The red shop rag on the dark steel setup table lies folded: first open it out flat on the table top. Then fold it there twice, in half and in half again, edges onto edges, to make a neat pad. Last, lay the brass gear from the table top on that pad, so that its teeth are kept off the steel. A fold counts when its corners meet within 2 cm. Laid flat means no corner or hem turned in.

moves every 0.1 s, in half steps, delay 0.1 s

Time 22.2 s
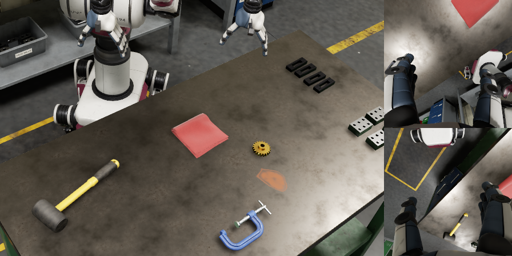C547 R452782596500600500599500488126t500425645i523574647m500574647r477574647e381725632 L572775605500600500401500512126t500576645i523426647m500426647r477426647e494723620

hold
Li500498499r500498499
Li500490495r500490495
Li500486493r500486493
Li500480489r500480489
Li500485491r500485491
Li500487491r500487491
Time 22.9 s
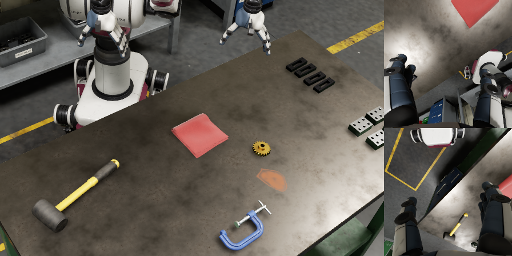C547 R452782596500600500599500488126t500425645i523574647m500574647r477574647e381725632 L572775605500600500401500512126t500576645i523412640m500426647r477412640e494723620

Li500491492r500491492
hold
Lt500499500m500501500
L495510490500504500500t500491500m500509500
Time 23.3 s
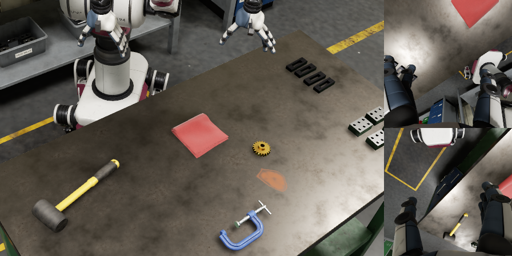C547 R452782596500600500599500488126t500425645i523574647m500574647r477574647e381725632 L572775605500600500401500512126t500576645i523399630m500426647r477399630e494723620

L484526476500512500500t500488500m500512500
L474544462500518500500t500489500m500511500
L468554452500522500500t500491499m500511499
L466560447500524500500t500492500m500511500
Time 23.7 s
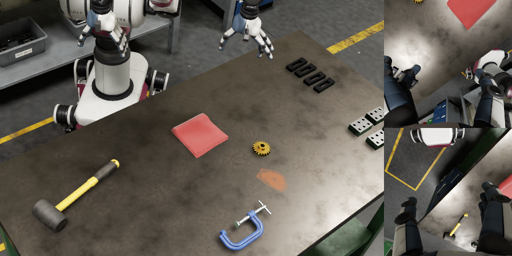C547 R452782596500600500599500488126t500425645i523574647m500574647r477574647e381725632 L568782599500600500402500522108t500564645i523398629m500439647r477398629e490726618

L464560446500524500500t500493500m500511500e477528478
L464560446500524500500t500494500m500512500
L464560446498526499500t500493500m500512500
L464560446499526502500t500493499m500512500
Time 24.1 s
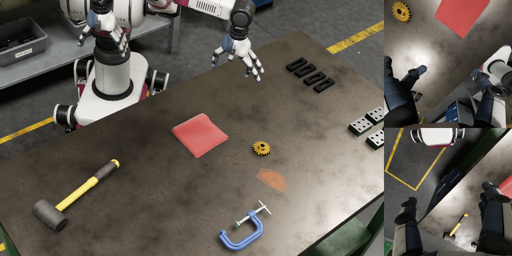C547 R452782596500600500599500488126t500425645i523574647m500574647r477574647e381725632 L562793589500600501407500537089t500557646i523398629m500450647r477398629e487731615

L464560446499524502500t500492499m500510500
L466560447500524500500t500491500m500505500e486530480
L466560447498524499500t500491500m500504500e483532480
L464560446497524500500t500490500e489528482
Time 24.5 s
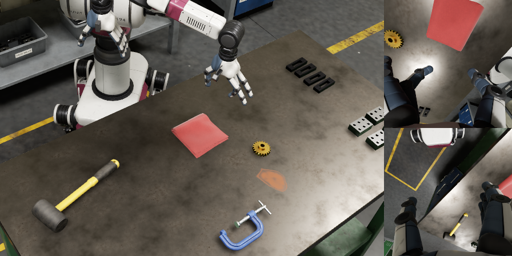C547 R452782596500600500599500488126t500425645i523574647m500574647r477574647e381725632 L554806577500600501416500554069t500549645i523398629m500462647r477398629e483736611

L464560446499526502500t500491500e493528481
L466558447500526500500t500498500i500500501m500508499r500500501e493532481
L466560447498524499500t500487498i500502502m500523494r500502502e491532482
L469552456497520500500t500497499i500500501m500504499r500500501e493526486
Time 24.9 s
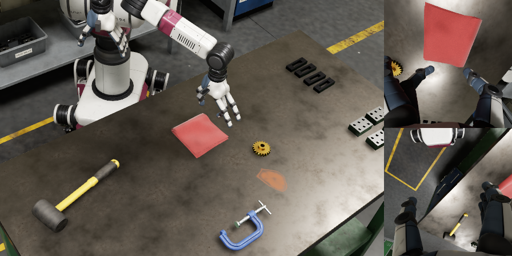C547 R452782596500600500599500488126t500425645i523574647m500574647r477574647e381725632 L547819566500600501427500568057t500540645i523397628m500466647r477397628e481743607

L477536468499514502500t500498500m500493501e499524486
L490520481500508500500m500486503e501512493
L496508492500504500500e498504499
L498500499
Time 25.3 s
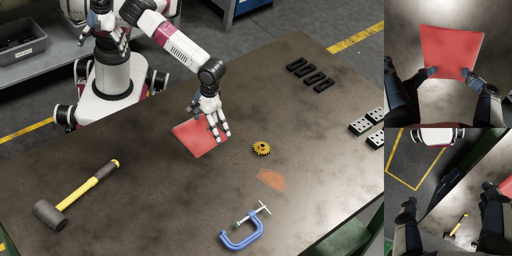C547 R452782596500600500599500488126t500425645i523574647m500574647r477574647e381725632 L542827558500600501436500576053t500537645i523397629m500467646r477397629e481748604

hold
hold
L500510500
L497524500
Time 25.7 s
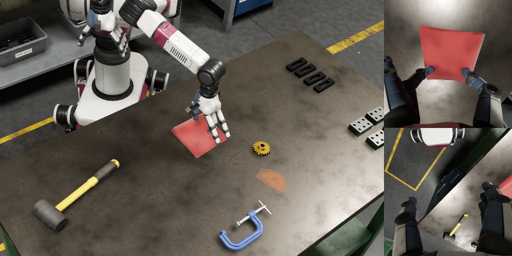C547 R452782596500600500599500488126t500425645i523574647m500574647r477574647e381725632 L542827558500600500436500577055t500537645i523397629m500465647r477397629e481748604

L496534502
L496536502
L496536502e510498498
L496532502e513496498
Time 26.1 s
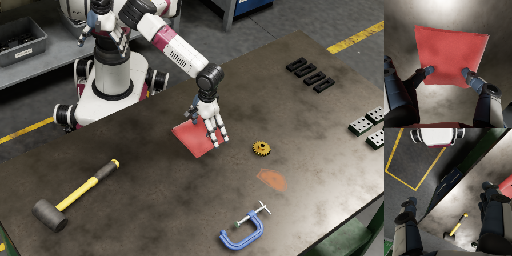C547 R452782596500600500599500488126t500425645i523574647m500574647r477574647e381725632 L541833558500600500436500577055t500537645i523397629m500465647r477397629e480750603

L497522500e506498500
hold
hold
L500500500
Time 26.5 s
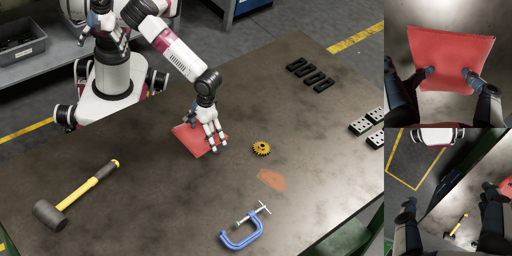C547 R452782596500600500599500488126t500425645i523574647m500574647r477574647e381725632 L540838558500600500436500577055t500537645i523397629m500465647r477397629e482749603

hold
L500502500
hold
L500504500
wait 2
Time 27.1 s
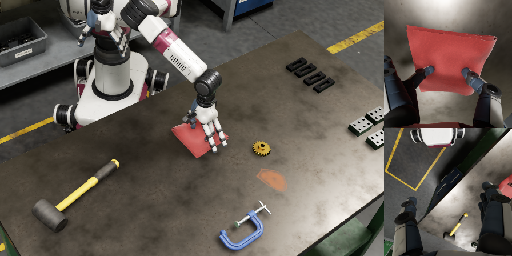C547 R452782596500600500599500488126t500425645i523574647m500574647r477574647e381725632 L541839558500600500436500577055t500537645i523397629m500465646r477397629e482749602

L500504500
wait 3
L500504500
Lt500499500
hold
hold
L491506492
L482508484
L466508472500502500500
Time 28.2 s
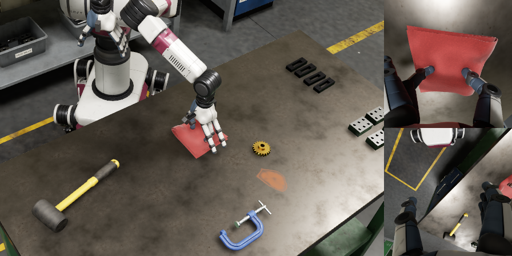C547 R452782596500600500599500488126t500425645i523574647m500574647r477574647e381725632 L539839557500600500436500576054t500537645i523397629m500465646r477397629e481750602

L456508460500504500500e494502500
L449508454500504500500m500499501e497496503
L451506456500504500500e504494501
L456494462e500494503
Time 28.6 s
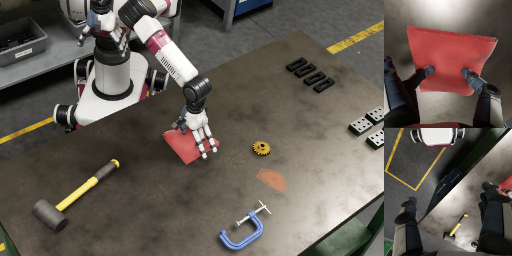C547 R452782596500600500599500488126t500425645i523574647m500574647r477574647e381725632 L530839548501600500438500578054t500537645i523397629m500465646r477397629e481750603

L466480463499502502500m500499501e499498502
L487466450499502502500
L507460436
L517474436t500501500m500501499
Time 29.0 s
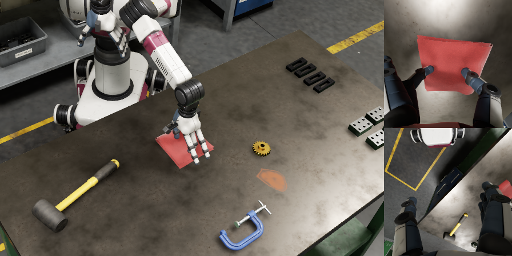C547 R452782596500600500599500488126t500425645i523574647m500574647r477574647e381725632 L527833538500600500439500579055t500537645i523397629m500464647r477397629e484751601

L515492445
L507498467
L502498488
hold
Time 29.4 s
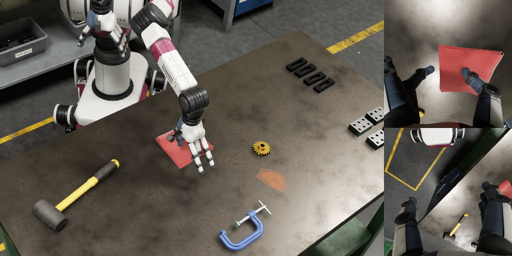C547 R452782596500600500599500488126t500425645i523574647m500574647r477574647e381725632 L529831530500600500439500579055t500537645i523397629m500465646r477397629e490755598

hold
hold
hold
L503516503
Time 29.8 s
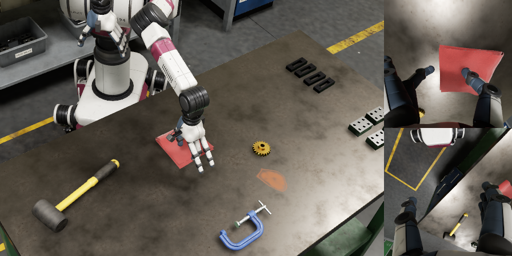C547 R452782596500600500599500488126t500425645i523574647m500574647r477574647e381725632 L529831530500600500439500579055t500537645i523397629m500465646r477397629e490755598

L505532504500498500500
L506536505
L505530504500498500500
L503518503500498500500
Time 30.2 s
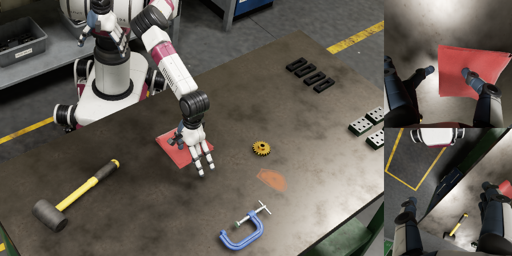C547 R452782596500600500599500488126t500425645i523574647m500574647r477574647e381725632 L529837531500600500438500578055t500537645i523397629m500465646r477397629e490756597

hold
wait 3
L502502501
L500506500
L500506500
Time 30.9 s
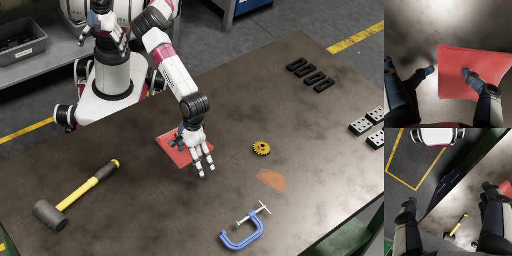C547 R452782596500600500599500488126t500425645i523574647m500574647r477574647e381725632 L530839532500600500437500578055t500537645i523397629m500465646r477397629e491757597

L500506500
L500508500
L500506500
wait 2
L500506500
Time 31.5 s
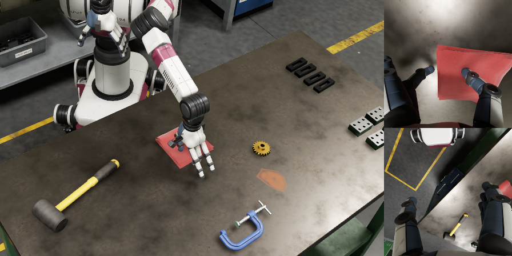C547 R452782596500600500599500488126t500425645i523574647m500574647r477574647e381725632 L530839532500600500437500578054t500537645i523397629m500465646r477397629e491758597

hold
Lt500501501
hold
Lt500498501m500503500
Lt500496500m500505500
Lt500495500
Lm500505500
Lt500495500m500505500
Lm500505500
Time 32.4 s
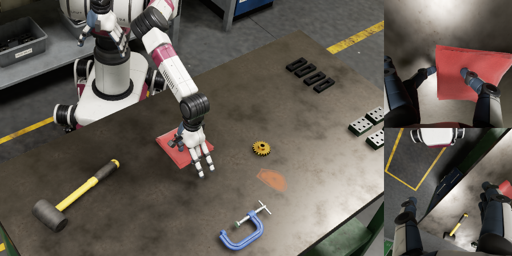C547 R452782596500600500599500488126t500425645i523574647m500574647r477574647e381725632 L530839532499600500437499578047t500534645i523397629m500469646r477397629e491758597

Lt500495500m500505500
Lm500505500
Lt500496500m500505500
Lt500496500m500505500
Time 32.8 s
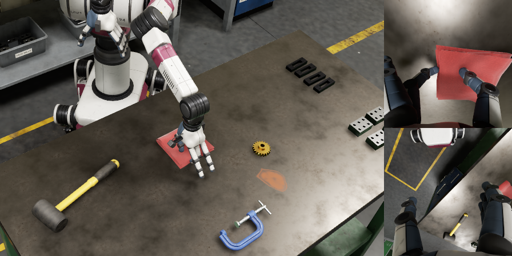C547 R452782596500600500599500488126t500425645i523574647m500574647r477574647e381725632 L530839532499600500437499578039t500531645i523397629m500475646r477397629e491758597

Lt500496500m500505500
Lt500496500m500505500
Lt500496500m500505500
Lt500501500m500506499
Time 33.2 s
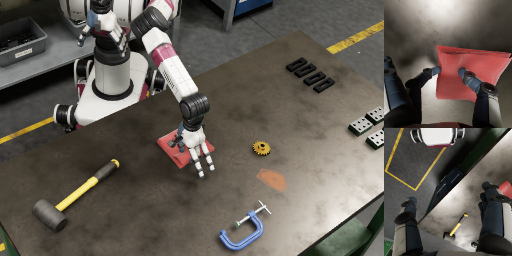C547 R452782596500600500599500488126t500425645i523574647m500574647r477574647e381725632 L530839532499600500437499578034t500530645i523397629m500478647r477397629e491758597

Lm500506499
Lm500507499
hold
Lm500506500
Lt500501500m500507499
Lm500503499
Lt500496500i500502501m500508497r500502501
Lt500492499i500505504m500512495r500505504
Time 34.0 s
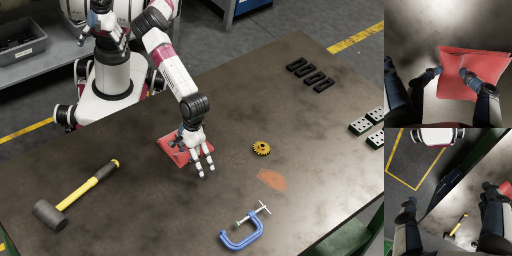C547 R452782596500600500599500488126t500425645i523574647m500574647r477574647e381725632 L530839531500600500437500578031t500532644i523397629m500483647r477397629e491758597

Lt500490498i500506505m500515494r500506505
Li500506505r500506505
Lt500493499i500506505r500506505
Lt500494500i500507505m500510497r500507505
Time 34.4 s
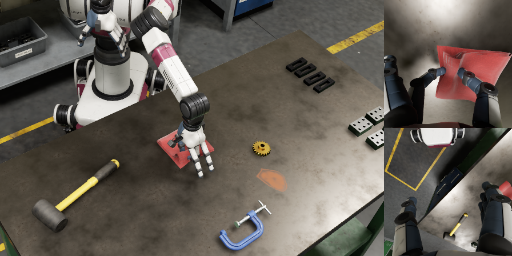C547 R452782596500600500599500488126t500425645i523574647m500574647r477574647e381725632 L530839532500600500437500578020t500527643i523404635m500489645r477404635e491758597

Li500507504r500507504
Li500506504r500506504
L501506498497500497500t500497500i500499500m500503498r500499500
L500506500495500496500t500503500i500492494m500490500r500492494
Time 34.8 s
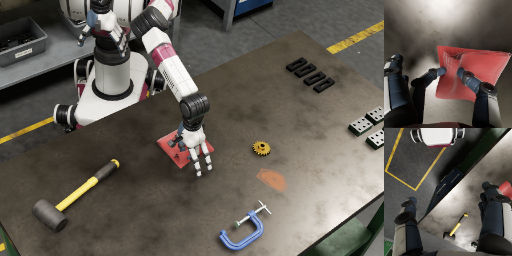C547 R452782596500600500599500488126t500425645i523574647m500574647r477574647e381725632 L530839532500600500437500578020t500527644i523411640m500489646r477411640e490757597

L500506500t500507501i500489492m500480501r500489492
Lt500509501i500494495m500479501r500494495
L500504500498500499500t500509502i500494495r500494495
Lt500509502i500495496m500493500r500495496
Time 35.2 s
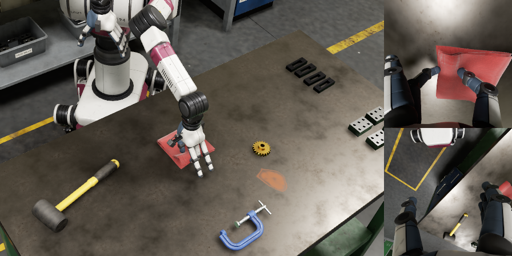C547 R452782596500600500599500488126t500425645i523574647m500574647r477574647e381725632 L530839532501600498437502578037t500529644i523403634m500474647r477403634e489757597

L500506500t500509502i500496496m500498500r500496496
hold
Lt500507501i500498498r500498498
Li500498498r500498498
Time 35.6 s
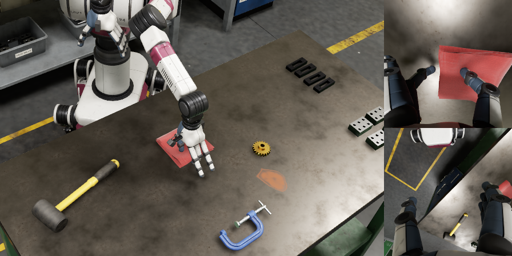C547 R452782596500600500599500488126t500425645i523574647m500574647r477574647e381725632 L530839532502600498437503578051t500536645i523401632m500467647r477401632e489757597

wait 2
Lt500497500i500496496m500505500r500496496
Lt500496500i500496496r500496496
Lt500495500m500505500
Lt500495500m500505500
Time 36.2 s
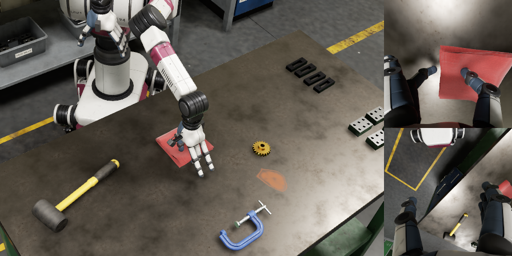C547 R452782596500600500599500488126t500425645i523574647m500574647r477574647e381725632 L530839532501600498437503578046t500535645i523402633m500471647r477402633e489757597

Lt500495500m500505500
Lt500495500m500505500
Lt500495500m500505500
Lt500495500m500505500
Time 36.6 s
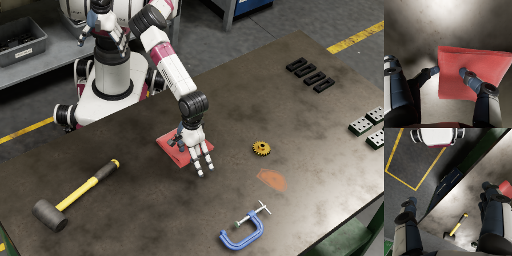C547 R452782596500600500599500488126t500425645i523574647m500574647r477574647e381725632 L530839532501600498437502578038t500531645i523402633m500476647r477402633e489757597

Lt500495500m500505500
Lm500505500
Lt500495500m500505500
Lm500505500
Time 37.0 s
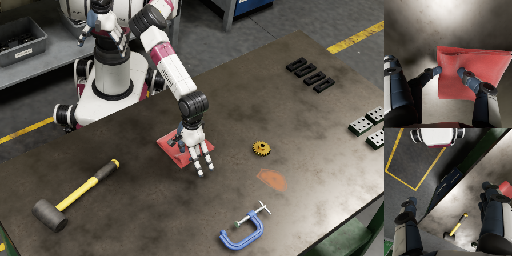C547 R452782596500600500599500488126t500425645i523574647m500574647r477574647e381725632 L530839532501600498437503578029t500528645i523402633m500481647r477402633e489757597

Lt500496500m500505500
Lt500496500m500506500
Lt500496500m500506499
Lt500498500m500507499
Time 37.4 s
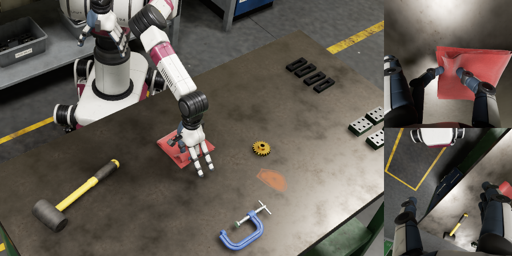C547 R452782596500600500599500488126t500425645i523574647m500574647r477574647e381725632 L530839532502600498437503578022t500526645i523402633m500485647r477402633e489757597

Lt500501500m500507499
hold
Lm500506499
Lm500506499
Lm500506499
Lt500499500m500503499
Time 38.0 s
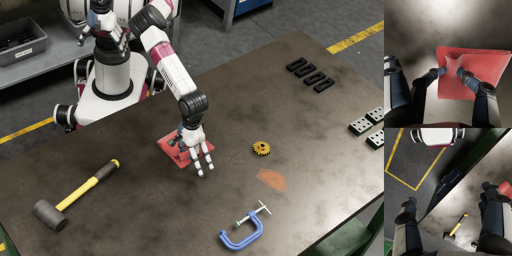C547 R452782596500600500599500488126t500425645i523574647m500574647r477574647e381725632 L530839532502600498437503578019t500527645i523402633m500490647r477402633e489757597

Lt500495499i500497497m500509496r500497497
Lt500490498i500501500m500515493r500501500
Lt500489497i500503503m500517492r500503503
Li500504503r500504503
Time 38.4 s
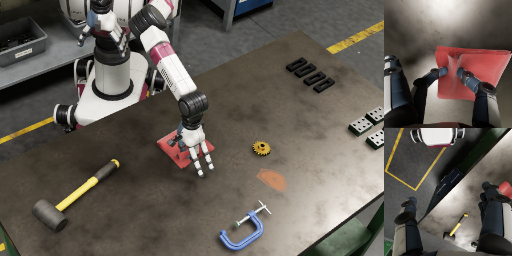C547 R452782596500600500599500488126t500425645i523574647m500574647r477574647e381725632 L530839532502600498437503578011t500524644i523405635m500495645r477405635e489757597

Lt500491498i500504503r500504503
Li500504503m500511495r500504503
Li500504503r500504503
Lt500494499
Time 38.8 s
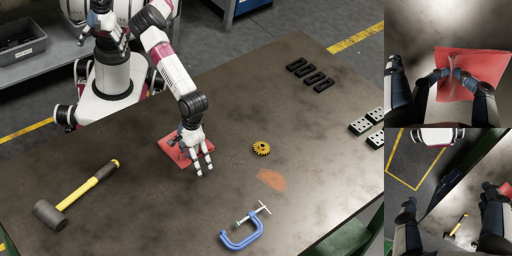C547 R452782596500600500599500488126t500425645i523574647m500574647r477574647e381725632 L530839532502600498437503578004t500520643i523408638m500498644r477408638e489757597

Lm500512494
Ri500506498r500506498
Ri500516492r500516492 Lt500493499
Ri500516491r500516491
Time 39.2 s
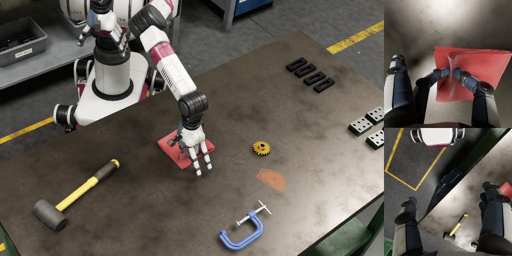C547 R452782596500600500599500488126t500425645i523577646m500574647r477577646e381725632 L530839532502600497437503578003t500520643i523411640m500498645r477411640e489757597

Ri500523485r500523485
Ri500516489r500516489 Lm500513494
Ri500511491r500511491 Lt500493498
hold
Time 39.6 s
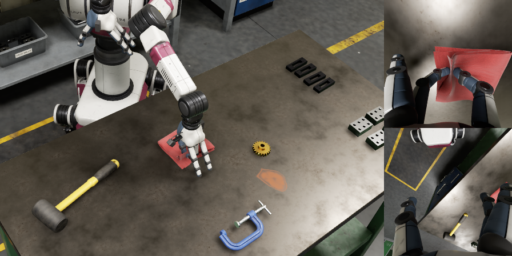C547 R452782596500600500599500488126t500424645i523601631m500574647r477601631e381725632 L530839532502600497437503578003t500519643i523411640m500498645r477411640e489757597

Ri500502498r500502498
hold
Le520482504
Le539468507
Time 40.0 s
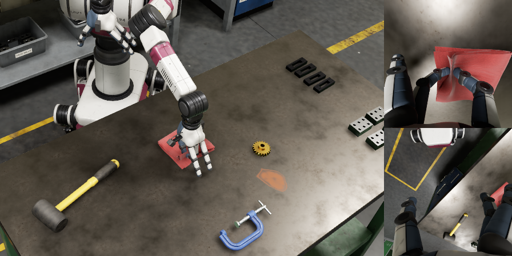C547 R452782596500600500599500488126t500424645i523603629m500574647r477603629e381725632 L530839532502600498437503578003t500519643i523411640m500498645r477411640e489757597

Le550464509
Le553468508
Le554474507
Le556478508
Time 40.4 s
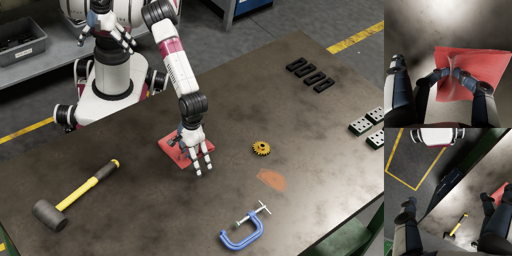C547 R452782596500600500599500488126t500424645i523603629m500574647r477603629e381725632 L530839532502600498437503578003t500519643i523411640m500498645r477411640e498749599

Le557484507
L500508500e562488508
Le575488511
Le572496508
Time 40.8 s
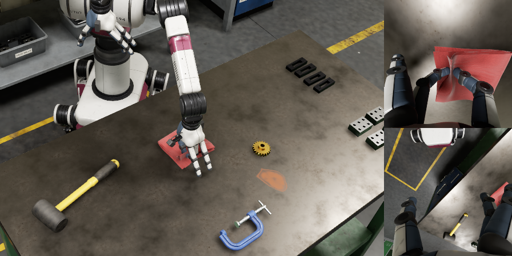C547 R452782596500600500599500488126t500424645i523603629m500574647r477603629e381725632 L530839532502600498437503578003t500519643i523411640m500498645r477411640e509745601

Le559502508
Le559506508
Le556510508
Le556516505
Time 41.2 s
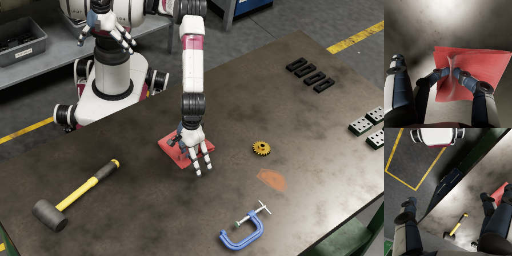C547 R452782596500600500599500488126t500424645i523603629m500574647r477603629e381725632 L530839532502600497437503578003t500519643i523411640m500498645r477411640e522745604

Le559520508
Le562526508
Le554530504
Le554536507
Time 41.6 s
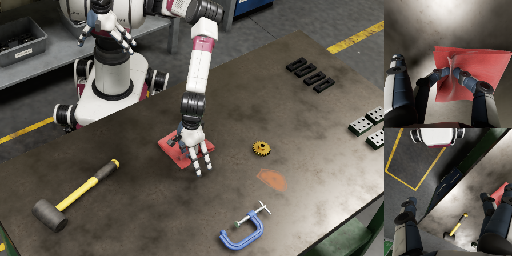C547 R452782596500600500599500488126t500424645i523603629m500574647r477603629e381726632 L530839532502600497437503578003t500519643i523411640m500498645r477411640e537750606

Le549538505
L502508501e546544502
Le546550502
L500508497e540552500
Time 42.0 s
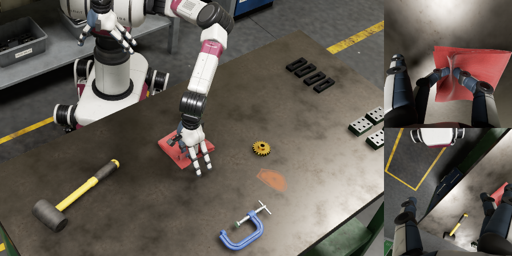C547 R452782596500600500599500488126t500424645i523603629m500574647r477603629e381725632 L530839532502600497437503578003t500519643i523411640m500498645r477411640e544756607

R497500497500504500500t500506500m500494500 L500500500e533542504
R480504493500516500500t500512500m500488500 L498474506498500499500e522510511
R458510485500528500500t500511500m500489500 L490448512495500496500e516480519
R437512481500542500500t500510499m500490499 L479428524491500492500t500492498m500514493
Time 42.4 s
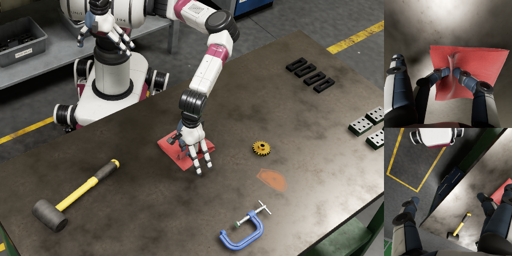C547 R449783595500600500598500480115t500432646i523603629m500565647r477603629e380725632 L529836532503600497437504578003t500519644i523411640m500498645r477411640e551763608

R426514479500552500500t500508499m500489499 L472426536486500488500
R420518477500556500500t500506500m500489500 L465436544482500484500
R418518473500556500500t500506500m500488500 L457446550480500483500
R420516474500556500500t500507500m500487500e453502515 L452454559477500481500e510452537
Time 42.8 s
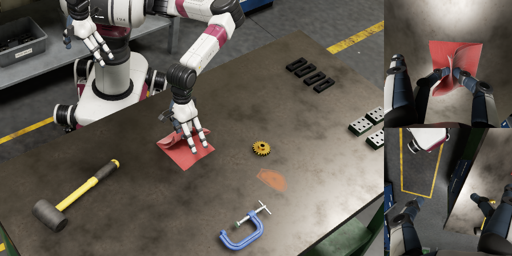C547 R434786590500600500584500445094t500441645i523603629m500552647r477603629e370724636 L523821540512598485438519576003t500519644i523411640m500498646r477411640e555752616

R421516475500556500500t500508500m500488500 L450462565476500479500e501454535
R421520472500558500500t500508500m500488500 L449476567474500478500e490454528
R427524472500558500500t500509500m500495500 L446484567474500478500m500515492e484464515
R443526475498562496500t500509500m500495500 L443496570473498477500t500492497e472468502
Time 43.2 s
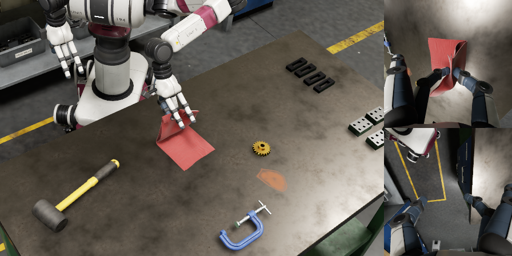C547 R415790583501600500549500413070t500450645i523603629m500537647r477603629e359724639 L511813555529589464444546569003t500519644i523411640m500498646r477411640e554740624

R461526478498566490500t500509500m500497500 L443506570471500478500
R473524482497568485500t500509500m500497500 L445518568473500477500
R480524483494568482500t500509500 L447526565474498478500
R486524486494568482500t500504500i500499501m500491499r500499501 L451538561477498481500t500492498
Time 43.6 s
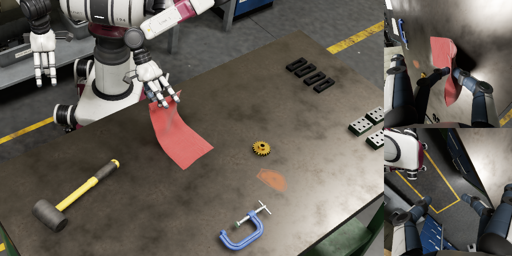C547 R409795579510599495501495400058t500459645i523603629m500535647r477603629e354724643 L499816569543573447454568557003t500518643i523411640m500498646r477411640e539732621

R489526485494568482500t500501500i500500501m500499500r500500501e482496519 L459546552479500485500e398498453
R491526482494568479500t500504499m500496499 L468548538483500489500e411514453
R493528484494568479500t500503499m500504500 L475546529491500492500
R493528486494568482500 L482546521494500495500
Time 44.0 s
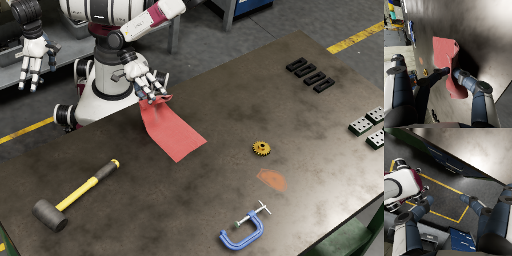C547 R407801575519597484451495413051t500463645i523602630m500531646r477602630e351722647 L492825578550561438461579548003t500518644i523411640m500498646r477411640e520733612

R495524488494564482500i500501499r500501499 L489548517494500495500
R495520488496550486500t500501500 L492548512495500496500
R495514490498534490500 L494542508
R498506496498516496500 L497524503
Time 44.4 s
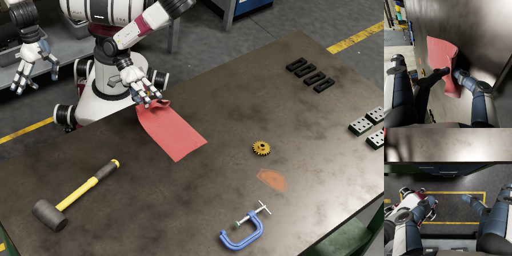C547 R406805573521594474422500437053t500464645i523601630m500534646r477601630e355719650 L490834580551558436464582545003t500518644i523411640m500498646r477411640e509739605

R500502500 L502506501500500500500
L500500500
hold
hold
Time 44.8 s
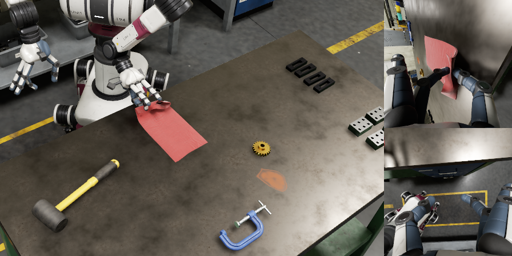C547 R406806573521594473421500438052t500464645i523601630m500534646r477601630e355718650 L490835581551558436464582545003t500518644i523411640m500498646r477411640e508740605

hold
Lt500494498i500498498m500511494r500498498
Lt500499500i500492494m500497499r500492494
Lt500504501m500484500
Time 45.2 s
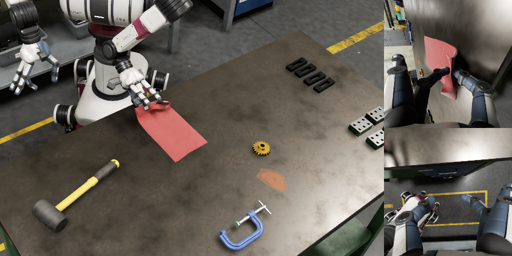C547 R406806573521594473421500438052t500464645i523601630m500534646r477601630e355718650 L490835581551558436464582545003t500518644i523411640m500497646r477412640e508740605

Lt500505501i500486489m500481500r500486489
Lt500506501m500482500
Lt500504501m500491501
Lt500502500
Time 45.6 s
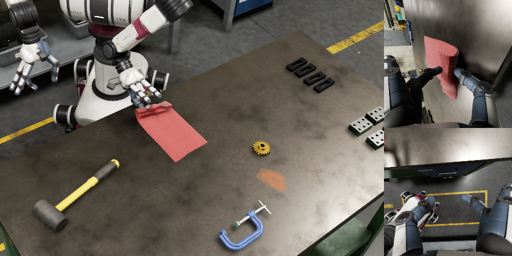C547 R406806573521594473421500438052t500464645i523601630m500534646r477601630e355718650 L490835581551558436464582545026t500523645i523399631m500479646r477400631e508740605

hold
hold
L492488512506500505500
L485474521515500510500e537480518
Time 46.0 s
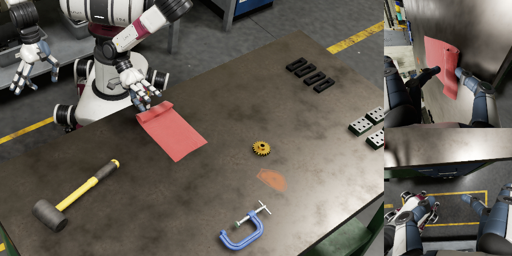C547 R406806573521594473421500438052t500464645i523601630m500534646r477601630e355718650 L490835581551558437463581545029t500524645i523397629m500477647r477397629e508740605

L489454517526500519500e585470536
L502442507536498528500t500496500m500505500e632468554
L534450497549498539500m500506500e684502567
L565468492556500545500e709548575
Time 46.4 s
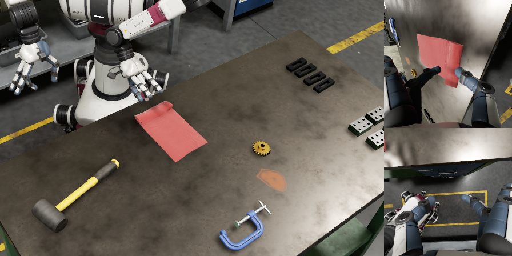C547 R406806573521594473421500438052t500464645i523601630m500534646r477601630e355718650 L489825584540578452451563560025t500522645i523397629m500479647r477397629e525734612

L590492487559500548500t500496500m500505499e696586578
L598508486556502545500t500496501m500504500e656602572
L586514489546502536500t500496500e604588554
L563510491531500526500t500498499i500501500m500505498r500501500
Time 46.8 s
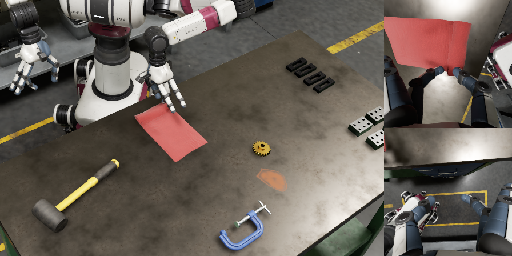C547 R406806573521594473421500438052t500464645i523601630m500534646r477601630e355718650 L506825583509599489438514577015t500518645i523397629m500485647r477397629e565749628

L534506494517500514500t500498500i500500499m500501500r500500499
Li500499499r500499499
L502502501
L500500500
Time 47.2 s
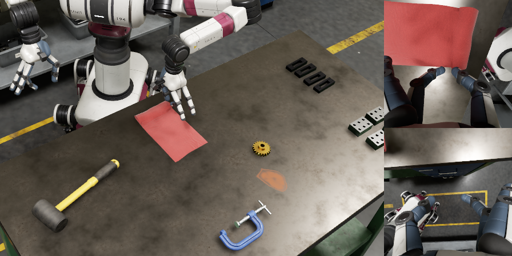C547 R406806573521594473421500438052t500464645i523601630m500534646r477601630e355718650 L512826582499600500437500578012t500516645i523397629m500487647r477397629e573757633

L501502498i500501501
L513520490501500498500r500501501
L527540481
L527550484
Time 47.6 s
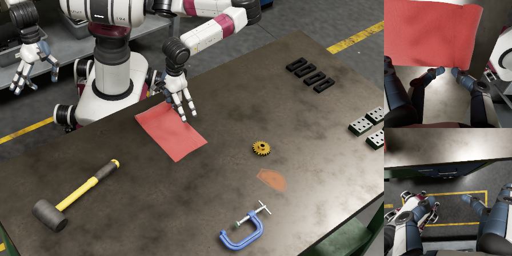C547 R406806573521594473421500438052t500464645i523601630m500534646r477601630e355718650 L514829581500600501437500578012t500516645i523397629m500486647r477397629e573758633

L518548491
L500534506
L487518518
L479508524
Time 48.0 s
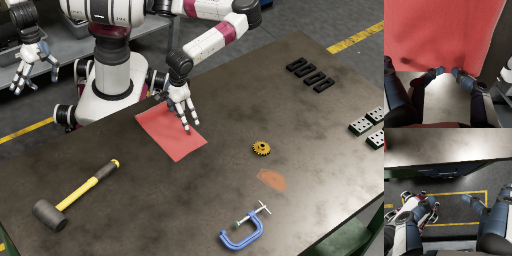C547 R406806573521594473421500438052t500464645i523601630m500534646r477601630e355718650 L517837580500600501437500578012t500516645i523397629m500486647r477398629e574761632

L477500527
L473496529e500498500
L471494531e497498497
L468496531500500500500
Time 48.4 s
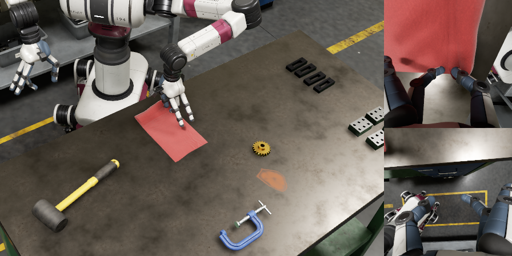C547 R406806573521594473421500438052t500464645i523601630m500534646r477601630e355718650 L511837586500600500437500578012t500516645i523397629m500486647r477398629e573761632

L468494531
L464496533
L462500533
L460504532
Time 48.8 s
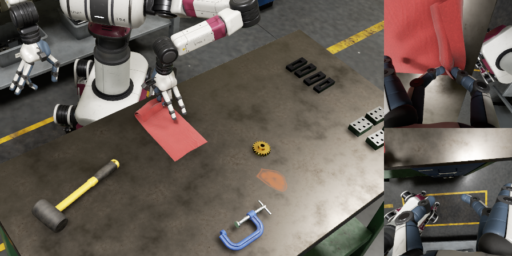C547 R406806573521594473421500438052t500464645i523601630m500534646r477601630e355718650 L503836594501600500437501578012t500516645i523397629m500486647r477398629e570757630

L460502532
L464486524e479484485
L467470511e481482489
L476456498
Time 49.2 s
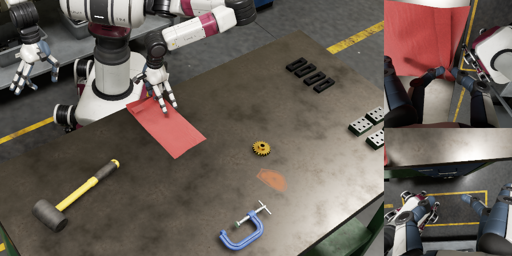C547 R406806573521594473421500438052t500464645i523601630m500534646r477601630e355718650 L496835598501600500437501578012t500516645i523397629m500486647r477398629e567754627

L483452489
L492466491
hold
hold
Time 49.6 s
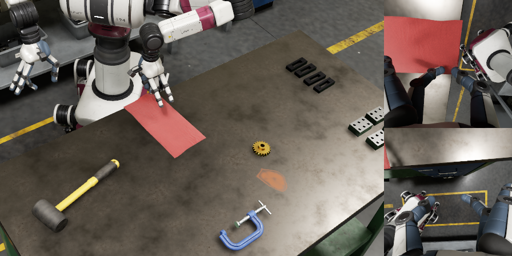C547 R406806573521594473421500438052t500464645i523601630m500534646r477601630e355718650 L493827597500600500437500578012t500516645i523397629m500486647r477398629e564750627

hold
hold
L500500500
Re478514492
Re453532484
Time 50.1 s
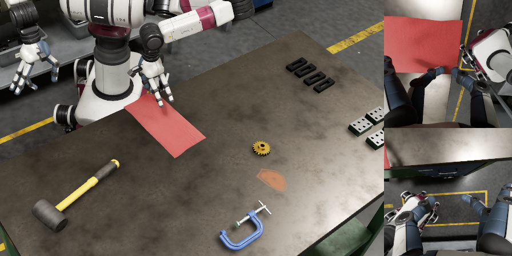C547 R406806573521594473421500438052t500464645i523601630m500534646r477601630e355718650 L493827597500600500437500578012t500516645i523397629m500486647r477398629e564750627

Re444544479 L498500499
Re443550478
R503500500e447554476
Re452558473
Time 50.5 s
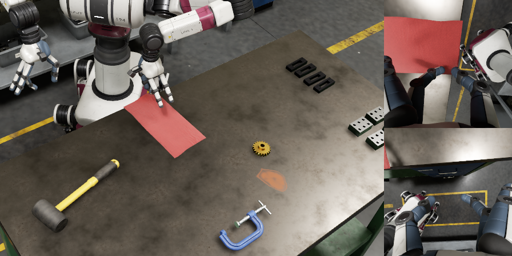C547 R406806573521594473421500438052t500464645i523601630m500534646r477601630e342729645 L493827597500600500437500578012t500516645i523397629m500486647r477398629e564750627

Re455558475 Lt500501500m500498500
R514506502e480538478 L509500487500510500500t500510500m500490500
R540512505e514512475 L519498469500526500500t500518500m500482500
R569518509e543494468 L531496451500544500500t500518500m500482500
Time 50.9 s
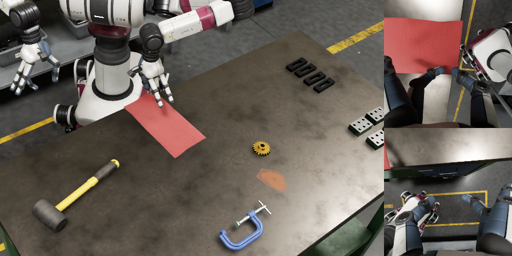C547 R407806573521594473421500438052t500464645i523601630m500534646r477601630e337737641 L493827596500600500439500580016t500517645i523397629m500484647r477398629e564750627

R587522511e563482466 L540494434500558500500
R596526513e572482464 L542494426500564500500
R599528513e576488463 L543494424500566500500
R599528513e582490465 L542496423498566499500
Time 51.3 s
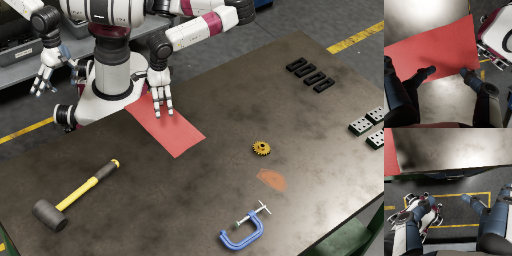C547 R424810575521594473421500438052t500464645i523601630m500534646r477601630e348734634 L501826583500600500474500597049t500534645i523397629m500467647r477398629e566754626

R599526513e584492469 L538500422497566497500
R598526515e586498470 L530508421497562495500
R597528512e587504472 L525514419495558493500
R595534512e588506477 L520516417492556491500
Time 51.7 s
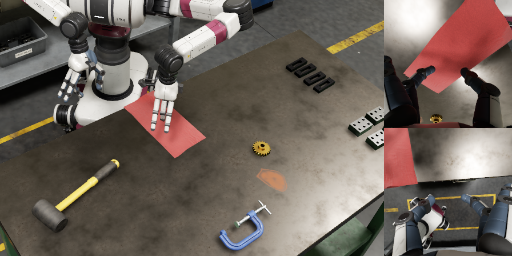C547 R448817578521594473421500438052t500464645i523601630m500534646r477601630e371733626 L510826564502600499526500597051t500535645i523397629m500466647r477398629e563758620

R592540512500498500500e585514477 L519518416493554489500
R589544510498494499500e582522478 L517520418493552489500
R586548510500494497500e581528479 L515516424494552492500
R573544510500494500500e565530482 L513514438494542492500
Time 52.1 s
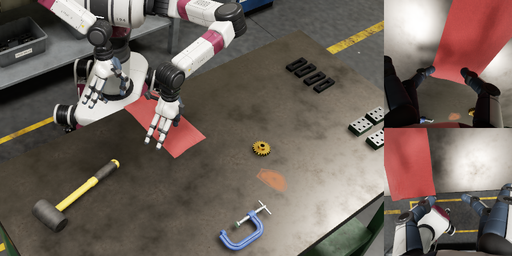C547 R465825581521594474422500437052t500464645i523601630m500534646r477601630e385736622 L514830548507600495557500582051t500535645i523397629m500466647r477398629e557759614

R556534505500496500500e553522490 L509512452494530495500
R531518503e525512495 L505506473495518496500
Re510502501 L502502491498508499500
hold
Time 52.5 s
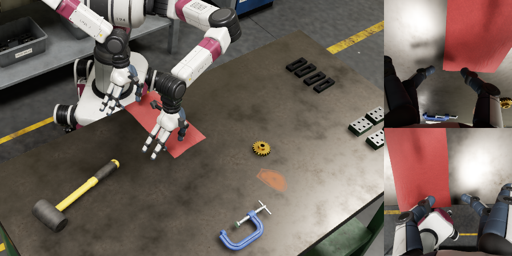C547 R477832582522594474424500435052t500464645i523601630m500534646r477601630e397741620 L516832538509599490575500566051t500535645i523397629m500466647r477398629e553762610

R498502499
hold
R503510503498498499500 L503508503
R509526502497498500500 L509524505499500502500
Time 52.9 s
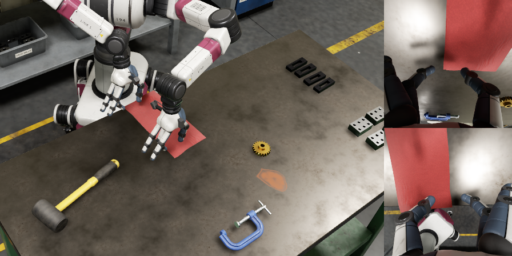C547 R477832582522594474424500435052t500464645i523601630m500534646r477601630e398741620 L516832538509599489575500566051t500535645i523397629m500466647r477398629e554762610

R510534501 L509534505
R507532501 L507530504499500502500
R502520501 L502518501
Re501508496
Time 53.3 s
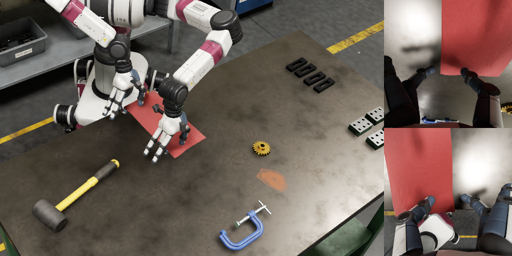C547 R479839583522594473425499434052t500464645i523601630m500534646r477601630e401743619 L518838539508599489575501566051t500535645i523397629m500466647r477398629e555764611

L500502500
hold
hold
R500502500 L500502500
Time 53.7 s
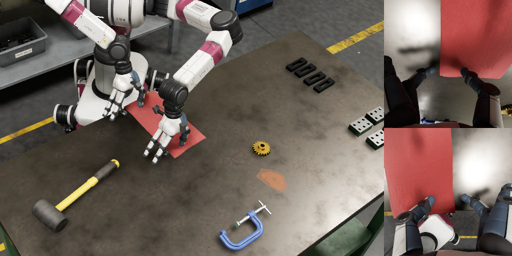C547 R479839583522594473425499434052t500464645i523601630m500534646r477601630e401743619 L518839539508599489575501566051t500535645i523397629m500466647r477398629e555764611

R500504500 L500504500
R500506500 L500506500
L500508500
Lt500501500
L500506500
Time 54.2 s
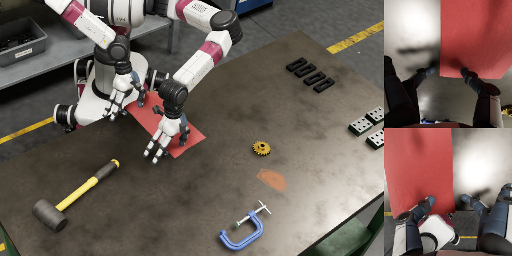C547 R479839583522594473425499434052t500465644i523601630m500534646r477601630e401744619 L518839539508599489575501566051t500535645i523397629m500466647r477398629e555764611

Rt500499501
R500506500
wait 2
Rt500505500m500496500 Lt500496500m500505500
Lt500495500
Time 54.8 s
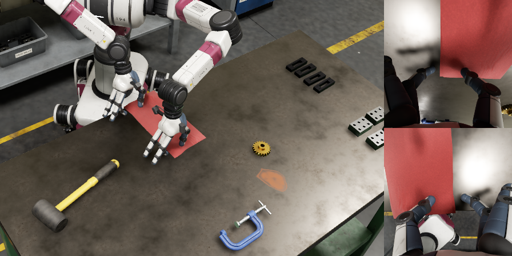C547 R479839583523594474425500434052t500465645i523601630m500534646r477601630e401744619 L518839539509599489575501566051t500535645i523397629m500466647r477398629e555764610

Rm500495500 Lm500505500
Rt500505500m500496500 Lt500495500m500505500
Rm500496500 L501504498m500506500
Rt500505500m500496500 Lt500496501m500506500
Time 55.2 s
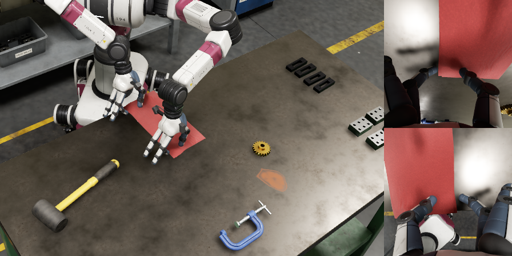C547 R479839583523594474425500434044t500468645i523601630m500529646r477601630e401744619 L518839539509599489575501566042t500532645i523397629m500472647r477398629e555764610

Rm500496500 Lt500496501m500506500
Rt500505500m500496500 Lt500495500m500506500
Rm500496500 Lt500495500m500506500
Rt500504500m500496500 Lt500494500m500506500
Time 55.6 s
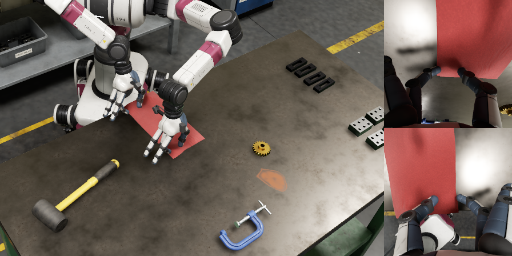C547 R479839583523594474425500434036t500471645i523601630m500525646r477601630e401744619 L518839539509599489575501566031t500528645i523397629m500479647r477398629e555764611

Rt500504500m500496500 Lm500506500
Rt500504500m500496500 Lt500495500m500506500
Rt500504500m500496500 Lt500495500m500506500
Rt500504500m500496500 Lt500495500m500506500
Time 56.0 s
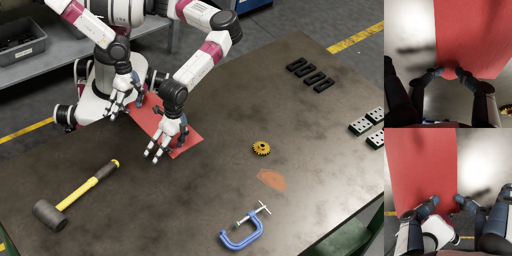C547 R479839583523594474425500434028t500475645i523601630m500520646r477601630e401744619 L518839539509599489575501566021t500524645i523397629m500485647r477398629e555764611

Rt500504500m500496500 Lt500495500m500507499
Rt500504500m500496500 Lt500499500m500508499
Rt500499500m500496500 Lm500504498
Rm500496500 Lt500494498i500502501m500511495r500501501
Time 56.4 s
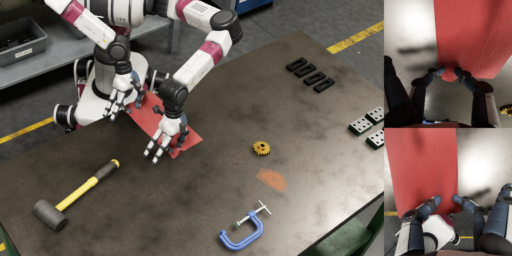C547 R479839583523594473425500434020t500478644i523601630m500516646r477601630e401744619 L518839539508599489575501566018t500523645i523397629m500487648r477398629e555764611

Rm500496500 Lt500489497i500506505m500517493r500505504
Rt500498501m500495500 Lt500487496i500506505m500520491r500506505
Rm500495500 Li500506505r500506505
Rm500495500 Li500506505r500506505
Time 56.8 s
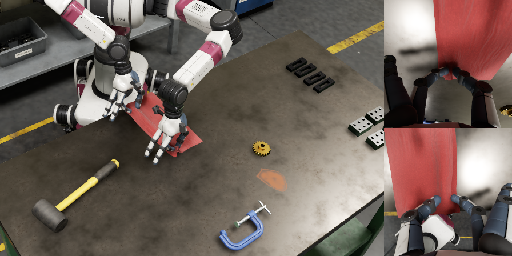C547 R479839583523594473425499434019t500477644i523601630m500513647r477601630e401744619 L518839539508599489575501566005t500518644i523403633m500495645r477402633e555764611

Rm500494500 Lt500491497i500507505r500506505
Rm500494500 Li500507504r500507505
Rm500493499 Li500507504
Rm500496498 Li500507504
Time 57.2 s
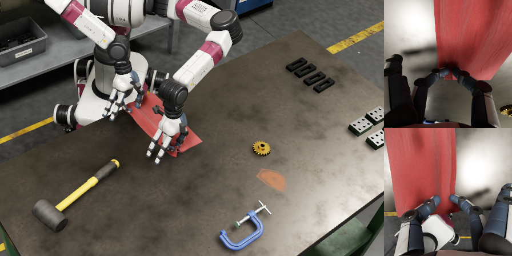C547 R479839583522594473425499434017t500476645i523601630m500510648r477601630e401743619 L518839539508599489575501566004t500518644i523411639m500496645r477409639e555764611

Rt500505499i500500499m500490496r500500499 Li500507504r500503502
Rt500510498i500497502m500485493r500497502 Li500507504r500504502
Rt500512497i500494505m500482492r500494505 Li500507503
Ri500494505r500494505
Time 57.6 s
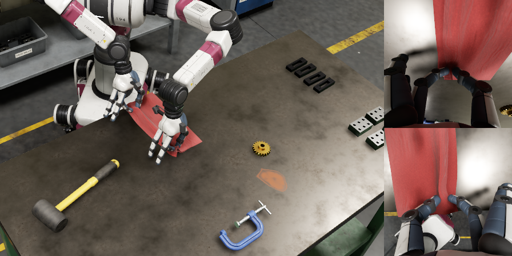C547 R479839583523594473425499434011t500478645i523596635m500506646r477596635e401743619 L518839539508599489575501566004t500518644i523419644m500496645r477415642e555764611

Ri500495503m500484492r500495503 Lr500504502
Ri500496503m500484492r500496503 Lr500504502
Lr500504502
Ri500495503r500495503 Lr500503501
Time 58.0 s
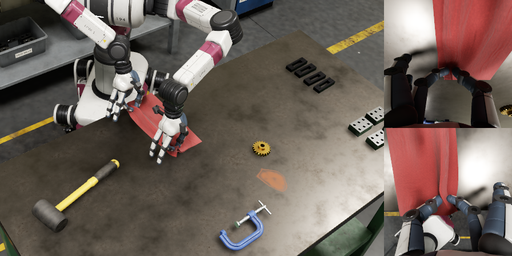C547 R479839583523594473425499434005t500481643i523591639m500504646r477591639e401743619 L518839539508599489575501566004t500518644i523422645m500496645r477418644e555764611

Rt500507498i500498501r500498501 Lr500503501
Rm500486493 Lr500503501
Ri500498501r500498501
Ri500496502r500496502
hold
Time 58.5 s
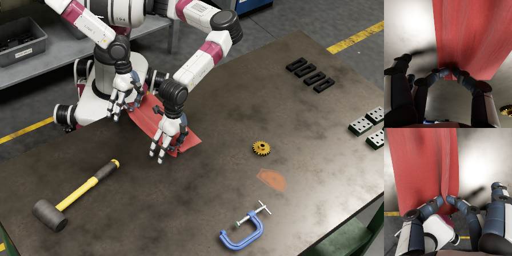C547 R479839583523594473425499434002t500483642i523587641m500502645r477587641e401743619 L518839539508599489575501566004t500518644i523422645m500496645r477422645e555764611

R498506499i500496502r500496502 L501502498
R500492500i500496502r500496502 L501490498
R504478501503500500500i500496502r500496502 L506474500501500498500
R514460502508500491500t500506499m500488494 L514458502509500489500t500492497m500511495
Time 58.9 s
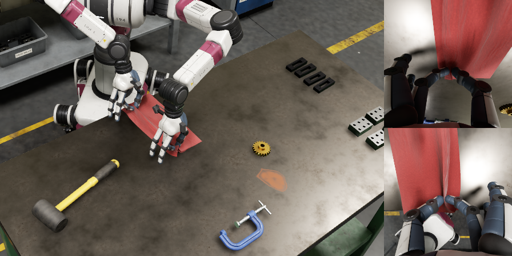C547 R479838583522594474425499434000t500483643i523582643m500501645r477582643e401743619 L518838539508599489575501566001t500516644i523422645m500497644r477422645e555764611

R523448504516500482500i500497501r500497501 L523448504517500480500
R526450504521500478500 L526452504519500477500m500510495
R526460501520500480500i500498501m500487493r500498501e467532477 L524458502518500479500
R517476501512498489500t500507498m500486493 L516476503512498486500
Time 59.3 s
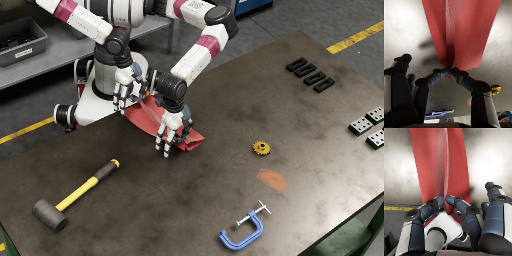C547 R484828584534593484426516435000t500483643i523579645m500501645r477579645e395744617 L523827540521598500575484565000t500515643i523422645m500498644r477422645e550759609

L504492501
hold
hold
hold
hold
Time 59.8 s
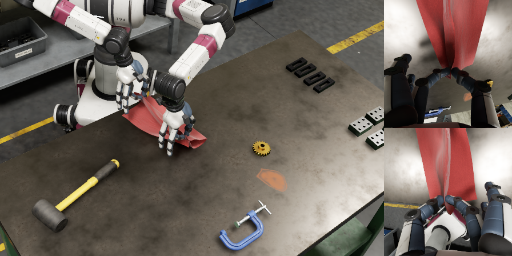C547 R485826584536592488427520435000t500483643i523578645m500501646r477578645e392747615 L524825540525597503573479565000t500515643i523422645m500498644r477422645e547757608

hold
Lt500494498m500508496
Lt500496499m500505498
Lt500498500m500503499
Lt500499500i500497499m500502500r500498499
Li500494498m500501500r500495498
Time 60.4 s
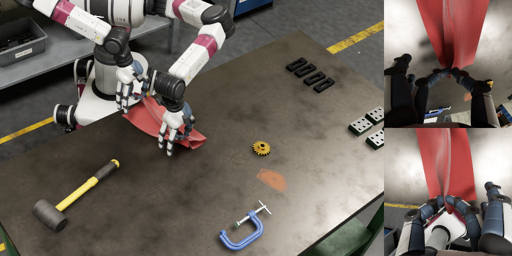C547 R485826584536592488427520435000t500483643i523578645m500501646r477578645e392747615 L524825540525597503573479565000t500516644i523422645m500497644r477422645e547757608

Lt500499500i500492496r500492496
Li500492496m500501500r500491495
Li500492495m500500501r500492495
Lt500499500i500493496r500493496
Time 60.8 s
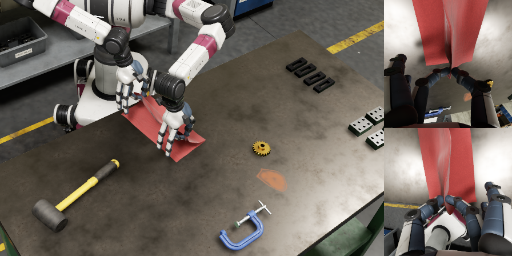C547 R485826584536592488427520435000t500483643i523578645m500501646r477578645e392747615 L524825540525597503573479565001t500516644i523413640m500497645r477413640e547757608

Li500494496r500494496
Li500495497r500495497
Li500496497
R506492502503502497500 L506492502503502497500t500497499m500504498r500497498
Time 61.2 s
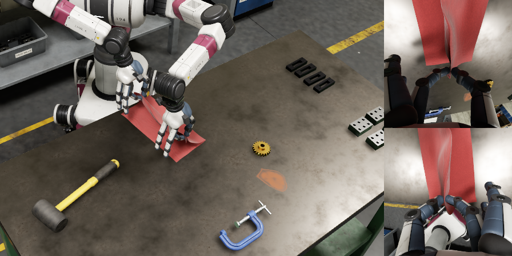C547 R485826584536592488427520435000t500483643i523578645m500501646r477578645e392747615 L524825540525597503573479565001t500516644i523406636m500497646r477407636e547757608

R517474511508502491500t500506498m500487493 L516474509506502492500t500494498i500502501m500509496r500503502
R529456519510502485500m500488494 L525454516512502486500t500492498i500507504m500511495r500507504e493486502
R539444525514504480500 L533440520514504480500e489482501
R544436529517504480500 L537436521518504479500i500507504r500507504e482472506
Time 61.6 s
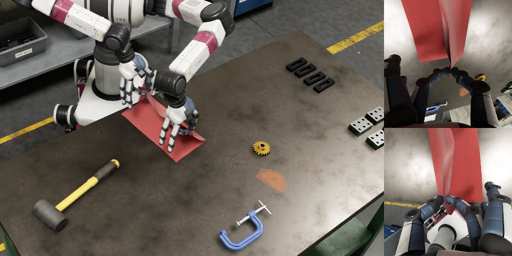C547 R491817588545589493428532438000t500483643i523578645m500501646r477578645e391747615 L529817543534594509572468561000t500515644i523411639m500497646r477411639e546754608

R544434529518504479500 L539432522519504477500t500492497i500506504m500511494r500507504e471458507
R544434529517504477500e497504497 L537432524519504477500i500506503m500512494e464450509
R542434528518506476500e494510495 L536432523519504477500i500506503r500506503e458450512
R539434525518504479500m500489494 L534434521518504479500i500506503r500506503e460452513
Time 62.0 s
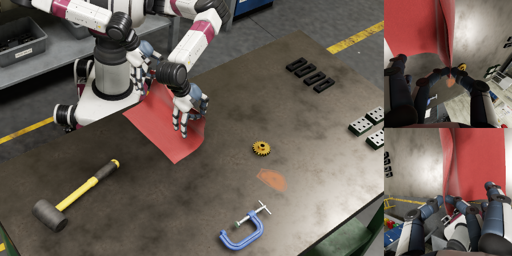C547 R499805594557582501432548445000t500483644i523578645m500501646r477578645e391747615 L537804548546586519568451554000t500514645i523417642m500497646r477417642e541747610

R535436524516502482500 L531436519514502480500e456452512
R530438523513502482500 L529438519511500483500i500503502e457456513
R527440520511500483500 L524440518510500485500e457460513
R524440518511500483500 L521442515512500486500e456466512
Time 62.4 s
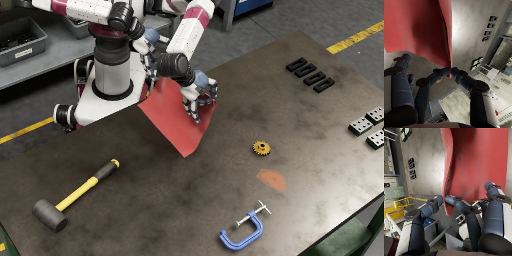C547 R507791599567574509438562452000t500483644i523578645m500501646r477578645e391748615 L544790553557577527562438548000t500514645i523421645m500497646r477422645e533737613

R523440517511500483500 L521442515513500485500e454470511
R523440517512500486500 L521440518511500483500e454472511
R523440517512500486500 L520440517510500485500e453474510
R523442517510500485500 L520444514510500488500e451478511
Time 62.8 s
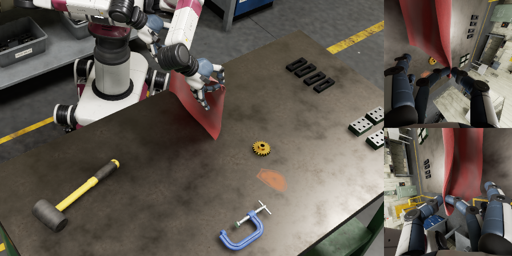C547 R513776603575564515446573459000t500483644i523578645m500501646r477578645e392748615 L549776557566567534554427541000t500514644i523422645m500497646r477422645e521729616

R518450513509500487500 L518452513508500488500e458482509
R512462510508500491500 L512464510506500490500e472490505
R506480505 L506482505e486496501
hold
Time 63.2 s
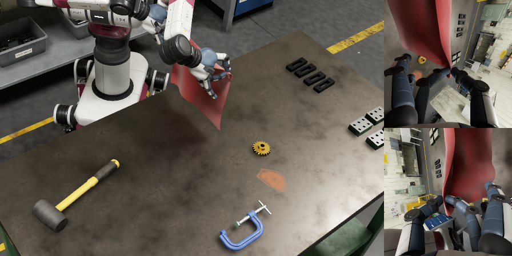C547 R515768606579558518451579463000t500483644i523578645m500501646r477578645e393748615 L552768559570561537549422538000t500514644i523422645m500497646r477422645e515726617

R500500500500500497500
hold
hold
hold
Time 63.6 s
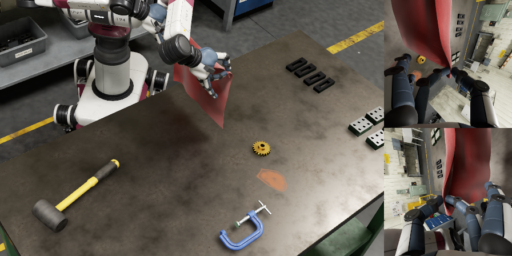C547 R515768605580557518452579463000t500483644i523578645m500501646r477578645e393748615 L552768559570561537549421538000t500514644i523422645m500497646r477422645e514726617

hold
hold
hold
hold
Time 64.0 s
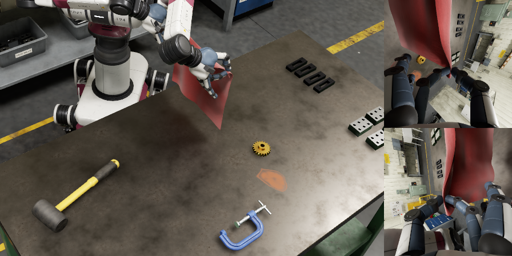C547 R515768605580557518452579463000t500483644i523578645m500501646r477578645e393748615 L552768559570561537549421538000t500514644i523422645m500497646r477422645e514726617

hold
hold
hold
hold
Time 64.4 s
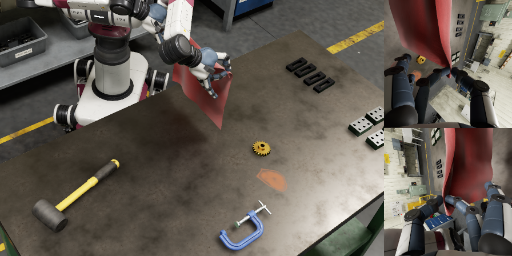C547 R515768605580557518452579463000t500483644i523578645m500501646r477578645e393748615 L552768559570561537549421538000t500514644i523422645m500497646r477422645e514726617

hold
hold
hold
hold
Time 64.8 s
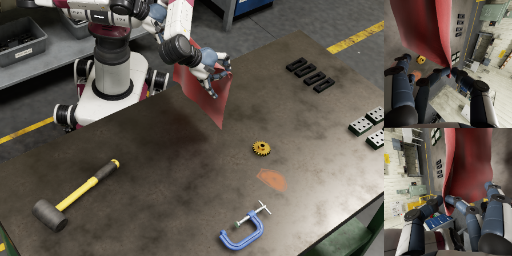C547 R515768605580557518452579463000t500483644i523578645m500501646r477578645e393748615 L552768559570561537549421538000t500514644i523422645m500497646r477422645e514726617

hold
hold
hold
R502526501497500503500 L500524500499500502500e491500498
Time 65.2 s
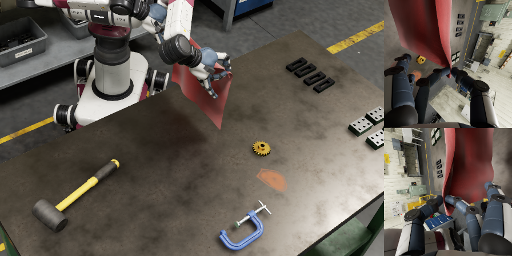C547 R515768605580557518452579463000t500483644i523578645m500501646r477578645e393748615 L552768559570561537549421538000t500514644i523422645m500497646r477422645e514726617

R500550503498498506500 L500550500497500503500e488500498
R493560496496498507500 L494560498496500505500
R485556490492500509500 L485556490492500509500
R473548482488500514500 L473548482490500515500
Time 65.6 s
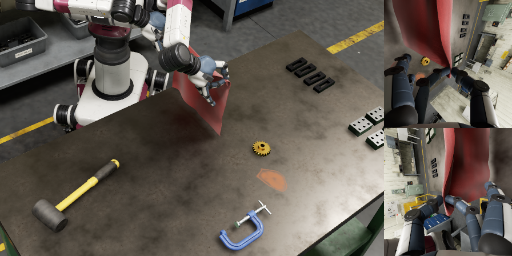C547 R514779605577562517448575460000t500483644i523578645m500501646r477578645e392750614 L550779558568565535552425540000t500514644i523422645m500497646r477422645e513727616

R462540473486500517500 L464540475487500518500
R459538468486500520500 L459538468486500520500
R459538468486500520500 L458538467484500518500
R456544465485500521500 L458544467486500520500
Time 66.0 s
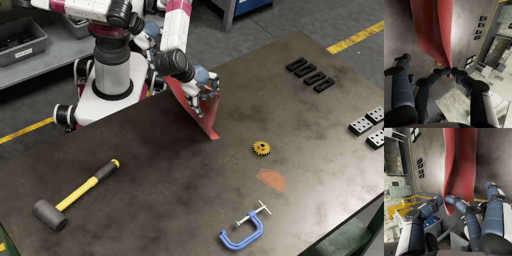C547 R506788598568573510439564452000t500483644i523578645m500501646r477578645e390747615 L542788552558576528561436547000t500514644i523422645m500497646r477422645e514730613

R450552463483500523500e486498501 L453552463483500523500
R449558462483500523500e489498501 L450558460482500524500
R450562460483500523500e492494504 L449562462481500523500
R450560460482500524500e496492505 L449562462481500523500
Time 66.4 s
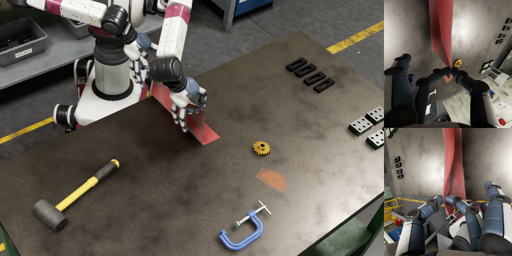C547 R496799591557582502431549446000t500483644i523578645m500501646r477578645e388747615 L533798544547586519569451554000t500514644i523422645m500497646r477422645e514732611

R449562462482500524500 L449562462482500524500
R447564460482500524500 L448564459482500524500
R448562459482500524500 L450564460482502524500
R449562462482502524500 L449562462481502523500
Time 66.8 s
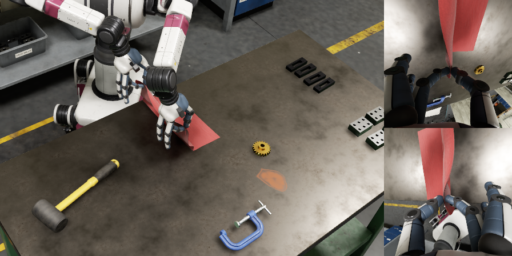C547 R485812582543590490425529441000t500483644i523578645m500501646r477578645e387746616 L521812535532595508575470559000t500514644i523422645m500497646r477422645e515737608

R450562463481502523500e510498501 L449562462481500523500
R449562462481500523500 L450562460482500524500
R450560460482500524500 L450560460482500524500
R456546465486500520500 L456546465484500518500
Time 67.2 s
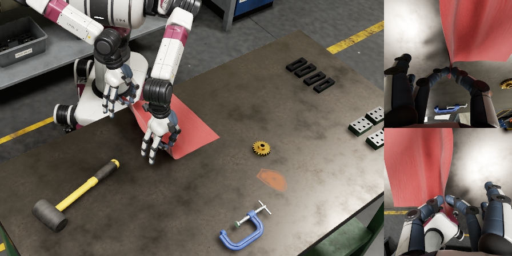C547 R473826573527594478421508439000t500483644i523578645m500501646r477578645e388745616 L510826526516599495578491561000t500514644i523422645m500497646r477422645e517742604

R462532473490500515500 L464532475488502514500
R464526475492500509500 L467526474491502511500
R468522473494500508500 L468522473492500509500
R470518477494500508500 L468518476494500508500
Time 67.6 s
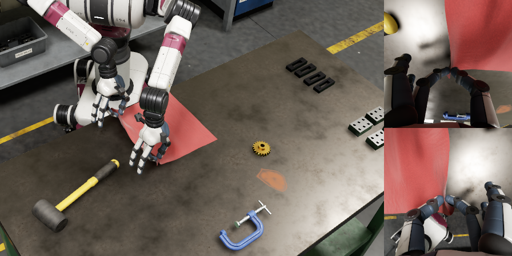C547 R465833567518594471421496438000t500483643i523578645m500501646r477578645e390745616 L502833520506599487579503561000t500514644i523422645m500497646r477422645e516747601

R471514478494500508500e495506496 L471514478495500506500
R482508487 L482508487496500505500
hold
L500500500
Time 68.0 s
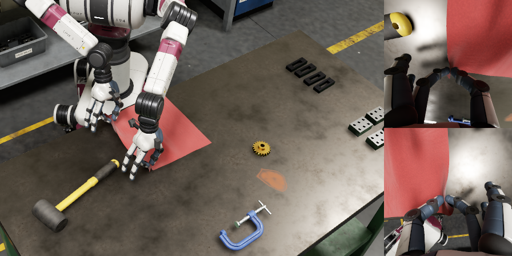C547 R460835563515594468422491438000t500483643i523578645m500501646r477578645e389746616 L497835516502599484579508561000t500514644i523422645m500497646r477422645e514751599

hold
hold
hold
R500500500t500502499i500503498m500495496r500503498 Lt500496498i500497498m500506496r500497498
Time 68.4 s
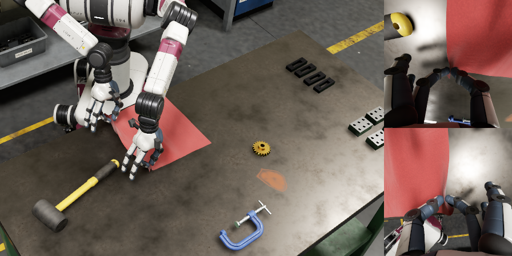C547 R460835563515594468422491439000t500483643i523578645m500501646r477578645e389746616 L497835516502599484579508561000t500514644i523422645m500497646r477422645e514751599

Rt500493501i500513493m500512501r500513493 Lt500507500i500486492m500489500r500487493
Rt500484501i500517490m500528501r500517490 Lt500518500i500482490m500474501r500481489
Rt500483502i500520487m500531502r500520487 Lt500520501i500482489m500470502r500484490
Rt500487501i500513491r500513491 Li500487490m500478501r500488491
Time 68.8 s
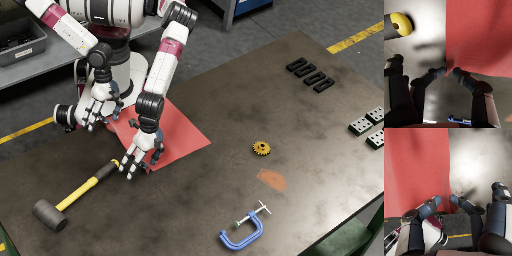C547 R460835563515594468422491439032t500473645i523594636m500522647r477594636e389746616 L497835516502599484579508561031t500526645i523405635m500478647r477406636e514751599

Ri500509493r500509493 Li500494494r500491493
Li500496496r500494495
Li500497498
Li500498498
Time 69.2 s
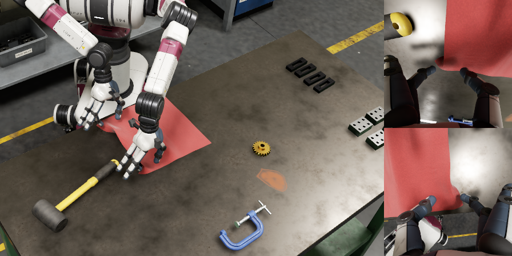C547 R460835563515594468422491439050t500466645i523602630m500533647r477602630e389746616 L497835516502599484579508561049t500534645i523401633m500467647r477398629e514751599

Li500496496
R498500499 L498500499
R497500497 L497500497
R495498496 L495498496
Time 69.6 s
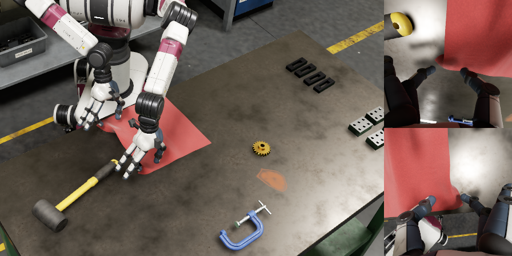C547 R460835563515594468422491439050t500466645i523602630m500533647r477602630e389746616 L497835516502599484579508561050t500534645i523398629m500467647r477397629e514751599

R495496496 L495496496
R495492496501500498500 L494492495501500498500
R494488495503502497500 L492488494
R491484492504502495500 L490482494505500497500
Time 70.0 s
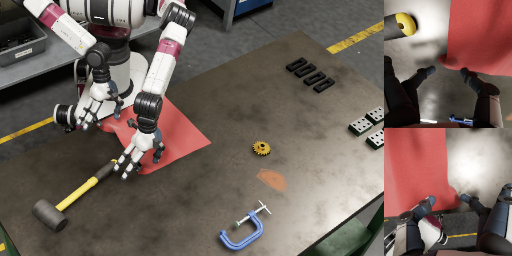C547 R459834562515594469421493439050t500466645i523602630m500533647r477602630e387746616 L495834515503599484579507561050t500534645i523397629m500467647r477397629e512752598

R489478491505500494500 L488476492505500494500
R487472491505500494500 L487472491506500492500
R485468490505500494500 L486470488506500492500
R486470488505500494500 L486472488
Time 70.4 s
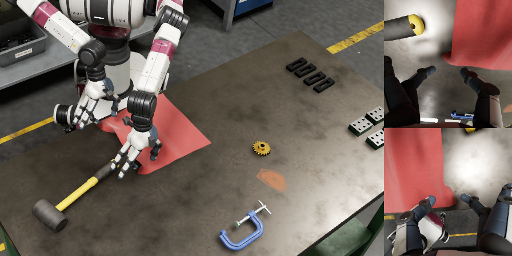C547 R457829560519594472421497439050t500466645i523602630m500533647r477602630e383746616 L493829514507599488579502561050t500534645i523397629m500467647r477397629e508754597

R489478491 L489478491
R494486495 L494486495
hold
hold
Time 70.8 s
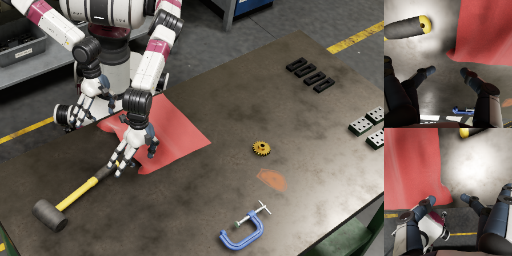C547 R455825559521594473421500439050t500466645i523602630m500533647r477602630e379746616 L491825512508599489579500561050t500534645i523397629m500467647r477397629e504757595

L498500499
hold
L499500502
R500500500 L507502516
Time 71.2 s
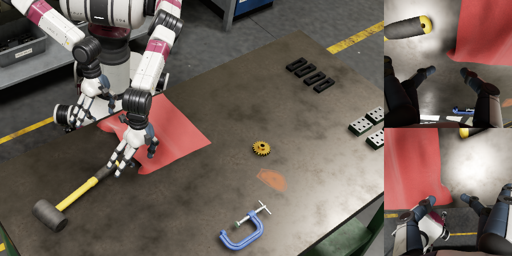C547 R455825559521594473421500439050t500466645i523602630m500533647r477602630e379746616 L491825512508599489579500561050t500534645i523397629m500467647r477397629e504757595

L519502537502500501500
L531500563503500503500
L537502584506500502500e567428544
L540504595507500504500e568432550
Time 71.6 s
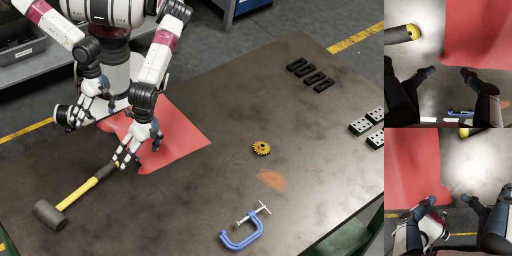C547 R455825559521594473421500439050t500466645i523602630m500533647r477602630e379746616 L496825522507599491579500561050t500534645i523397629m500467647r477397629e510748600

R500500500e497504497 L540504595506500505500e567440551
L540504595506500505500e558446555
L540506595507500504500e557456554
L540506595507500504500
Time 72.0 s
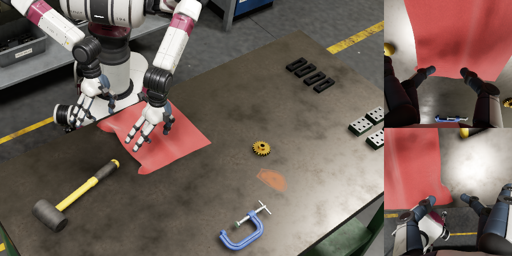C547 R455825559521594474421500439050t500466645i523602630m500533647r477602630e379746616 L505826544504600495579501561050t500534645i523397629m500467647r477397629e527732614

L543504594507500504500
L538510585507500504500
L531520568507500504500
L519534545
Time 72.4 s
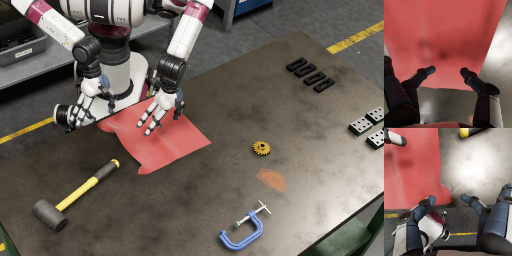C547 R455825559521594473421500439050t500466645i523602630m500533647r477602630e379746616 L512828561501600498579501561050t500534645i523397629m500467647r477397629e535727623

L511542525
L505546510
L502544501
L500532500
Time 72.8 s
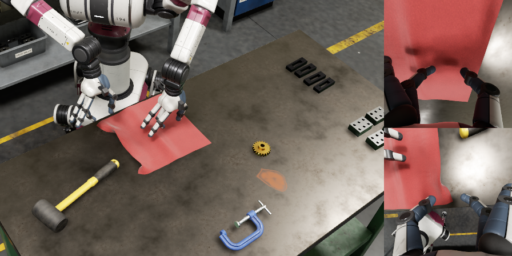C547 R455825559521594473421500439050t500466645i523602630m500533647r477602630e379746616 L514837566500600499579500561050t500534645i523397629m500467647r477397629e538728624

hold
hold
L500502500
hold
hold
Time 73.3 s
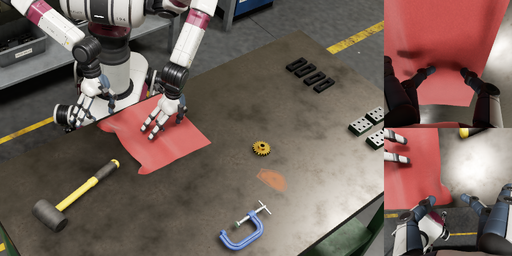C547 R455825559521594473421500439050t500466645i523602630m500533647r477602630e379746616 L514839566500600500579500561050t500535645i523397629m500467646r477397629e537729622

L518504510
L536504523
L545504530
L545500528
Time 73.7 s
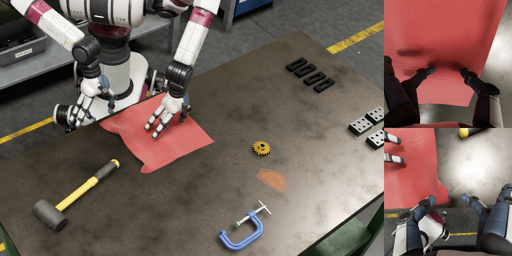C547 R455825559521594473421500439050t500466645i523602630m500533647r477602630e379746616 L518839569500600499579500561050t500534645i523397629m500467646r477397629e539729624

L533476520t500501500e530492533
L516450506e520486535
L495440475498500499500e495488512
L475450442498500496500e471496481
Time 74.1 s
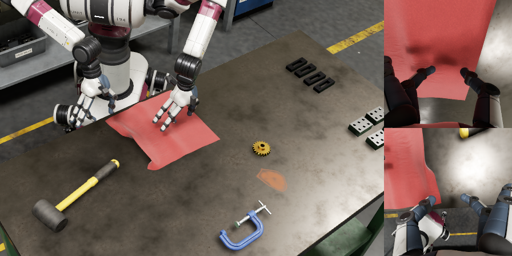C547 R455824559521594473421500439050t500466645i523602630m500533647r477602630e379746616 L523831570500600499579500561050t500535645i523397629m500467647r477397629e544726631

L462472418497500495500
L457490406495500496500
L455498402494500498500
L457500403493500496500
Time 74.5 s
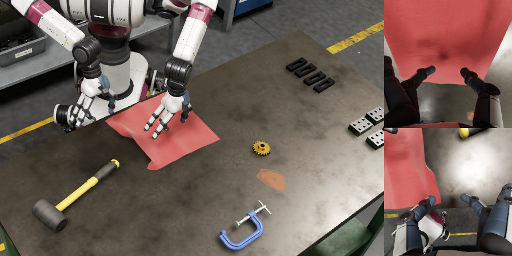C547 R455825559521594473421500439050t500466645i523602630m500533647r477602630e379746616 L516827554503600497579499561050t500535645i523397629m500467647r477397629e537728623

L457500403493500496500
L457500403493500496500
L455502404493500496500
L459502410493500496500
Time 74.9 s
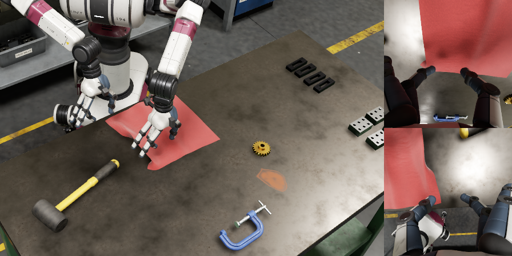C547 R455825559521594473421500439050t500466645i523602630m500533647r477602630e379746616 L506827531506600493579499561050t500535645i523397629m500467647r477397629e521740606

L469500429494500495500
L479500451
L489500475496500499500
hold
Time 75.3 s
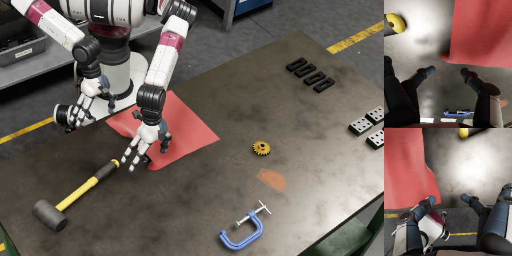C547 R455825559521594473421500439050t500466645i523602630m500533647r477602630e379746616 L501827520509599491579499562050t500535645i523397629m500467647r477397629e514748600

hold
hold
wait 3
L501500498
hold
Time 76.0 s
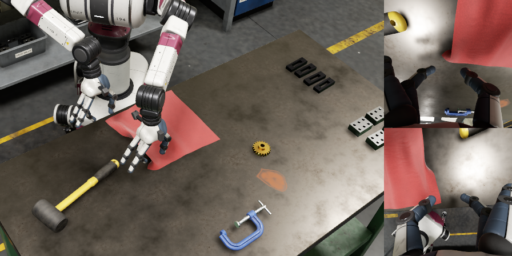C547 R455825559521594473421500439050t500466645i523602630m500533647r477602630e379746616 L501827519509599489579500562050t500535645i523397629m500467647r477397629e513748600

hold
hold
R498516509497500503500 L482506490499500502500
R496532517496498505500 L463512479497500503500
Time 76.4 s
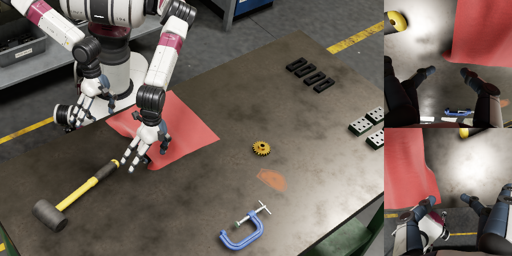C547 R455825559521594473421500439050t500466645i523602630m500533647r477602630e379746616 L501827519508599489579500562050t500535645i523397629m500467647r477397629e513748600

R497542519497498503500 L454522477497500503500
R498540514497500503500 L458528478497500503500
R499536510e507508495 L473532485497500503500
R499532504e504512493 L487534494
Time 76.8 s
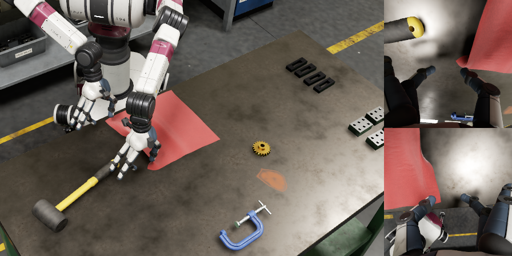C547 R454834563518594471421496438050t500466645i523602630m500533647r477602630e381746616 L492833514506599487579503562050t500535645i523397629m500467647r477397629e507756596

R499532502e502516491 L494534498
R500528500e504514493 L498534499
R500516500e504504498 L501518498
Re503500500
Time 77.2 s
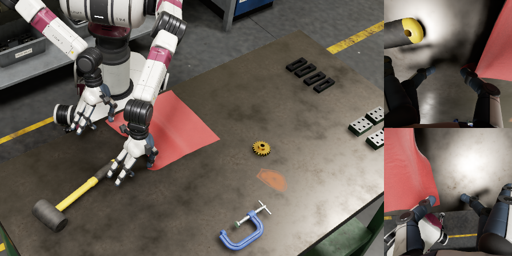C547 R454839563518594471421496439050t500466645i523602630m500533647r477602630e382748614 L491839513506599487579503562050t500535645i523397629m500467647r477397629e506759595

Rt500499500
hold
hold
hold
L501504496
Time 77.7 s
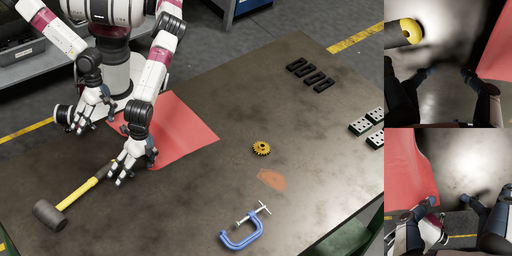C547 R454839563519594471421497439050t500466645i523602630m500533647r477602630e382748614 L491839514506599487579503562050t500535645i523397629m500467647r477397629e506759595

Rt500498501 L504506493
L506506484
R500504500 L511506475
L513506472
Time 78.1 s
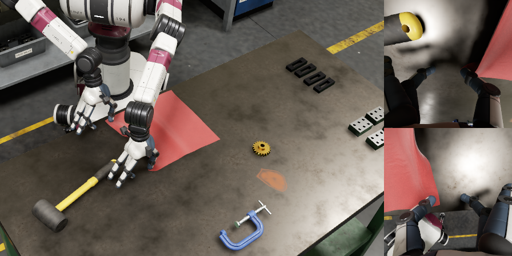C547 R454839563519594471421497439050t500466645i523602630m500533647r477602630e382748614 L492839511506599487579503562050t500535645i523397629m500467647r477397629e505763594

L513506472
L512506471
L512506473
L509506484
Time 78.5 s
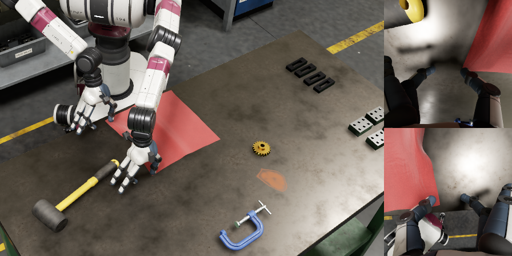C547 R454839563519594471421497439050t500466645i523602630m500533647r477602630e382748614 L494839506506599488579503562050t500535645i523397629m500467647r477397629e503771592

Lt500500501
hold
Rt500497500 L501506496
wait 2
R502488501 L501490498
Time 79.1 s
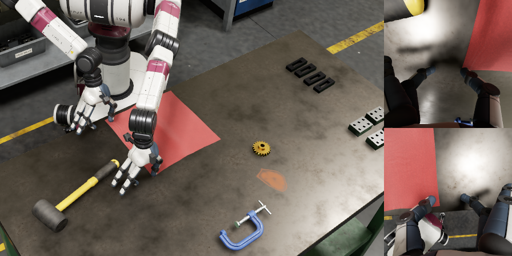C547 R454839563519594471421497439050t500466645i523602630m500533647r477602630e382748614 L495839505506599488578503562050t500535645i523397629m500467647r477397629e502775591

R504472501 L502472507
R519460503500500500500t500499500 L509458523498502499500
R532460509501500498500t500501500 L516458543500502497500
R538468508503500497500 L521468547503502497500t500500499
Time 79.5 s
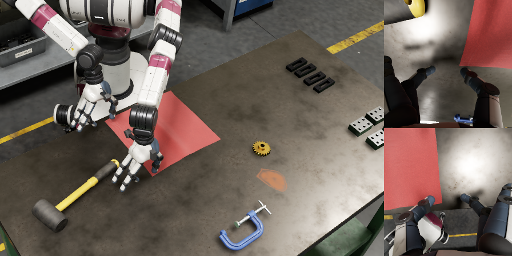C547 R457833563519594471421497439052t500464645i523602630m500533647r477602630e383745616 L496833509507599487579503561050t500535646i523397629m500467647r477397629e507761594

R535478506503500497500t500502500e513504498 L520478541503502497500e535440524
R521486502e505506497 L511488525
R507494501501500498500t500501500e503500500
Re500500500 L499500502
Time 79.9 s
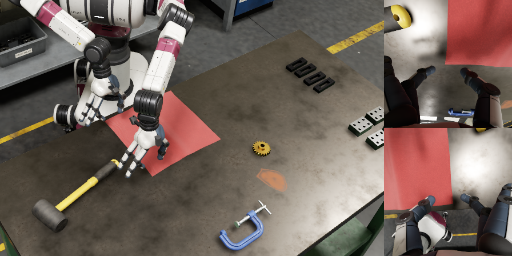C547 R462829564520594472421499439051t500465645i523602630m500533647r477602630e385746616 L499829515508599487580501560050t500535645i523397629m500467647r477397629e512752598

L500504500
hold
R500502500 L500502500
R501514498 L497512503
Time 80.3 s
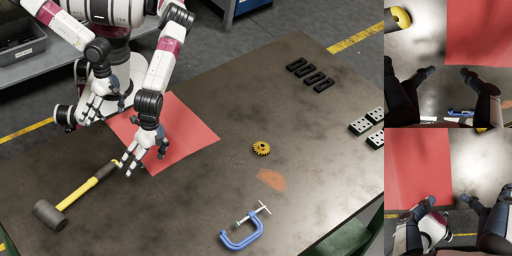C547 R462829564520594473421499439051t500465645i523602630m500533647r477602630e385746616 L500829516508599488580501560050t500535645i523397629m500467647r477397629e512752598

R502526494 L496526505503500500500
R504532493 L498532506503498500500
R502530494 L498528506
R501526496 L498524506
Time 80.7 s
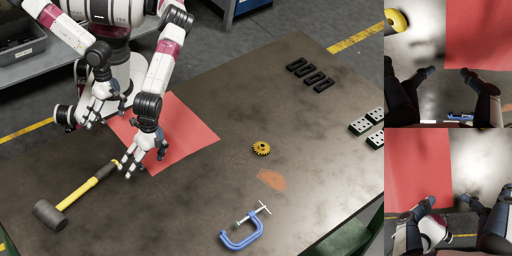C547 R463834563520594473421500439051t500465645i523602630m500533647r477602630e387748614 L499834517508599489579500561050t500535645i523397629m500467647r477397629e512754597

R501522498498502499500 L499522504
R501522498 L499522502
R500520500 L500520500
R500512500 L500512500
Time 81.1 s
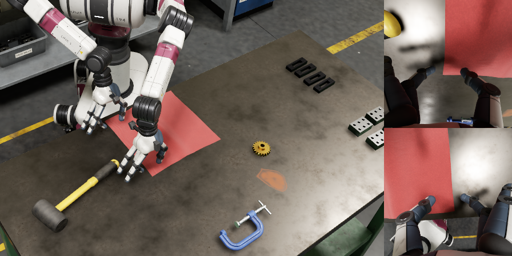C547 R463838563521594472421500439051t500465645i523602630m500533647r477602630e388750614 L499838517509599489579500561050t500535645i523397629m500467647r477397629e511755597

R500504500
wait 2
Lt500500501
hold
R500504500 L500504500
Rm500499499 L500506500
R500506500
L500508500502500501500
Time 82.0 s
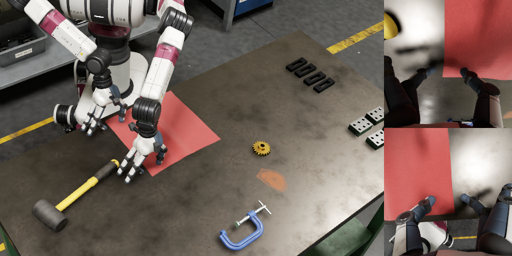C547 R463839563521594472420500439050t500465645i523602630m500533646r477602630e388750614 L499839517509599489579500561050t500534645i523397629m500467647r477397629e511755597

hold
hold
R498506499
Lt500501500
Rm500501501
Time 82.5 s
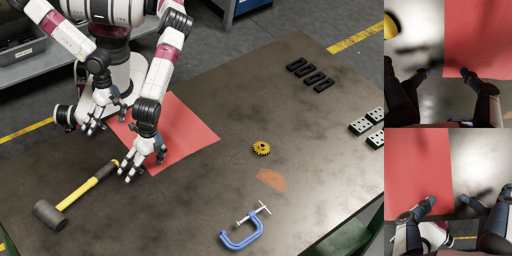C547 R463840563521594472420500439049t500465645i523602630m500532646r477602630e388750613 L499839517509599490579499561050t500534645i523397629m500467647r477397629e511756596

R500506500
hold
Rt500505500m500496500 L500508500t500495500m500505500
hold
Rm500495500
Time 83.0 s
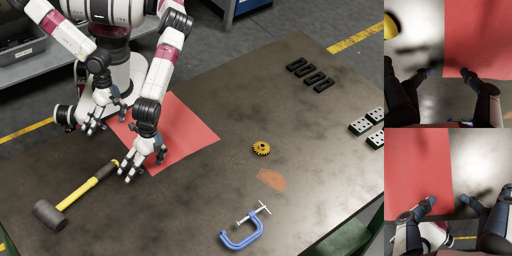C547 R463839563521594472420500439047t500466645i523602630m500530646r477602630e388750614 L499839518509599490579500561046t500533645i523397629m500469646r477397629e511756596

Rt500505500m500496500 Lt500495500m500505500
Rm500496500 Lt500495500m500505500
Rt500505500m500496500 Lt500495500m500505500
Rt500505500m500496500 L500508497t500495500m500505500
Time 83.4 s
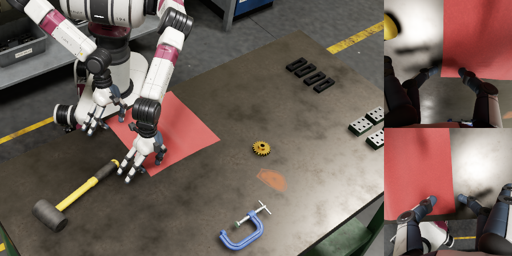C547 R463839563521594472420500439041t500468645i523602630m500526646r477602630e388750614 L499839518509599490579499561039t500530645i523397629m500473646r477397629e511756596

Rt500505500m500496500 Lt500495500m500505500
Rt500505500m500496500 Lt500495500m500505500
Rt500501500m500496500 Lm500505500
Rm500496501 Lt500496500m500505500
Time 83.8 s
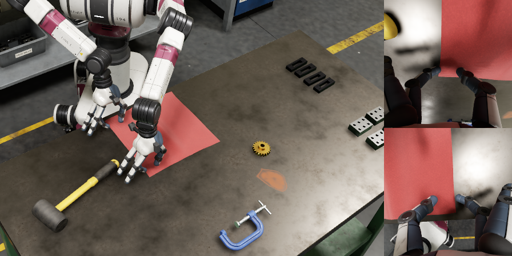C547 R463839563522594473421501439035t500470645i523602630m500522646r477602630e388750614 L499839518509599490579499561029t500526645i523397629m500479646r477397629e511756596

Rm500496501 Lt500496500m500505500
Rm500495500 Lt500496500m500505500
R500508497m500495500 Lt500496500m500505500
Rm500494500 Lt500496500m500505500
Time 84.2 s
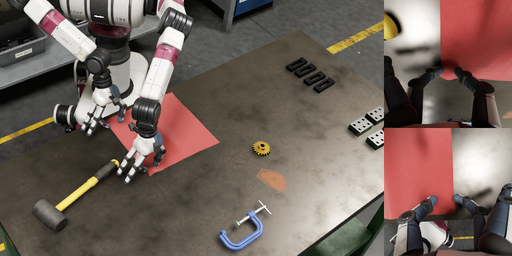C547 R463839563521594472420500439031t500469645i523602630m500518647r477602630e388750614 L498839518509599490579499561020t500522644i523397629m500484646r477397629e511756596

Rm500495500 Lm500505500
Rm500495500 Lt500496501m500505500
Rm500495500 Lm500506500
Rm500495500 Lt500496500m500507499
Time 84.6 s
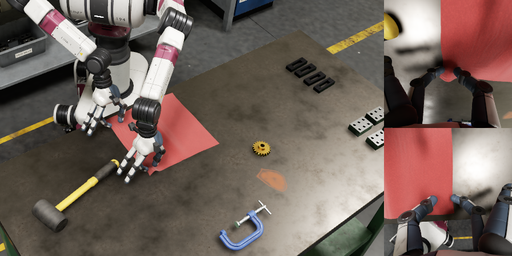C547 R463839563521594472421500439025t500469645i523602630m500511647r477602630e388750614 L498839518508599489579500561016t500520645i523397629m500486648r477397629e511756596

Rm500495500 Lt500501500m500508499
Rm500495500 Lm500509499
Rm500495500 Lt500496499i500500501m500508497r500501501
Rm500495500 Lt500491497i500503503m500513494r500504503
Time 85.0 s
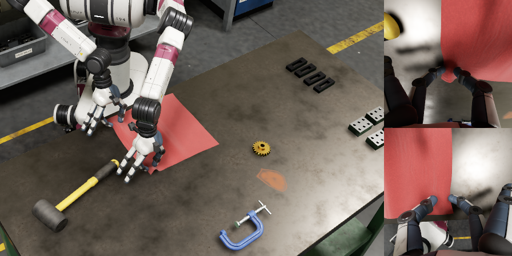C547 R463839563521594472421500439021t500469645i523602630m500507647r477602630e388750614 L498839517508599489579500561015t500520645i523397629m500488648r477397629e511756597

Rm500495500 Lt500487496i500506505m500518491r500506505
Rm500497500 Lt500488496i500506505r500506505
Rt500505499i500500499m500494497r500500499 Li500506505r500506505
Rt500510498i500497502m500489494r500497502 Li500506505r500506505
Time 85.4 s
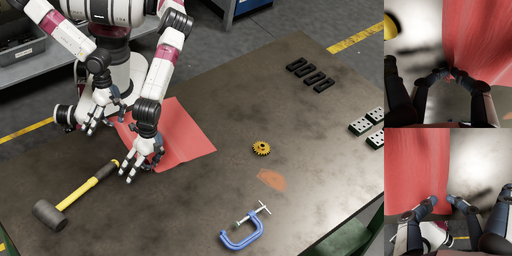C547 R463839563521594472421500439017t500469645i523602630m500503647r477602630e388750614 L498840518508599490579500561000t500514643i523403633m500496644r477403634e511756596

Rt500513497i500494505m500485492r500494505 Li500507505r500507505
Ri500494505r500494505 Li500507505r500507504
Ri500495504r500495504 Li500507504r500507504
Ri500496503r500496503 Li500507504r500507504
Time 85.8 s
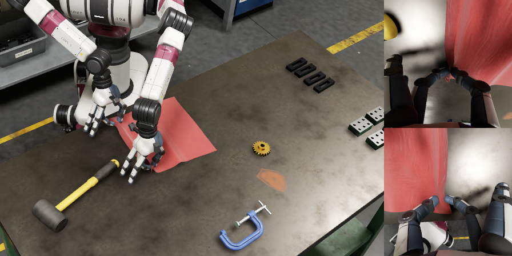C547 R463839563521594472421500439008t500474643i523593637m500500645r477593637e388750614 L498840518508599490579500561000t500514643i523411640m500496644r477412640e511756596

Rm500487493 Lr500507504
Rt500507499i500497502r500497502 Li500506503r500507504
Rm500492496 Li500505503r500506503
Rt500506499m500490495 Li500505502
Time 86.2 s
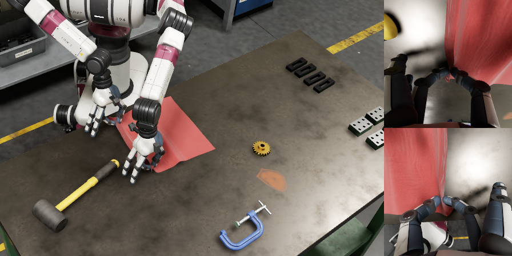C547 R463840563521594472421500439001t500477643i523589640m500496643r477589640e388750614 L498840518508599490579500561000t500514643i523418643m500496644r477420644e511756596

R503496500503500500500 L504498498501500498500r500503501
R507480504505498497500i500499500r500499501 L510480501503500497500
R512460508505498494500t500505499m500492496 L516462503502498494500t500493498i500502501
R514448512504498495500t500502500i500498501m500497499 L519450508502498494500t500494499m500508497
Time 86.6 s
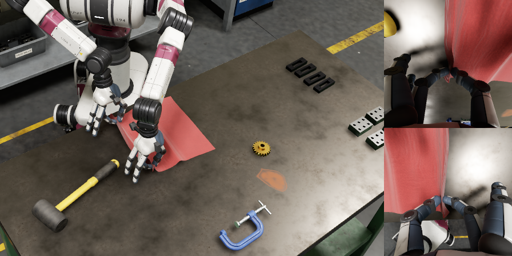C547 R464837564523594475421503439001t500477643i523588641m500496644r477589640e388750613 L500837517510599491579498561000t500514643i523421644m500496644r477423645e511755597

R518442516504500495500t500501501i500497502m500498500r500502499e496484507 L521442512502500494500t500497500m500503499
R524432515t500501500i500497501r500504497e497478513 L525432514504500495500i500498499m500503499r500497499
R526420519503500497500t500502500i500499500e504474514 L527422518i500495498r500494498
R527414520i500501499m500497499r500503498 L527414523503500497500i500494497r500494497
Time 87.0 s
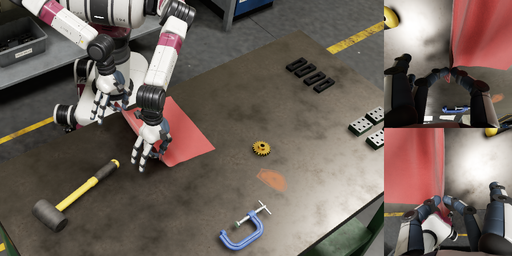C547 R468823567525594477421506439002t500477644i523584642m500496645r477590639e386746616 L505823520513599493579494561001t500514644i523421645m500495645r477421645e512749600

R524416521503500497500i500501499r500500499 L526416522i500495497r500495497
R520416514 L521416512503500497500t500497499m500505498
R515416510i500501500r500499500e510476516 L515416510t500496498i500499499m500506497r500499499
R508420506499500502500r500496502e505480515 L508420506499500502500t500497499m500505498
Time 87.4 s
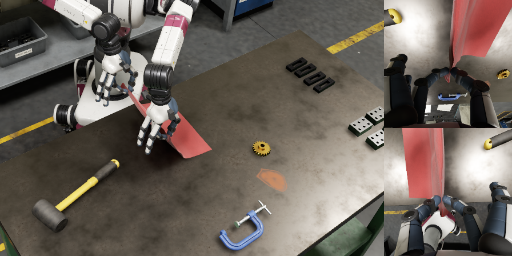C547 R473804571527594478421508439002t500476644i523585641m500496645r477590639e388739620 L510805524515599494579492561001t500514644i523416642m500495645r477415642e515740605

R500426500497500503500 L500426500498500506500i500499500m500504499
R495428496496500505500 L495426496498500506500r500499500
R494426495498500506500i500501499 L492428494497500503500
R491426492498500506500 L490426494496500505500i500499500
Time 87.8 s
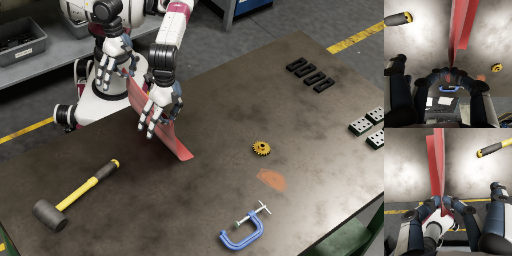C547 R473786571524594476421504439002t500476644i523586641m500496645r477586641e391732625 L509786524512599491579496561001t500514644i523415642m500495646r477415641e514737608

R491432492496500505500e512488510 L490434494496500505500t500496499m500505498
R492444494496500505500i500499500 L492444494497500503500
R494462495 L495460493i500499499
R498482496
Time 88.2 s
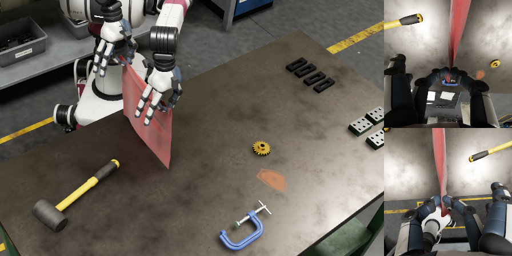C547 R471774569521594473421500439002t500477644i523586641m500496645r477586641e392730627 L508774523509599489579500561001t500514645i523414641m500495646r477415642e510738606

L498498499500500500500
Li500501500
hold
Lr500499499
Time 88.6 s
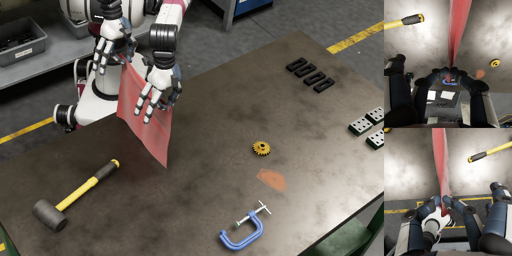C547 R471773569521594474421500439002t500477644i523586641m500496645r477586641e393730628 L508773523509599489579500561001t500514645i523414641m500495646r477415642e509740605

hold
Li500499500
hold
hold
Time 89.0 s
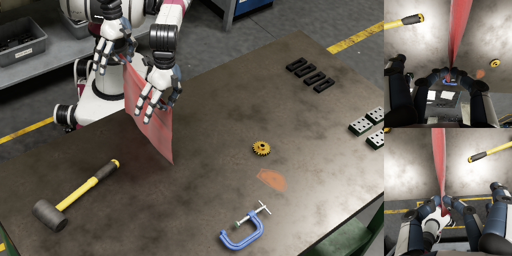C547 R471773569521594474421500439002t500477644i523586641m500496645r477586641e393730628 L508773523509599489579500561001t500514645i523414641m500495646r477414641e509740605

hold
R500500500
hold
hold
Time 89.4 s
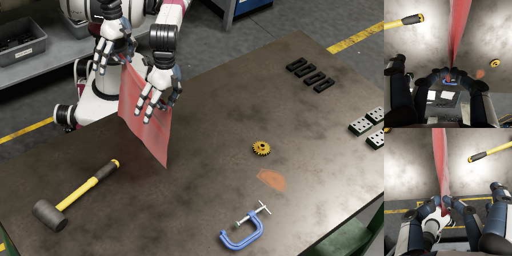C547 R471773569521594474421500439002t500477644i523586641m500496645r477586641e393730628 L508773523509599489579500561001t500514645i523413641m500495646r477414641e509740605

hold
hold
hold
hold
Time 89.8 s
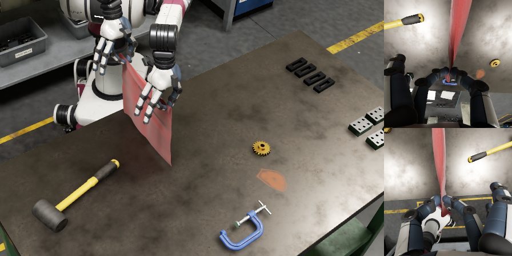C547 R471773569521594474421500439002t500477644i523586641m500496645r477586641e393730628 L508773523509599489579500561001t500514645i523413641m500495646r477414641e509740605

hold
hold
hold
hold
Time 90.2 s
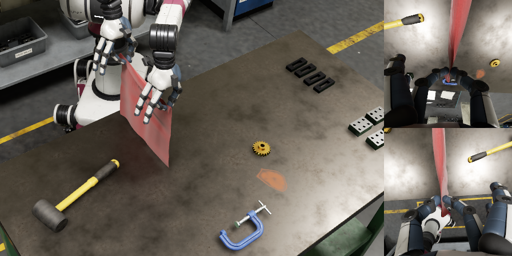C547 R471773569521594474421500439002t500477644i523586641m500496645r477586641e393730628 L508773523509599489579500561001t500514645i523413641m500495646r477414641e509740605

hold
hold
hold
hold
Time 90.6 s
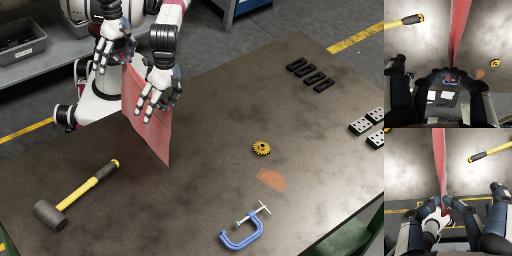C547 R471773569521594474421500439002t500477644i523586641m500496645r477586641e393730628 L508773523509599489579500561001t500514645i523413641m500495646r477414641e509740605

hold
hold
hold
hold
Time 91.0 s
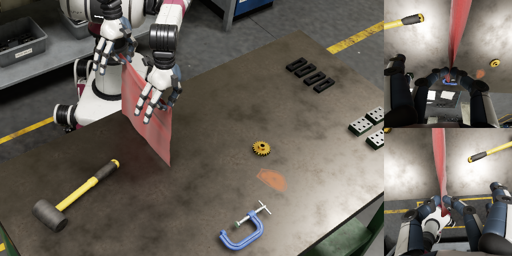C547 R471773569521594474421500439002t500477644i523586641m500496645r477586641e393730628 L508773523509599489579500561001t500514645i523413641m500495646r477414641e509740605

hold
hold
R511510509501500496500t500503499 L511510509503500497500
R521520518504498493500m500497498 L521518518505500494500i500501500r500501501
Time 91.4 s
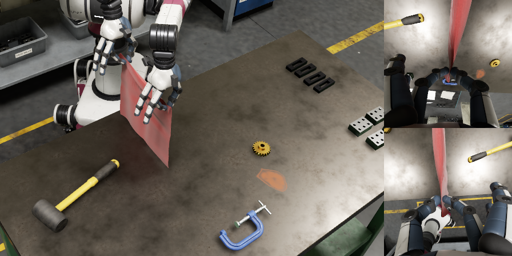C547 R472774570522594474421501439002t500477644i523586641m500496645r477586641e393730628 L508774523510599490579499561001t500514645i523413641m500495646r477414641e510739605

R527524523506498490500i500499501r500499501 L527522523508498491500m500506498
R529526522509500489500 L527526523509498489500i500501501
R529534522510500488500r500498501 L530534523512500486500
R532538524511500483500 L533538523513500485500t500495498i500501501r500501500
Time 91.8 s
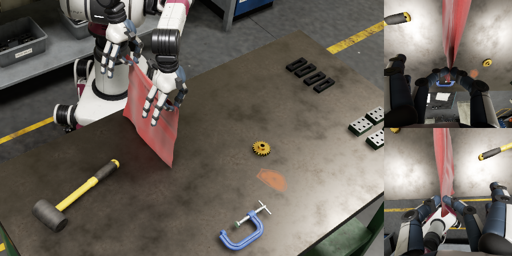C547 R478780575529593479422511439002t500477644i523585642m500496645r477585641e392732626 L515780528518598496578488561001t500514645i523414641m500496646r477415642e513735609

R533538526511500483500 L533538526511500483500i500501500
R532538524513500485500 L532538527511500483500i500499499
R533540526513500485500e493528478 L533540526513500485500i500500499
R535546527511500483500 L535542527513500485500
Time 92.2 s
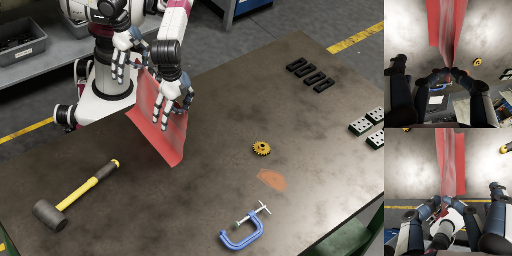C547 R486788581540591488424525440002t500477644i523585642m500496645r477584642e391736622 L522788534529596505576474560001t500514645i523415641m500496646r477416642e515734610

R535546527511500483500 L535546527513500485500i500501501e516500503
R535544530511500483500 L536544528510500485500
R538546530513500485500 L538546530510500485500
R536548528513500485500 L536548528513500485500i500501500
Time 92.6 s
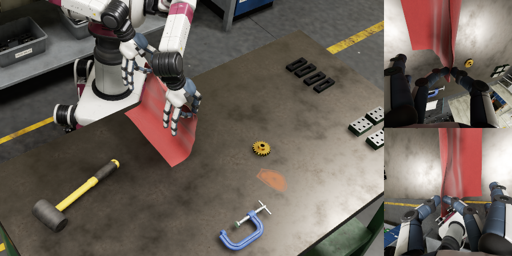C547 R493797586549587494427537443002t500477644i523585642m500496644r477584642e390740620 L529797540538592512573462557000t500514645i523415642m500496646r477416642e517733611

R536548528511500483500e500536479 L536548525513500485500
R536544528510500485500 L536544528512500486500
R533538526510500488500 L532538527510500488500
R526534519509500489500 L524532521508500491500
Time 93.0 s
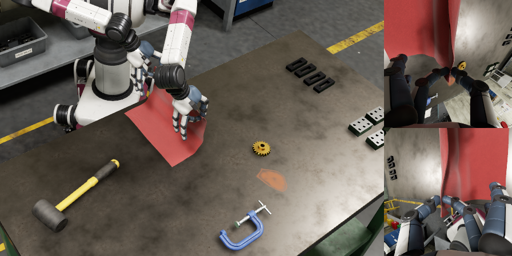C547 R500806592558581501432550446002t500477644i523585642m500496644r477584642e391747616 L537806546547586520568450553000t500514645i523416642m500496646r477416642e518734610

R512520510 L513520509504500493500
hold
R502498501 L499498502500500500500
hold
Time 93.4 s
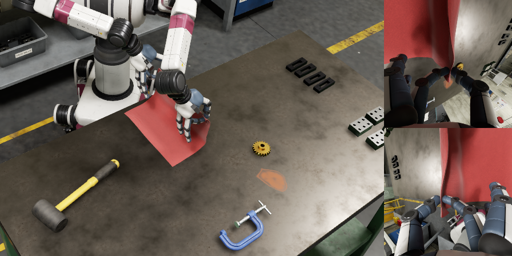C547 R503810595561579504434554448002t500477644i523585642m500496644r477584642e392750614 L539809548551583522566446552000t500514645i523416642m500496646r477416642e518735610

hold
R498500499
hold
R498500499 L498500499
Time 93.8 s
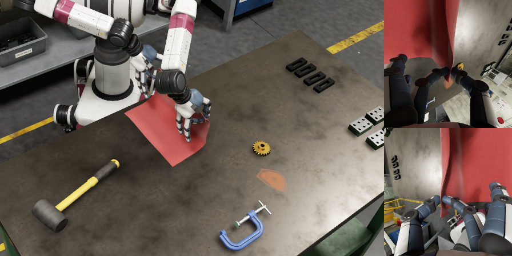C547 R503810594561579504434554448002t500477644i523585642m500496644r477584642e392750614 L539810548551583522566446552000t500514645i523416642m500496646r477416642e518735610

hold
R498500499
hold
hold
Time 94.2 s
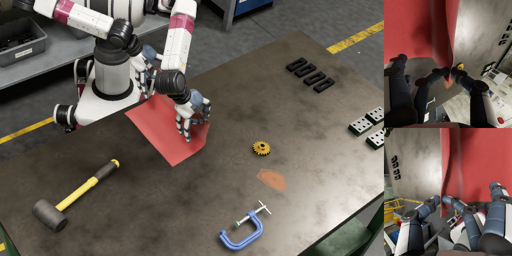C547 R503810594561579504434554448002t500477644i523585642m500496644r477584642e392750614 L539810548551583522566446552000t500514645i523416642m500496646r477416642e518735609

hold
L500500500
hold
Re492518491
Re489530485
R494504495497500503500e493522489 L495504496497500503500
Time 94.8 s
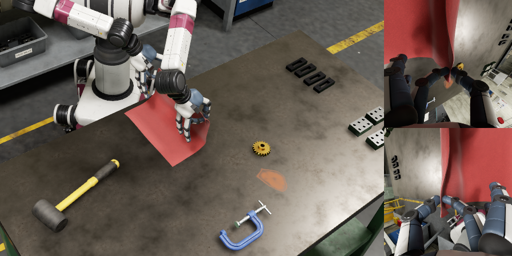C547 R503810594561579504434554448002t500477644i523585642m500496644r477584642e392751613 L539810548551583522566446552000t500514645i523416642m500496646r477416642e518735610

R483508483488498514500e503496503 L482506484488500514500
R468514473482498524500e512474513 L468512473481500526500
R460518466477500530500e520462520 L462518465476500532500
R459522465474500533500e523466519 L460524464474500533500t500494498m500507497r500501501
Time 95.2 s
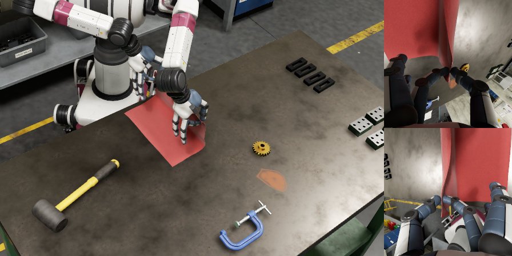C547 R499811591554584498430544444002t500477644i523585642m500496644r477584642e392752613 L535811544543589516571456556000t500514645i523416642m500496646r477416642e520735610

R462526468476500532500t500504499i500499500m500496498e529470519 L462528468476502532500t500493498i500502501m500509496r500503502
R466530472477500530500t500505499i500497501m500494497r500498501e533472520 L465530473476502532500t500492497i500504502m500510495r500504502
R467534474477502530500i500495502r500496502e536476520 L468532476477500530500t500491496i500505503m500512494r500505502
R470534477478502529500t500504499i500496502m500495498r500495503 L473534477478500529500t500490496m500514493r500504502
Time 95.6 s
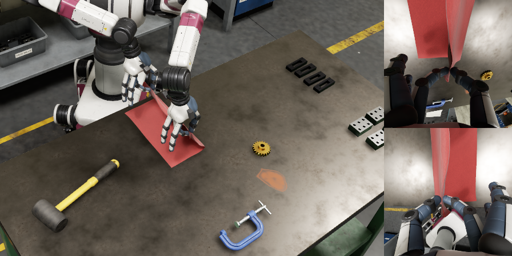C547 R490818583531593481422513438001t500477644i523583642m500496645r477583642e399744618 L526818536518598496578488561000t500513645i523418643m500496646r477418643e530735613

R474532481482500524500t500503499i500499501m500497498r500498501 L474534481482500524500t500489496i500503502m500515493
R477530483486500520500i500501500r500501500 L479532485484500518500
R482530487489500517500i500502499r500503499e517508499 L483530486488500514500t500492497m500512495r500501501
R485528487490500512500i500502499e503524487 L485528487491500513500t500495498m500507497
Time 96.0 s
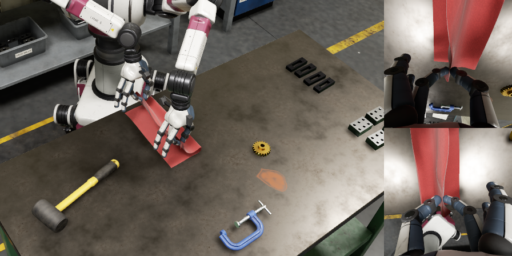C547 R485824579517594470422494438002t500477644i523581644m500496645r477580644e404742620 L521824532504599485579506561000t500513645i523421645m500495646r477421645e534737613

R486530488492500509500i500502499r500502499e500526484 L485528487492500512500i500498499r500498499
R488522490494500508500i500502499e500522487 L487522491492500509500i500496498r500496498
R494512498e504514493
R498506499499500502500e503506497 L498506499i500496498r500496498
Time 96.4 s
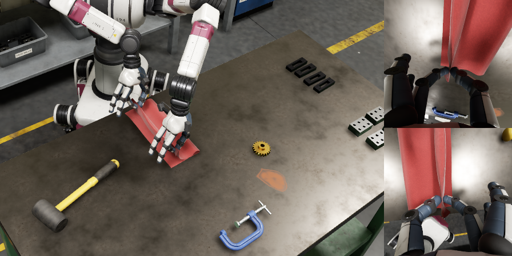C547 R481830576509593464423484439002t500478644i523583642m500497645r477584643e404748617 L517830530495598479578517561000t500513645i523420644m500495646r477419644e537740612

Re500500500
hold
R500498500
Li500499499
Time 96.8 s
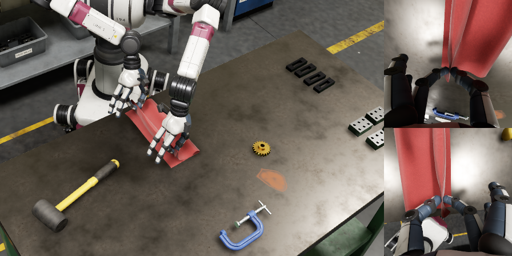C547 R481831576509593463423483439002t500478644i523584642m500497645r477584642e404748617 L517830530495598479578517561000t500513645i523417643m500495646r477417643e537740612

hold
R502500501 L502500501
hold
hold
hold
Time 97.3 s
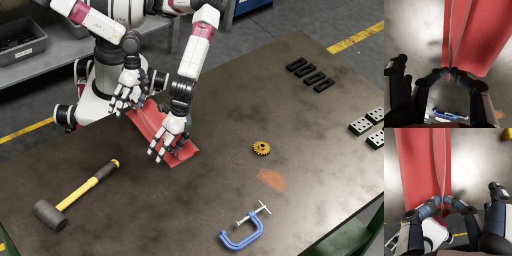C547 R481830576509593463423483439002t500478644i523584642m500497645r477584642e405748617 L517830530495598479578517561000t500513645i523416642m500495646r477416643e537740612

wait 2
R509494508509500489500 L510496506509500489500
R520490514517502477500 L518492513517500477500
R521492515520502473500 L520490514520502473500
R521494515520500473500 L521494515520500473500
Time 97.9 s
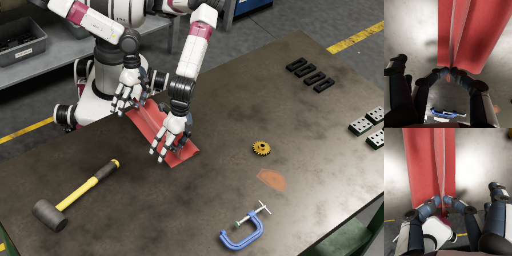C547 R484829578518594471421496439002t500478644i523584642m500497645r477584642e400750615 L520829532505599486579504561000t500513645i523416642m500495646r477416643e532739610

R523498517519500474500e464536477 L524498518520500473500
R524502518519500474500e468540478 L523502519520500473500
R521506518519500474500 L521504518519500474500
R521506515518500476500 L521504515517500477500
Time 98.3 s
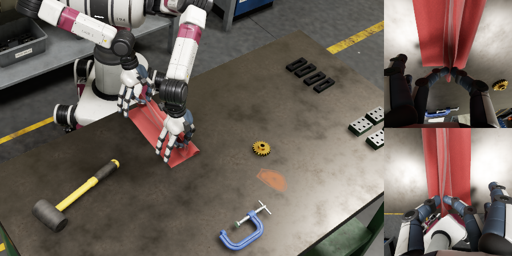C547 R489829582536592484422520440002t500477644i523584642m500496645r477584642e393757611 L525829536524597501577480560000t500513645i523416642m500495646r477416643e523741607

R513502509512500486500 L513504509512500486500
R503500503 L504500501505500494500
R502500501501500498500 L502500501
hold
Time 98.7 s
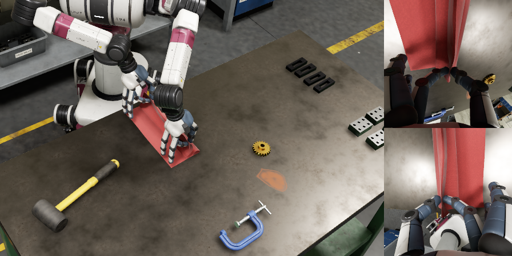C547 R492829584543590491425530442002t500477644i523584642m500496644r477584642e391760610 L528829537532594508575469558000t500513645i523416642m500495646r477416643e520742605

L500502500
R498500499
hold
hold
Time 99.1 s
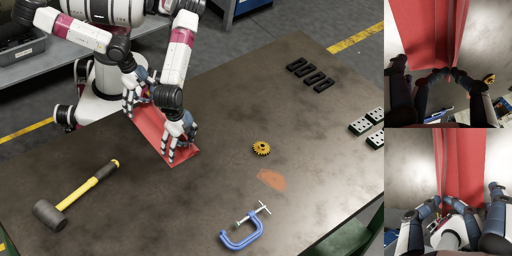C547 R492830584544589491425531442002t500477644i523584642m500496644r477584642e391760610 L528830538533594508575469558000t500513645i523416642m500495646r477416643e520742605

R506484505503500497500 L503484503503500497500
R512462510506500490500 L509460508508500491500
R515444513509498487500 L512442510509500487500
R517440514510498485500e487504497 L512438510510500485500
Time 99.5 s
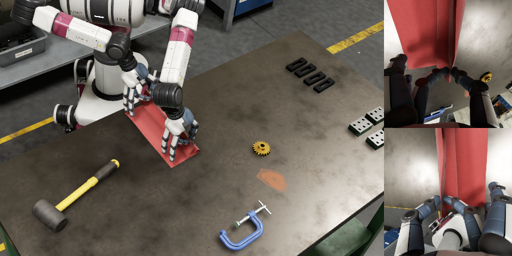C547 R493826585547588493426534443002t500477644i523584642m500496644r477584642e390760610 L529826538535593510574466557000t500513645i523416642m500495646r477416643e519741605

R521442515513500485500e490508497 L518444513513498485500
R527450518513500485500 L525452516514498483500
R533460523511500483500 L530460523513500482500t500493497i500501501m500509496r500501500
R538474530511500483500 L535472530511500483500t500495498i500502501m500507497
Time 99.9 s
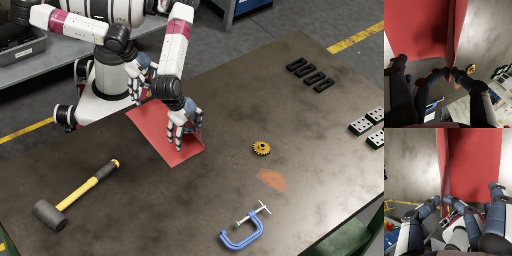C547 R497814588556583500430547446002t500477644i523584642m500496644r477584642e388760609 L533814541545587518569453554000t500513645i523416642m500495646r477416643e516738606

R536488528511500483500 L536488528512500486500i500501501
R535498527512500486500 L535500524512500486500r500499500
R530508523510500488500 L530510523510500488500i500499499e507502501
R526516519508500488500 L524516518508500488500
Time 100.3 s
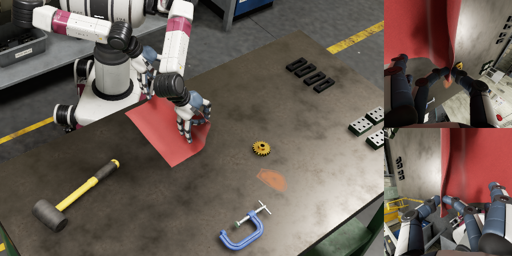C547 R505810595564576507436559450002t500477644i523584642m500496644r477584642e390762609 L541810547554580525564441550000t500513645i523417643m500495646r477417643e515737608

R514524512 L514524512
R503526503503500497500e498526493 L502526501504500495500r500500499
R498518499e497522495 L498518499
R498508499501500498500e497510497
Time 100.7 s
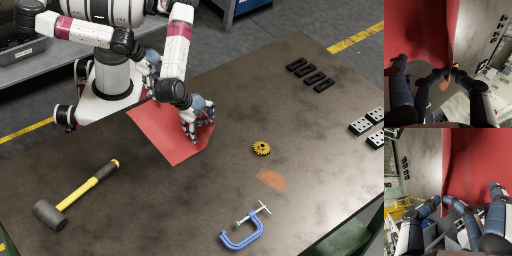C547 R509814597569572510439564453002t500477644i523584642m500496644r477584642e391767607 L544814550559576528560436547000t500514645i523416642m500495646r477417643e515738607

hold
Lr500499500
hold
hold
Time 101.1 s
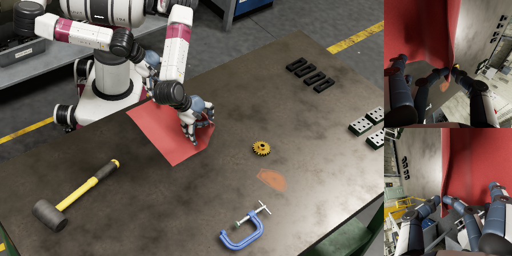C547 R509815597569572510440564453002t500477644i523584642m500496644r477584642e391768607 L544815550559576528560435547000t500514645i523416642m500495646r477416642e515739606

hold
R498500499 L498500499
hold
hold
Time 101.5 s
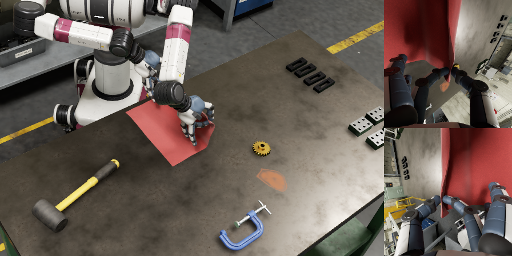C547 R509815597569572510440564453002t500477644i523584642m500496644r477584642e390769607 L544815550559576528560435547000t500514645i523416642m500495646r477416642e515739606

hold
R502500501
Re500512497
Re500526494
R498502499e498532493 L500500500499500502500
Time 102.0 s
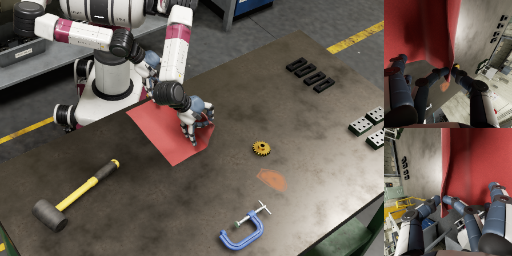C547 R509815597569572510440565453002t500477644i523584642m500496644r477584642e391770607 L544815550559576528560435547000t500514645i523416642m500495646r477416642e515739606

R487502491494500508500e498502499 L488502492494500508500
R474504481486500517500e500470506 L475504484486500517500
R467506474483500523500e504456511 L467506477482500524500
R465510476482500524500e507460511 L465510476481500526500
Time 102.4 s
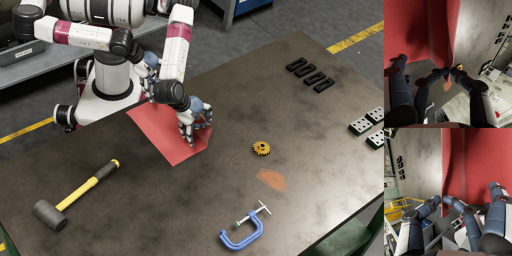C547 R506816595565576507436559450002t500477644i523584642m500496644r477584642e390770607 L541816548554580524564441550000t500513645i523416642m500495646r477416642e516738607

R467518477480500527500 L467518474480500527500
R468524476478500529500 L471524475478500529500
R473524477478500529500m500495498 L473526480478500529500
R473526480478500529500m500496499 L476526482478500529500t500494497i500501501m500509496r500501501
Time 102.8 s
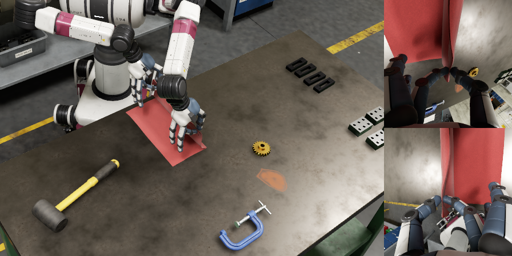C547 R498820590549587495427538443002t500477644i523584642m500496644r477584642e392762609 L534820542538592512573463557000t500513645i523416642m500495646r477416642e522737609

R476526482480500527500 L477526483480500527500t500492497i500502502m500510495r500503502
R482524484482500524500 L482524484480500527500t500493498i500504502m500509496r500505502
R485522487485500521500e529488509 L485522487480500527500t500494498i500504502m500507497r500503501
R483520489485500521500e525498505 L485520490480500527500i500502501m500509496
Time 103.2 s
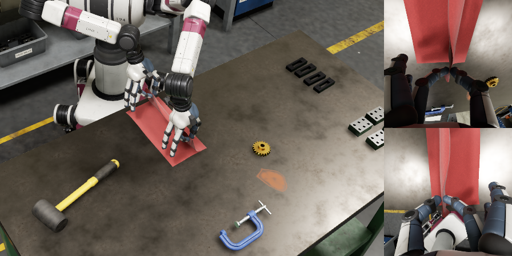C547 R493825585532593482422515439002t500477644i523584642m500496645r477584642e398756612 L528825538519598497578487561000t500513645i523418643m500495646r477418643e530737612

R483522489485500521500e525500505 L483520489481500526500t500495498i500499500m500507497r500499499
R485522487486500520500e525494508 L485520487481500523500i500498499r500498499
R491514492490500512500m500496498e522496505 L491514492487500515500i500497499r500497499
R495506496495500506500 Li500498499
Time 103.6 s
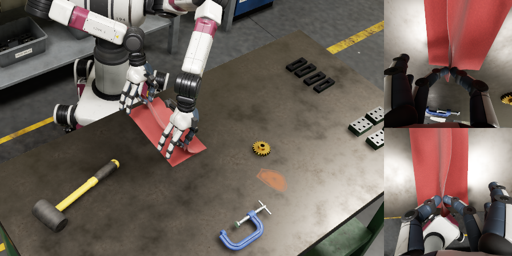C547 R489830582518594471422496438002t500477644i523584642m500496645r477584642e403755613 L525830535501598483578510562000t500513645i523419644m500495646r477419643e540738615

L498500499499500502500i500498499
R499500502
hold
L502500501
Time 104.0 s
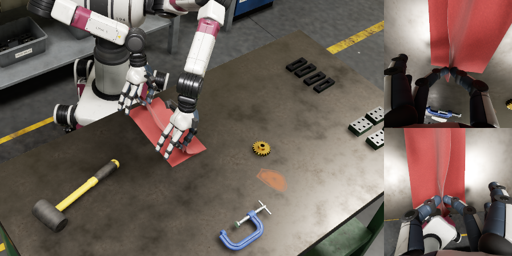C547 R489831582516594469422493438002t500477644i523584642m500496645r477584642e404755614 L524830535498598480578514561000t500513645i523416643m500495646r477416642e541738616

Lr500499499
hold
hold
R498502499m500497498 L498502499i500499499
R498504499t500499500i500505497m500506500r500505497 L497504497t500501499i500495497m500499499r500495497
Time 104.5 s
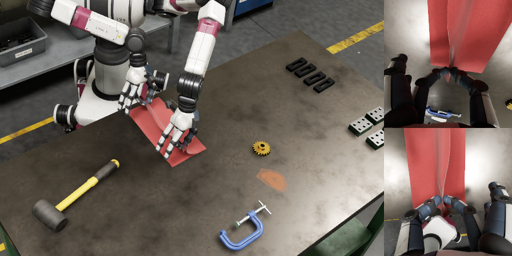C547 R489831582516594469422493438002t500477644i523584642m500496645r477584642e404755614 L524830535498598480578514561000t500513645i523416642m500495646r477416642e541738616

R497504497t500493501i500512492m500524502r500513492 L495504496t500513500i500487492m500483500r500487492
R495504496t500488501i500516489m500535502r500516489 L494502495t500520500i500485490m500473500r500484489
R492498494i500515489m500531501 L494498495t500520500i500488491m500475500r500487490
R492494494i500509493r500506495 L492494494t500513500m500484500
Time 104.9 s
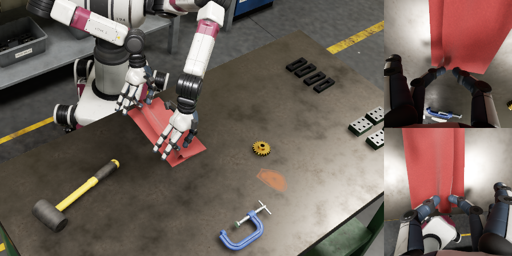C547 R488831581516594469422493438024t500473645i523593636m500514647r477595636e404755614 L523831534498598480578514561021t500521645i523405636m500483646r477405635e541739615

R491484492503500497500r500504496 L490484494503500497500i500496496r500496497
R490474494505500494500 L490474494505500494500
R490466494505500491500r500504496 L490466494505500494500
R494462495504500493500r500502498 L494462495505500494500i500498498
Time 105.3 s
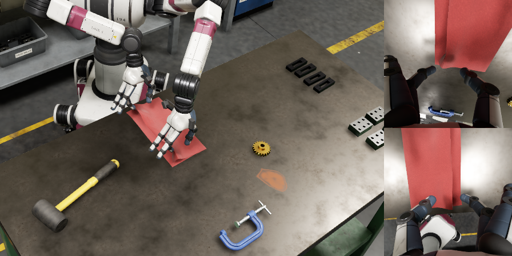C547 R486828580518594471422496438049t500466645i523602629m500533646r477599632e400754613 L522828533500598482578511561048t500534645i523401633m500468646r477397629e538738614

R497466497505500494500 L497466497505500494500
R497474497e487502497 L497474497504500495500
R497486497e494502498 L497486497i500498498
R500496500501500498500r500502498
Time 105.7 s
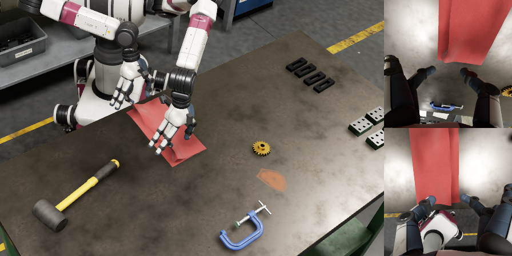C547 R485821579522594474422501438050t500466645i523602629m500533646r477598633e396752613 L521821532504599485578506562049t500534645i523403634m500467646r477397629e534736614

hold
hold
R489508509486500498500t500504500m500496500r500506495
R482516521471498497500t500512500m500488500
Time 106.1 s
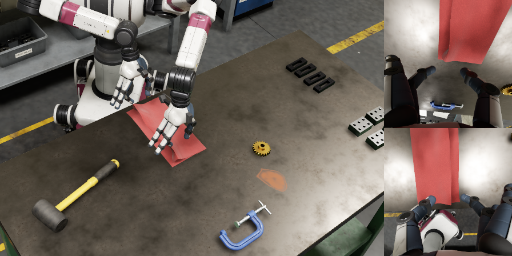C547 R485821579523594473421501438050t500466645i523602629m500533646r477596635e395751614 L520820532504599486578506562049t500534645i523404635m500467646r477397629e534736614

R477518527465498494500t500512500e479460519
R477520527468496494500t500512500m500488500r500503497
R477522527468496494500t500502500m500498500e491476513
R477524530467496496500t500505498i500498502m500493498r500499500e479526485
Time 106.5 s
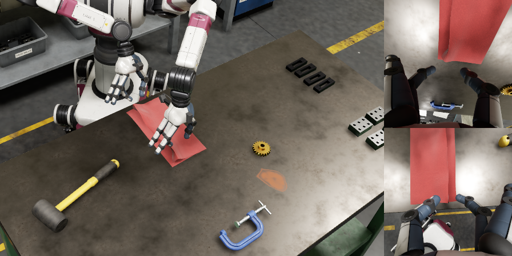C547 R481824584527585454422491438028t500476645i523602629m500522647r477602630e392745617 L520820532504599486578506562049t500534645i523404635m500467646r477397629e534736614

R478522529467496496500t500505500i500501500m500495500r500502498e454616443
R479520522467496493500m500496500e449656436
R483524514470498493500m500498501e468638457
R490526512475500495500t500503499i500499501m500495499r500503497e488604477
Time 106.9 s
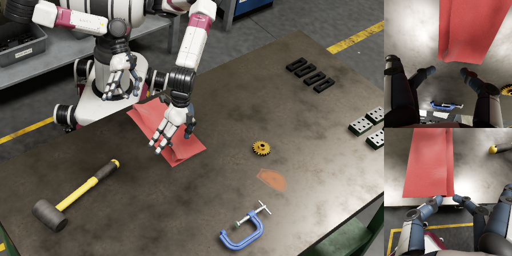C547 R476829589532571437424479438018t500481645i523603629m500516646r477599633e384762609 L520821532504599486578506562049t500534645i523404635m500467646r477397629e534736614

R496530507486500498500t500501500i500501499m500499500r500503497e496584486
R501534496t500504499i500500499m500495499e496572492
R503534490t500500501i500501499m500501501e497566495
R506528492i500502498e497560497
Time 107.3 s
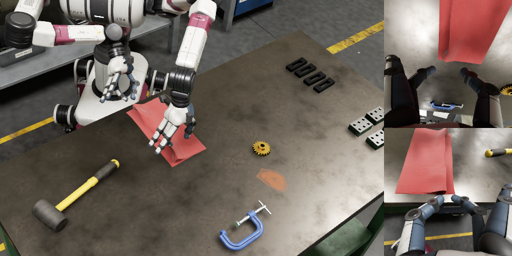C547 R475835590534562429424474441011t500484644i523600631m500513646r477598633e382785605 L520821532504599486578506562049t500534645i523404635m500467646r477397629e534736614

R504518495i500504496e500538500
hold
hold
hold
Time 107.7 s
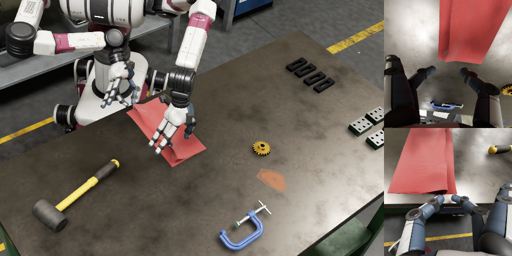C547 R476838589534562429424474441014t500483645i523600631m500514647r477598633e382790605 L520820532504599486578506562049t500534645i523404635m500467646r477397629e534736614

R504500495
R506500490
R509500487
R510498488
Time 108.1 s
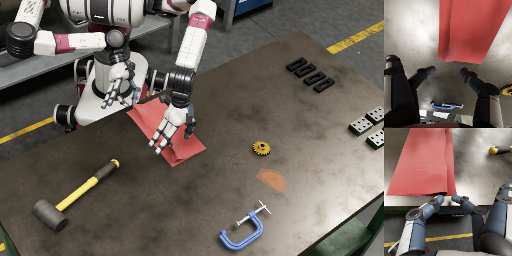C547 R477838588534562429424474441014t500483645i523600631m500514647r477598633e382789605 L520820532504599486578506562049t500534645i523404635m500467646r477397629e534736614

R509498487
R508500488
R506500487
R505500488
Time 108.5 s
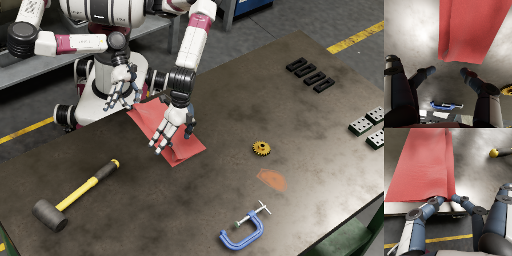C547 R479838585534562429424474441014t500483645i523600631m500514647r477598633e383789605 L520820532504599486578506562049t500534645i523404635m500467646r477397629e534736614

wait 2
R500500500
hold
Rt500506500i500503498m500495500
hold
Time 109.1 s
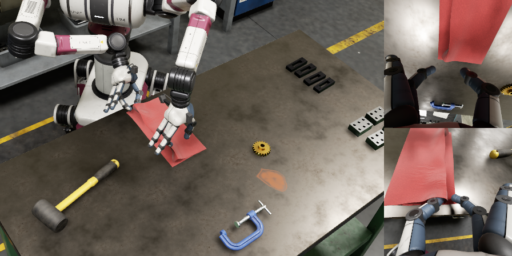C547 R479838584534562429424474441014t500483645i523600631m500514647r477598633e383789605 L520820532504599486578506562049t500534645i523404635m500467646r477397629e534736614

Rt500506500m500494500
Rt500506500m500494500
Rt500506500m500494500
Rt500506499m500494499
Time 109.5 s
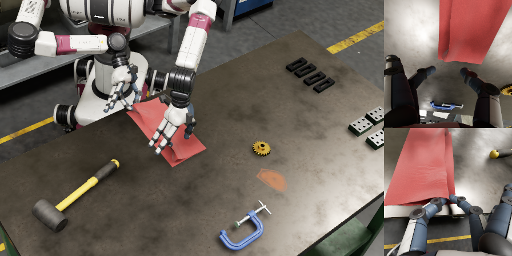C547 R479838584534562429424474441000t500490646i523602629m500508647r477598633e383789605 L520820532504599486578506562049t500534645i523404635m500467646r477397629e534736614

Rt500507499m500493499
Rt500504498m500496498
Rt500507497i500498501m500491496r500503497
R500500500499500502500t500511495i500494505m500485493r500500499 L498502499
R498500499491496508500t500513494i500494505m500483492r500497503 L489514485501500498500
R498498499483492517500i500494505r500495504 L476528469
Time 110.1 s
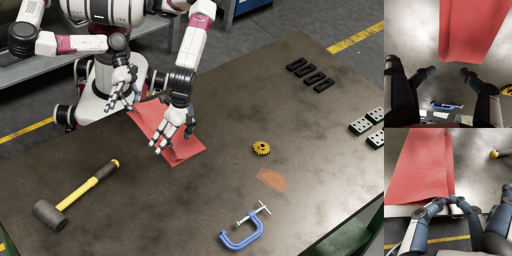C547 R479838584533561428425471441000t500491646i523598633m500507647r477596635e384788605 L520821531504599486578506562049t500534645i523404635m500467646r477397629e533737612

R496498499475490526500i500494505r500495503 L467542456501502496500
R496498499470488532500i500493505r500495503 L465548455501502496500
R496498499469486534500i500493504r500496503 L472542465
R496498499469486534500i500493504r500493504 L484536479
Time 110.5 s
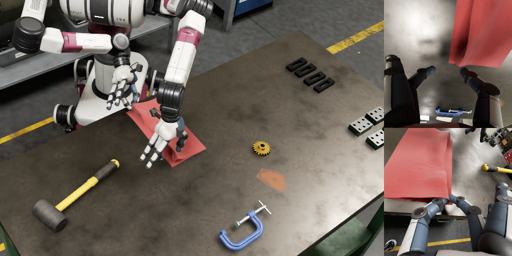C547 R478838583528552419439444443000t500491646i523590638m500507647r477590639e391782605 L513831522506599487579503561049t500534645i523404635m500467646r477397629e524746603

R496498499469488534500i500493504 L495530490
R496498499470488532500i500493504r500497502 L498530496
R496500499476490525500i500493504r500497502 L498530499
R496500499483494517500i500493503 L500530500
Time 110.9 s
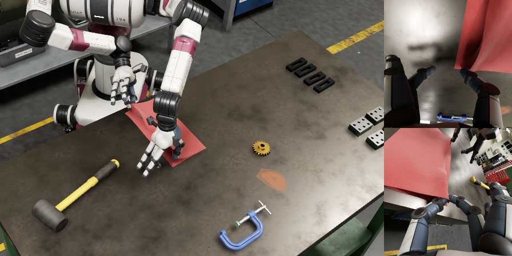C547 R477837583525540412457423453000t500492646i523584642m500507647r477585642e397777606 L512836521506599487579503561049t500534645i523404635m500467646r477397629e523749601

R498500499492498509500r500499500 L500518500
R500500500497500503500
R500500500r500500499
Rr500498501 Lt500501500
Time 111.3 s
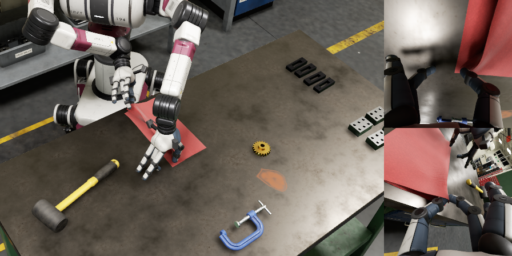C547 R477837583525537410463418456000t500492646i523578645m500507647r477583643e399775607 L512839521506599487579503561049t500534645i523404635m500467646r477397629e523751601

Rr500496502
Rr500495502
R497500503r500497501 L500506500
R495500503r500498501
R493500505 L501506498
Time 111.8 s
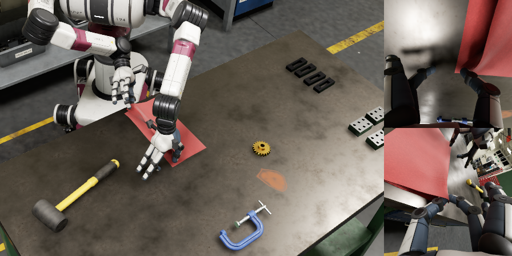C547 R476837583525537410463418456000t500492646i523578645m500507647r477578645e399775607 L512839521506599487579503561049t500534645i523404635m500467646r477397629e523751601

R495500503
R496500505r500499500
R496500505
R493500505 L503506497t500501501
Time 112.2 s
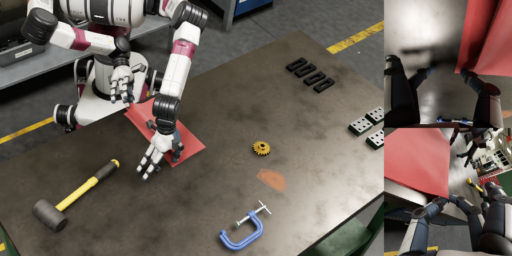C547 R475837584525537410463418456000t500492646i523578645m500507647r477578645e399775607 L512839521507599487579503561049t500535645i523404635m500467646r477397629e523751600

R493500505
hold
hold
hold
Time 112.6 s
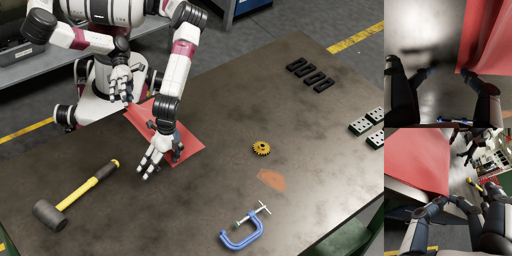C547 R474837585525537410462418456000t500492646i523578645m500507647r477577645e398775607 L512839521507599487579503562050t500535645i523404635m500467646r477397629e523751600

R504500495 L503504500
R508500491 L503498500
L503490500
L503480500e512494505
L503468503
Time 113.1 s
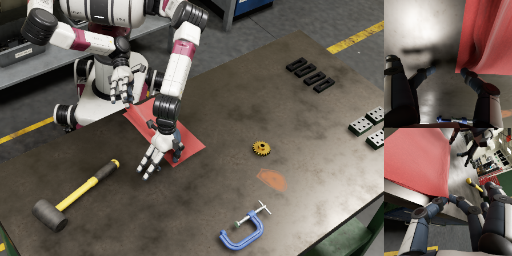C547 R475837584525537410463418456000t500492646i523578645m500507647r477577645e399775607 L512839521506599487579503561050t500535645i523404635m500467646r477397629e523751601

R501500498 L506464508500496500500
L519470524506474505500t500499499
L533484541512452510500
L541496548515442513500
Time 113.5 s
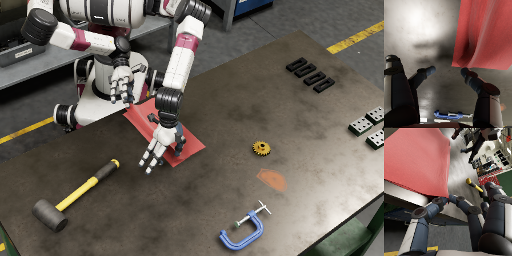C547 R475837584525537410462418456000t500492646i523578645m500507647r477577645e399775607 L515831525505599490570503571050t500535645i523404635m500467646r477397629e527746604

L539502546514444512500
L527512533510462506500
L514522517506482502500
L505518504
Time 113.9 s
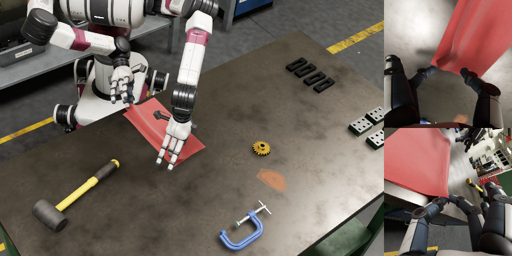C547 R475837584525537410463418456000t500492646i523578645m500507647r477577645e399775607 L522832533500600499544501590049t500535645i523404635m500467646r477397629e531744607

hold
L500500500
hold
hold
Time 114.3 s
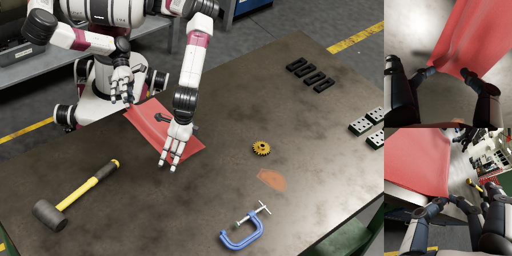C547 R475837584525537410463418456000t500492646i523578645m500507647r477577645e399775607 L522834533500600500542500591049t500534645i523404635m500467646r477397629e531745606

L499512502
L497520503
L496524502
L497522500
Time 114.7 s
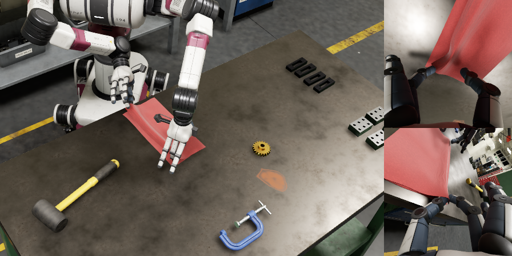C547 R475837584525537410463418456000t500492646i523578645m500507647r477577645e399775607 L522836534500600500542500591049t500534645i523404635m500467646r477397629e531746606

L499514502
hold
hold
hold
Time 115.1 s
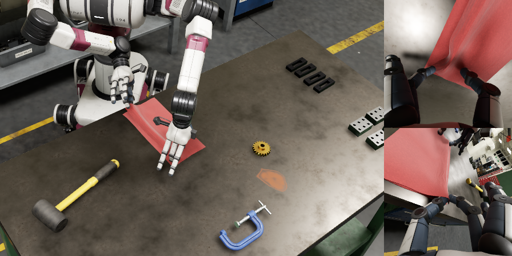C547 R475837583525537410463418456000t500492646i523578645m500507647r477577645e399775607 L522839534500600500542500591049t500534645i523404635m500467646r477397629e531747605

L501504498
L500508500
L500510500
Lm500499501
L502510501
L502512501t500500501
hold
Lm500498502
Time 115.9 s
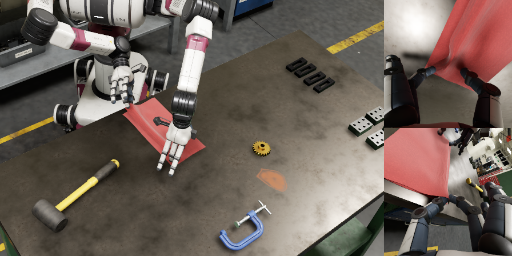C547 R475837584525537410462418456000t500492646i523578645m500507647r477577645e399775607 L522839534500600499542501591049t500535645i523404635m500468646r477397629e531747605

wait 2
L500514497t500503501m500495502
R503500497 L498514496t500505500m500493502
R502500494 L498514496t500506500m500491502
R502500494 L498514496m500490502
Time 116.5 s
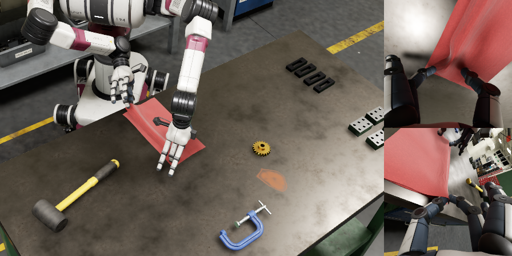C547 R475837584525537410462418456000t500492646i523578645m500507647r477577645e399775607 L521839533500600499542501591050t500536645i523404635m500468646r477397629e531747605

R502500494 L500514494t500508500m500485501
L498514493t500506500m500486501
L498514493t500511500m500480501
R503500497 L497512495t500508500m500482501
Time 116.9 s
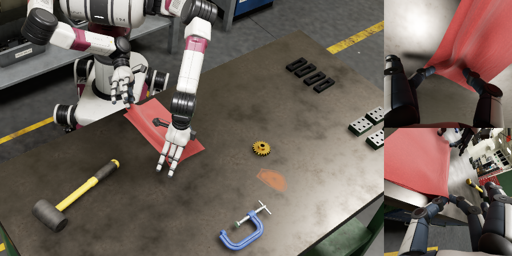C547 R476837583525537410462418456000t500492646i523578645m500507647r477577645e399775607 L521839532500600499542501591056t500540645i523404635m500467646r477397629e530748604

R504500495 L498512496t500512499m500476500
L498512496t500511500m500477500
L498512496t500510500m500478500
R500502497
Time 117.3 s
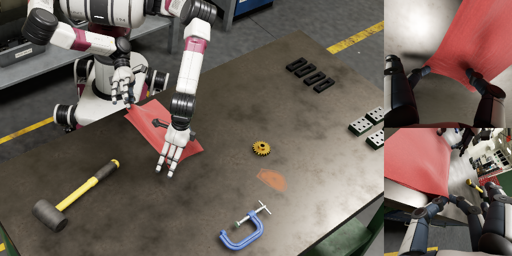C547 R476837583525537410462418456000t500492646i523578645m500507647r477577645e399776607 L521839531500600499542501591080t500549645i523404635m500451646r477397629e529749604

Lt500503500i500493494m500493500
Lt500494500i500494495m500509500r500502501
Lt500488500i500498499m500518499r500505504
Lt500487500i500504503m500521499r500506505
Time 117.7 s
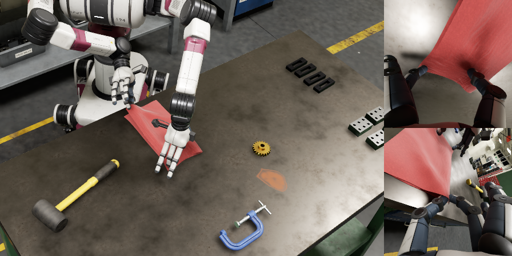C547 R476837582525537410463418456000t500492646i523578645m500507647r477577645e399776607 L520839531500600499542501591075t500547645i523400632m500455646r477400631e529749603

Lt500488500i500507506m500518499r500506505
Lt500490499i500506505r500506505
Lt500490500i500507505m500507500r500506505
Li500504503m500503501r500507505
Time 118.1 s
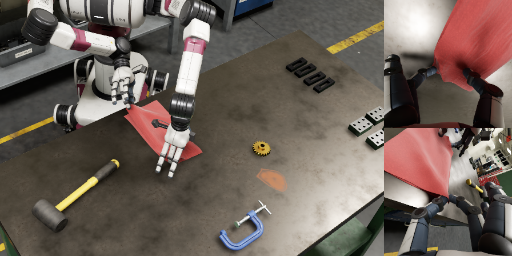C547 R476837582525537410462418456000t500492646i523578645m500507647r477577645e399776607 L521840531500600500542500591049t500538644i523408638m500471645r477406636e529749603

Li500501500m500501501r500504503
Lt500495500i500496497r500499499
Li500494496
L501502498i500492494m500499501r500495496
Li500492494r500497498
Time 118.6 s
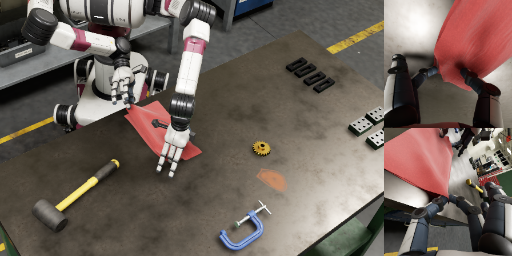C547 R476837582525537410462418456000t500492646i523578645m500507647r477577645e399776607 L521839531500600500542500591045t500534644i523409639m500472645r477408638e529749603

Lt500497500i500494495m500500501
Li500495496r500499499
Lm500501500r500497497
Lt500498500
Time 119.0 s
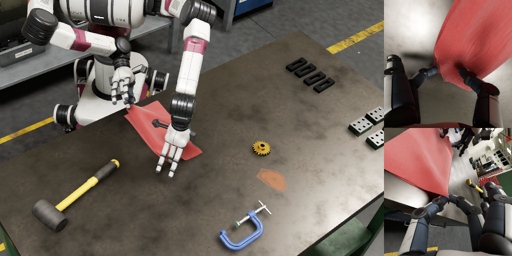C547 R476837582525537410463418456000t500492646i523578645m500507647r477577645e399775607 L521839531500600500542500591043t500532645i523405636m500471646r477405636e529749603

L500500500i500496497m500501500r500499499
Lt500498500
Lm500501500
Lt500498500m500502500
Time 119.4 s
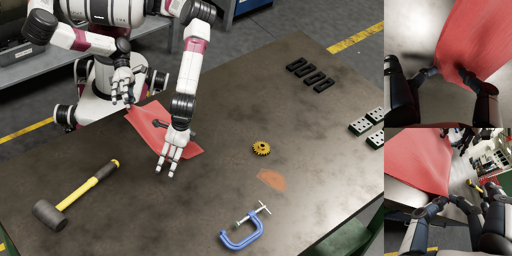C547 R476837582525537410463418456000t500492646i523578645m500507647r477577645e399775607 L521839531500600500542500591041t500531645i523403634m500472646r477403634e529749603

Lt500499500m500501500
Lt500507501i500498498m500493501r500498498
Lt500516501i500497497m500483501r500495496
Lt500519500i500496496m500480500r500494495
Li500496496m500482500r500495496
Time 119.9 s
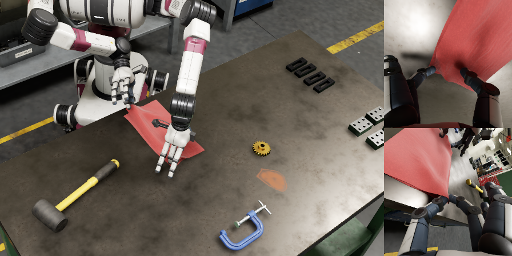C547 R476837582525537410463418456000t500492646i523578645m500507647r477577645e399775607 L521839531500600500542500591062t500540646i523402633m500461647r477400631e529749603

Li500497498m500487499
Lm500491500
R500500500 Li500496496
L500504500t500504500m500495500
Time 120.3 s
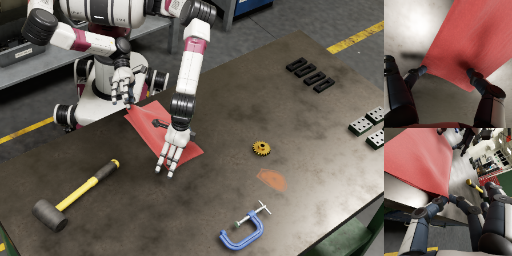C547 R476837582525537410463418456000t500492646i523578645m500507647r477577645e399775607 L521839531500600500542500591082t500548645i523400632m500448646r477398629e529749603

L500508500t500503500
L499510502
L499504502m500499500
L500494500m500499500
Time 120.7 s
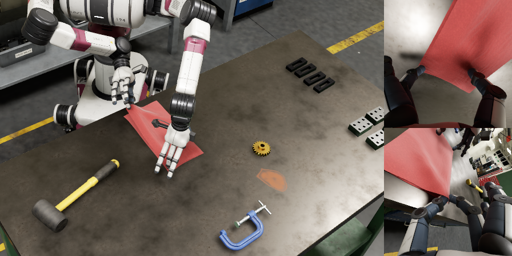C547 R476837582525537410463418456000t500492646i523578645m500507647r477577645e399775607 L521839531500600499542501591087t500551645i523398629m500445646r477398629e529749604

L500476500t500496500i500501501m500508501r500501501
L500458500t500491500i500504504m500515501r500506505
L500446506t500488500i500506505m500520500
L503450524500496500500t500499500i500499499m500503500r500499499
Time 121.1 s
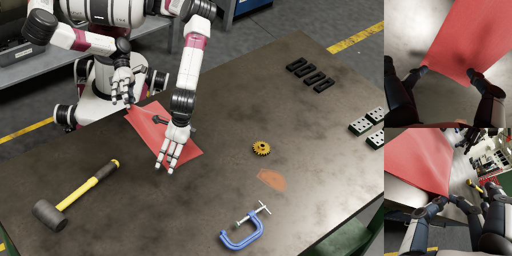C547 R476837582525537410463418456000t500492646i523578645m500507647r477577645e399775607 L521833531500600500542500591074t500546645i523399631m500455647r477400632e529746605

L507466556502486501500t500496500m500505500
L511482586503478500500t500496500m500505500
L514490598503476500500t500493500m500505500
L514496598503476500500t500496500m500505500r500499499
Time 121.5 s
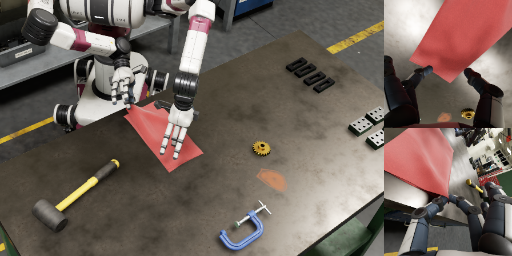C547 R476837582525537410463418456000t500492646i523578645m500507647r477577645e399775607 L522827547500600500530500595059t500540645i523398629m500464647r477398630e533732617

L512498597502476501500t500495500m500503500e524452565
L512498588502478501500t500499500e518460560
L508498567503482500500t500494499i500502502m500509498r500502502e509470545
L505500544503488500500t500499500i500499500m500502500r500499500
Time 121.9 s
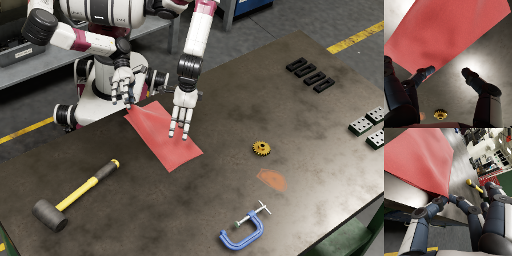C547 R476837582525537410463418456000t500492646i523578645m500507647r477577645e399776607 L525826564499600500516500599053t500537645i523398629m500466647r477398629e537725628

L502500520t500498500m500499500
hold
L501500498
hold
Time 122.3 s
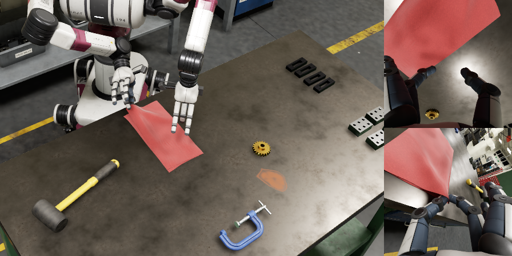C547 R476837582525537410463418456000t500492646i523578645m500507647r477577645e399775607 L525826568499600501512499599050t500535645i523398630m500467647r477399630e537722632

hold
R499500492497500503500
R496500483495502506500
R496500480495502506500
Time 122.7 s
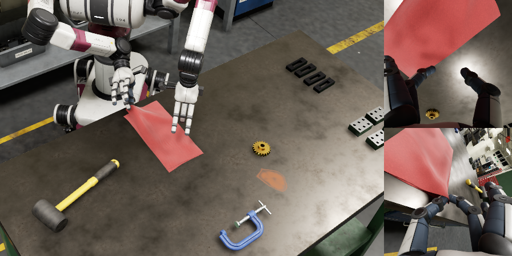C547 R476837581524536410464417457000t500492646i523578645m500507647r477577645e399775607 L525826568499600501512499599050t500535645i523399630m500467647r477399630e537722631

R497500482495502506500
R495502478493504505500
R495506478493504505500
R497506485
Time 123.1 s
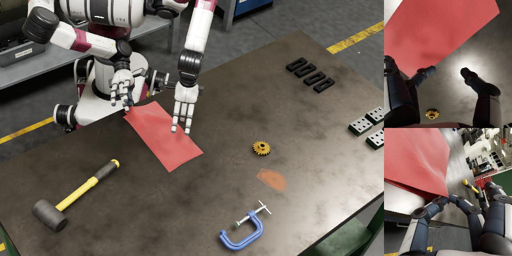C547 R475836577521533408466414461000t500492646i523578645m500507647r477577645e400774607 L525826568499600501512499599050t500535645i523399630m500467647r477399631e537722631

hold
hold
R501502498500500500500
hold
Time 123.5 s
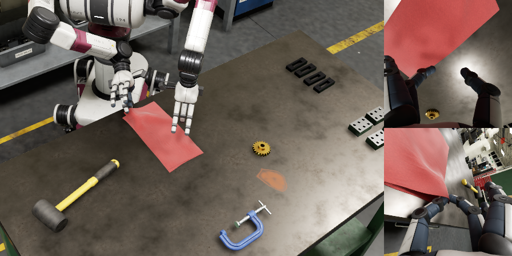C547 R475836577520534408466414461000t500492646i523578645m500507647r477577645e400774607 L525826568499600501512499599050t500535645i523399630m500467647r477399631e537722631

R500500500
R500500500
hold
hold
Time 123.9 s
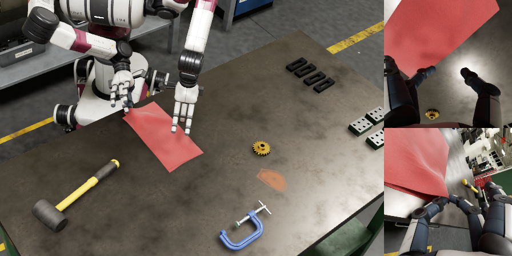C547 R475836576520534408466414461000t500492646i523578645m500507647r477577645e400774607 L525826568499600501512499599050t500535645i523399630m500467647r477399631e537722631

Rt500510495i500502500m500485493r500502499
Rt500503497i500511495m500493496r500510495
Rt500495499i500515492m500503499r500515492
Rt500492499i500519487m500508499r500519488
Rt500492499i500516489r500516489
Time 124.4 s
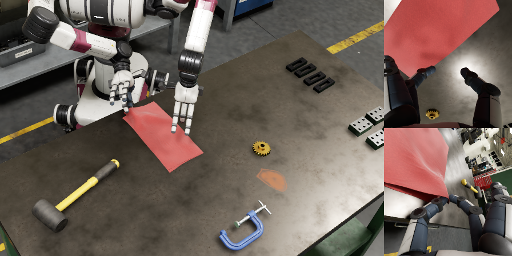C547 R475836576520534408466414461001t500490645i523589639m500509647r477588640e400774607 L525826568499600501512499599050t500535645i523399630m500467647r477399631e537722631

Rt500491500i500511491m500506500
Rt500491500m500502500r500506495
Rt500490501
R496510502t500490501
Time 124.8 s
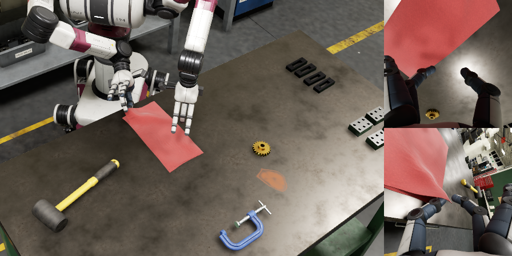C547 R475835576520534408466415461010t500488644i523602629m500515646r477602630e399773607 L525826568499600501512499599050t500535645i523399630m500467647r477399631e537722631

R484510500496500502500t500490501r500501499
R473512498495500503500t500490501
R467514496
R467514493t500492501
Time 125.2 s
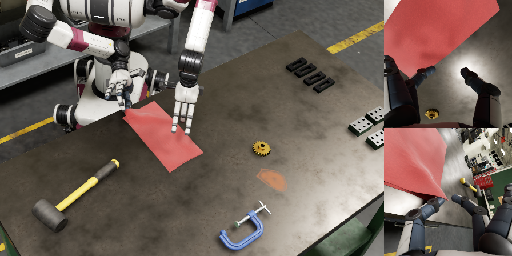C547 R471835576520534408466415461015t500483644i523603629m500515646r477602629e396773607 L525826568499600501512499599050t500535645i523399630m500467647r477399631e537722631

R471508491t500493501
R468500491t500494502
R462484492t500496502
R460466492
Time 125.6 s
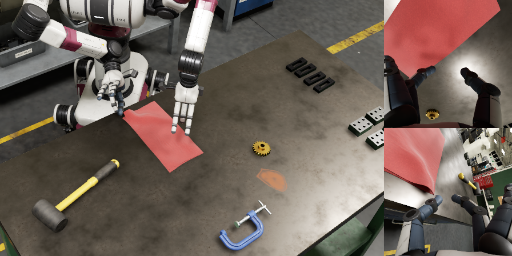C547 R464834575520534408467414461020t500478645i523603629m500515646r477602629e390770606 L525826568499600501512499599050t500535645i523399630m500467647r477399631e537722631

R454454495t500504500
R443454496512506495500t500506499
R427454493542518481500t500506499
R411454493566528469500
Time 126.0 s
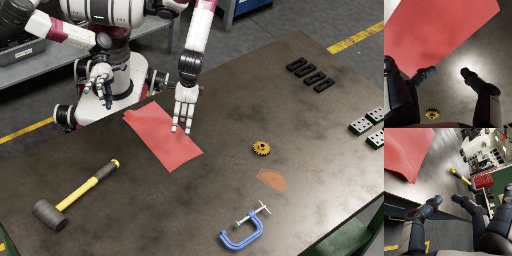C547 R452825573517544412459421453016t500481645i523603629m500515646r477602629e373762609 L525826568499600501512499599050t500535645i523399630m500467647r477399631e537722631

R402452495575530461500
R399454496578530461500
R400456494578530461500e377504561
R411462493569528465500e405518550
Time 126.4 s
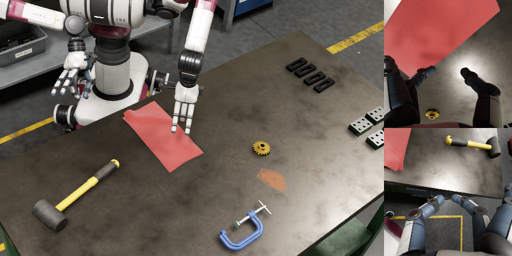C547 R433817573517577439434462435014t500483645i523603629m500515646r477602629e349758618 L525826568499600501512499599050t500535645i523399630m500467647r477399631e537722631

R430470496555522473500e440520533
R454482498535514483500
R480494499516506493500
hold
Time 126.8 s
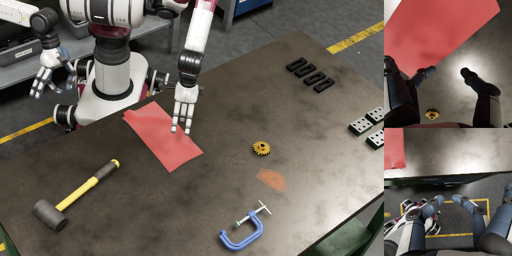C547 R421811573525590465421498438014t500483645i523603629m500515646r477602629e334762627 L525826568499600501512499599050t500535645i523399630m500467647r477399631e537722631

R501500498502500501500
hold
hold
R527508502500500503500 L501502483500490500500t500502500m500497500
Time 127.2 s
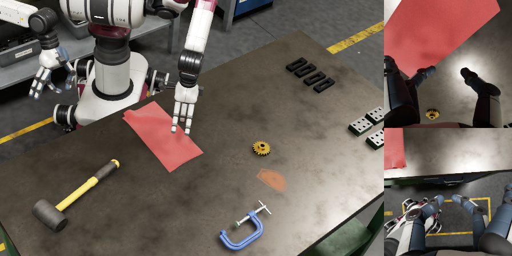C547 R421811573525591466421498438014t500483645i523603629m500515646r477602629e334762626 L525826568499600501512499599050t500535645i523399630m500467647r477399631e537722631

R558512502499500504500 L501502464500480500500
R588516501499500507500e577486455 L504504443500468500500m500498500
R602520503501500508500e598488449 L504502430498460499500
R610522504501502508500e608488453 L502502423498456499500
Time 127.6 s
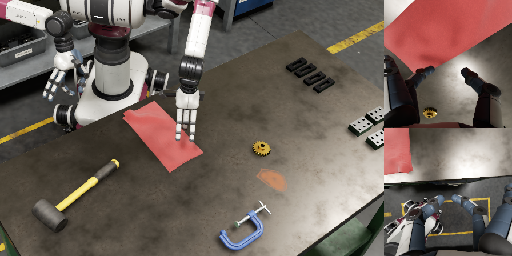C547 R437814574520592466422495438014t500483645i523603629m500515646r477602629e350759618 L526826557500600501491499600054t500536645i523399630m500465647r477399631e533726624

R611520505498502509500e613492460 L504502422498456499500
R611520505498500509500e617494468 L505502420498456499500
R611520505499500507500e617498476 L504502422498456499500
R610524504499500507500e619506483 L502502426498458499500
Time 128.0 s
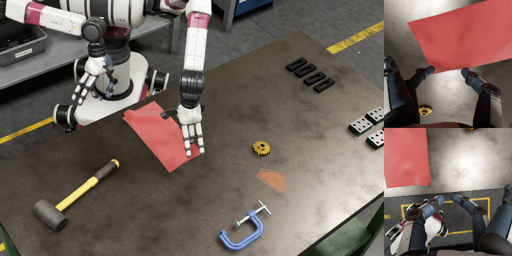C547 R458818575515593466422490439014t500483645i523603629m500515646r477602629e369757612 L527827542500600501463499593054t500536645i523399630m500465647r477399631e528732615

R600530503499500507500e613512491 L503502432498462499500
R566544503e573520494 L504502449497470500500
R530550502e532524493 L503502466497480500500
R507534501498500499500e508520494 L499500483500490500500
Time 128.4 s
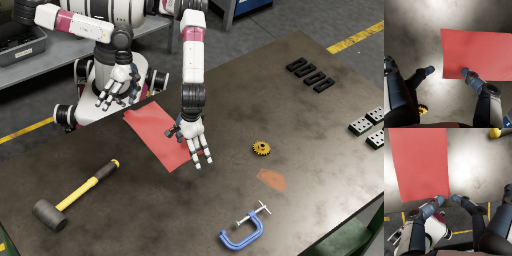C547 R476827575510593466422486439014t500483645i523603629m500515646r477602629e392761609 L527827529500600500439500580054t500536645i523399630m500465647r477399631e522744604

R500512500e500508497
hold
hold
R498502499 L500502500
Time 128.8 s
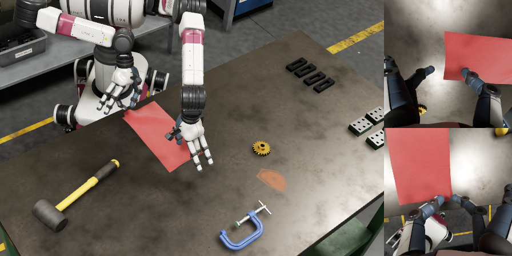C547 R476829575511593465422486439014t500483645i523603629m500515646r477602629e392762609 L527827528500600501438500579054t500536645i523399630m500465647r477399631e522745604

hold
hold
R498500499 L502500501
hold
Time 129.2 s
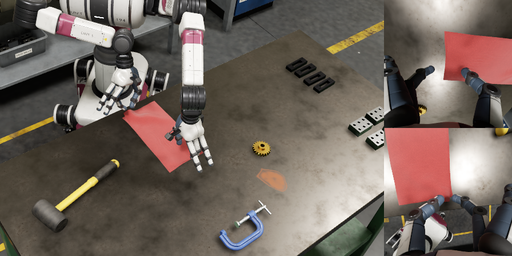C547 R476829575511593465422486439014t500483645i523603629m500515646r477602629e392762609 L527827528500600501438500579054t500536645i523399630m500465647r477399631e522745604

R500502500
hold
hold
R499516502
R497530503
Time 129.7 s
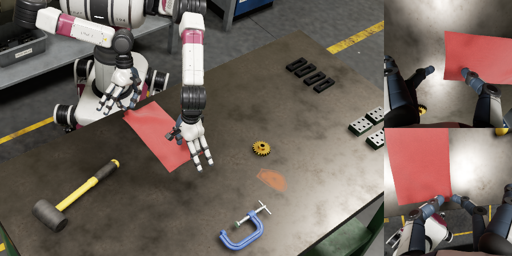C547 R475829575511593465422486439014t500483645i523603629m500515646r477602629e392762609 L527827528500600501438500579054t500536645i523399630m500465647r477399631e522745604

R497530503
R497520500
R497516497 L500500500
R497514497
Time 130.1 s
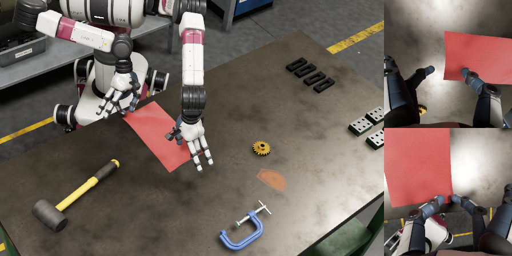C547 R475835576511593465422486439014t500483645i523603629m500515646r477602629e392764608 L527827528500600501438500579054t500536645i523399630m500465647r477399631e522745604

R497514495
R497512495
R497508497
hold
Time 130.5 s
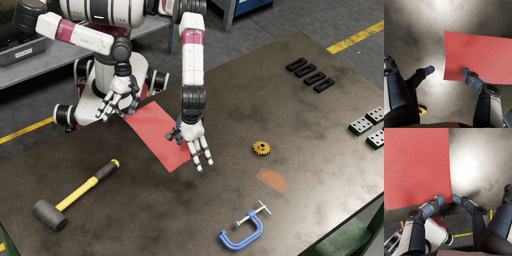C547 R474838575511593465422486439014t500483645i523603629m500515646r477602629e392765608 L527827528500600501438500579054t500536645i523399630m500465647r477399631e522745604

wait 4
R502498501
hold
R502498501
hold
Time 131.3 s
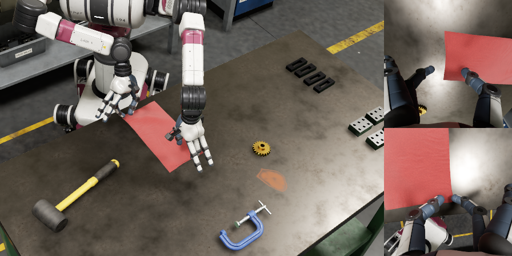C547 R474838575511593465422486439014t500483645i523603629m500515646r477602629e392765608 L527827528500600501438500579054t500536645i523399630m500465647r477399631e522745604

hold
R497472497e493492502
R488444495e482478506
R463432495500500497500e455466509
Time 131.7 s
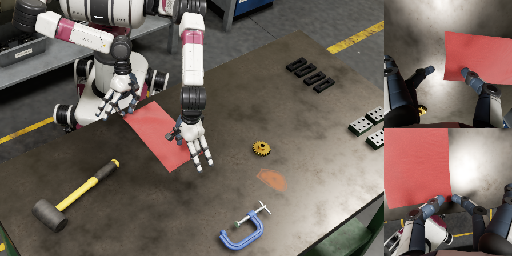C547 R473832574511593465422486439014t500483645i523603629m500515646r477602629e390763608 L527827528500600501438500579054t500536645i523399630m500465647r477399631e522745604

R438436499501500496500e427466512
R415450501501500493500e405478513
R402464504501500493500e391490517
R398472506502500491500e388496523
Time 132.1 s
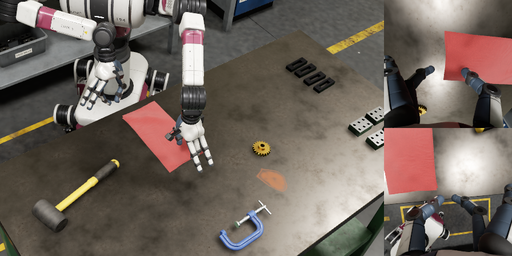C547 R457821574515592465421490439014t500483645i523603629m500515646r477602629e371758611 L527827528500600501438500579054t500536645i523399630m500465647r477399631e522745604

R398474506502500491500e389498532
R398474506502500491500e391504539
R398474506501500493500e397508544
R401474505502500494500e403510549
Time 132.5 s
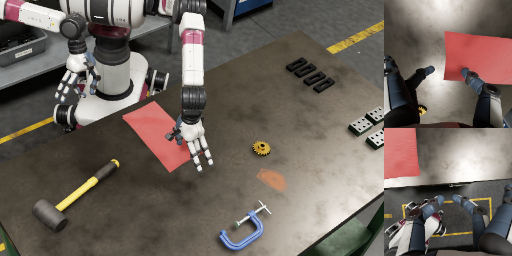C547 R435815576522591465421496439014t500483645i523603629m500515646r477602629e347759619 L527827528500600501438500579054t500536645i523399630m500465647r477399631e522745604

R407476505502500494500e412514551
R426482503502500494500e434510544
R451488503e456508531
R477494499501500498500e480504514
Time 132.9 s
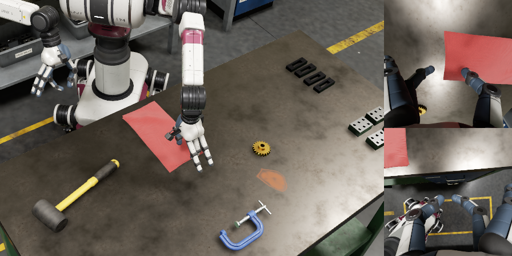C547 R420811576526591466421500439014t500483645i523603629m500515646r477602629e334761627 L527827528500600501438500579054t500536645i523399630m500465647r477399631e522745604

R494498500
hold
R500500500
L497502503t500496500m500504500
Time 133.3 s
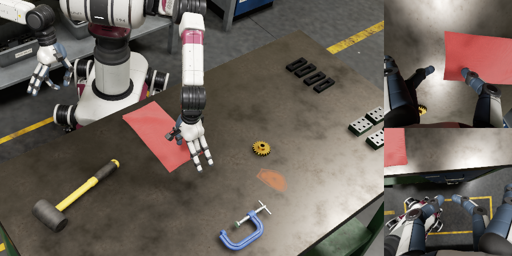C547 R419811576526591467421500439014t500483645i523603629m500515646r477602629e331761629 L527827528500600501438500579054t500536645i523399630m500465647r477399631e522745604

L487506518t500495500m500505500
L476512532498500499500m500505500
L476528532t500495500m500505500
L483544523i500499499m500505499r500499499
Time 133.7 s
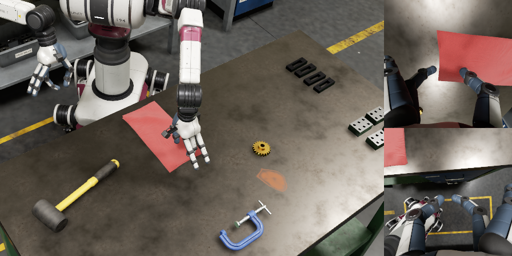C547 R419811576526591467421500439014t500483645i523603629m500515646r477602629e331761629 L523830533501600500438501579045t500532645i523399630m500470647r477399631e520740606

L494550510m500502500
L497542503t500496499m500505499
L500524500499500502500t500499500i500498498m500500501r500497498
hold
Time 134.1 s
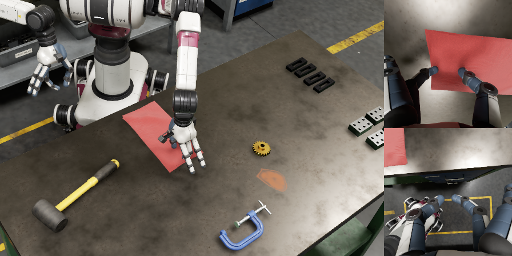C547 R419811576526591467421500439014t500483645i523603629m500515646r477602629e331761629 L522839535501600500438500579038t500529645i523399631m500474646r477400631e520742605

Lr500498498
Li500497497
Lm500499500
hold
L500500500m500498500
L500498500
hold
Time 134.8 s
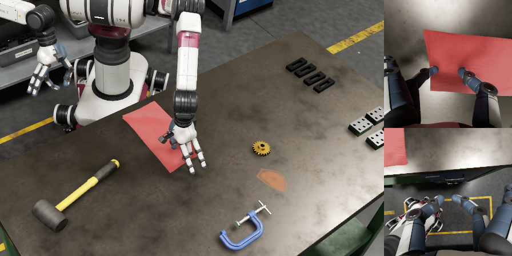C547 R419811576526591467421500439014t500483645i523603629m500515646r477602629e331761629 L523839535500600499438501579039t500529645i523399631m500472647r477397629e520742605

hold
Lm500501500
Lm500501500
L500502500
L500506500
L500508500
L500508500
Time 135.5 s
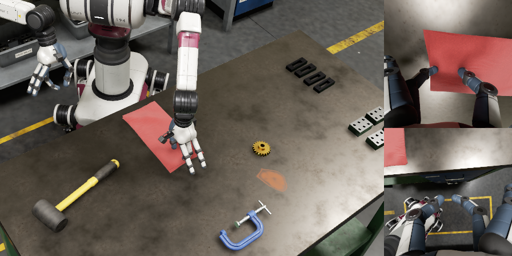C547 R419811576526591467421500439014t500483645i523603629m500515646r477602629e331761629 L523839535500600499438501579039t500529645i523399631m500472647r477397629e520743605

L499510502
Lm500499500
hold
Lm500499501
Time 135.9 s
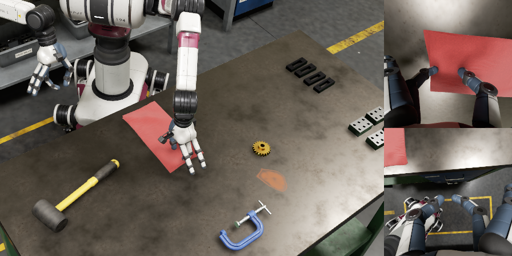C547 R419811576526591467421500439014t500483645i523603629m500515646r477602629e331761629 L523839535500600499438501579039t500529645i523399631m500472646r477397629e520743605

Lt500501500
hold
hold
Lt500496500i500498498m500504501
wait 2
Lt500496500m500504500
Lt500496500m500504500
Lm500504501
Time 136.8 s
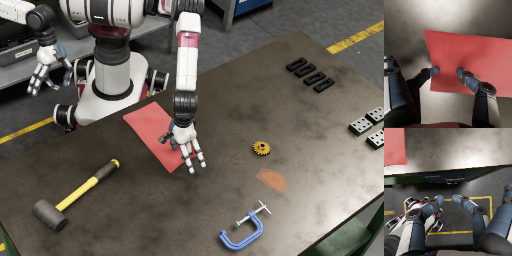C547 R419811576526591467421500439014t500483645i523603629m500515646r477602629e331761629 L522839534500600499438501579032t500526645i523400632m500476646r477397629e520743605

Lt500496500
Lt500496500m500503501
Lt500495500m500501500
Lt500495500m500499500
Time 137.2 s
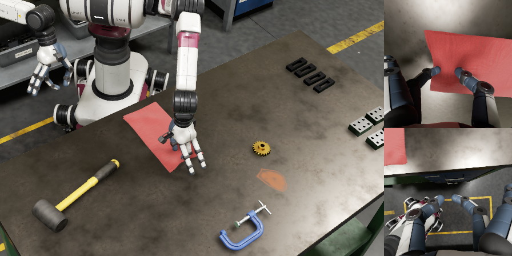C547 R419811576526591467421500439014t500483645i523603629m500515646r477602629e331761629 L522839534500600499438501579026t500522645i523400632m500478646r477397629e520743605

Lt500495500
Lt500495500
Lt500495500m500499501
Lt500499499m500501500
Lt500494498i500499499m500508498r500503502
Lt500489496i500502501m500516495r500506505
Lt500486495i500505504m500520494r500506505
Li500506505r500506505
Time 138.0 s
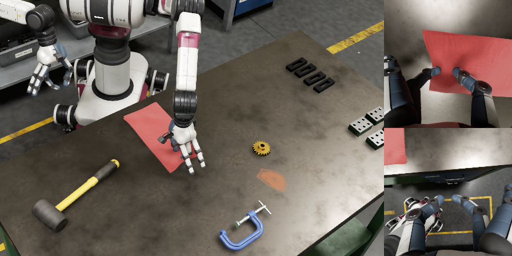C547 R419811576526591467421500439014t500483645i523603629m500515646r477602629e331761629 L522840535500600499439501579012t500514643i523403634m500485644r477401632e520743604

Lt500491497i500505503m500510497r500506505
Lt500493499i500503502m500506499r500507505
Lt500505504i500489491m500493505r500493494
Lt500502504m500496505
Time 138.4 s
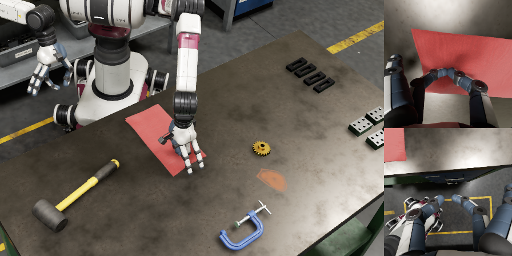C547 R419811576526591467421500439014t500483645i523603629m500515646r477602629e331761629 L522840535500600499438501579000t500507641i523410639m500493642r477407637e520743604

Lt500501503
Lt500499502m500500502
Lt500498501m500502501
L501502498t500497501r500499499
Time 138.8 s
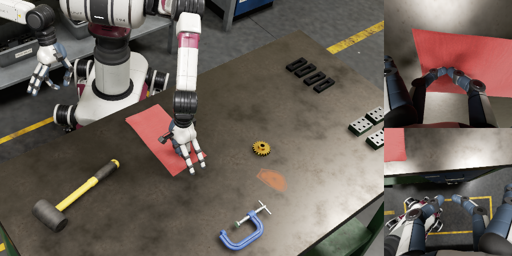C547 R419811576526591467421500439014t500483645i523603629m500515646r477602629e331761629 L522840535500600499438501579000t500507644i523398630m500491646r477398630e520743605

Lt500496501m500503501
Lt500496500m500504500
L500504500m500505500
Lt500496499m500506499
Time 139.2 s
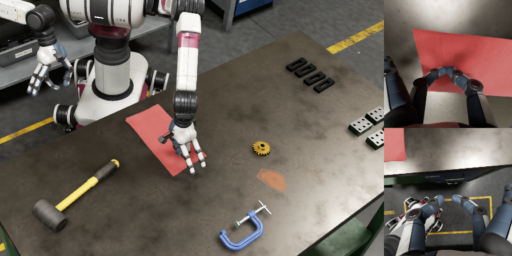C547 R419811576526591467421500439014t500483645i523603629m500515646r477602629e331761629 L522839535500600499439501579000t500506646i523398629m500492647r477398629e520743605

L500502500
L500496500m500507499
L500488500t500506499m500498499
L503484497t500514499m500489498
L505484494t500520498m500481498
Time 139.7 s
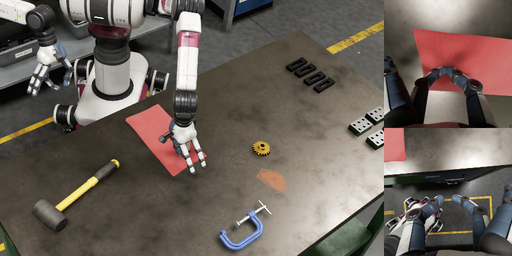C547 R419811576526591467421500439014t500483645i523603629m500515646r477602629e331761629 L523838535500600500438500579000t500507646i523398629m500492648r477398629e520742605

R500500500 L508490491502500501500t500522499m500479499
L510496485503500503500m500485500
L511500483
L512502486t500505500
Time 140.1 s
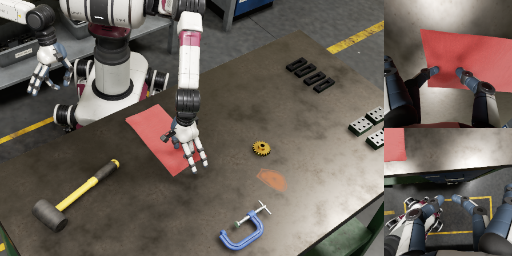C547 R419811576526591467421500439014t500483645i523603629m500515646r477602629e331761629 L524835533499600500438499579037t500527645i523398629m500473646r477398629e521743604

L510504488
L508504488
L505506491
L504504495
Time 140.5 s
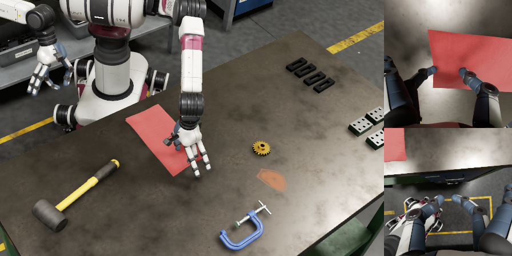C547 R419811576526591467421500439014t500483645i523603629m500515646r477602629e331761629 L526836530499600501438499579044t500532645i523398629m500470646r477398629e522747603

hold
L500502500
hold
hold
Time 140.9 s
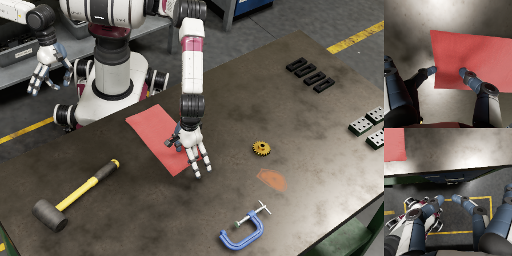C547 R419811576526591467421500439014t500483645i523603629m500515646r477602629e331761629 L527837529499600501438499579044t500532645i523398629m500470646r477398629e522747602

hold
L500510500
L500518500501500498500
L500516500
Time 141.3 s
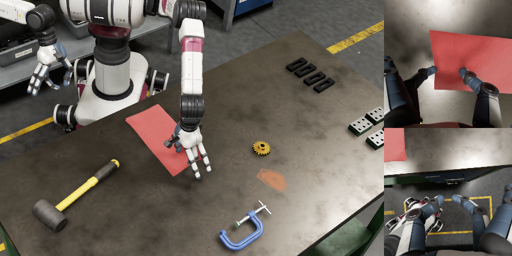C547 R419811576526591467421500439014t500483645i523603629m500515646r477602629e331761629 L527838529499600501438499579044t500532645i523398629m500470646r477398629e522748602

L500506500
hold
hold
hold
L500504500
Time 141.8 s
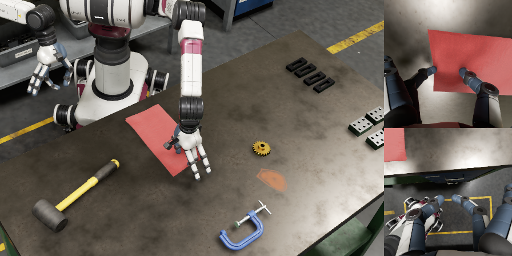C547 R419811576526591467421500439014t500483645i523603629m500515646r477602629e331761629 L527839529500600501438499579044t500532645i523398629m500470646r477398629e522749601

L500508500
L500512500
L500512500
Lm500499501
hold
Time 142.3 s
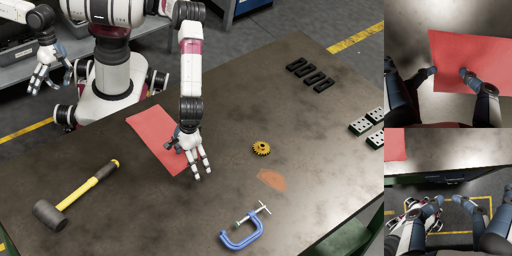C547 R419811577526591467421500439014t500483645i523603629m500515646r477602629e331761629 L527840529500600501438499579044t500532645i523398629m500470646r477398629e522749601

Lm500499502
hold
hold
Lt500495500m500504501
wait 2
Lt500495500m500504500
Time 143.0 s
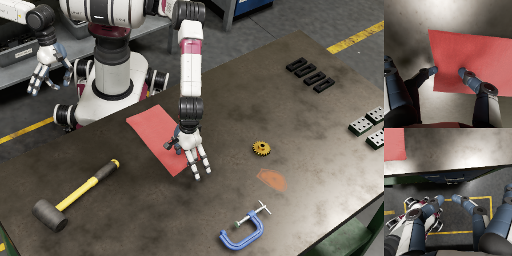C547 R419811576526591467421500439014t500483645i523603629m500515646r477602629e331761629 L527840529500600500438500579038t500529645i523398629m500473646r477398629e522749601

Lt500495500m500504501
hold
Lt500495500m500504501
Lt500495500m500501500
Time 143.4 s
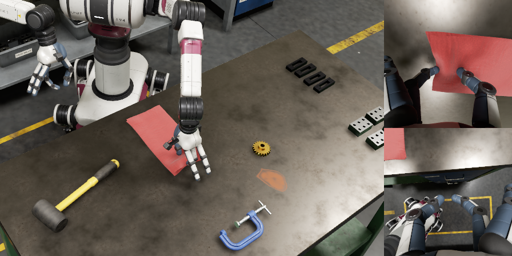C547 R419811576526591467421500439014t500483645i523603629m500515646r477602629e331761629 L527839529500600500438500579033t500526645i523398629m500475646r477398629e522749601

Lt500495500m500499500
Lt500495500
Lt500495500
Lt500495500m500499501
Lt500495500
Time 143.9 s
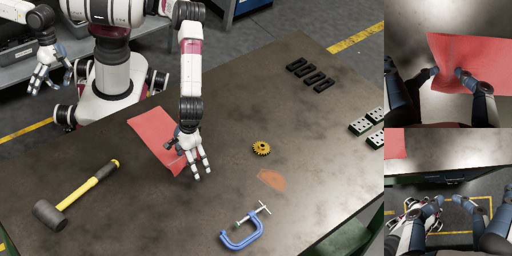C547 R419811576526591467421500439014t500483645i523603629m500515646r477602629e331761629 L526839529500600501439499579029t500521645i523398629m500475646r477398629e522749601

Lt500495500
Lt500495500
hold
Lt500496500
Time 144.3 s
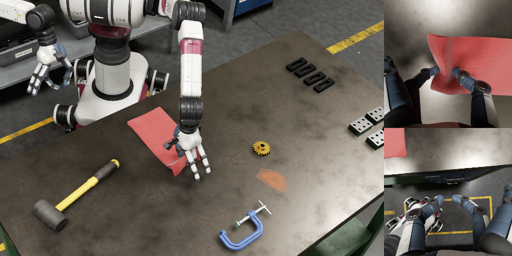C547 R419811576526591467421500439014t500483645i523603629m500515646r477602629e331761629 L526839529500600501439499579023t500516645i523398629m500475646r477398629e522749601

Lt500496500
hold
Lt500496501
Lt500496501m500498501
hold
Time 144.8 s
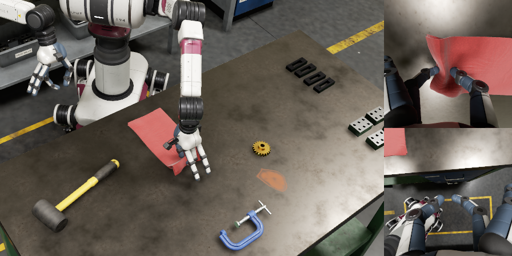C547 R419811577526591467421500439014t500483645i523603629m500515646r477602629e331761629 L526839529500600501439499579019t500512645i523398629m500475646r477398629e522749601

Lt500495500
Lt500495500
Lt500495500
Lt500496500
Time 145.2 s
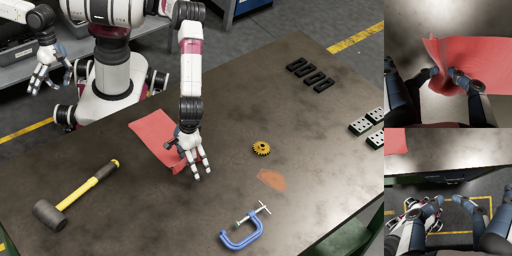C547 R419811577526591467421500439014t500483645i523603629m500515646r477602629e331761629 L526839529500600501439499579015t500507645i523398629m500475646r477398629e522749601

Lt500496500
Lt500500499m500501500
Lt500496498i500501501m500508498r500502502
Lt500492496i500504504m500516496r500504504
Lt500489495i500508506m500519495r500506505
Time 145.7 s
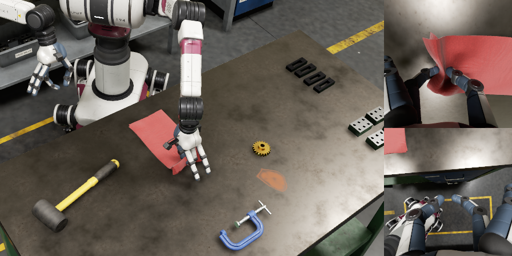C547 R419811576526591467421500439014t500483645i523603629m500515646r477602629e331761629 L527840529500600501438499579010t500504644i523398630m500477645r477398630e522749601

Li500507506r500506505
Lt500491496i500506505m500513496r500506505
Li500507505r500506505
Lt500491496r500507505
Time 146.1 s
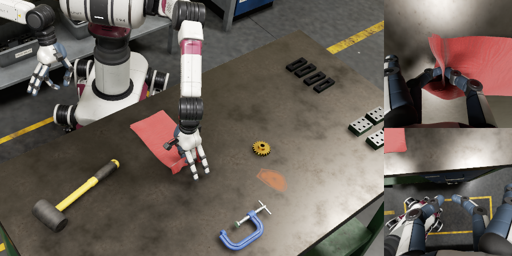C547 R419810576526591467421500439014t500483645i523603629m500515646r477602629e331761629 L527840529500600501438499579001t500501643i523406636m500482644r477405635e522749601

Lm500514496r500507505
Lt500491496i500505503
Li500505503r500504502
Li500505503m500514495r500501501
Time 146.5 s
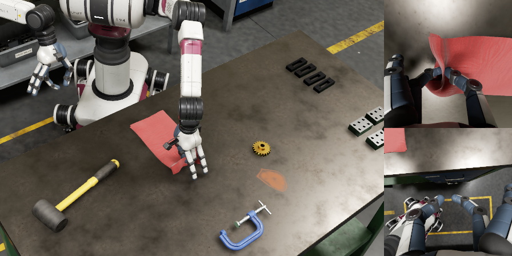C547 R419810576526591467421500439014t500483645i523603629m500515646r477602629e331761629 L527840529500600501438499579001t500501643i523412641m500482645r477412640e522749601

L500506500t500490495r500501501
L499496502500500500500i500502501r500502501
L496482505495500496500i500502501r500500499
L488466514488500490500
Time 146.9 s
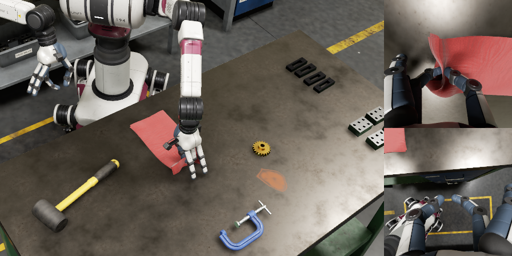C547 R419811576526591467421500439014t500483645i523603629m500515646r477602629e331761629 L526840529500600501438499579000t500500643i523416643m500482645r477413641e522749601

L481460526480500486500i500502501m500515495r500495497
L474464533476500482500
L472472536476500479500
L469478539473500477500t500490495
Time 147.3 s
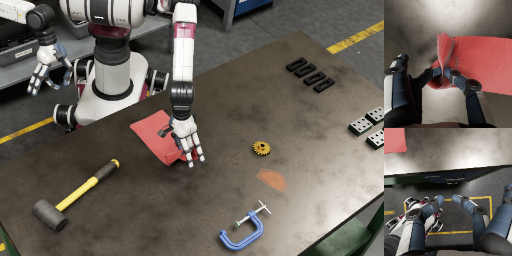C547 R419810576526591467421500439014t500483645i523603629m500515646r477602629e331761629 L523832534509599488439515578000t500500643i523418644m500483645r477414642e515734610

L468482541471500478500i500501500
L469486542473500480500
L476490535479500482500i500501500
L487496518i500502501
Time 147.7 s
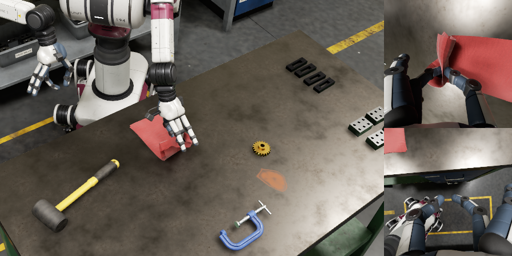C547 R419810576526591467421500439014t500483645i523603629m500515646r477602629e331761629 L516827543526590466444543571000t500500643i523420644m500482645r477412640e490722623

Li500503501
L501502498500500500500
hold
hold
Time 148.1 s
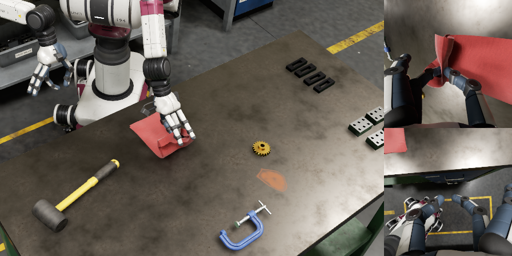C547 R419811576526591467421500439014t500483645i523603629m500515646r477602629e331761629 L515827544529589463446546570000t500500643i523422645m500482645r477412640e488722624

hold
hold
L500502500e513498498
Le531494497
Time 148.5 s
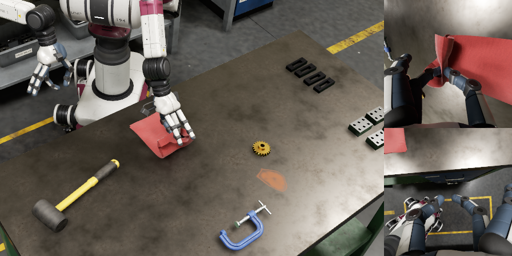C547 R419811576526591467421500439014t500483645i523603629m500515646r477602629e331761629 L515827544529588463446547570000t500500643i523423645m500482645r477412640e488722624

Le544494498
Le549494497
Le555496497
Le561498496
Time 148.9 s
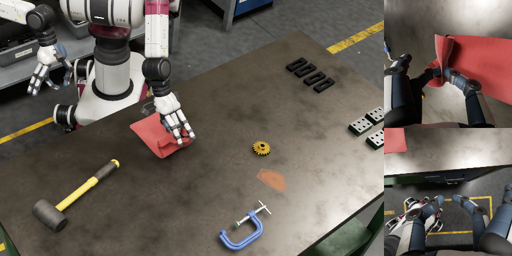C547 R419811576526591467421500439014t500483645i523603629m500515646r477602629e331761629 L515827544529589463446547570000t500500643i523423645m500482645r477411640e496721623

Le568502494
Le573506494
Le579512494
Le586520492
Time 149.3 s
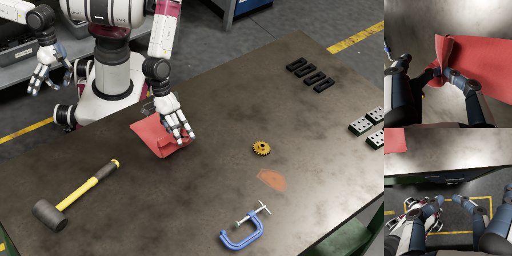C547 R419811576526591467421500439014t500483645i523603629m500515646r477602629e331761629 L515827544529588463446547570000t500500643i523423645m500482645r477411640e510721622

L500502500e588530488
Le593538490
Le588546488
Le584554487
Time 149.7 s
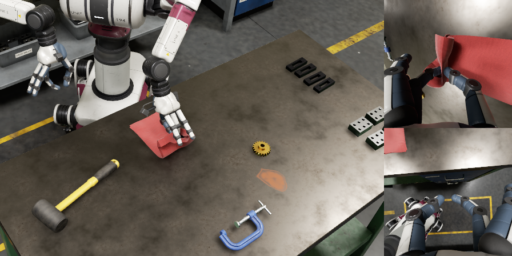C547 R419811576526591467421500439014t500483645i523603629m500515646r477602629e331761629 L515827544529588463446547570000t500500643i523423645m500482645r477411640e529727621

Le580562486
Le573568486
L500502500e567574486
Le557576485
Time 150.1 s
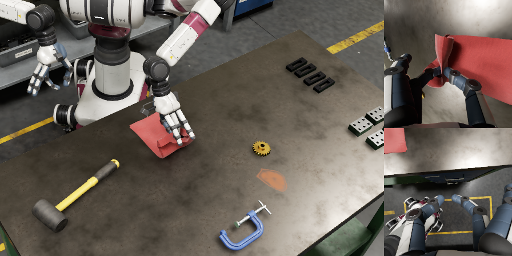C547 R419811576526591467421500439014t500483645i523603629m500515646r477602629e331761629 L515827544529588463446547570000t500500643i523423645m500482645r477411640e546739618

L495498506495500496500e537556490
L482490521486500488500e508514496
L470490535476500482500e483486496
L464500543471500478500e465476489
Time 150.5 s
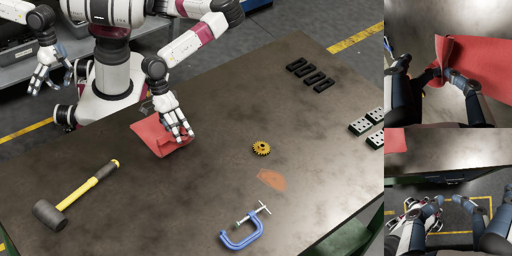C547 R419810576526591467421500439014t500483645i523603629m500515646r477602629e331761629 L513825547534584457448554566000t500500643i523423645m500482645r477411640e552749616

L467516542471500478500e454486477
L469524539474500478500
L473526535477500481500
L478524529479500485500t500490495
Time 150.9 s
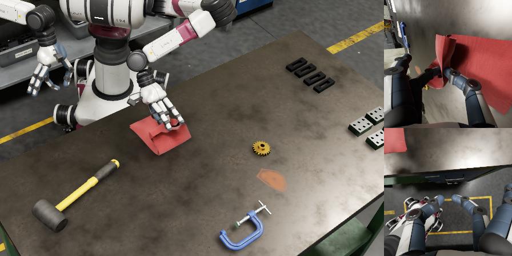C547 R419811576526591467421500439014t500483645i523603629m500515646r477602629e331761629 L506828555546567442459574553000t500500643i523423645m500482645r477411640e541746610

L483526523482500487500
L485526521486500488500
L487520515489500491500m500516494
L494510508
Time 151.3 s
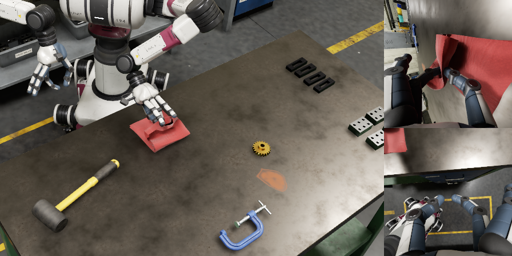C547 R419811576526591467421500439014t500483645i523603629m500515646r477602629e331761629 L503833560551555434466584543000t500499643i523423645m500482645r477411640e531749604

hold
hold
hold
hold
hold
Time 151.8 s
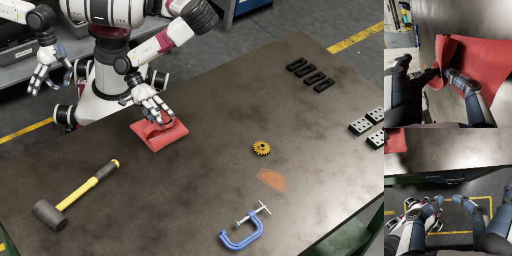C547 R419811576526591467421500439014t500483645i523603629m500515646r477602629e331761629 L502834560552553433467585542000t500499643i523423645m500482645r477411640e530749604

L494502510
L486504520503500500500
L485504524504500501500
L486502522503500503500
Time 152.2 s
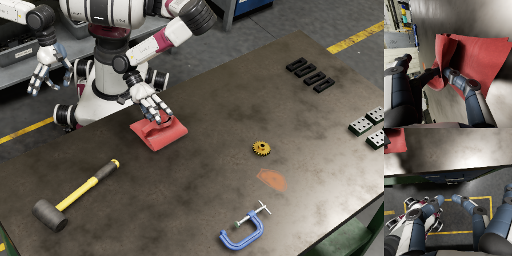C547 R419811576526591467421500439014t500483645i523603629m500515646r477602629e331761629 L500834563552554434467584543000t500499643i523423645m500482645r477411640e529749603

L491500513503500503500
hold
hold
hold
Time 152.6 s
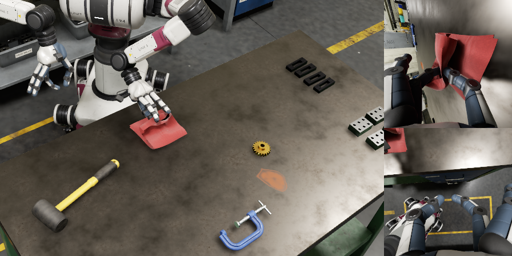C547 R419811576526591467421500439014t500483645i523603629m500515646r477602629e331761629 L499835565551556435466583544000t500499643i523423645m500482645r477411640e528749603

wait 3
Li500499500
Lt500498498i500493497m500511496r500496497
L499502502t500514501i500486492m500502500r500492494
Lt500524501i500482490m500495501
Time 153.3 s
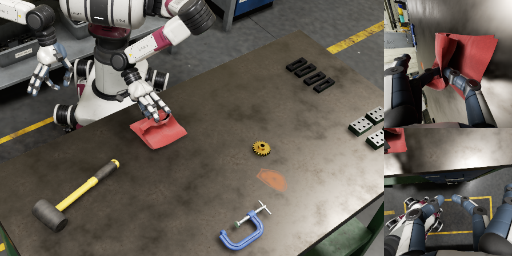C547 R419811576526591467421500439014t500483645i523603629m500515646r477602629e331761629 L499835565551556435466583544001t500502643i523417643m500483645r477410639e528749603

Lt500524501i500484489m500493501r500487489
Li500487490
Lt500508501m500497501
Li500495496r500493494
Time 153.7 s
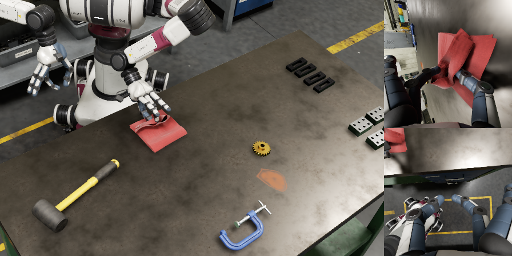C547 R419811576526591467421500439014t500483645i523603629m500515646r477602629e331761629 L499835565551556435466583544029t500524645i523400631m500477646r477402633e528749603

L500498500t500501500r500494494
Lr500496496
L499496502
L497496503r500498498
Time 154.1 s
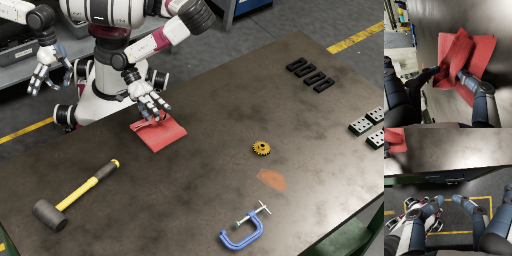C547 R419811576526591467421500439014t500483645i523603629m500515646r477602629e331761629 L499835565551556435466583544030t500525645i523397629m500477647r477400632e528749603

L496494505r500498498
L490494512503500503500
L485494521505500504500
L482492524508500506500
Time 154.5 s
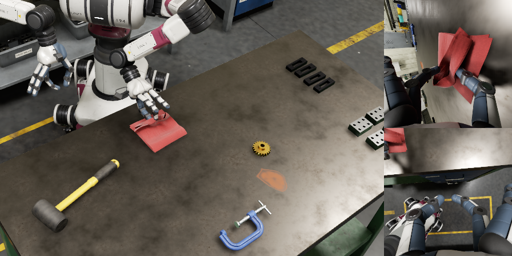C547 R419811576526591467421500439014t500483645i523603629m500515646r477602629e331761629 L497833567550557436465582545030t500525645i523397629m500477647r477402633e528748603

L485486521511500509500r500497498e517490511
L491464511521498515500e555482531
L497444503530498523500r500496496
L501440498532500524500
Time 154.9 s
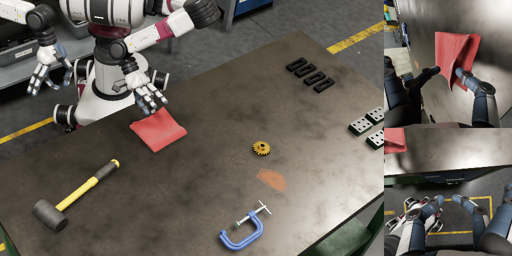C547 R419811576526591467421500439014t500483645i523603629m500515646r477602629e331761629 L494828571545569443458573554030t500525645i523397629m500477647r477400632e532745607

L503448497524502521500
L500470497515500513500
L501490498
hold
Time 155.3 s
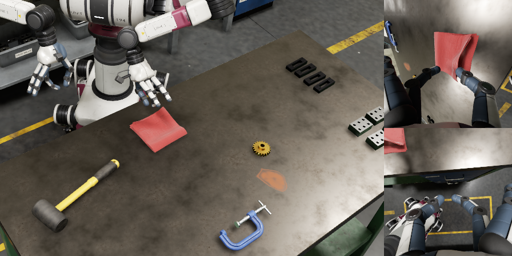C547 R419811576526591467421500439014t500483645i523603629m500515646r477602629e331761629 L494819571535582455449557565030t500525645i523397629m500477647r477398629e545742616

L500500500
hold
Lt500507503i500504504m500493502r500504503
Lt500524505i500513510m500476504r500512510
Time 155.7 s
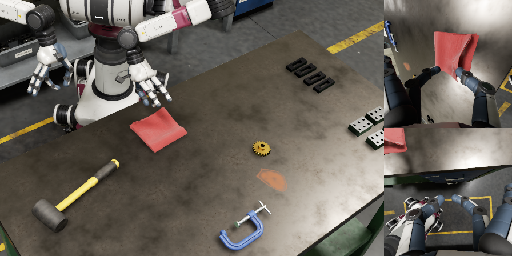C547 R419811576526591467421500439014t500483645i523603629m500515646r477602629e331761629 L494819571535582455449557564032t500526645i523398629m500476647r477398630e545742616

Lt500537504i500522515m500465503r500522515
Lt500542499i500525514m500457498r500524514
Lr500519509
Lt500520495m500482496
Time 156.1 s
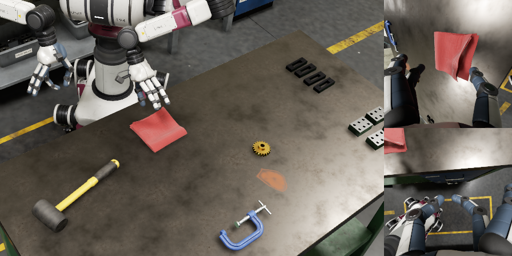C547 R419811576526591467421500439014t500483645i523603629m500515646r477602629e331761629 L494819571535582455449557564106t500561650i523420644m500437650r477420644e545742616

Lt500511496
Lr500501501
L501500498501504498500t500499498i500505500m500503499r500505500
L504502495511524499500t500490499i500513500m500512499r500513500
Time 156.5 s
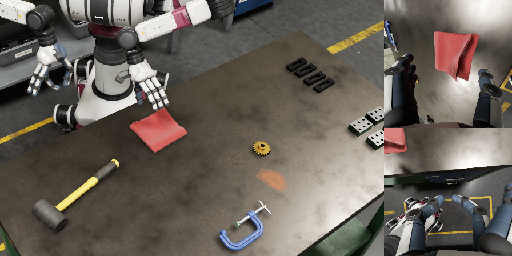C547 R419811576526591467421500439014t500483645i523603629m500515646r477602629e331761629 L494820571535582455450557565126t500574645i523427646m500427647r477427647e545742616

L508504491523544501500t500489499i500513500r500512500e551524520
L513504488531562500500t500490500i500512500m500511500r500512500e563536525
L516504485535572499500t500492500i500505500m500505500r500505500e563536527
L514504483538576498500t500494500i500504500m500505500r500505500e551538520
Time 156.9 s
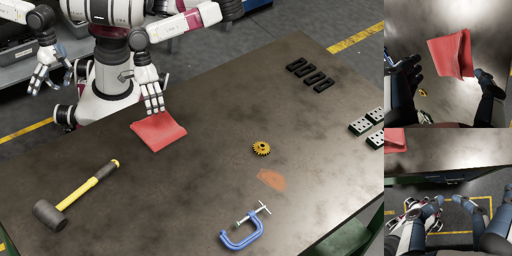C547 R419811576526591467421500439014t500483645i523603629m500515646r477602629e331761629 L496820569521589460477544587105t500563645i523441647m500440647r477441647e554746619

L513506485538578498500t500502500m500502500r500501500
L511508483540578500500t500503500i500502500m500502500r500502500
L509506484538578498500t500498499
L507508485537576500500t500497500i500502500m500502500r500502500e494522476
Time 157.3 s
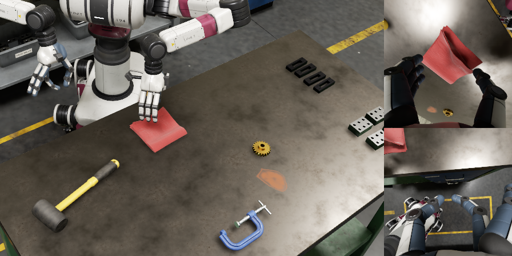C547 R419811576526591467421500439014t500483645i523603629m500515646r477602629e331761629 L498822566503599484537514592101t500562645i523443646m500443647r477444647e561754621

L508512488534570500500t500491501i500505501m500505501r500505501e485526471
L505526491521544500500t500498500i500501500m500501500r500501500
L501538496i500499500r500499500
L499542504
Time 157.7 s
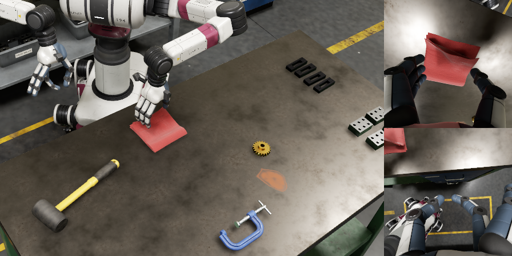C547 R419811576526591467421500439014t500483645i523603629m500515646r477602629e331761629 L499826564500600500565500576093t500557646i523446647m500445647r477446647e559758617

L496538505
L494530508
L492522512500502500500
L492520512
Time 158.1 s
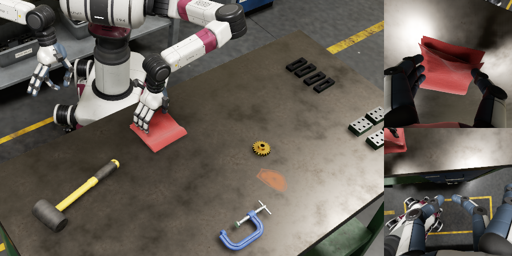C547 R419811576526591467421500439014t500483645i523603629m500515646r477602629e331761629 L498833566500600500565500576095t500558645i523444647m500444647r477444647e559760615

L492520509500500500500
L494518508
L494516508
hold
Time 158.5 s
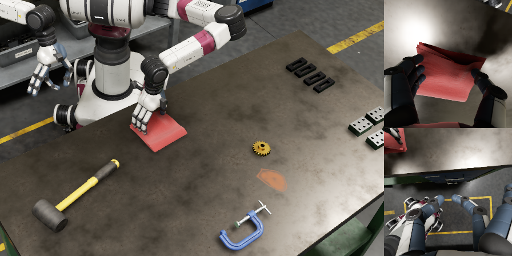C547 R419811576526591467421500439014t500483645i523603629m500515646r477602629e331761629 L497838568500600500565500576095t500558645i523444647m500444647r477444647e558761614

hold
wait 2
L500504500
L500506500
hold
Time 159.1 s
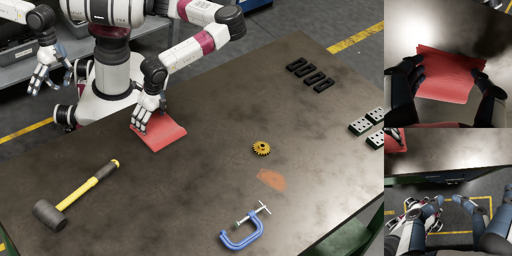C547 R419811576526591467421500439014t500483645i523603629m500515646r477602629e331761629 L496838568500600500565500576095t500558645i523444647m500444647r477444647e558761614

L500500500
L500482500
L503460500t500497500i500503500m500503500r500503500e504488508
L512440502500498500500t500495500e511484518
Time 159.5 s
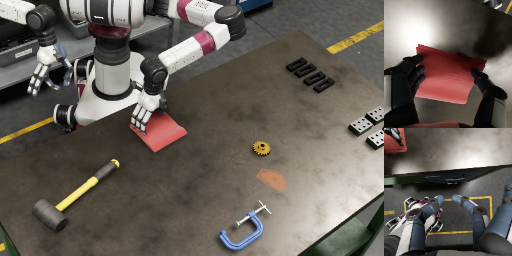C547 R419811576526591467421500439014t500483645i523603629m500515646r477602629e331761629 L497837568500600500565500576095t500558645i523444647m500444647r477444647e558761615

L524432502500496500500t500489501i500505501m500505501r500505501e519486524
L544444503500492500500t500499500i500501500m500501500r500501500
L560462506501488498500t500496500i500503500m500503500r500503500
L557476507501488498500t500503500i500500499m500500499r500500499
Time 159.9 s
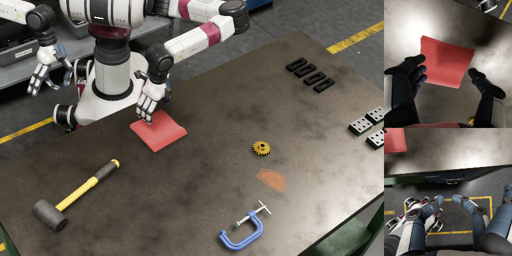C547 R419811576526591467421500439014t500483645i523603629m500515646r477602629e331761629 L502825568500600499563501578085t500551646i523448647m500448647r477448647e563758620

L540484505500492500500t500503500i500499500m500499500r500499500
L520492501500496500500t500503499m500498500r500498500
hold
hold
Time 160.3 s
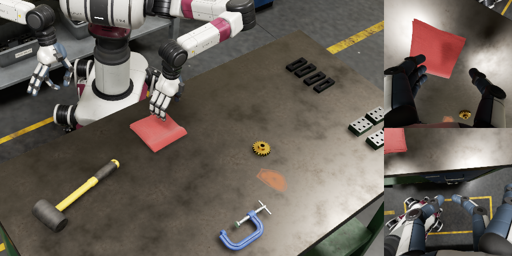C547 R419811576526591467421500439014t500483645i523603629m500515646r477602629e331761629 L511821570499600500558501582088t500554646i523448647m500448647r477448647e568759625

hold
L524500494
L551500486
L583500476
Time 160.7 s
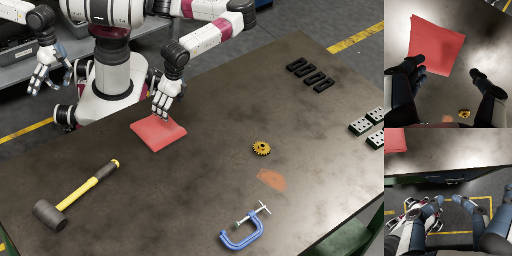C547 R419811576526591467421500439014t500483645i523603629m500515646r477602629e331761629 L516821568500600500558500582089t500554645i523447647m500447647r477447647e570760627

L604498470e532530524
L615496466
L619498465
L621498466500500497500
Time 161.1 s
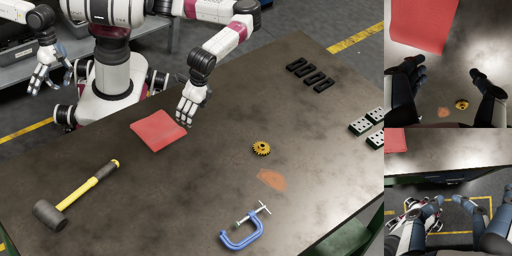C547 R419811576526591467421500439014t500483645i523603629m500515646r477602629e331761629 L536820562499600500558501582089t500554645i523447647m500447647r477447647e574764631

L619498465
L621498466
L621498466
L620498463e488506480
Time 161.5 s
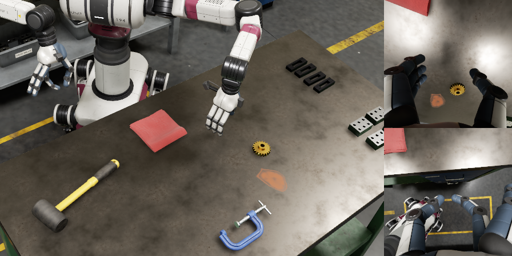C547 R419811576526591467421500439014t500483645i523603629m500515646r477602629e331761629 L565820555499600500558500582089t500554645i523447647m500447647r477447647e576767633

L618500463500500497500e482506469
L613512465e474506460
L602522469e470514451
L573536478
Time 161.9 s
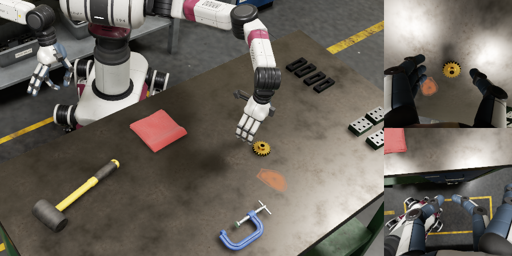C547 R419811576526591467421500439014t500483645i523603629m500515646r477602629e331761629 L586821549499600501557500582089t500554645i523447647m500447647r477447647e573768628

L543544487
L518530491
hold
hold
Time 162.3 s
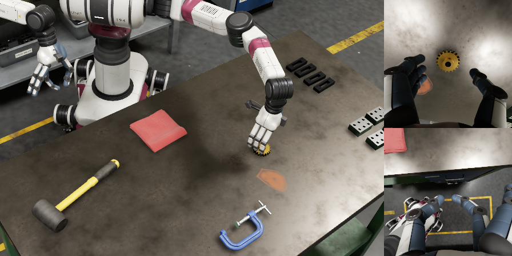C547 R419811576526591467421500439014t500483645i523603629m500515646r477602629e331761629 L595828546500600500558500582089t500554645i523447647m500447647r477447647e569772622

hold
hold
hold
L500522500
L500546497500498500500
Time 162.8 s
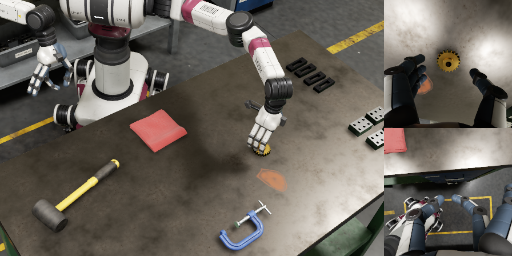C547 R419811576526591467421500439014t500483645i523603629m500515646r477602629e331761629 L594828546500600500558500582089t500554645i523447647m500447647r477447647e570772622

L501556498
L500548500
L499526502
L500508500
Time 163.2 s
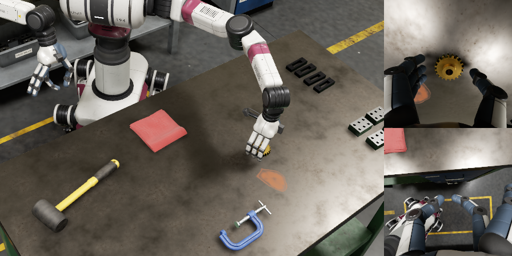C547 R419811576526591467421500439014t500483645i523603629m500515646r477602629e331761629 L594838546501600500557499582089t500554645i523447647m500447647r477447647e570775621

hold
hold
Lt500494500i500504500m500504500r500504500
Lt500486500i500511500m500512500r500512500
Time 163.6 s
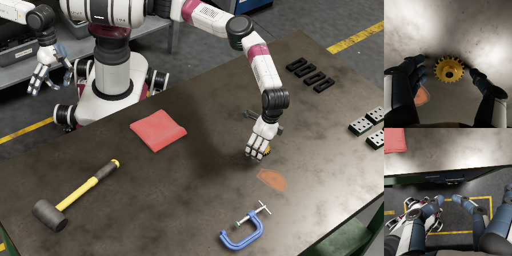C547 R419811576526591467421500439014t500483645i523603629m500515646r477602629e331761629 L594839546500600500557500582089t500554645i523447647m500447647r477447647e570776621

Lt500487500i500511500
Lt500491500i500512500m500512500r500512500
Li500512500m500512500r500512500
Lt500497500i500512500m500512500r500512500
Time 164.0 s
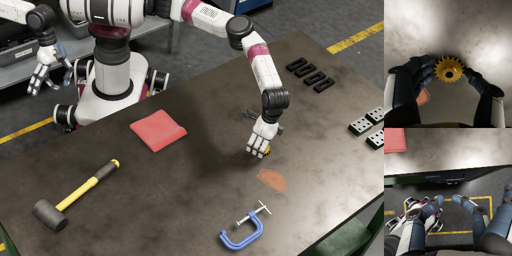C547 R419811576526591467421500439014t500483645i523603629m500515646r477602629e331761629 L595839546500600500557500582065t500543645i523460647m500460647r477460647e570776621

Lt500495500i500511500m500506500r500506500
Lt500501500i500505500m500500499r500505500
Lt500495499i500502499m500503499r500503499
Lt500482497i500506498m500511498r500509498
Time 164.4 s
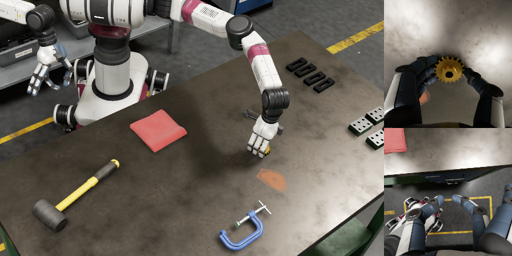C547 R419811576526591467421500439014t500483645i523603629m500515646r477602629e331761629 L594839546500600500557500582059t500542645i523470647m500465647r477469647e570776621

Lt500470493i500512497m500518497r500514497
Lt500468491i500514496m500520495r500515496
Lt500467491i500514497m500524495r500517496
hold
hold
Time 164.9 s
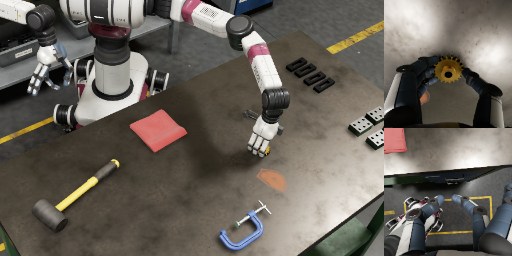C547 R419811576526591467421500439014t500483645i523603629m500515646r477602629e331761629 L595839546500600500557500582055t500538644i523475646m500466647r477472646e570776622

Lt500468490
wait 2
L500484500
L500466500
L497454500499502502500
L492450504
L482452503
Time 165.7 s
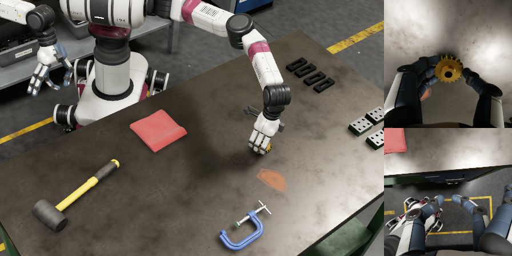C547 R419811576526591467421500439014t500483645i523603629m500515646r477602629e331761629 L594834546500600500557500582055t500538644i523475646m500465647r477472646e570774622

L472456505
L469462505
L471470507
L482482503
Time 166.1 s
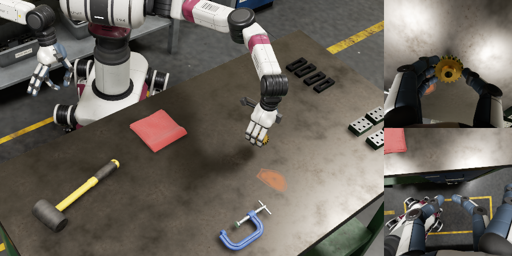C547 R419811576526591467421500439014t500483645i523603629m500515646r477602629e331761629 L589825547500600500558500582055t500538644i523475646m500465647r477472646e571769624

hold
hold
hold
L475496505500502500500
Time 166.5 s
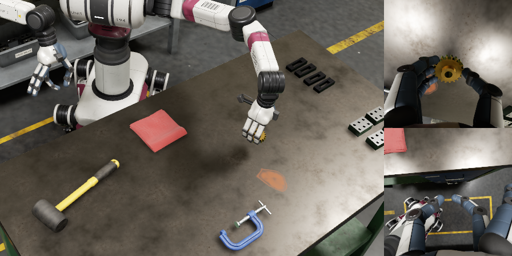C547 R419811576526591467421500439014t500483645i523603629m500515646r477602629e331761629 L587823547500600500558500582055t500538644i523475646m500465647r477472646e571768625

L450496510500506500500e514502517
L423496513500508500500
L406498518502508501500
L395498519502510501500
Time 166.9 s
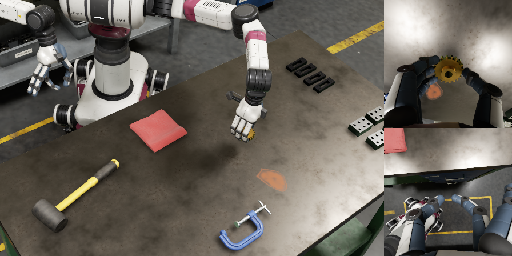C547 R419811576526591467421500439014t500483645i523603629m500515646r477602629e331761629 L575823549500600500561500579055t500538644i523475646m500465647r477472646e573768628

L391496520502512501500
L391496520500512500500e497492500
L392498519500510500500e492494491
L392498519500510503500
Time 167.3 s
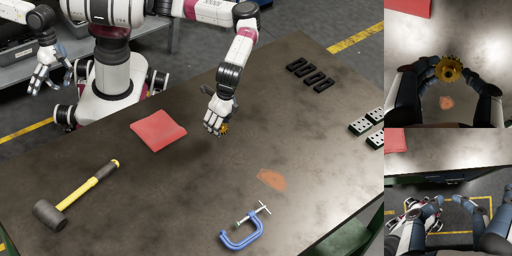C547 R419811576526591467421500439014t500483645i523603629m500515646r477602629e331761629 L552822553501600500567499574055t500538644i523475646m500465647r477472646e574766630

L392498519500510503500
L391496517502512501500
L389496519502510501500
L392498519502510501500e468484470
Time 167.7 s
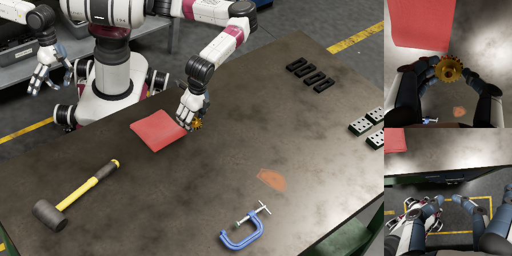C547 R419811576526591467421500439014t500483645i523603629m500515646r477602629e331761629 L527822557501600500573499568055t500538644i523475646m500465647r477472646e568761625

L395498519500510503500e466486469
L402504517500510503500e465490467
L415512514500510500500
L441526510
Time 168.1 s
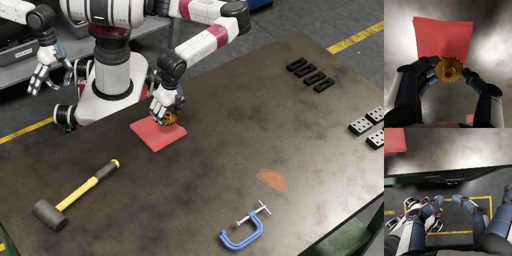C547 R419811576526591467421500439014t500483645i523603629m500515646r477602629e331761629 L506824561501600501578499562055t500538644i523475646m500465647r477472646e561759617

L469536505
L489542504
L497542500
L500530500
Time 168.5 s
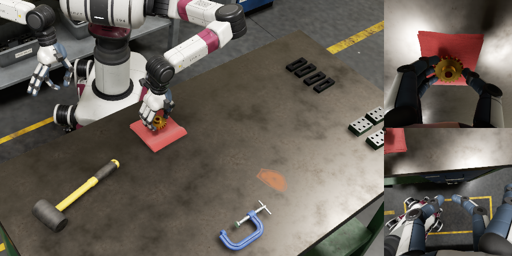C547 R419811576526591467421500439014t500483645i523603629m500515646r477602629e331761629 L502832561501600501579499562055t500538644i523475646m500465647r477472646e559760615

L500520500
L502514501
L500514500
L500508500
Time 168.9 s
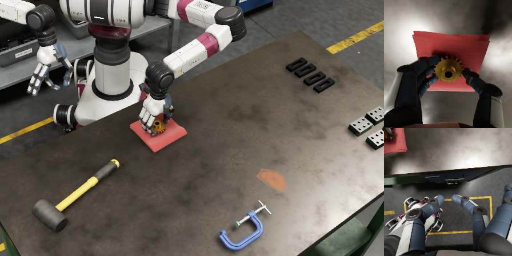C547 R419811576526591467421500439014t500483645i523603629m500515646r477602629e331761629 L502837561500600501579500562055t500538644i523475646m500465647r477472646e559762614

L500500500500502500500
hold
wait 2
L500500500
L500502500499498502500
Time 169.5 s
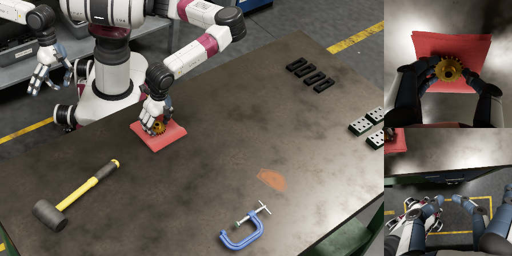C547 R419811576526591467421500439014t500483645i523603629m500515646r477602629e331761629 L502837561500600501579500561055t500538644i523475646m500465647r477472646e559762614

L500502500
L502502501
L500498500
hold
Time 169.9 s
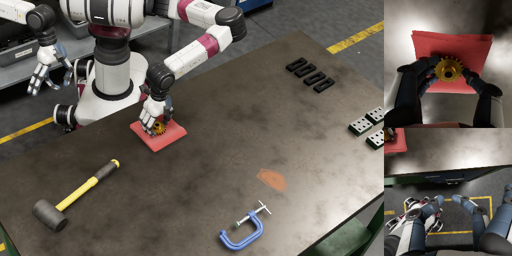C547 R419811576526591467421500439014t500483645i523603629m500515646r477602629e331761629 L502838561499600500579501562055t500538644i523475646m500465647r477472646e559763614

hold
Lt500468491i500513496r500517495
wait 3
L500500500t500471492i500512496m500522495r500516495
Lt500486498i500505499m500510499r500507499
Lt500501500i500499500m500499500r500499500
Lt500502500i500498500m500498500r500498500
Lt500502500i500497500m500497500r500497500
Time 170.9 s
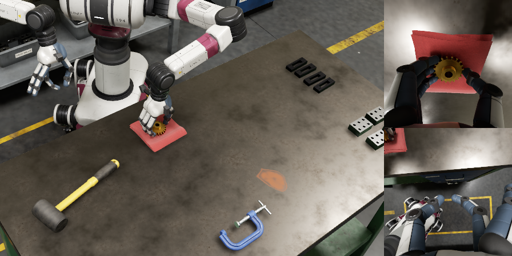C547 R419811576526591467421500439014t500483645i523603629m500515646r477602629e331761629 L502838561499600500579501562059t500540645i523473646m500464647r477471647e559762614

Lt500503500i500496500m500496500r500496500
Lt500509500i500485500m500491500r500486500
Lt500515500i500479501m500487500r500480500
Lt500511500i500481500
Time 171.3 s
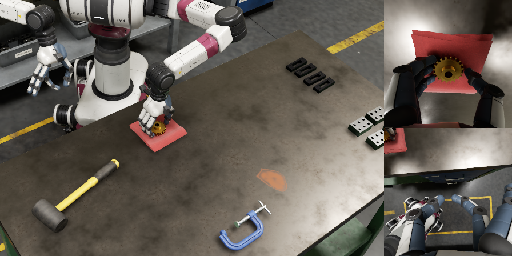C547 R419811576526591467421500439014t500483645i523603629m500515646r477602629e331761629 L502838561499600500579500562074t500547645i523461647m500456647r477459647e559762614

Lt500505500i500489500
hold
Li500498500
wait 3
L499476502
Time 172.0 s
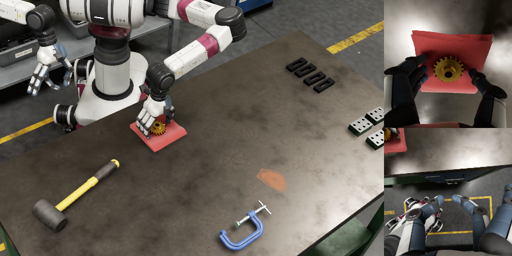C547 R419811576526591467421500439014t500483645i523603629m500515646r477602629e331761629 L502838561499600500579500562085t500552645i523450647m500450647r477450647e559762614

L499452502
L500434500
L502430501
L506430508500500497500
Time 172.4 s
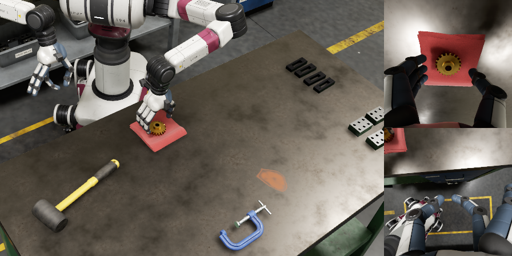C547 R419811576526591467421500439014t500483645i523603629m500515646r477602629e331761629 L502827561499600500579501562085t500552645i523450647m500450647r477450647e559757617

L512434520e512482520
L522440542e530490536
L535450561e547500550
L543462573
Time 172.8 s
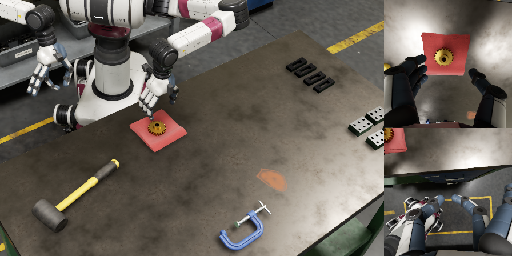C547 R419811576526591467421500439014t500483645i523603629m500515646r477602629e331761629 L504815566500600499579500562085t500552645i523450647m500450647r477450647e562755621

L545470577
L545472580
L543474579
L535480561503502500500
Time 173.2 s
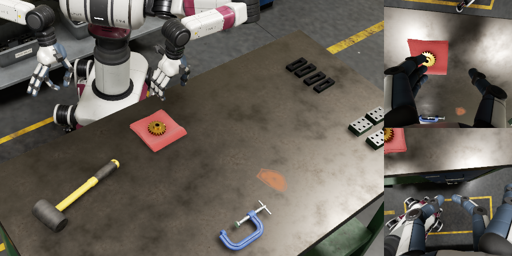C547 R419810576526591467421500439014t500483645i523603629m500515646r477602629e331761629 L515807584500600499579501562085t500552645i523450647m500450647r477450647e576759638

L523488541
L512494520
L505498507
hold
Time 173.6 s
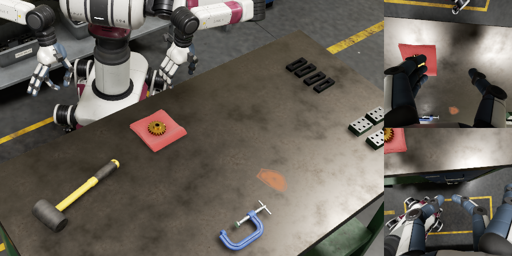C547 R419811576526591467421500439014t500483645i523603629m500515646r477602629e331761629 L519805592500600499579500561085t500552645i523450647m500450647r477450647e579762642

hold
hold
hold
hold
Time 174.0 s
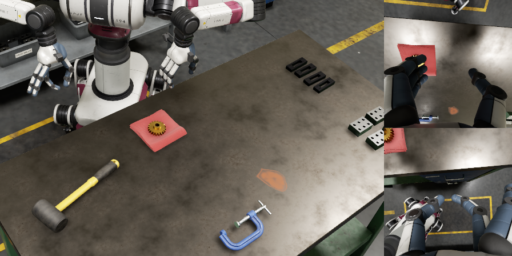C547 R419811576526591467421500439014t500483645i523603629m500515646r477602629e331761629 L519805592500600500579500561085t500552645i523450647m500450647r477450647e579761642

hold
hold
hold
hold
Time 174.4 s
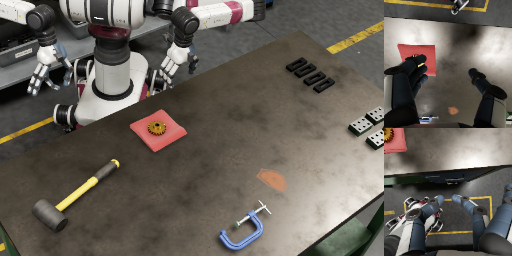C547 R419811576526591467421500439014t500483645i523603629m500515646r477602629e331761629 L519805592500600500579500561085t500552645i523450647m500450647r477450647e579761642

hold
hold
hold
hold
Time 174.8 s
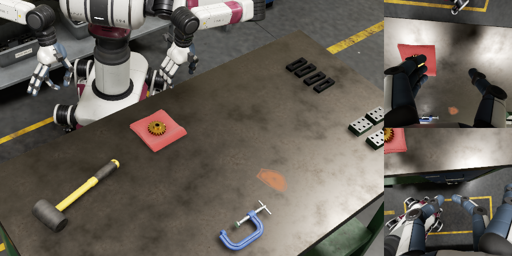C547 R419811576526591467421500439014t500483645i523603629m500515646r477602629e331761629 L519805592500600500579500561085t500552645i523450647m500450647r477450647e579761642

done
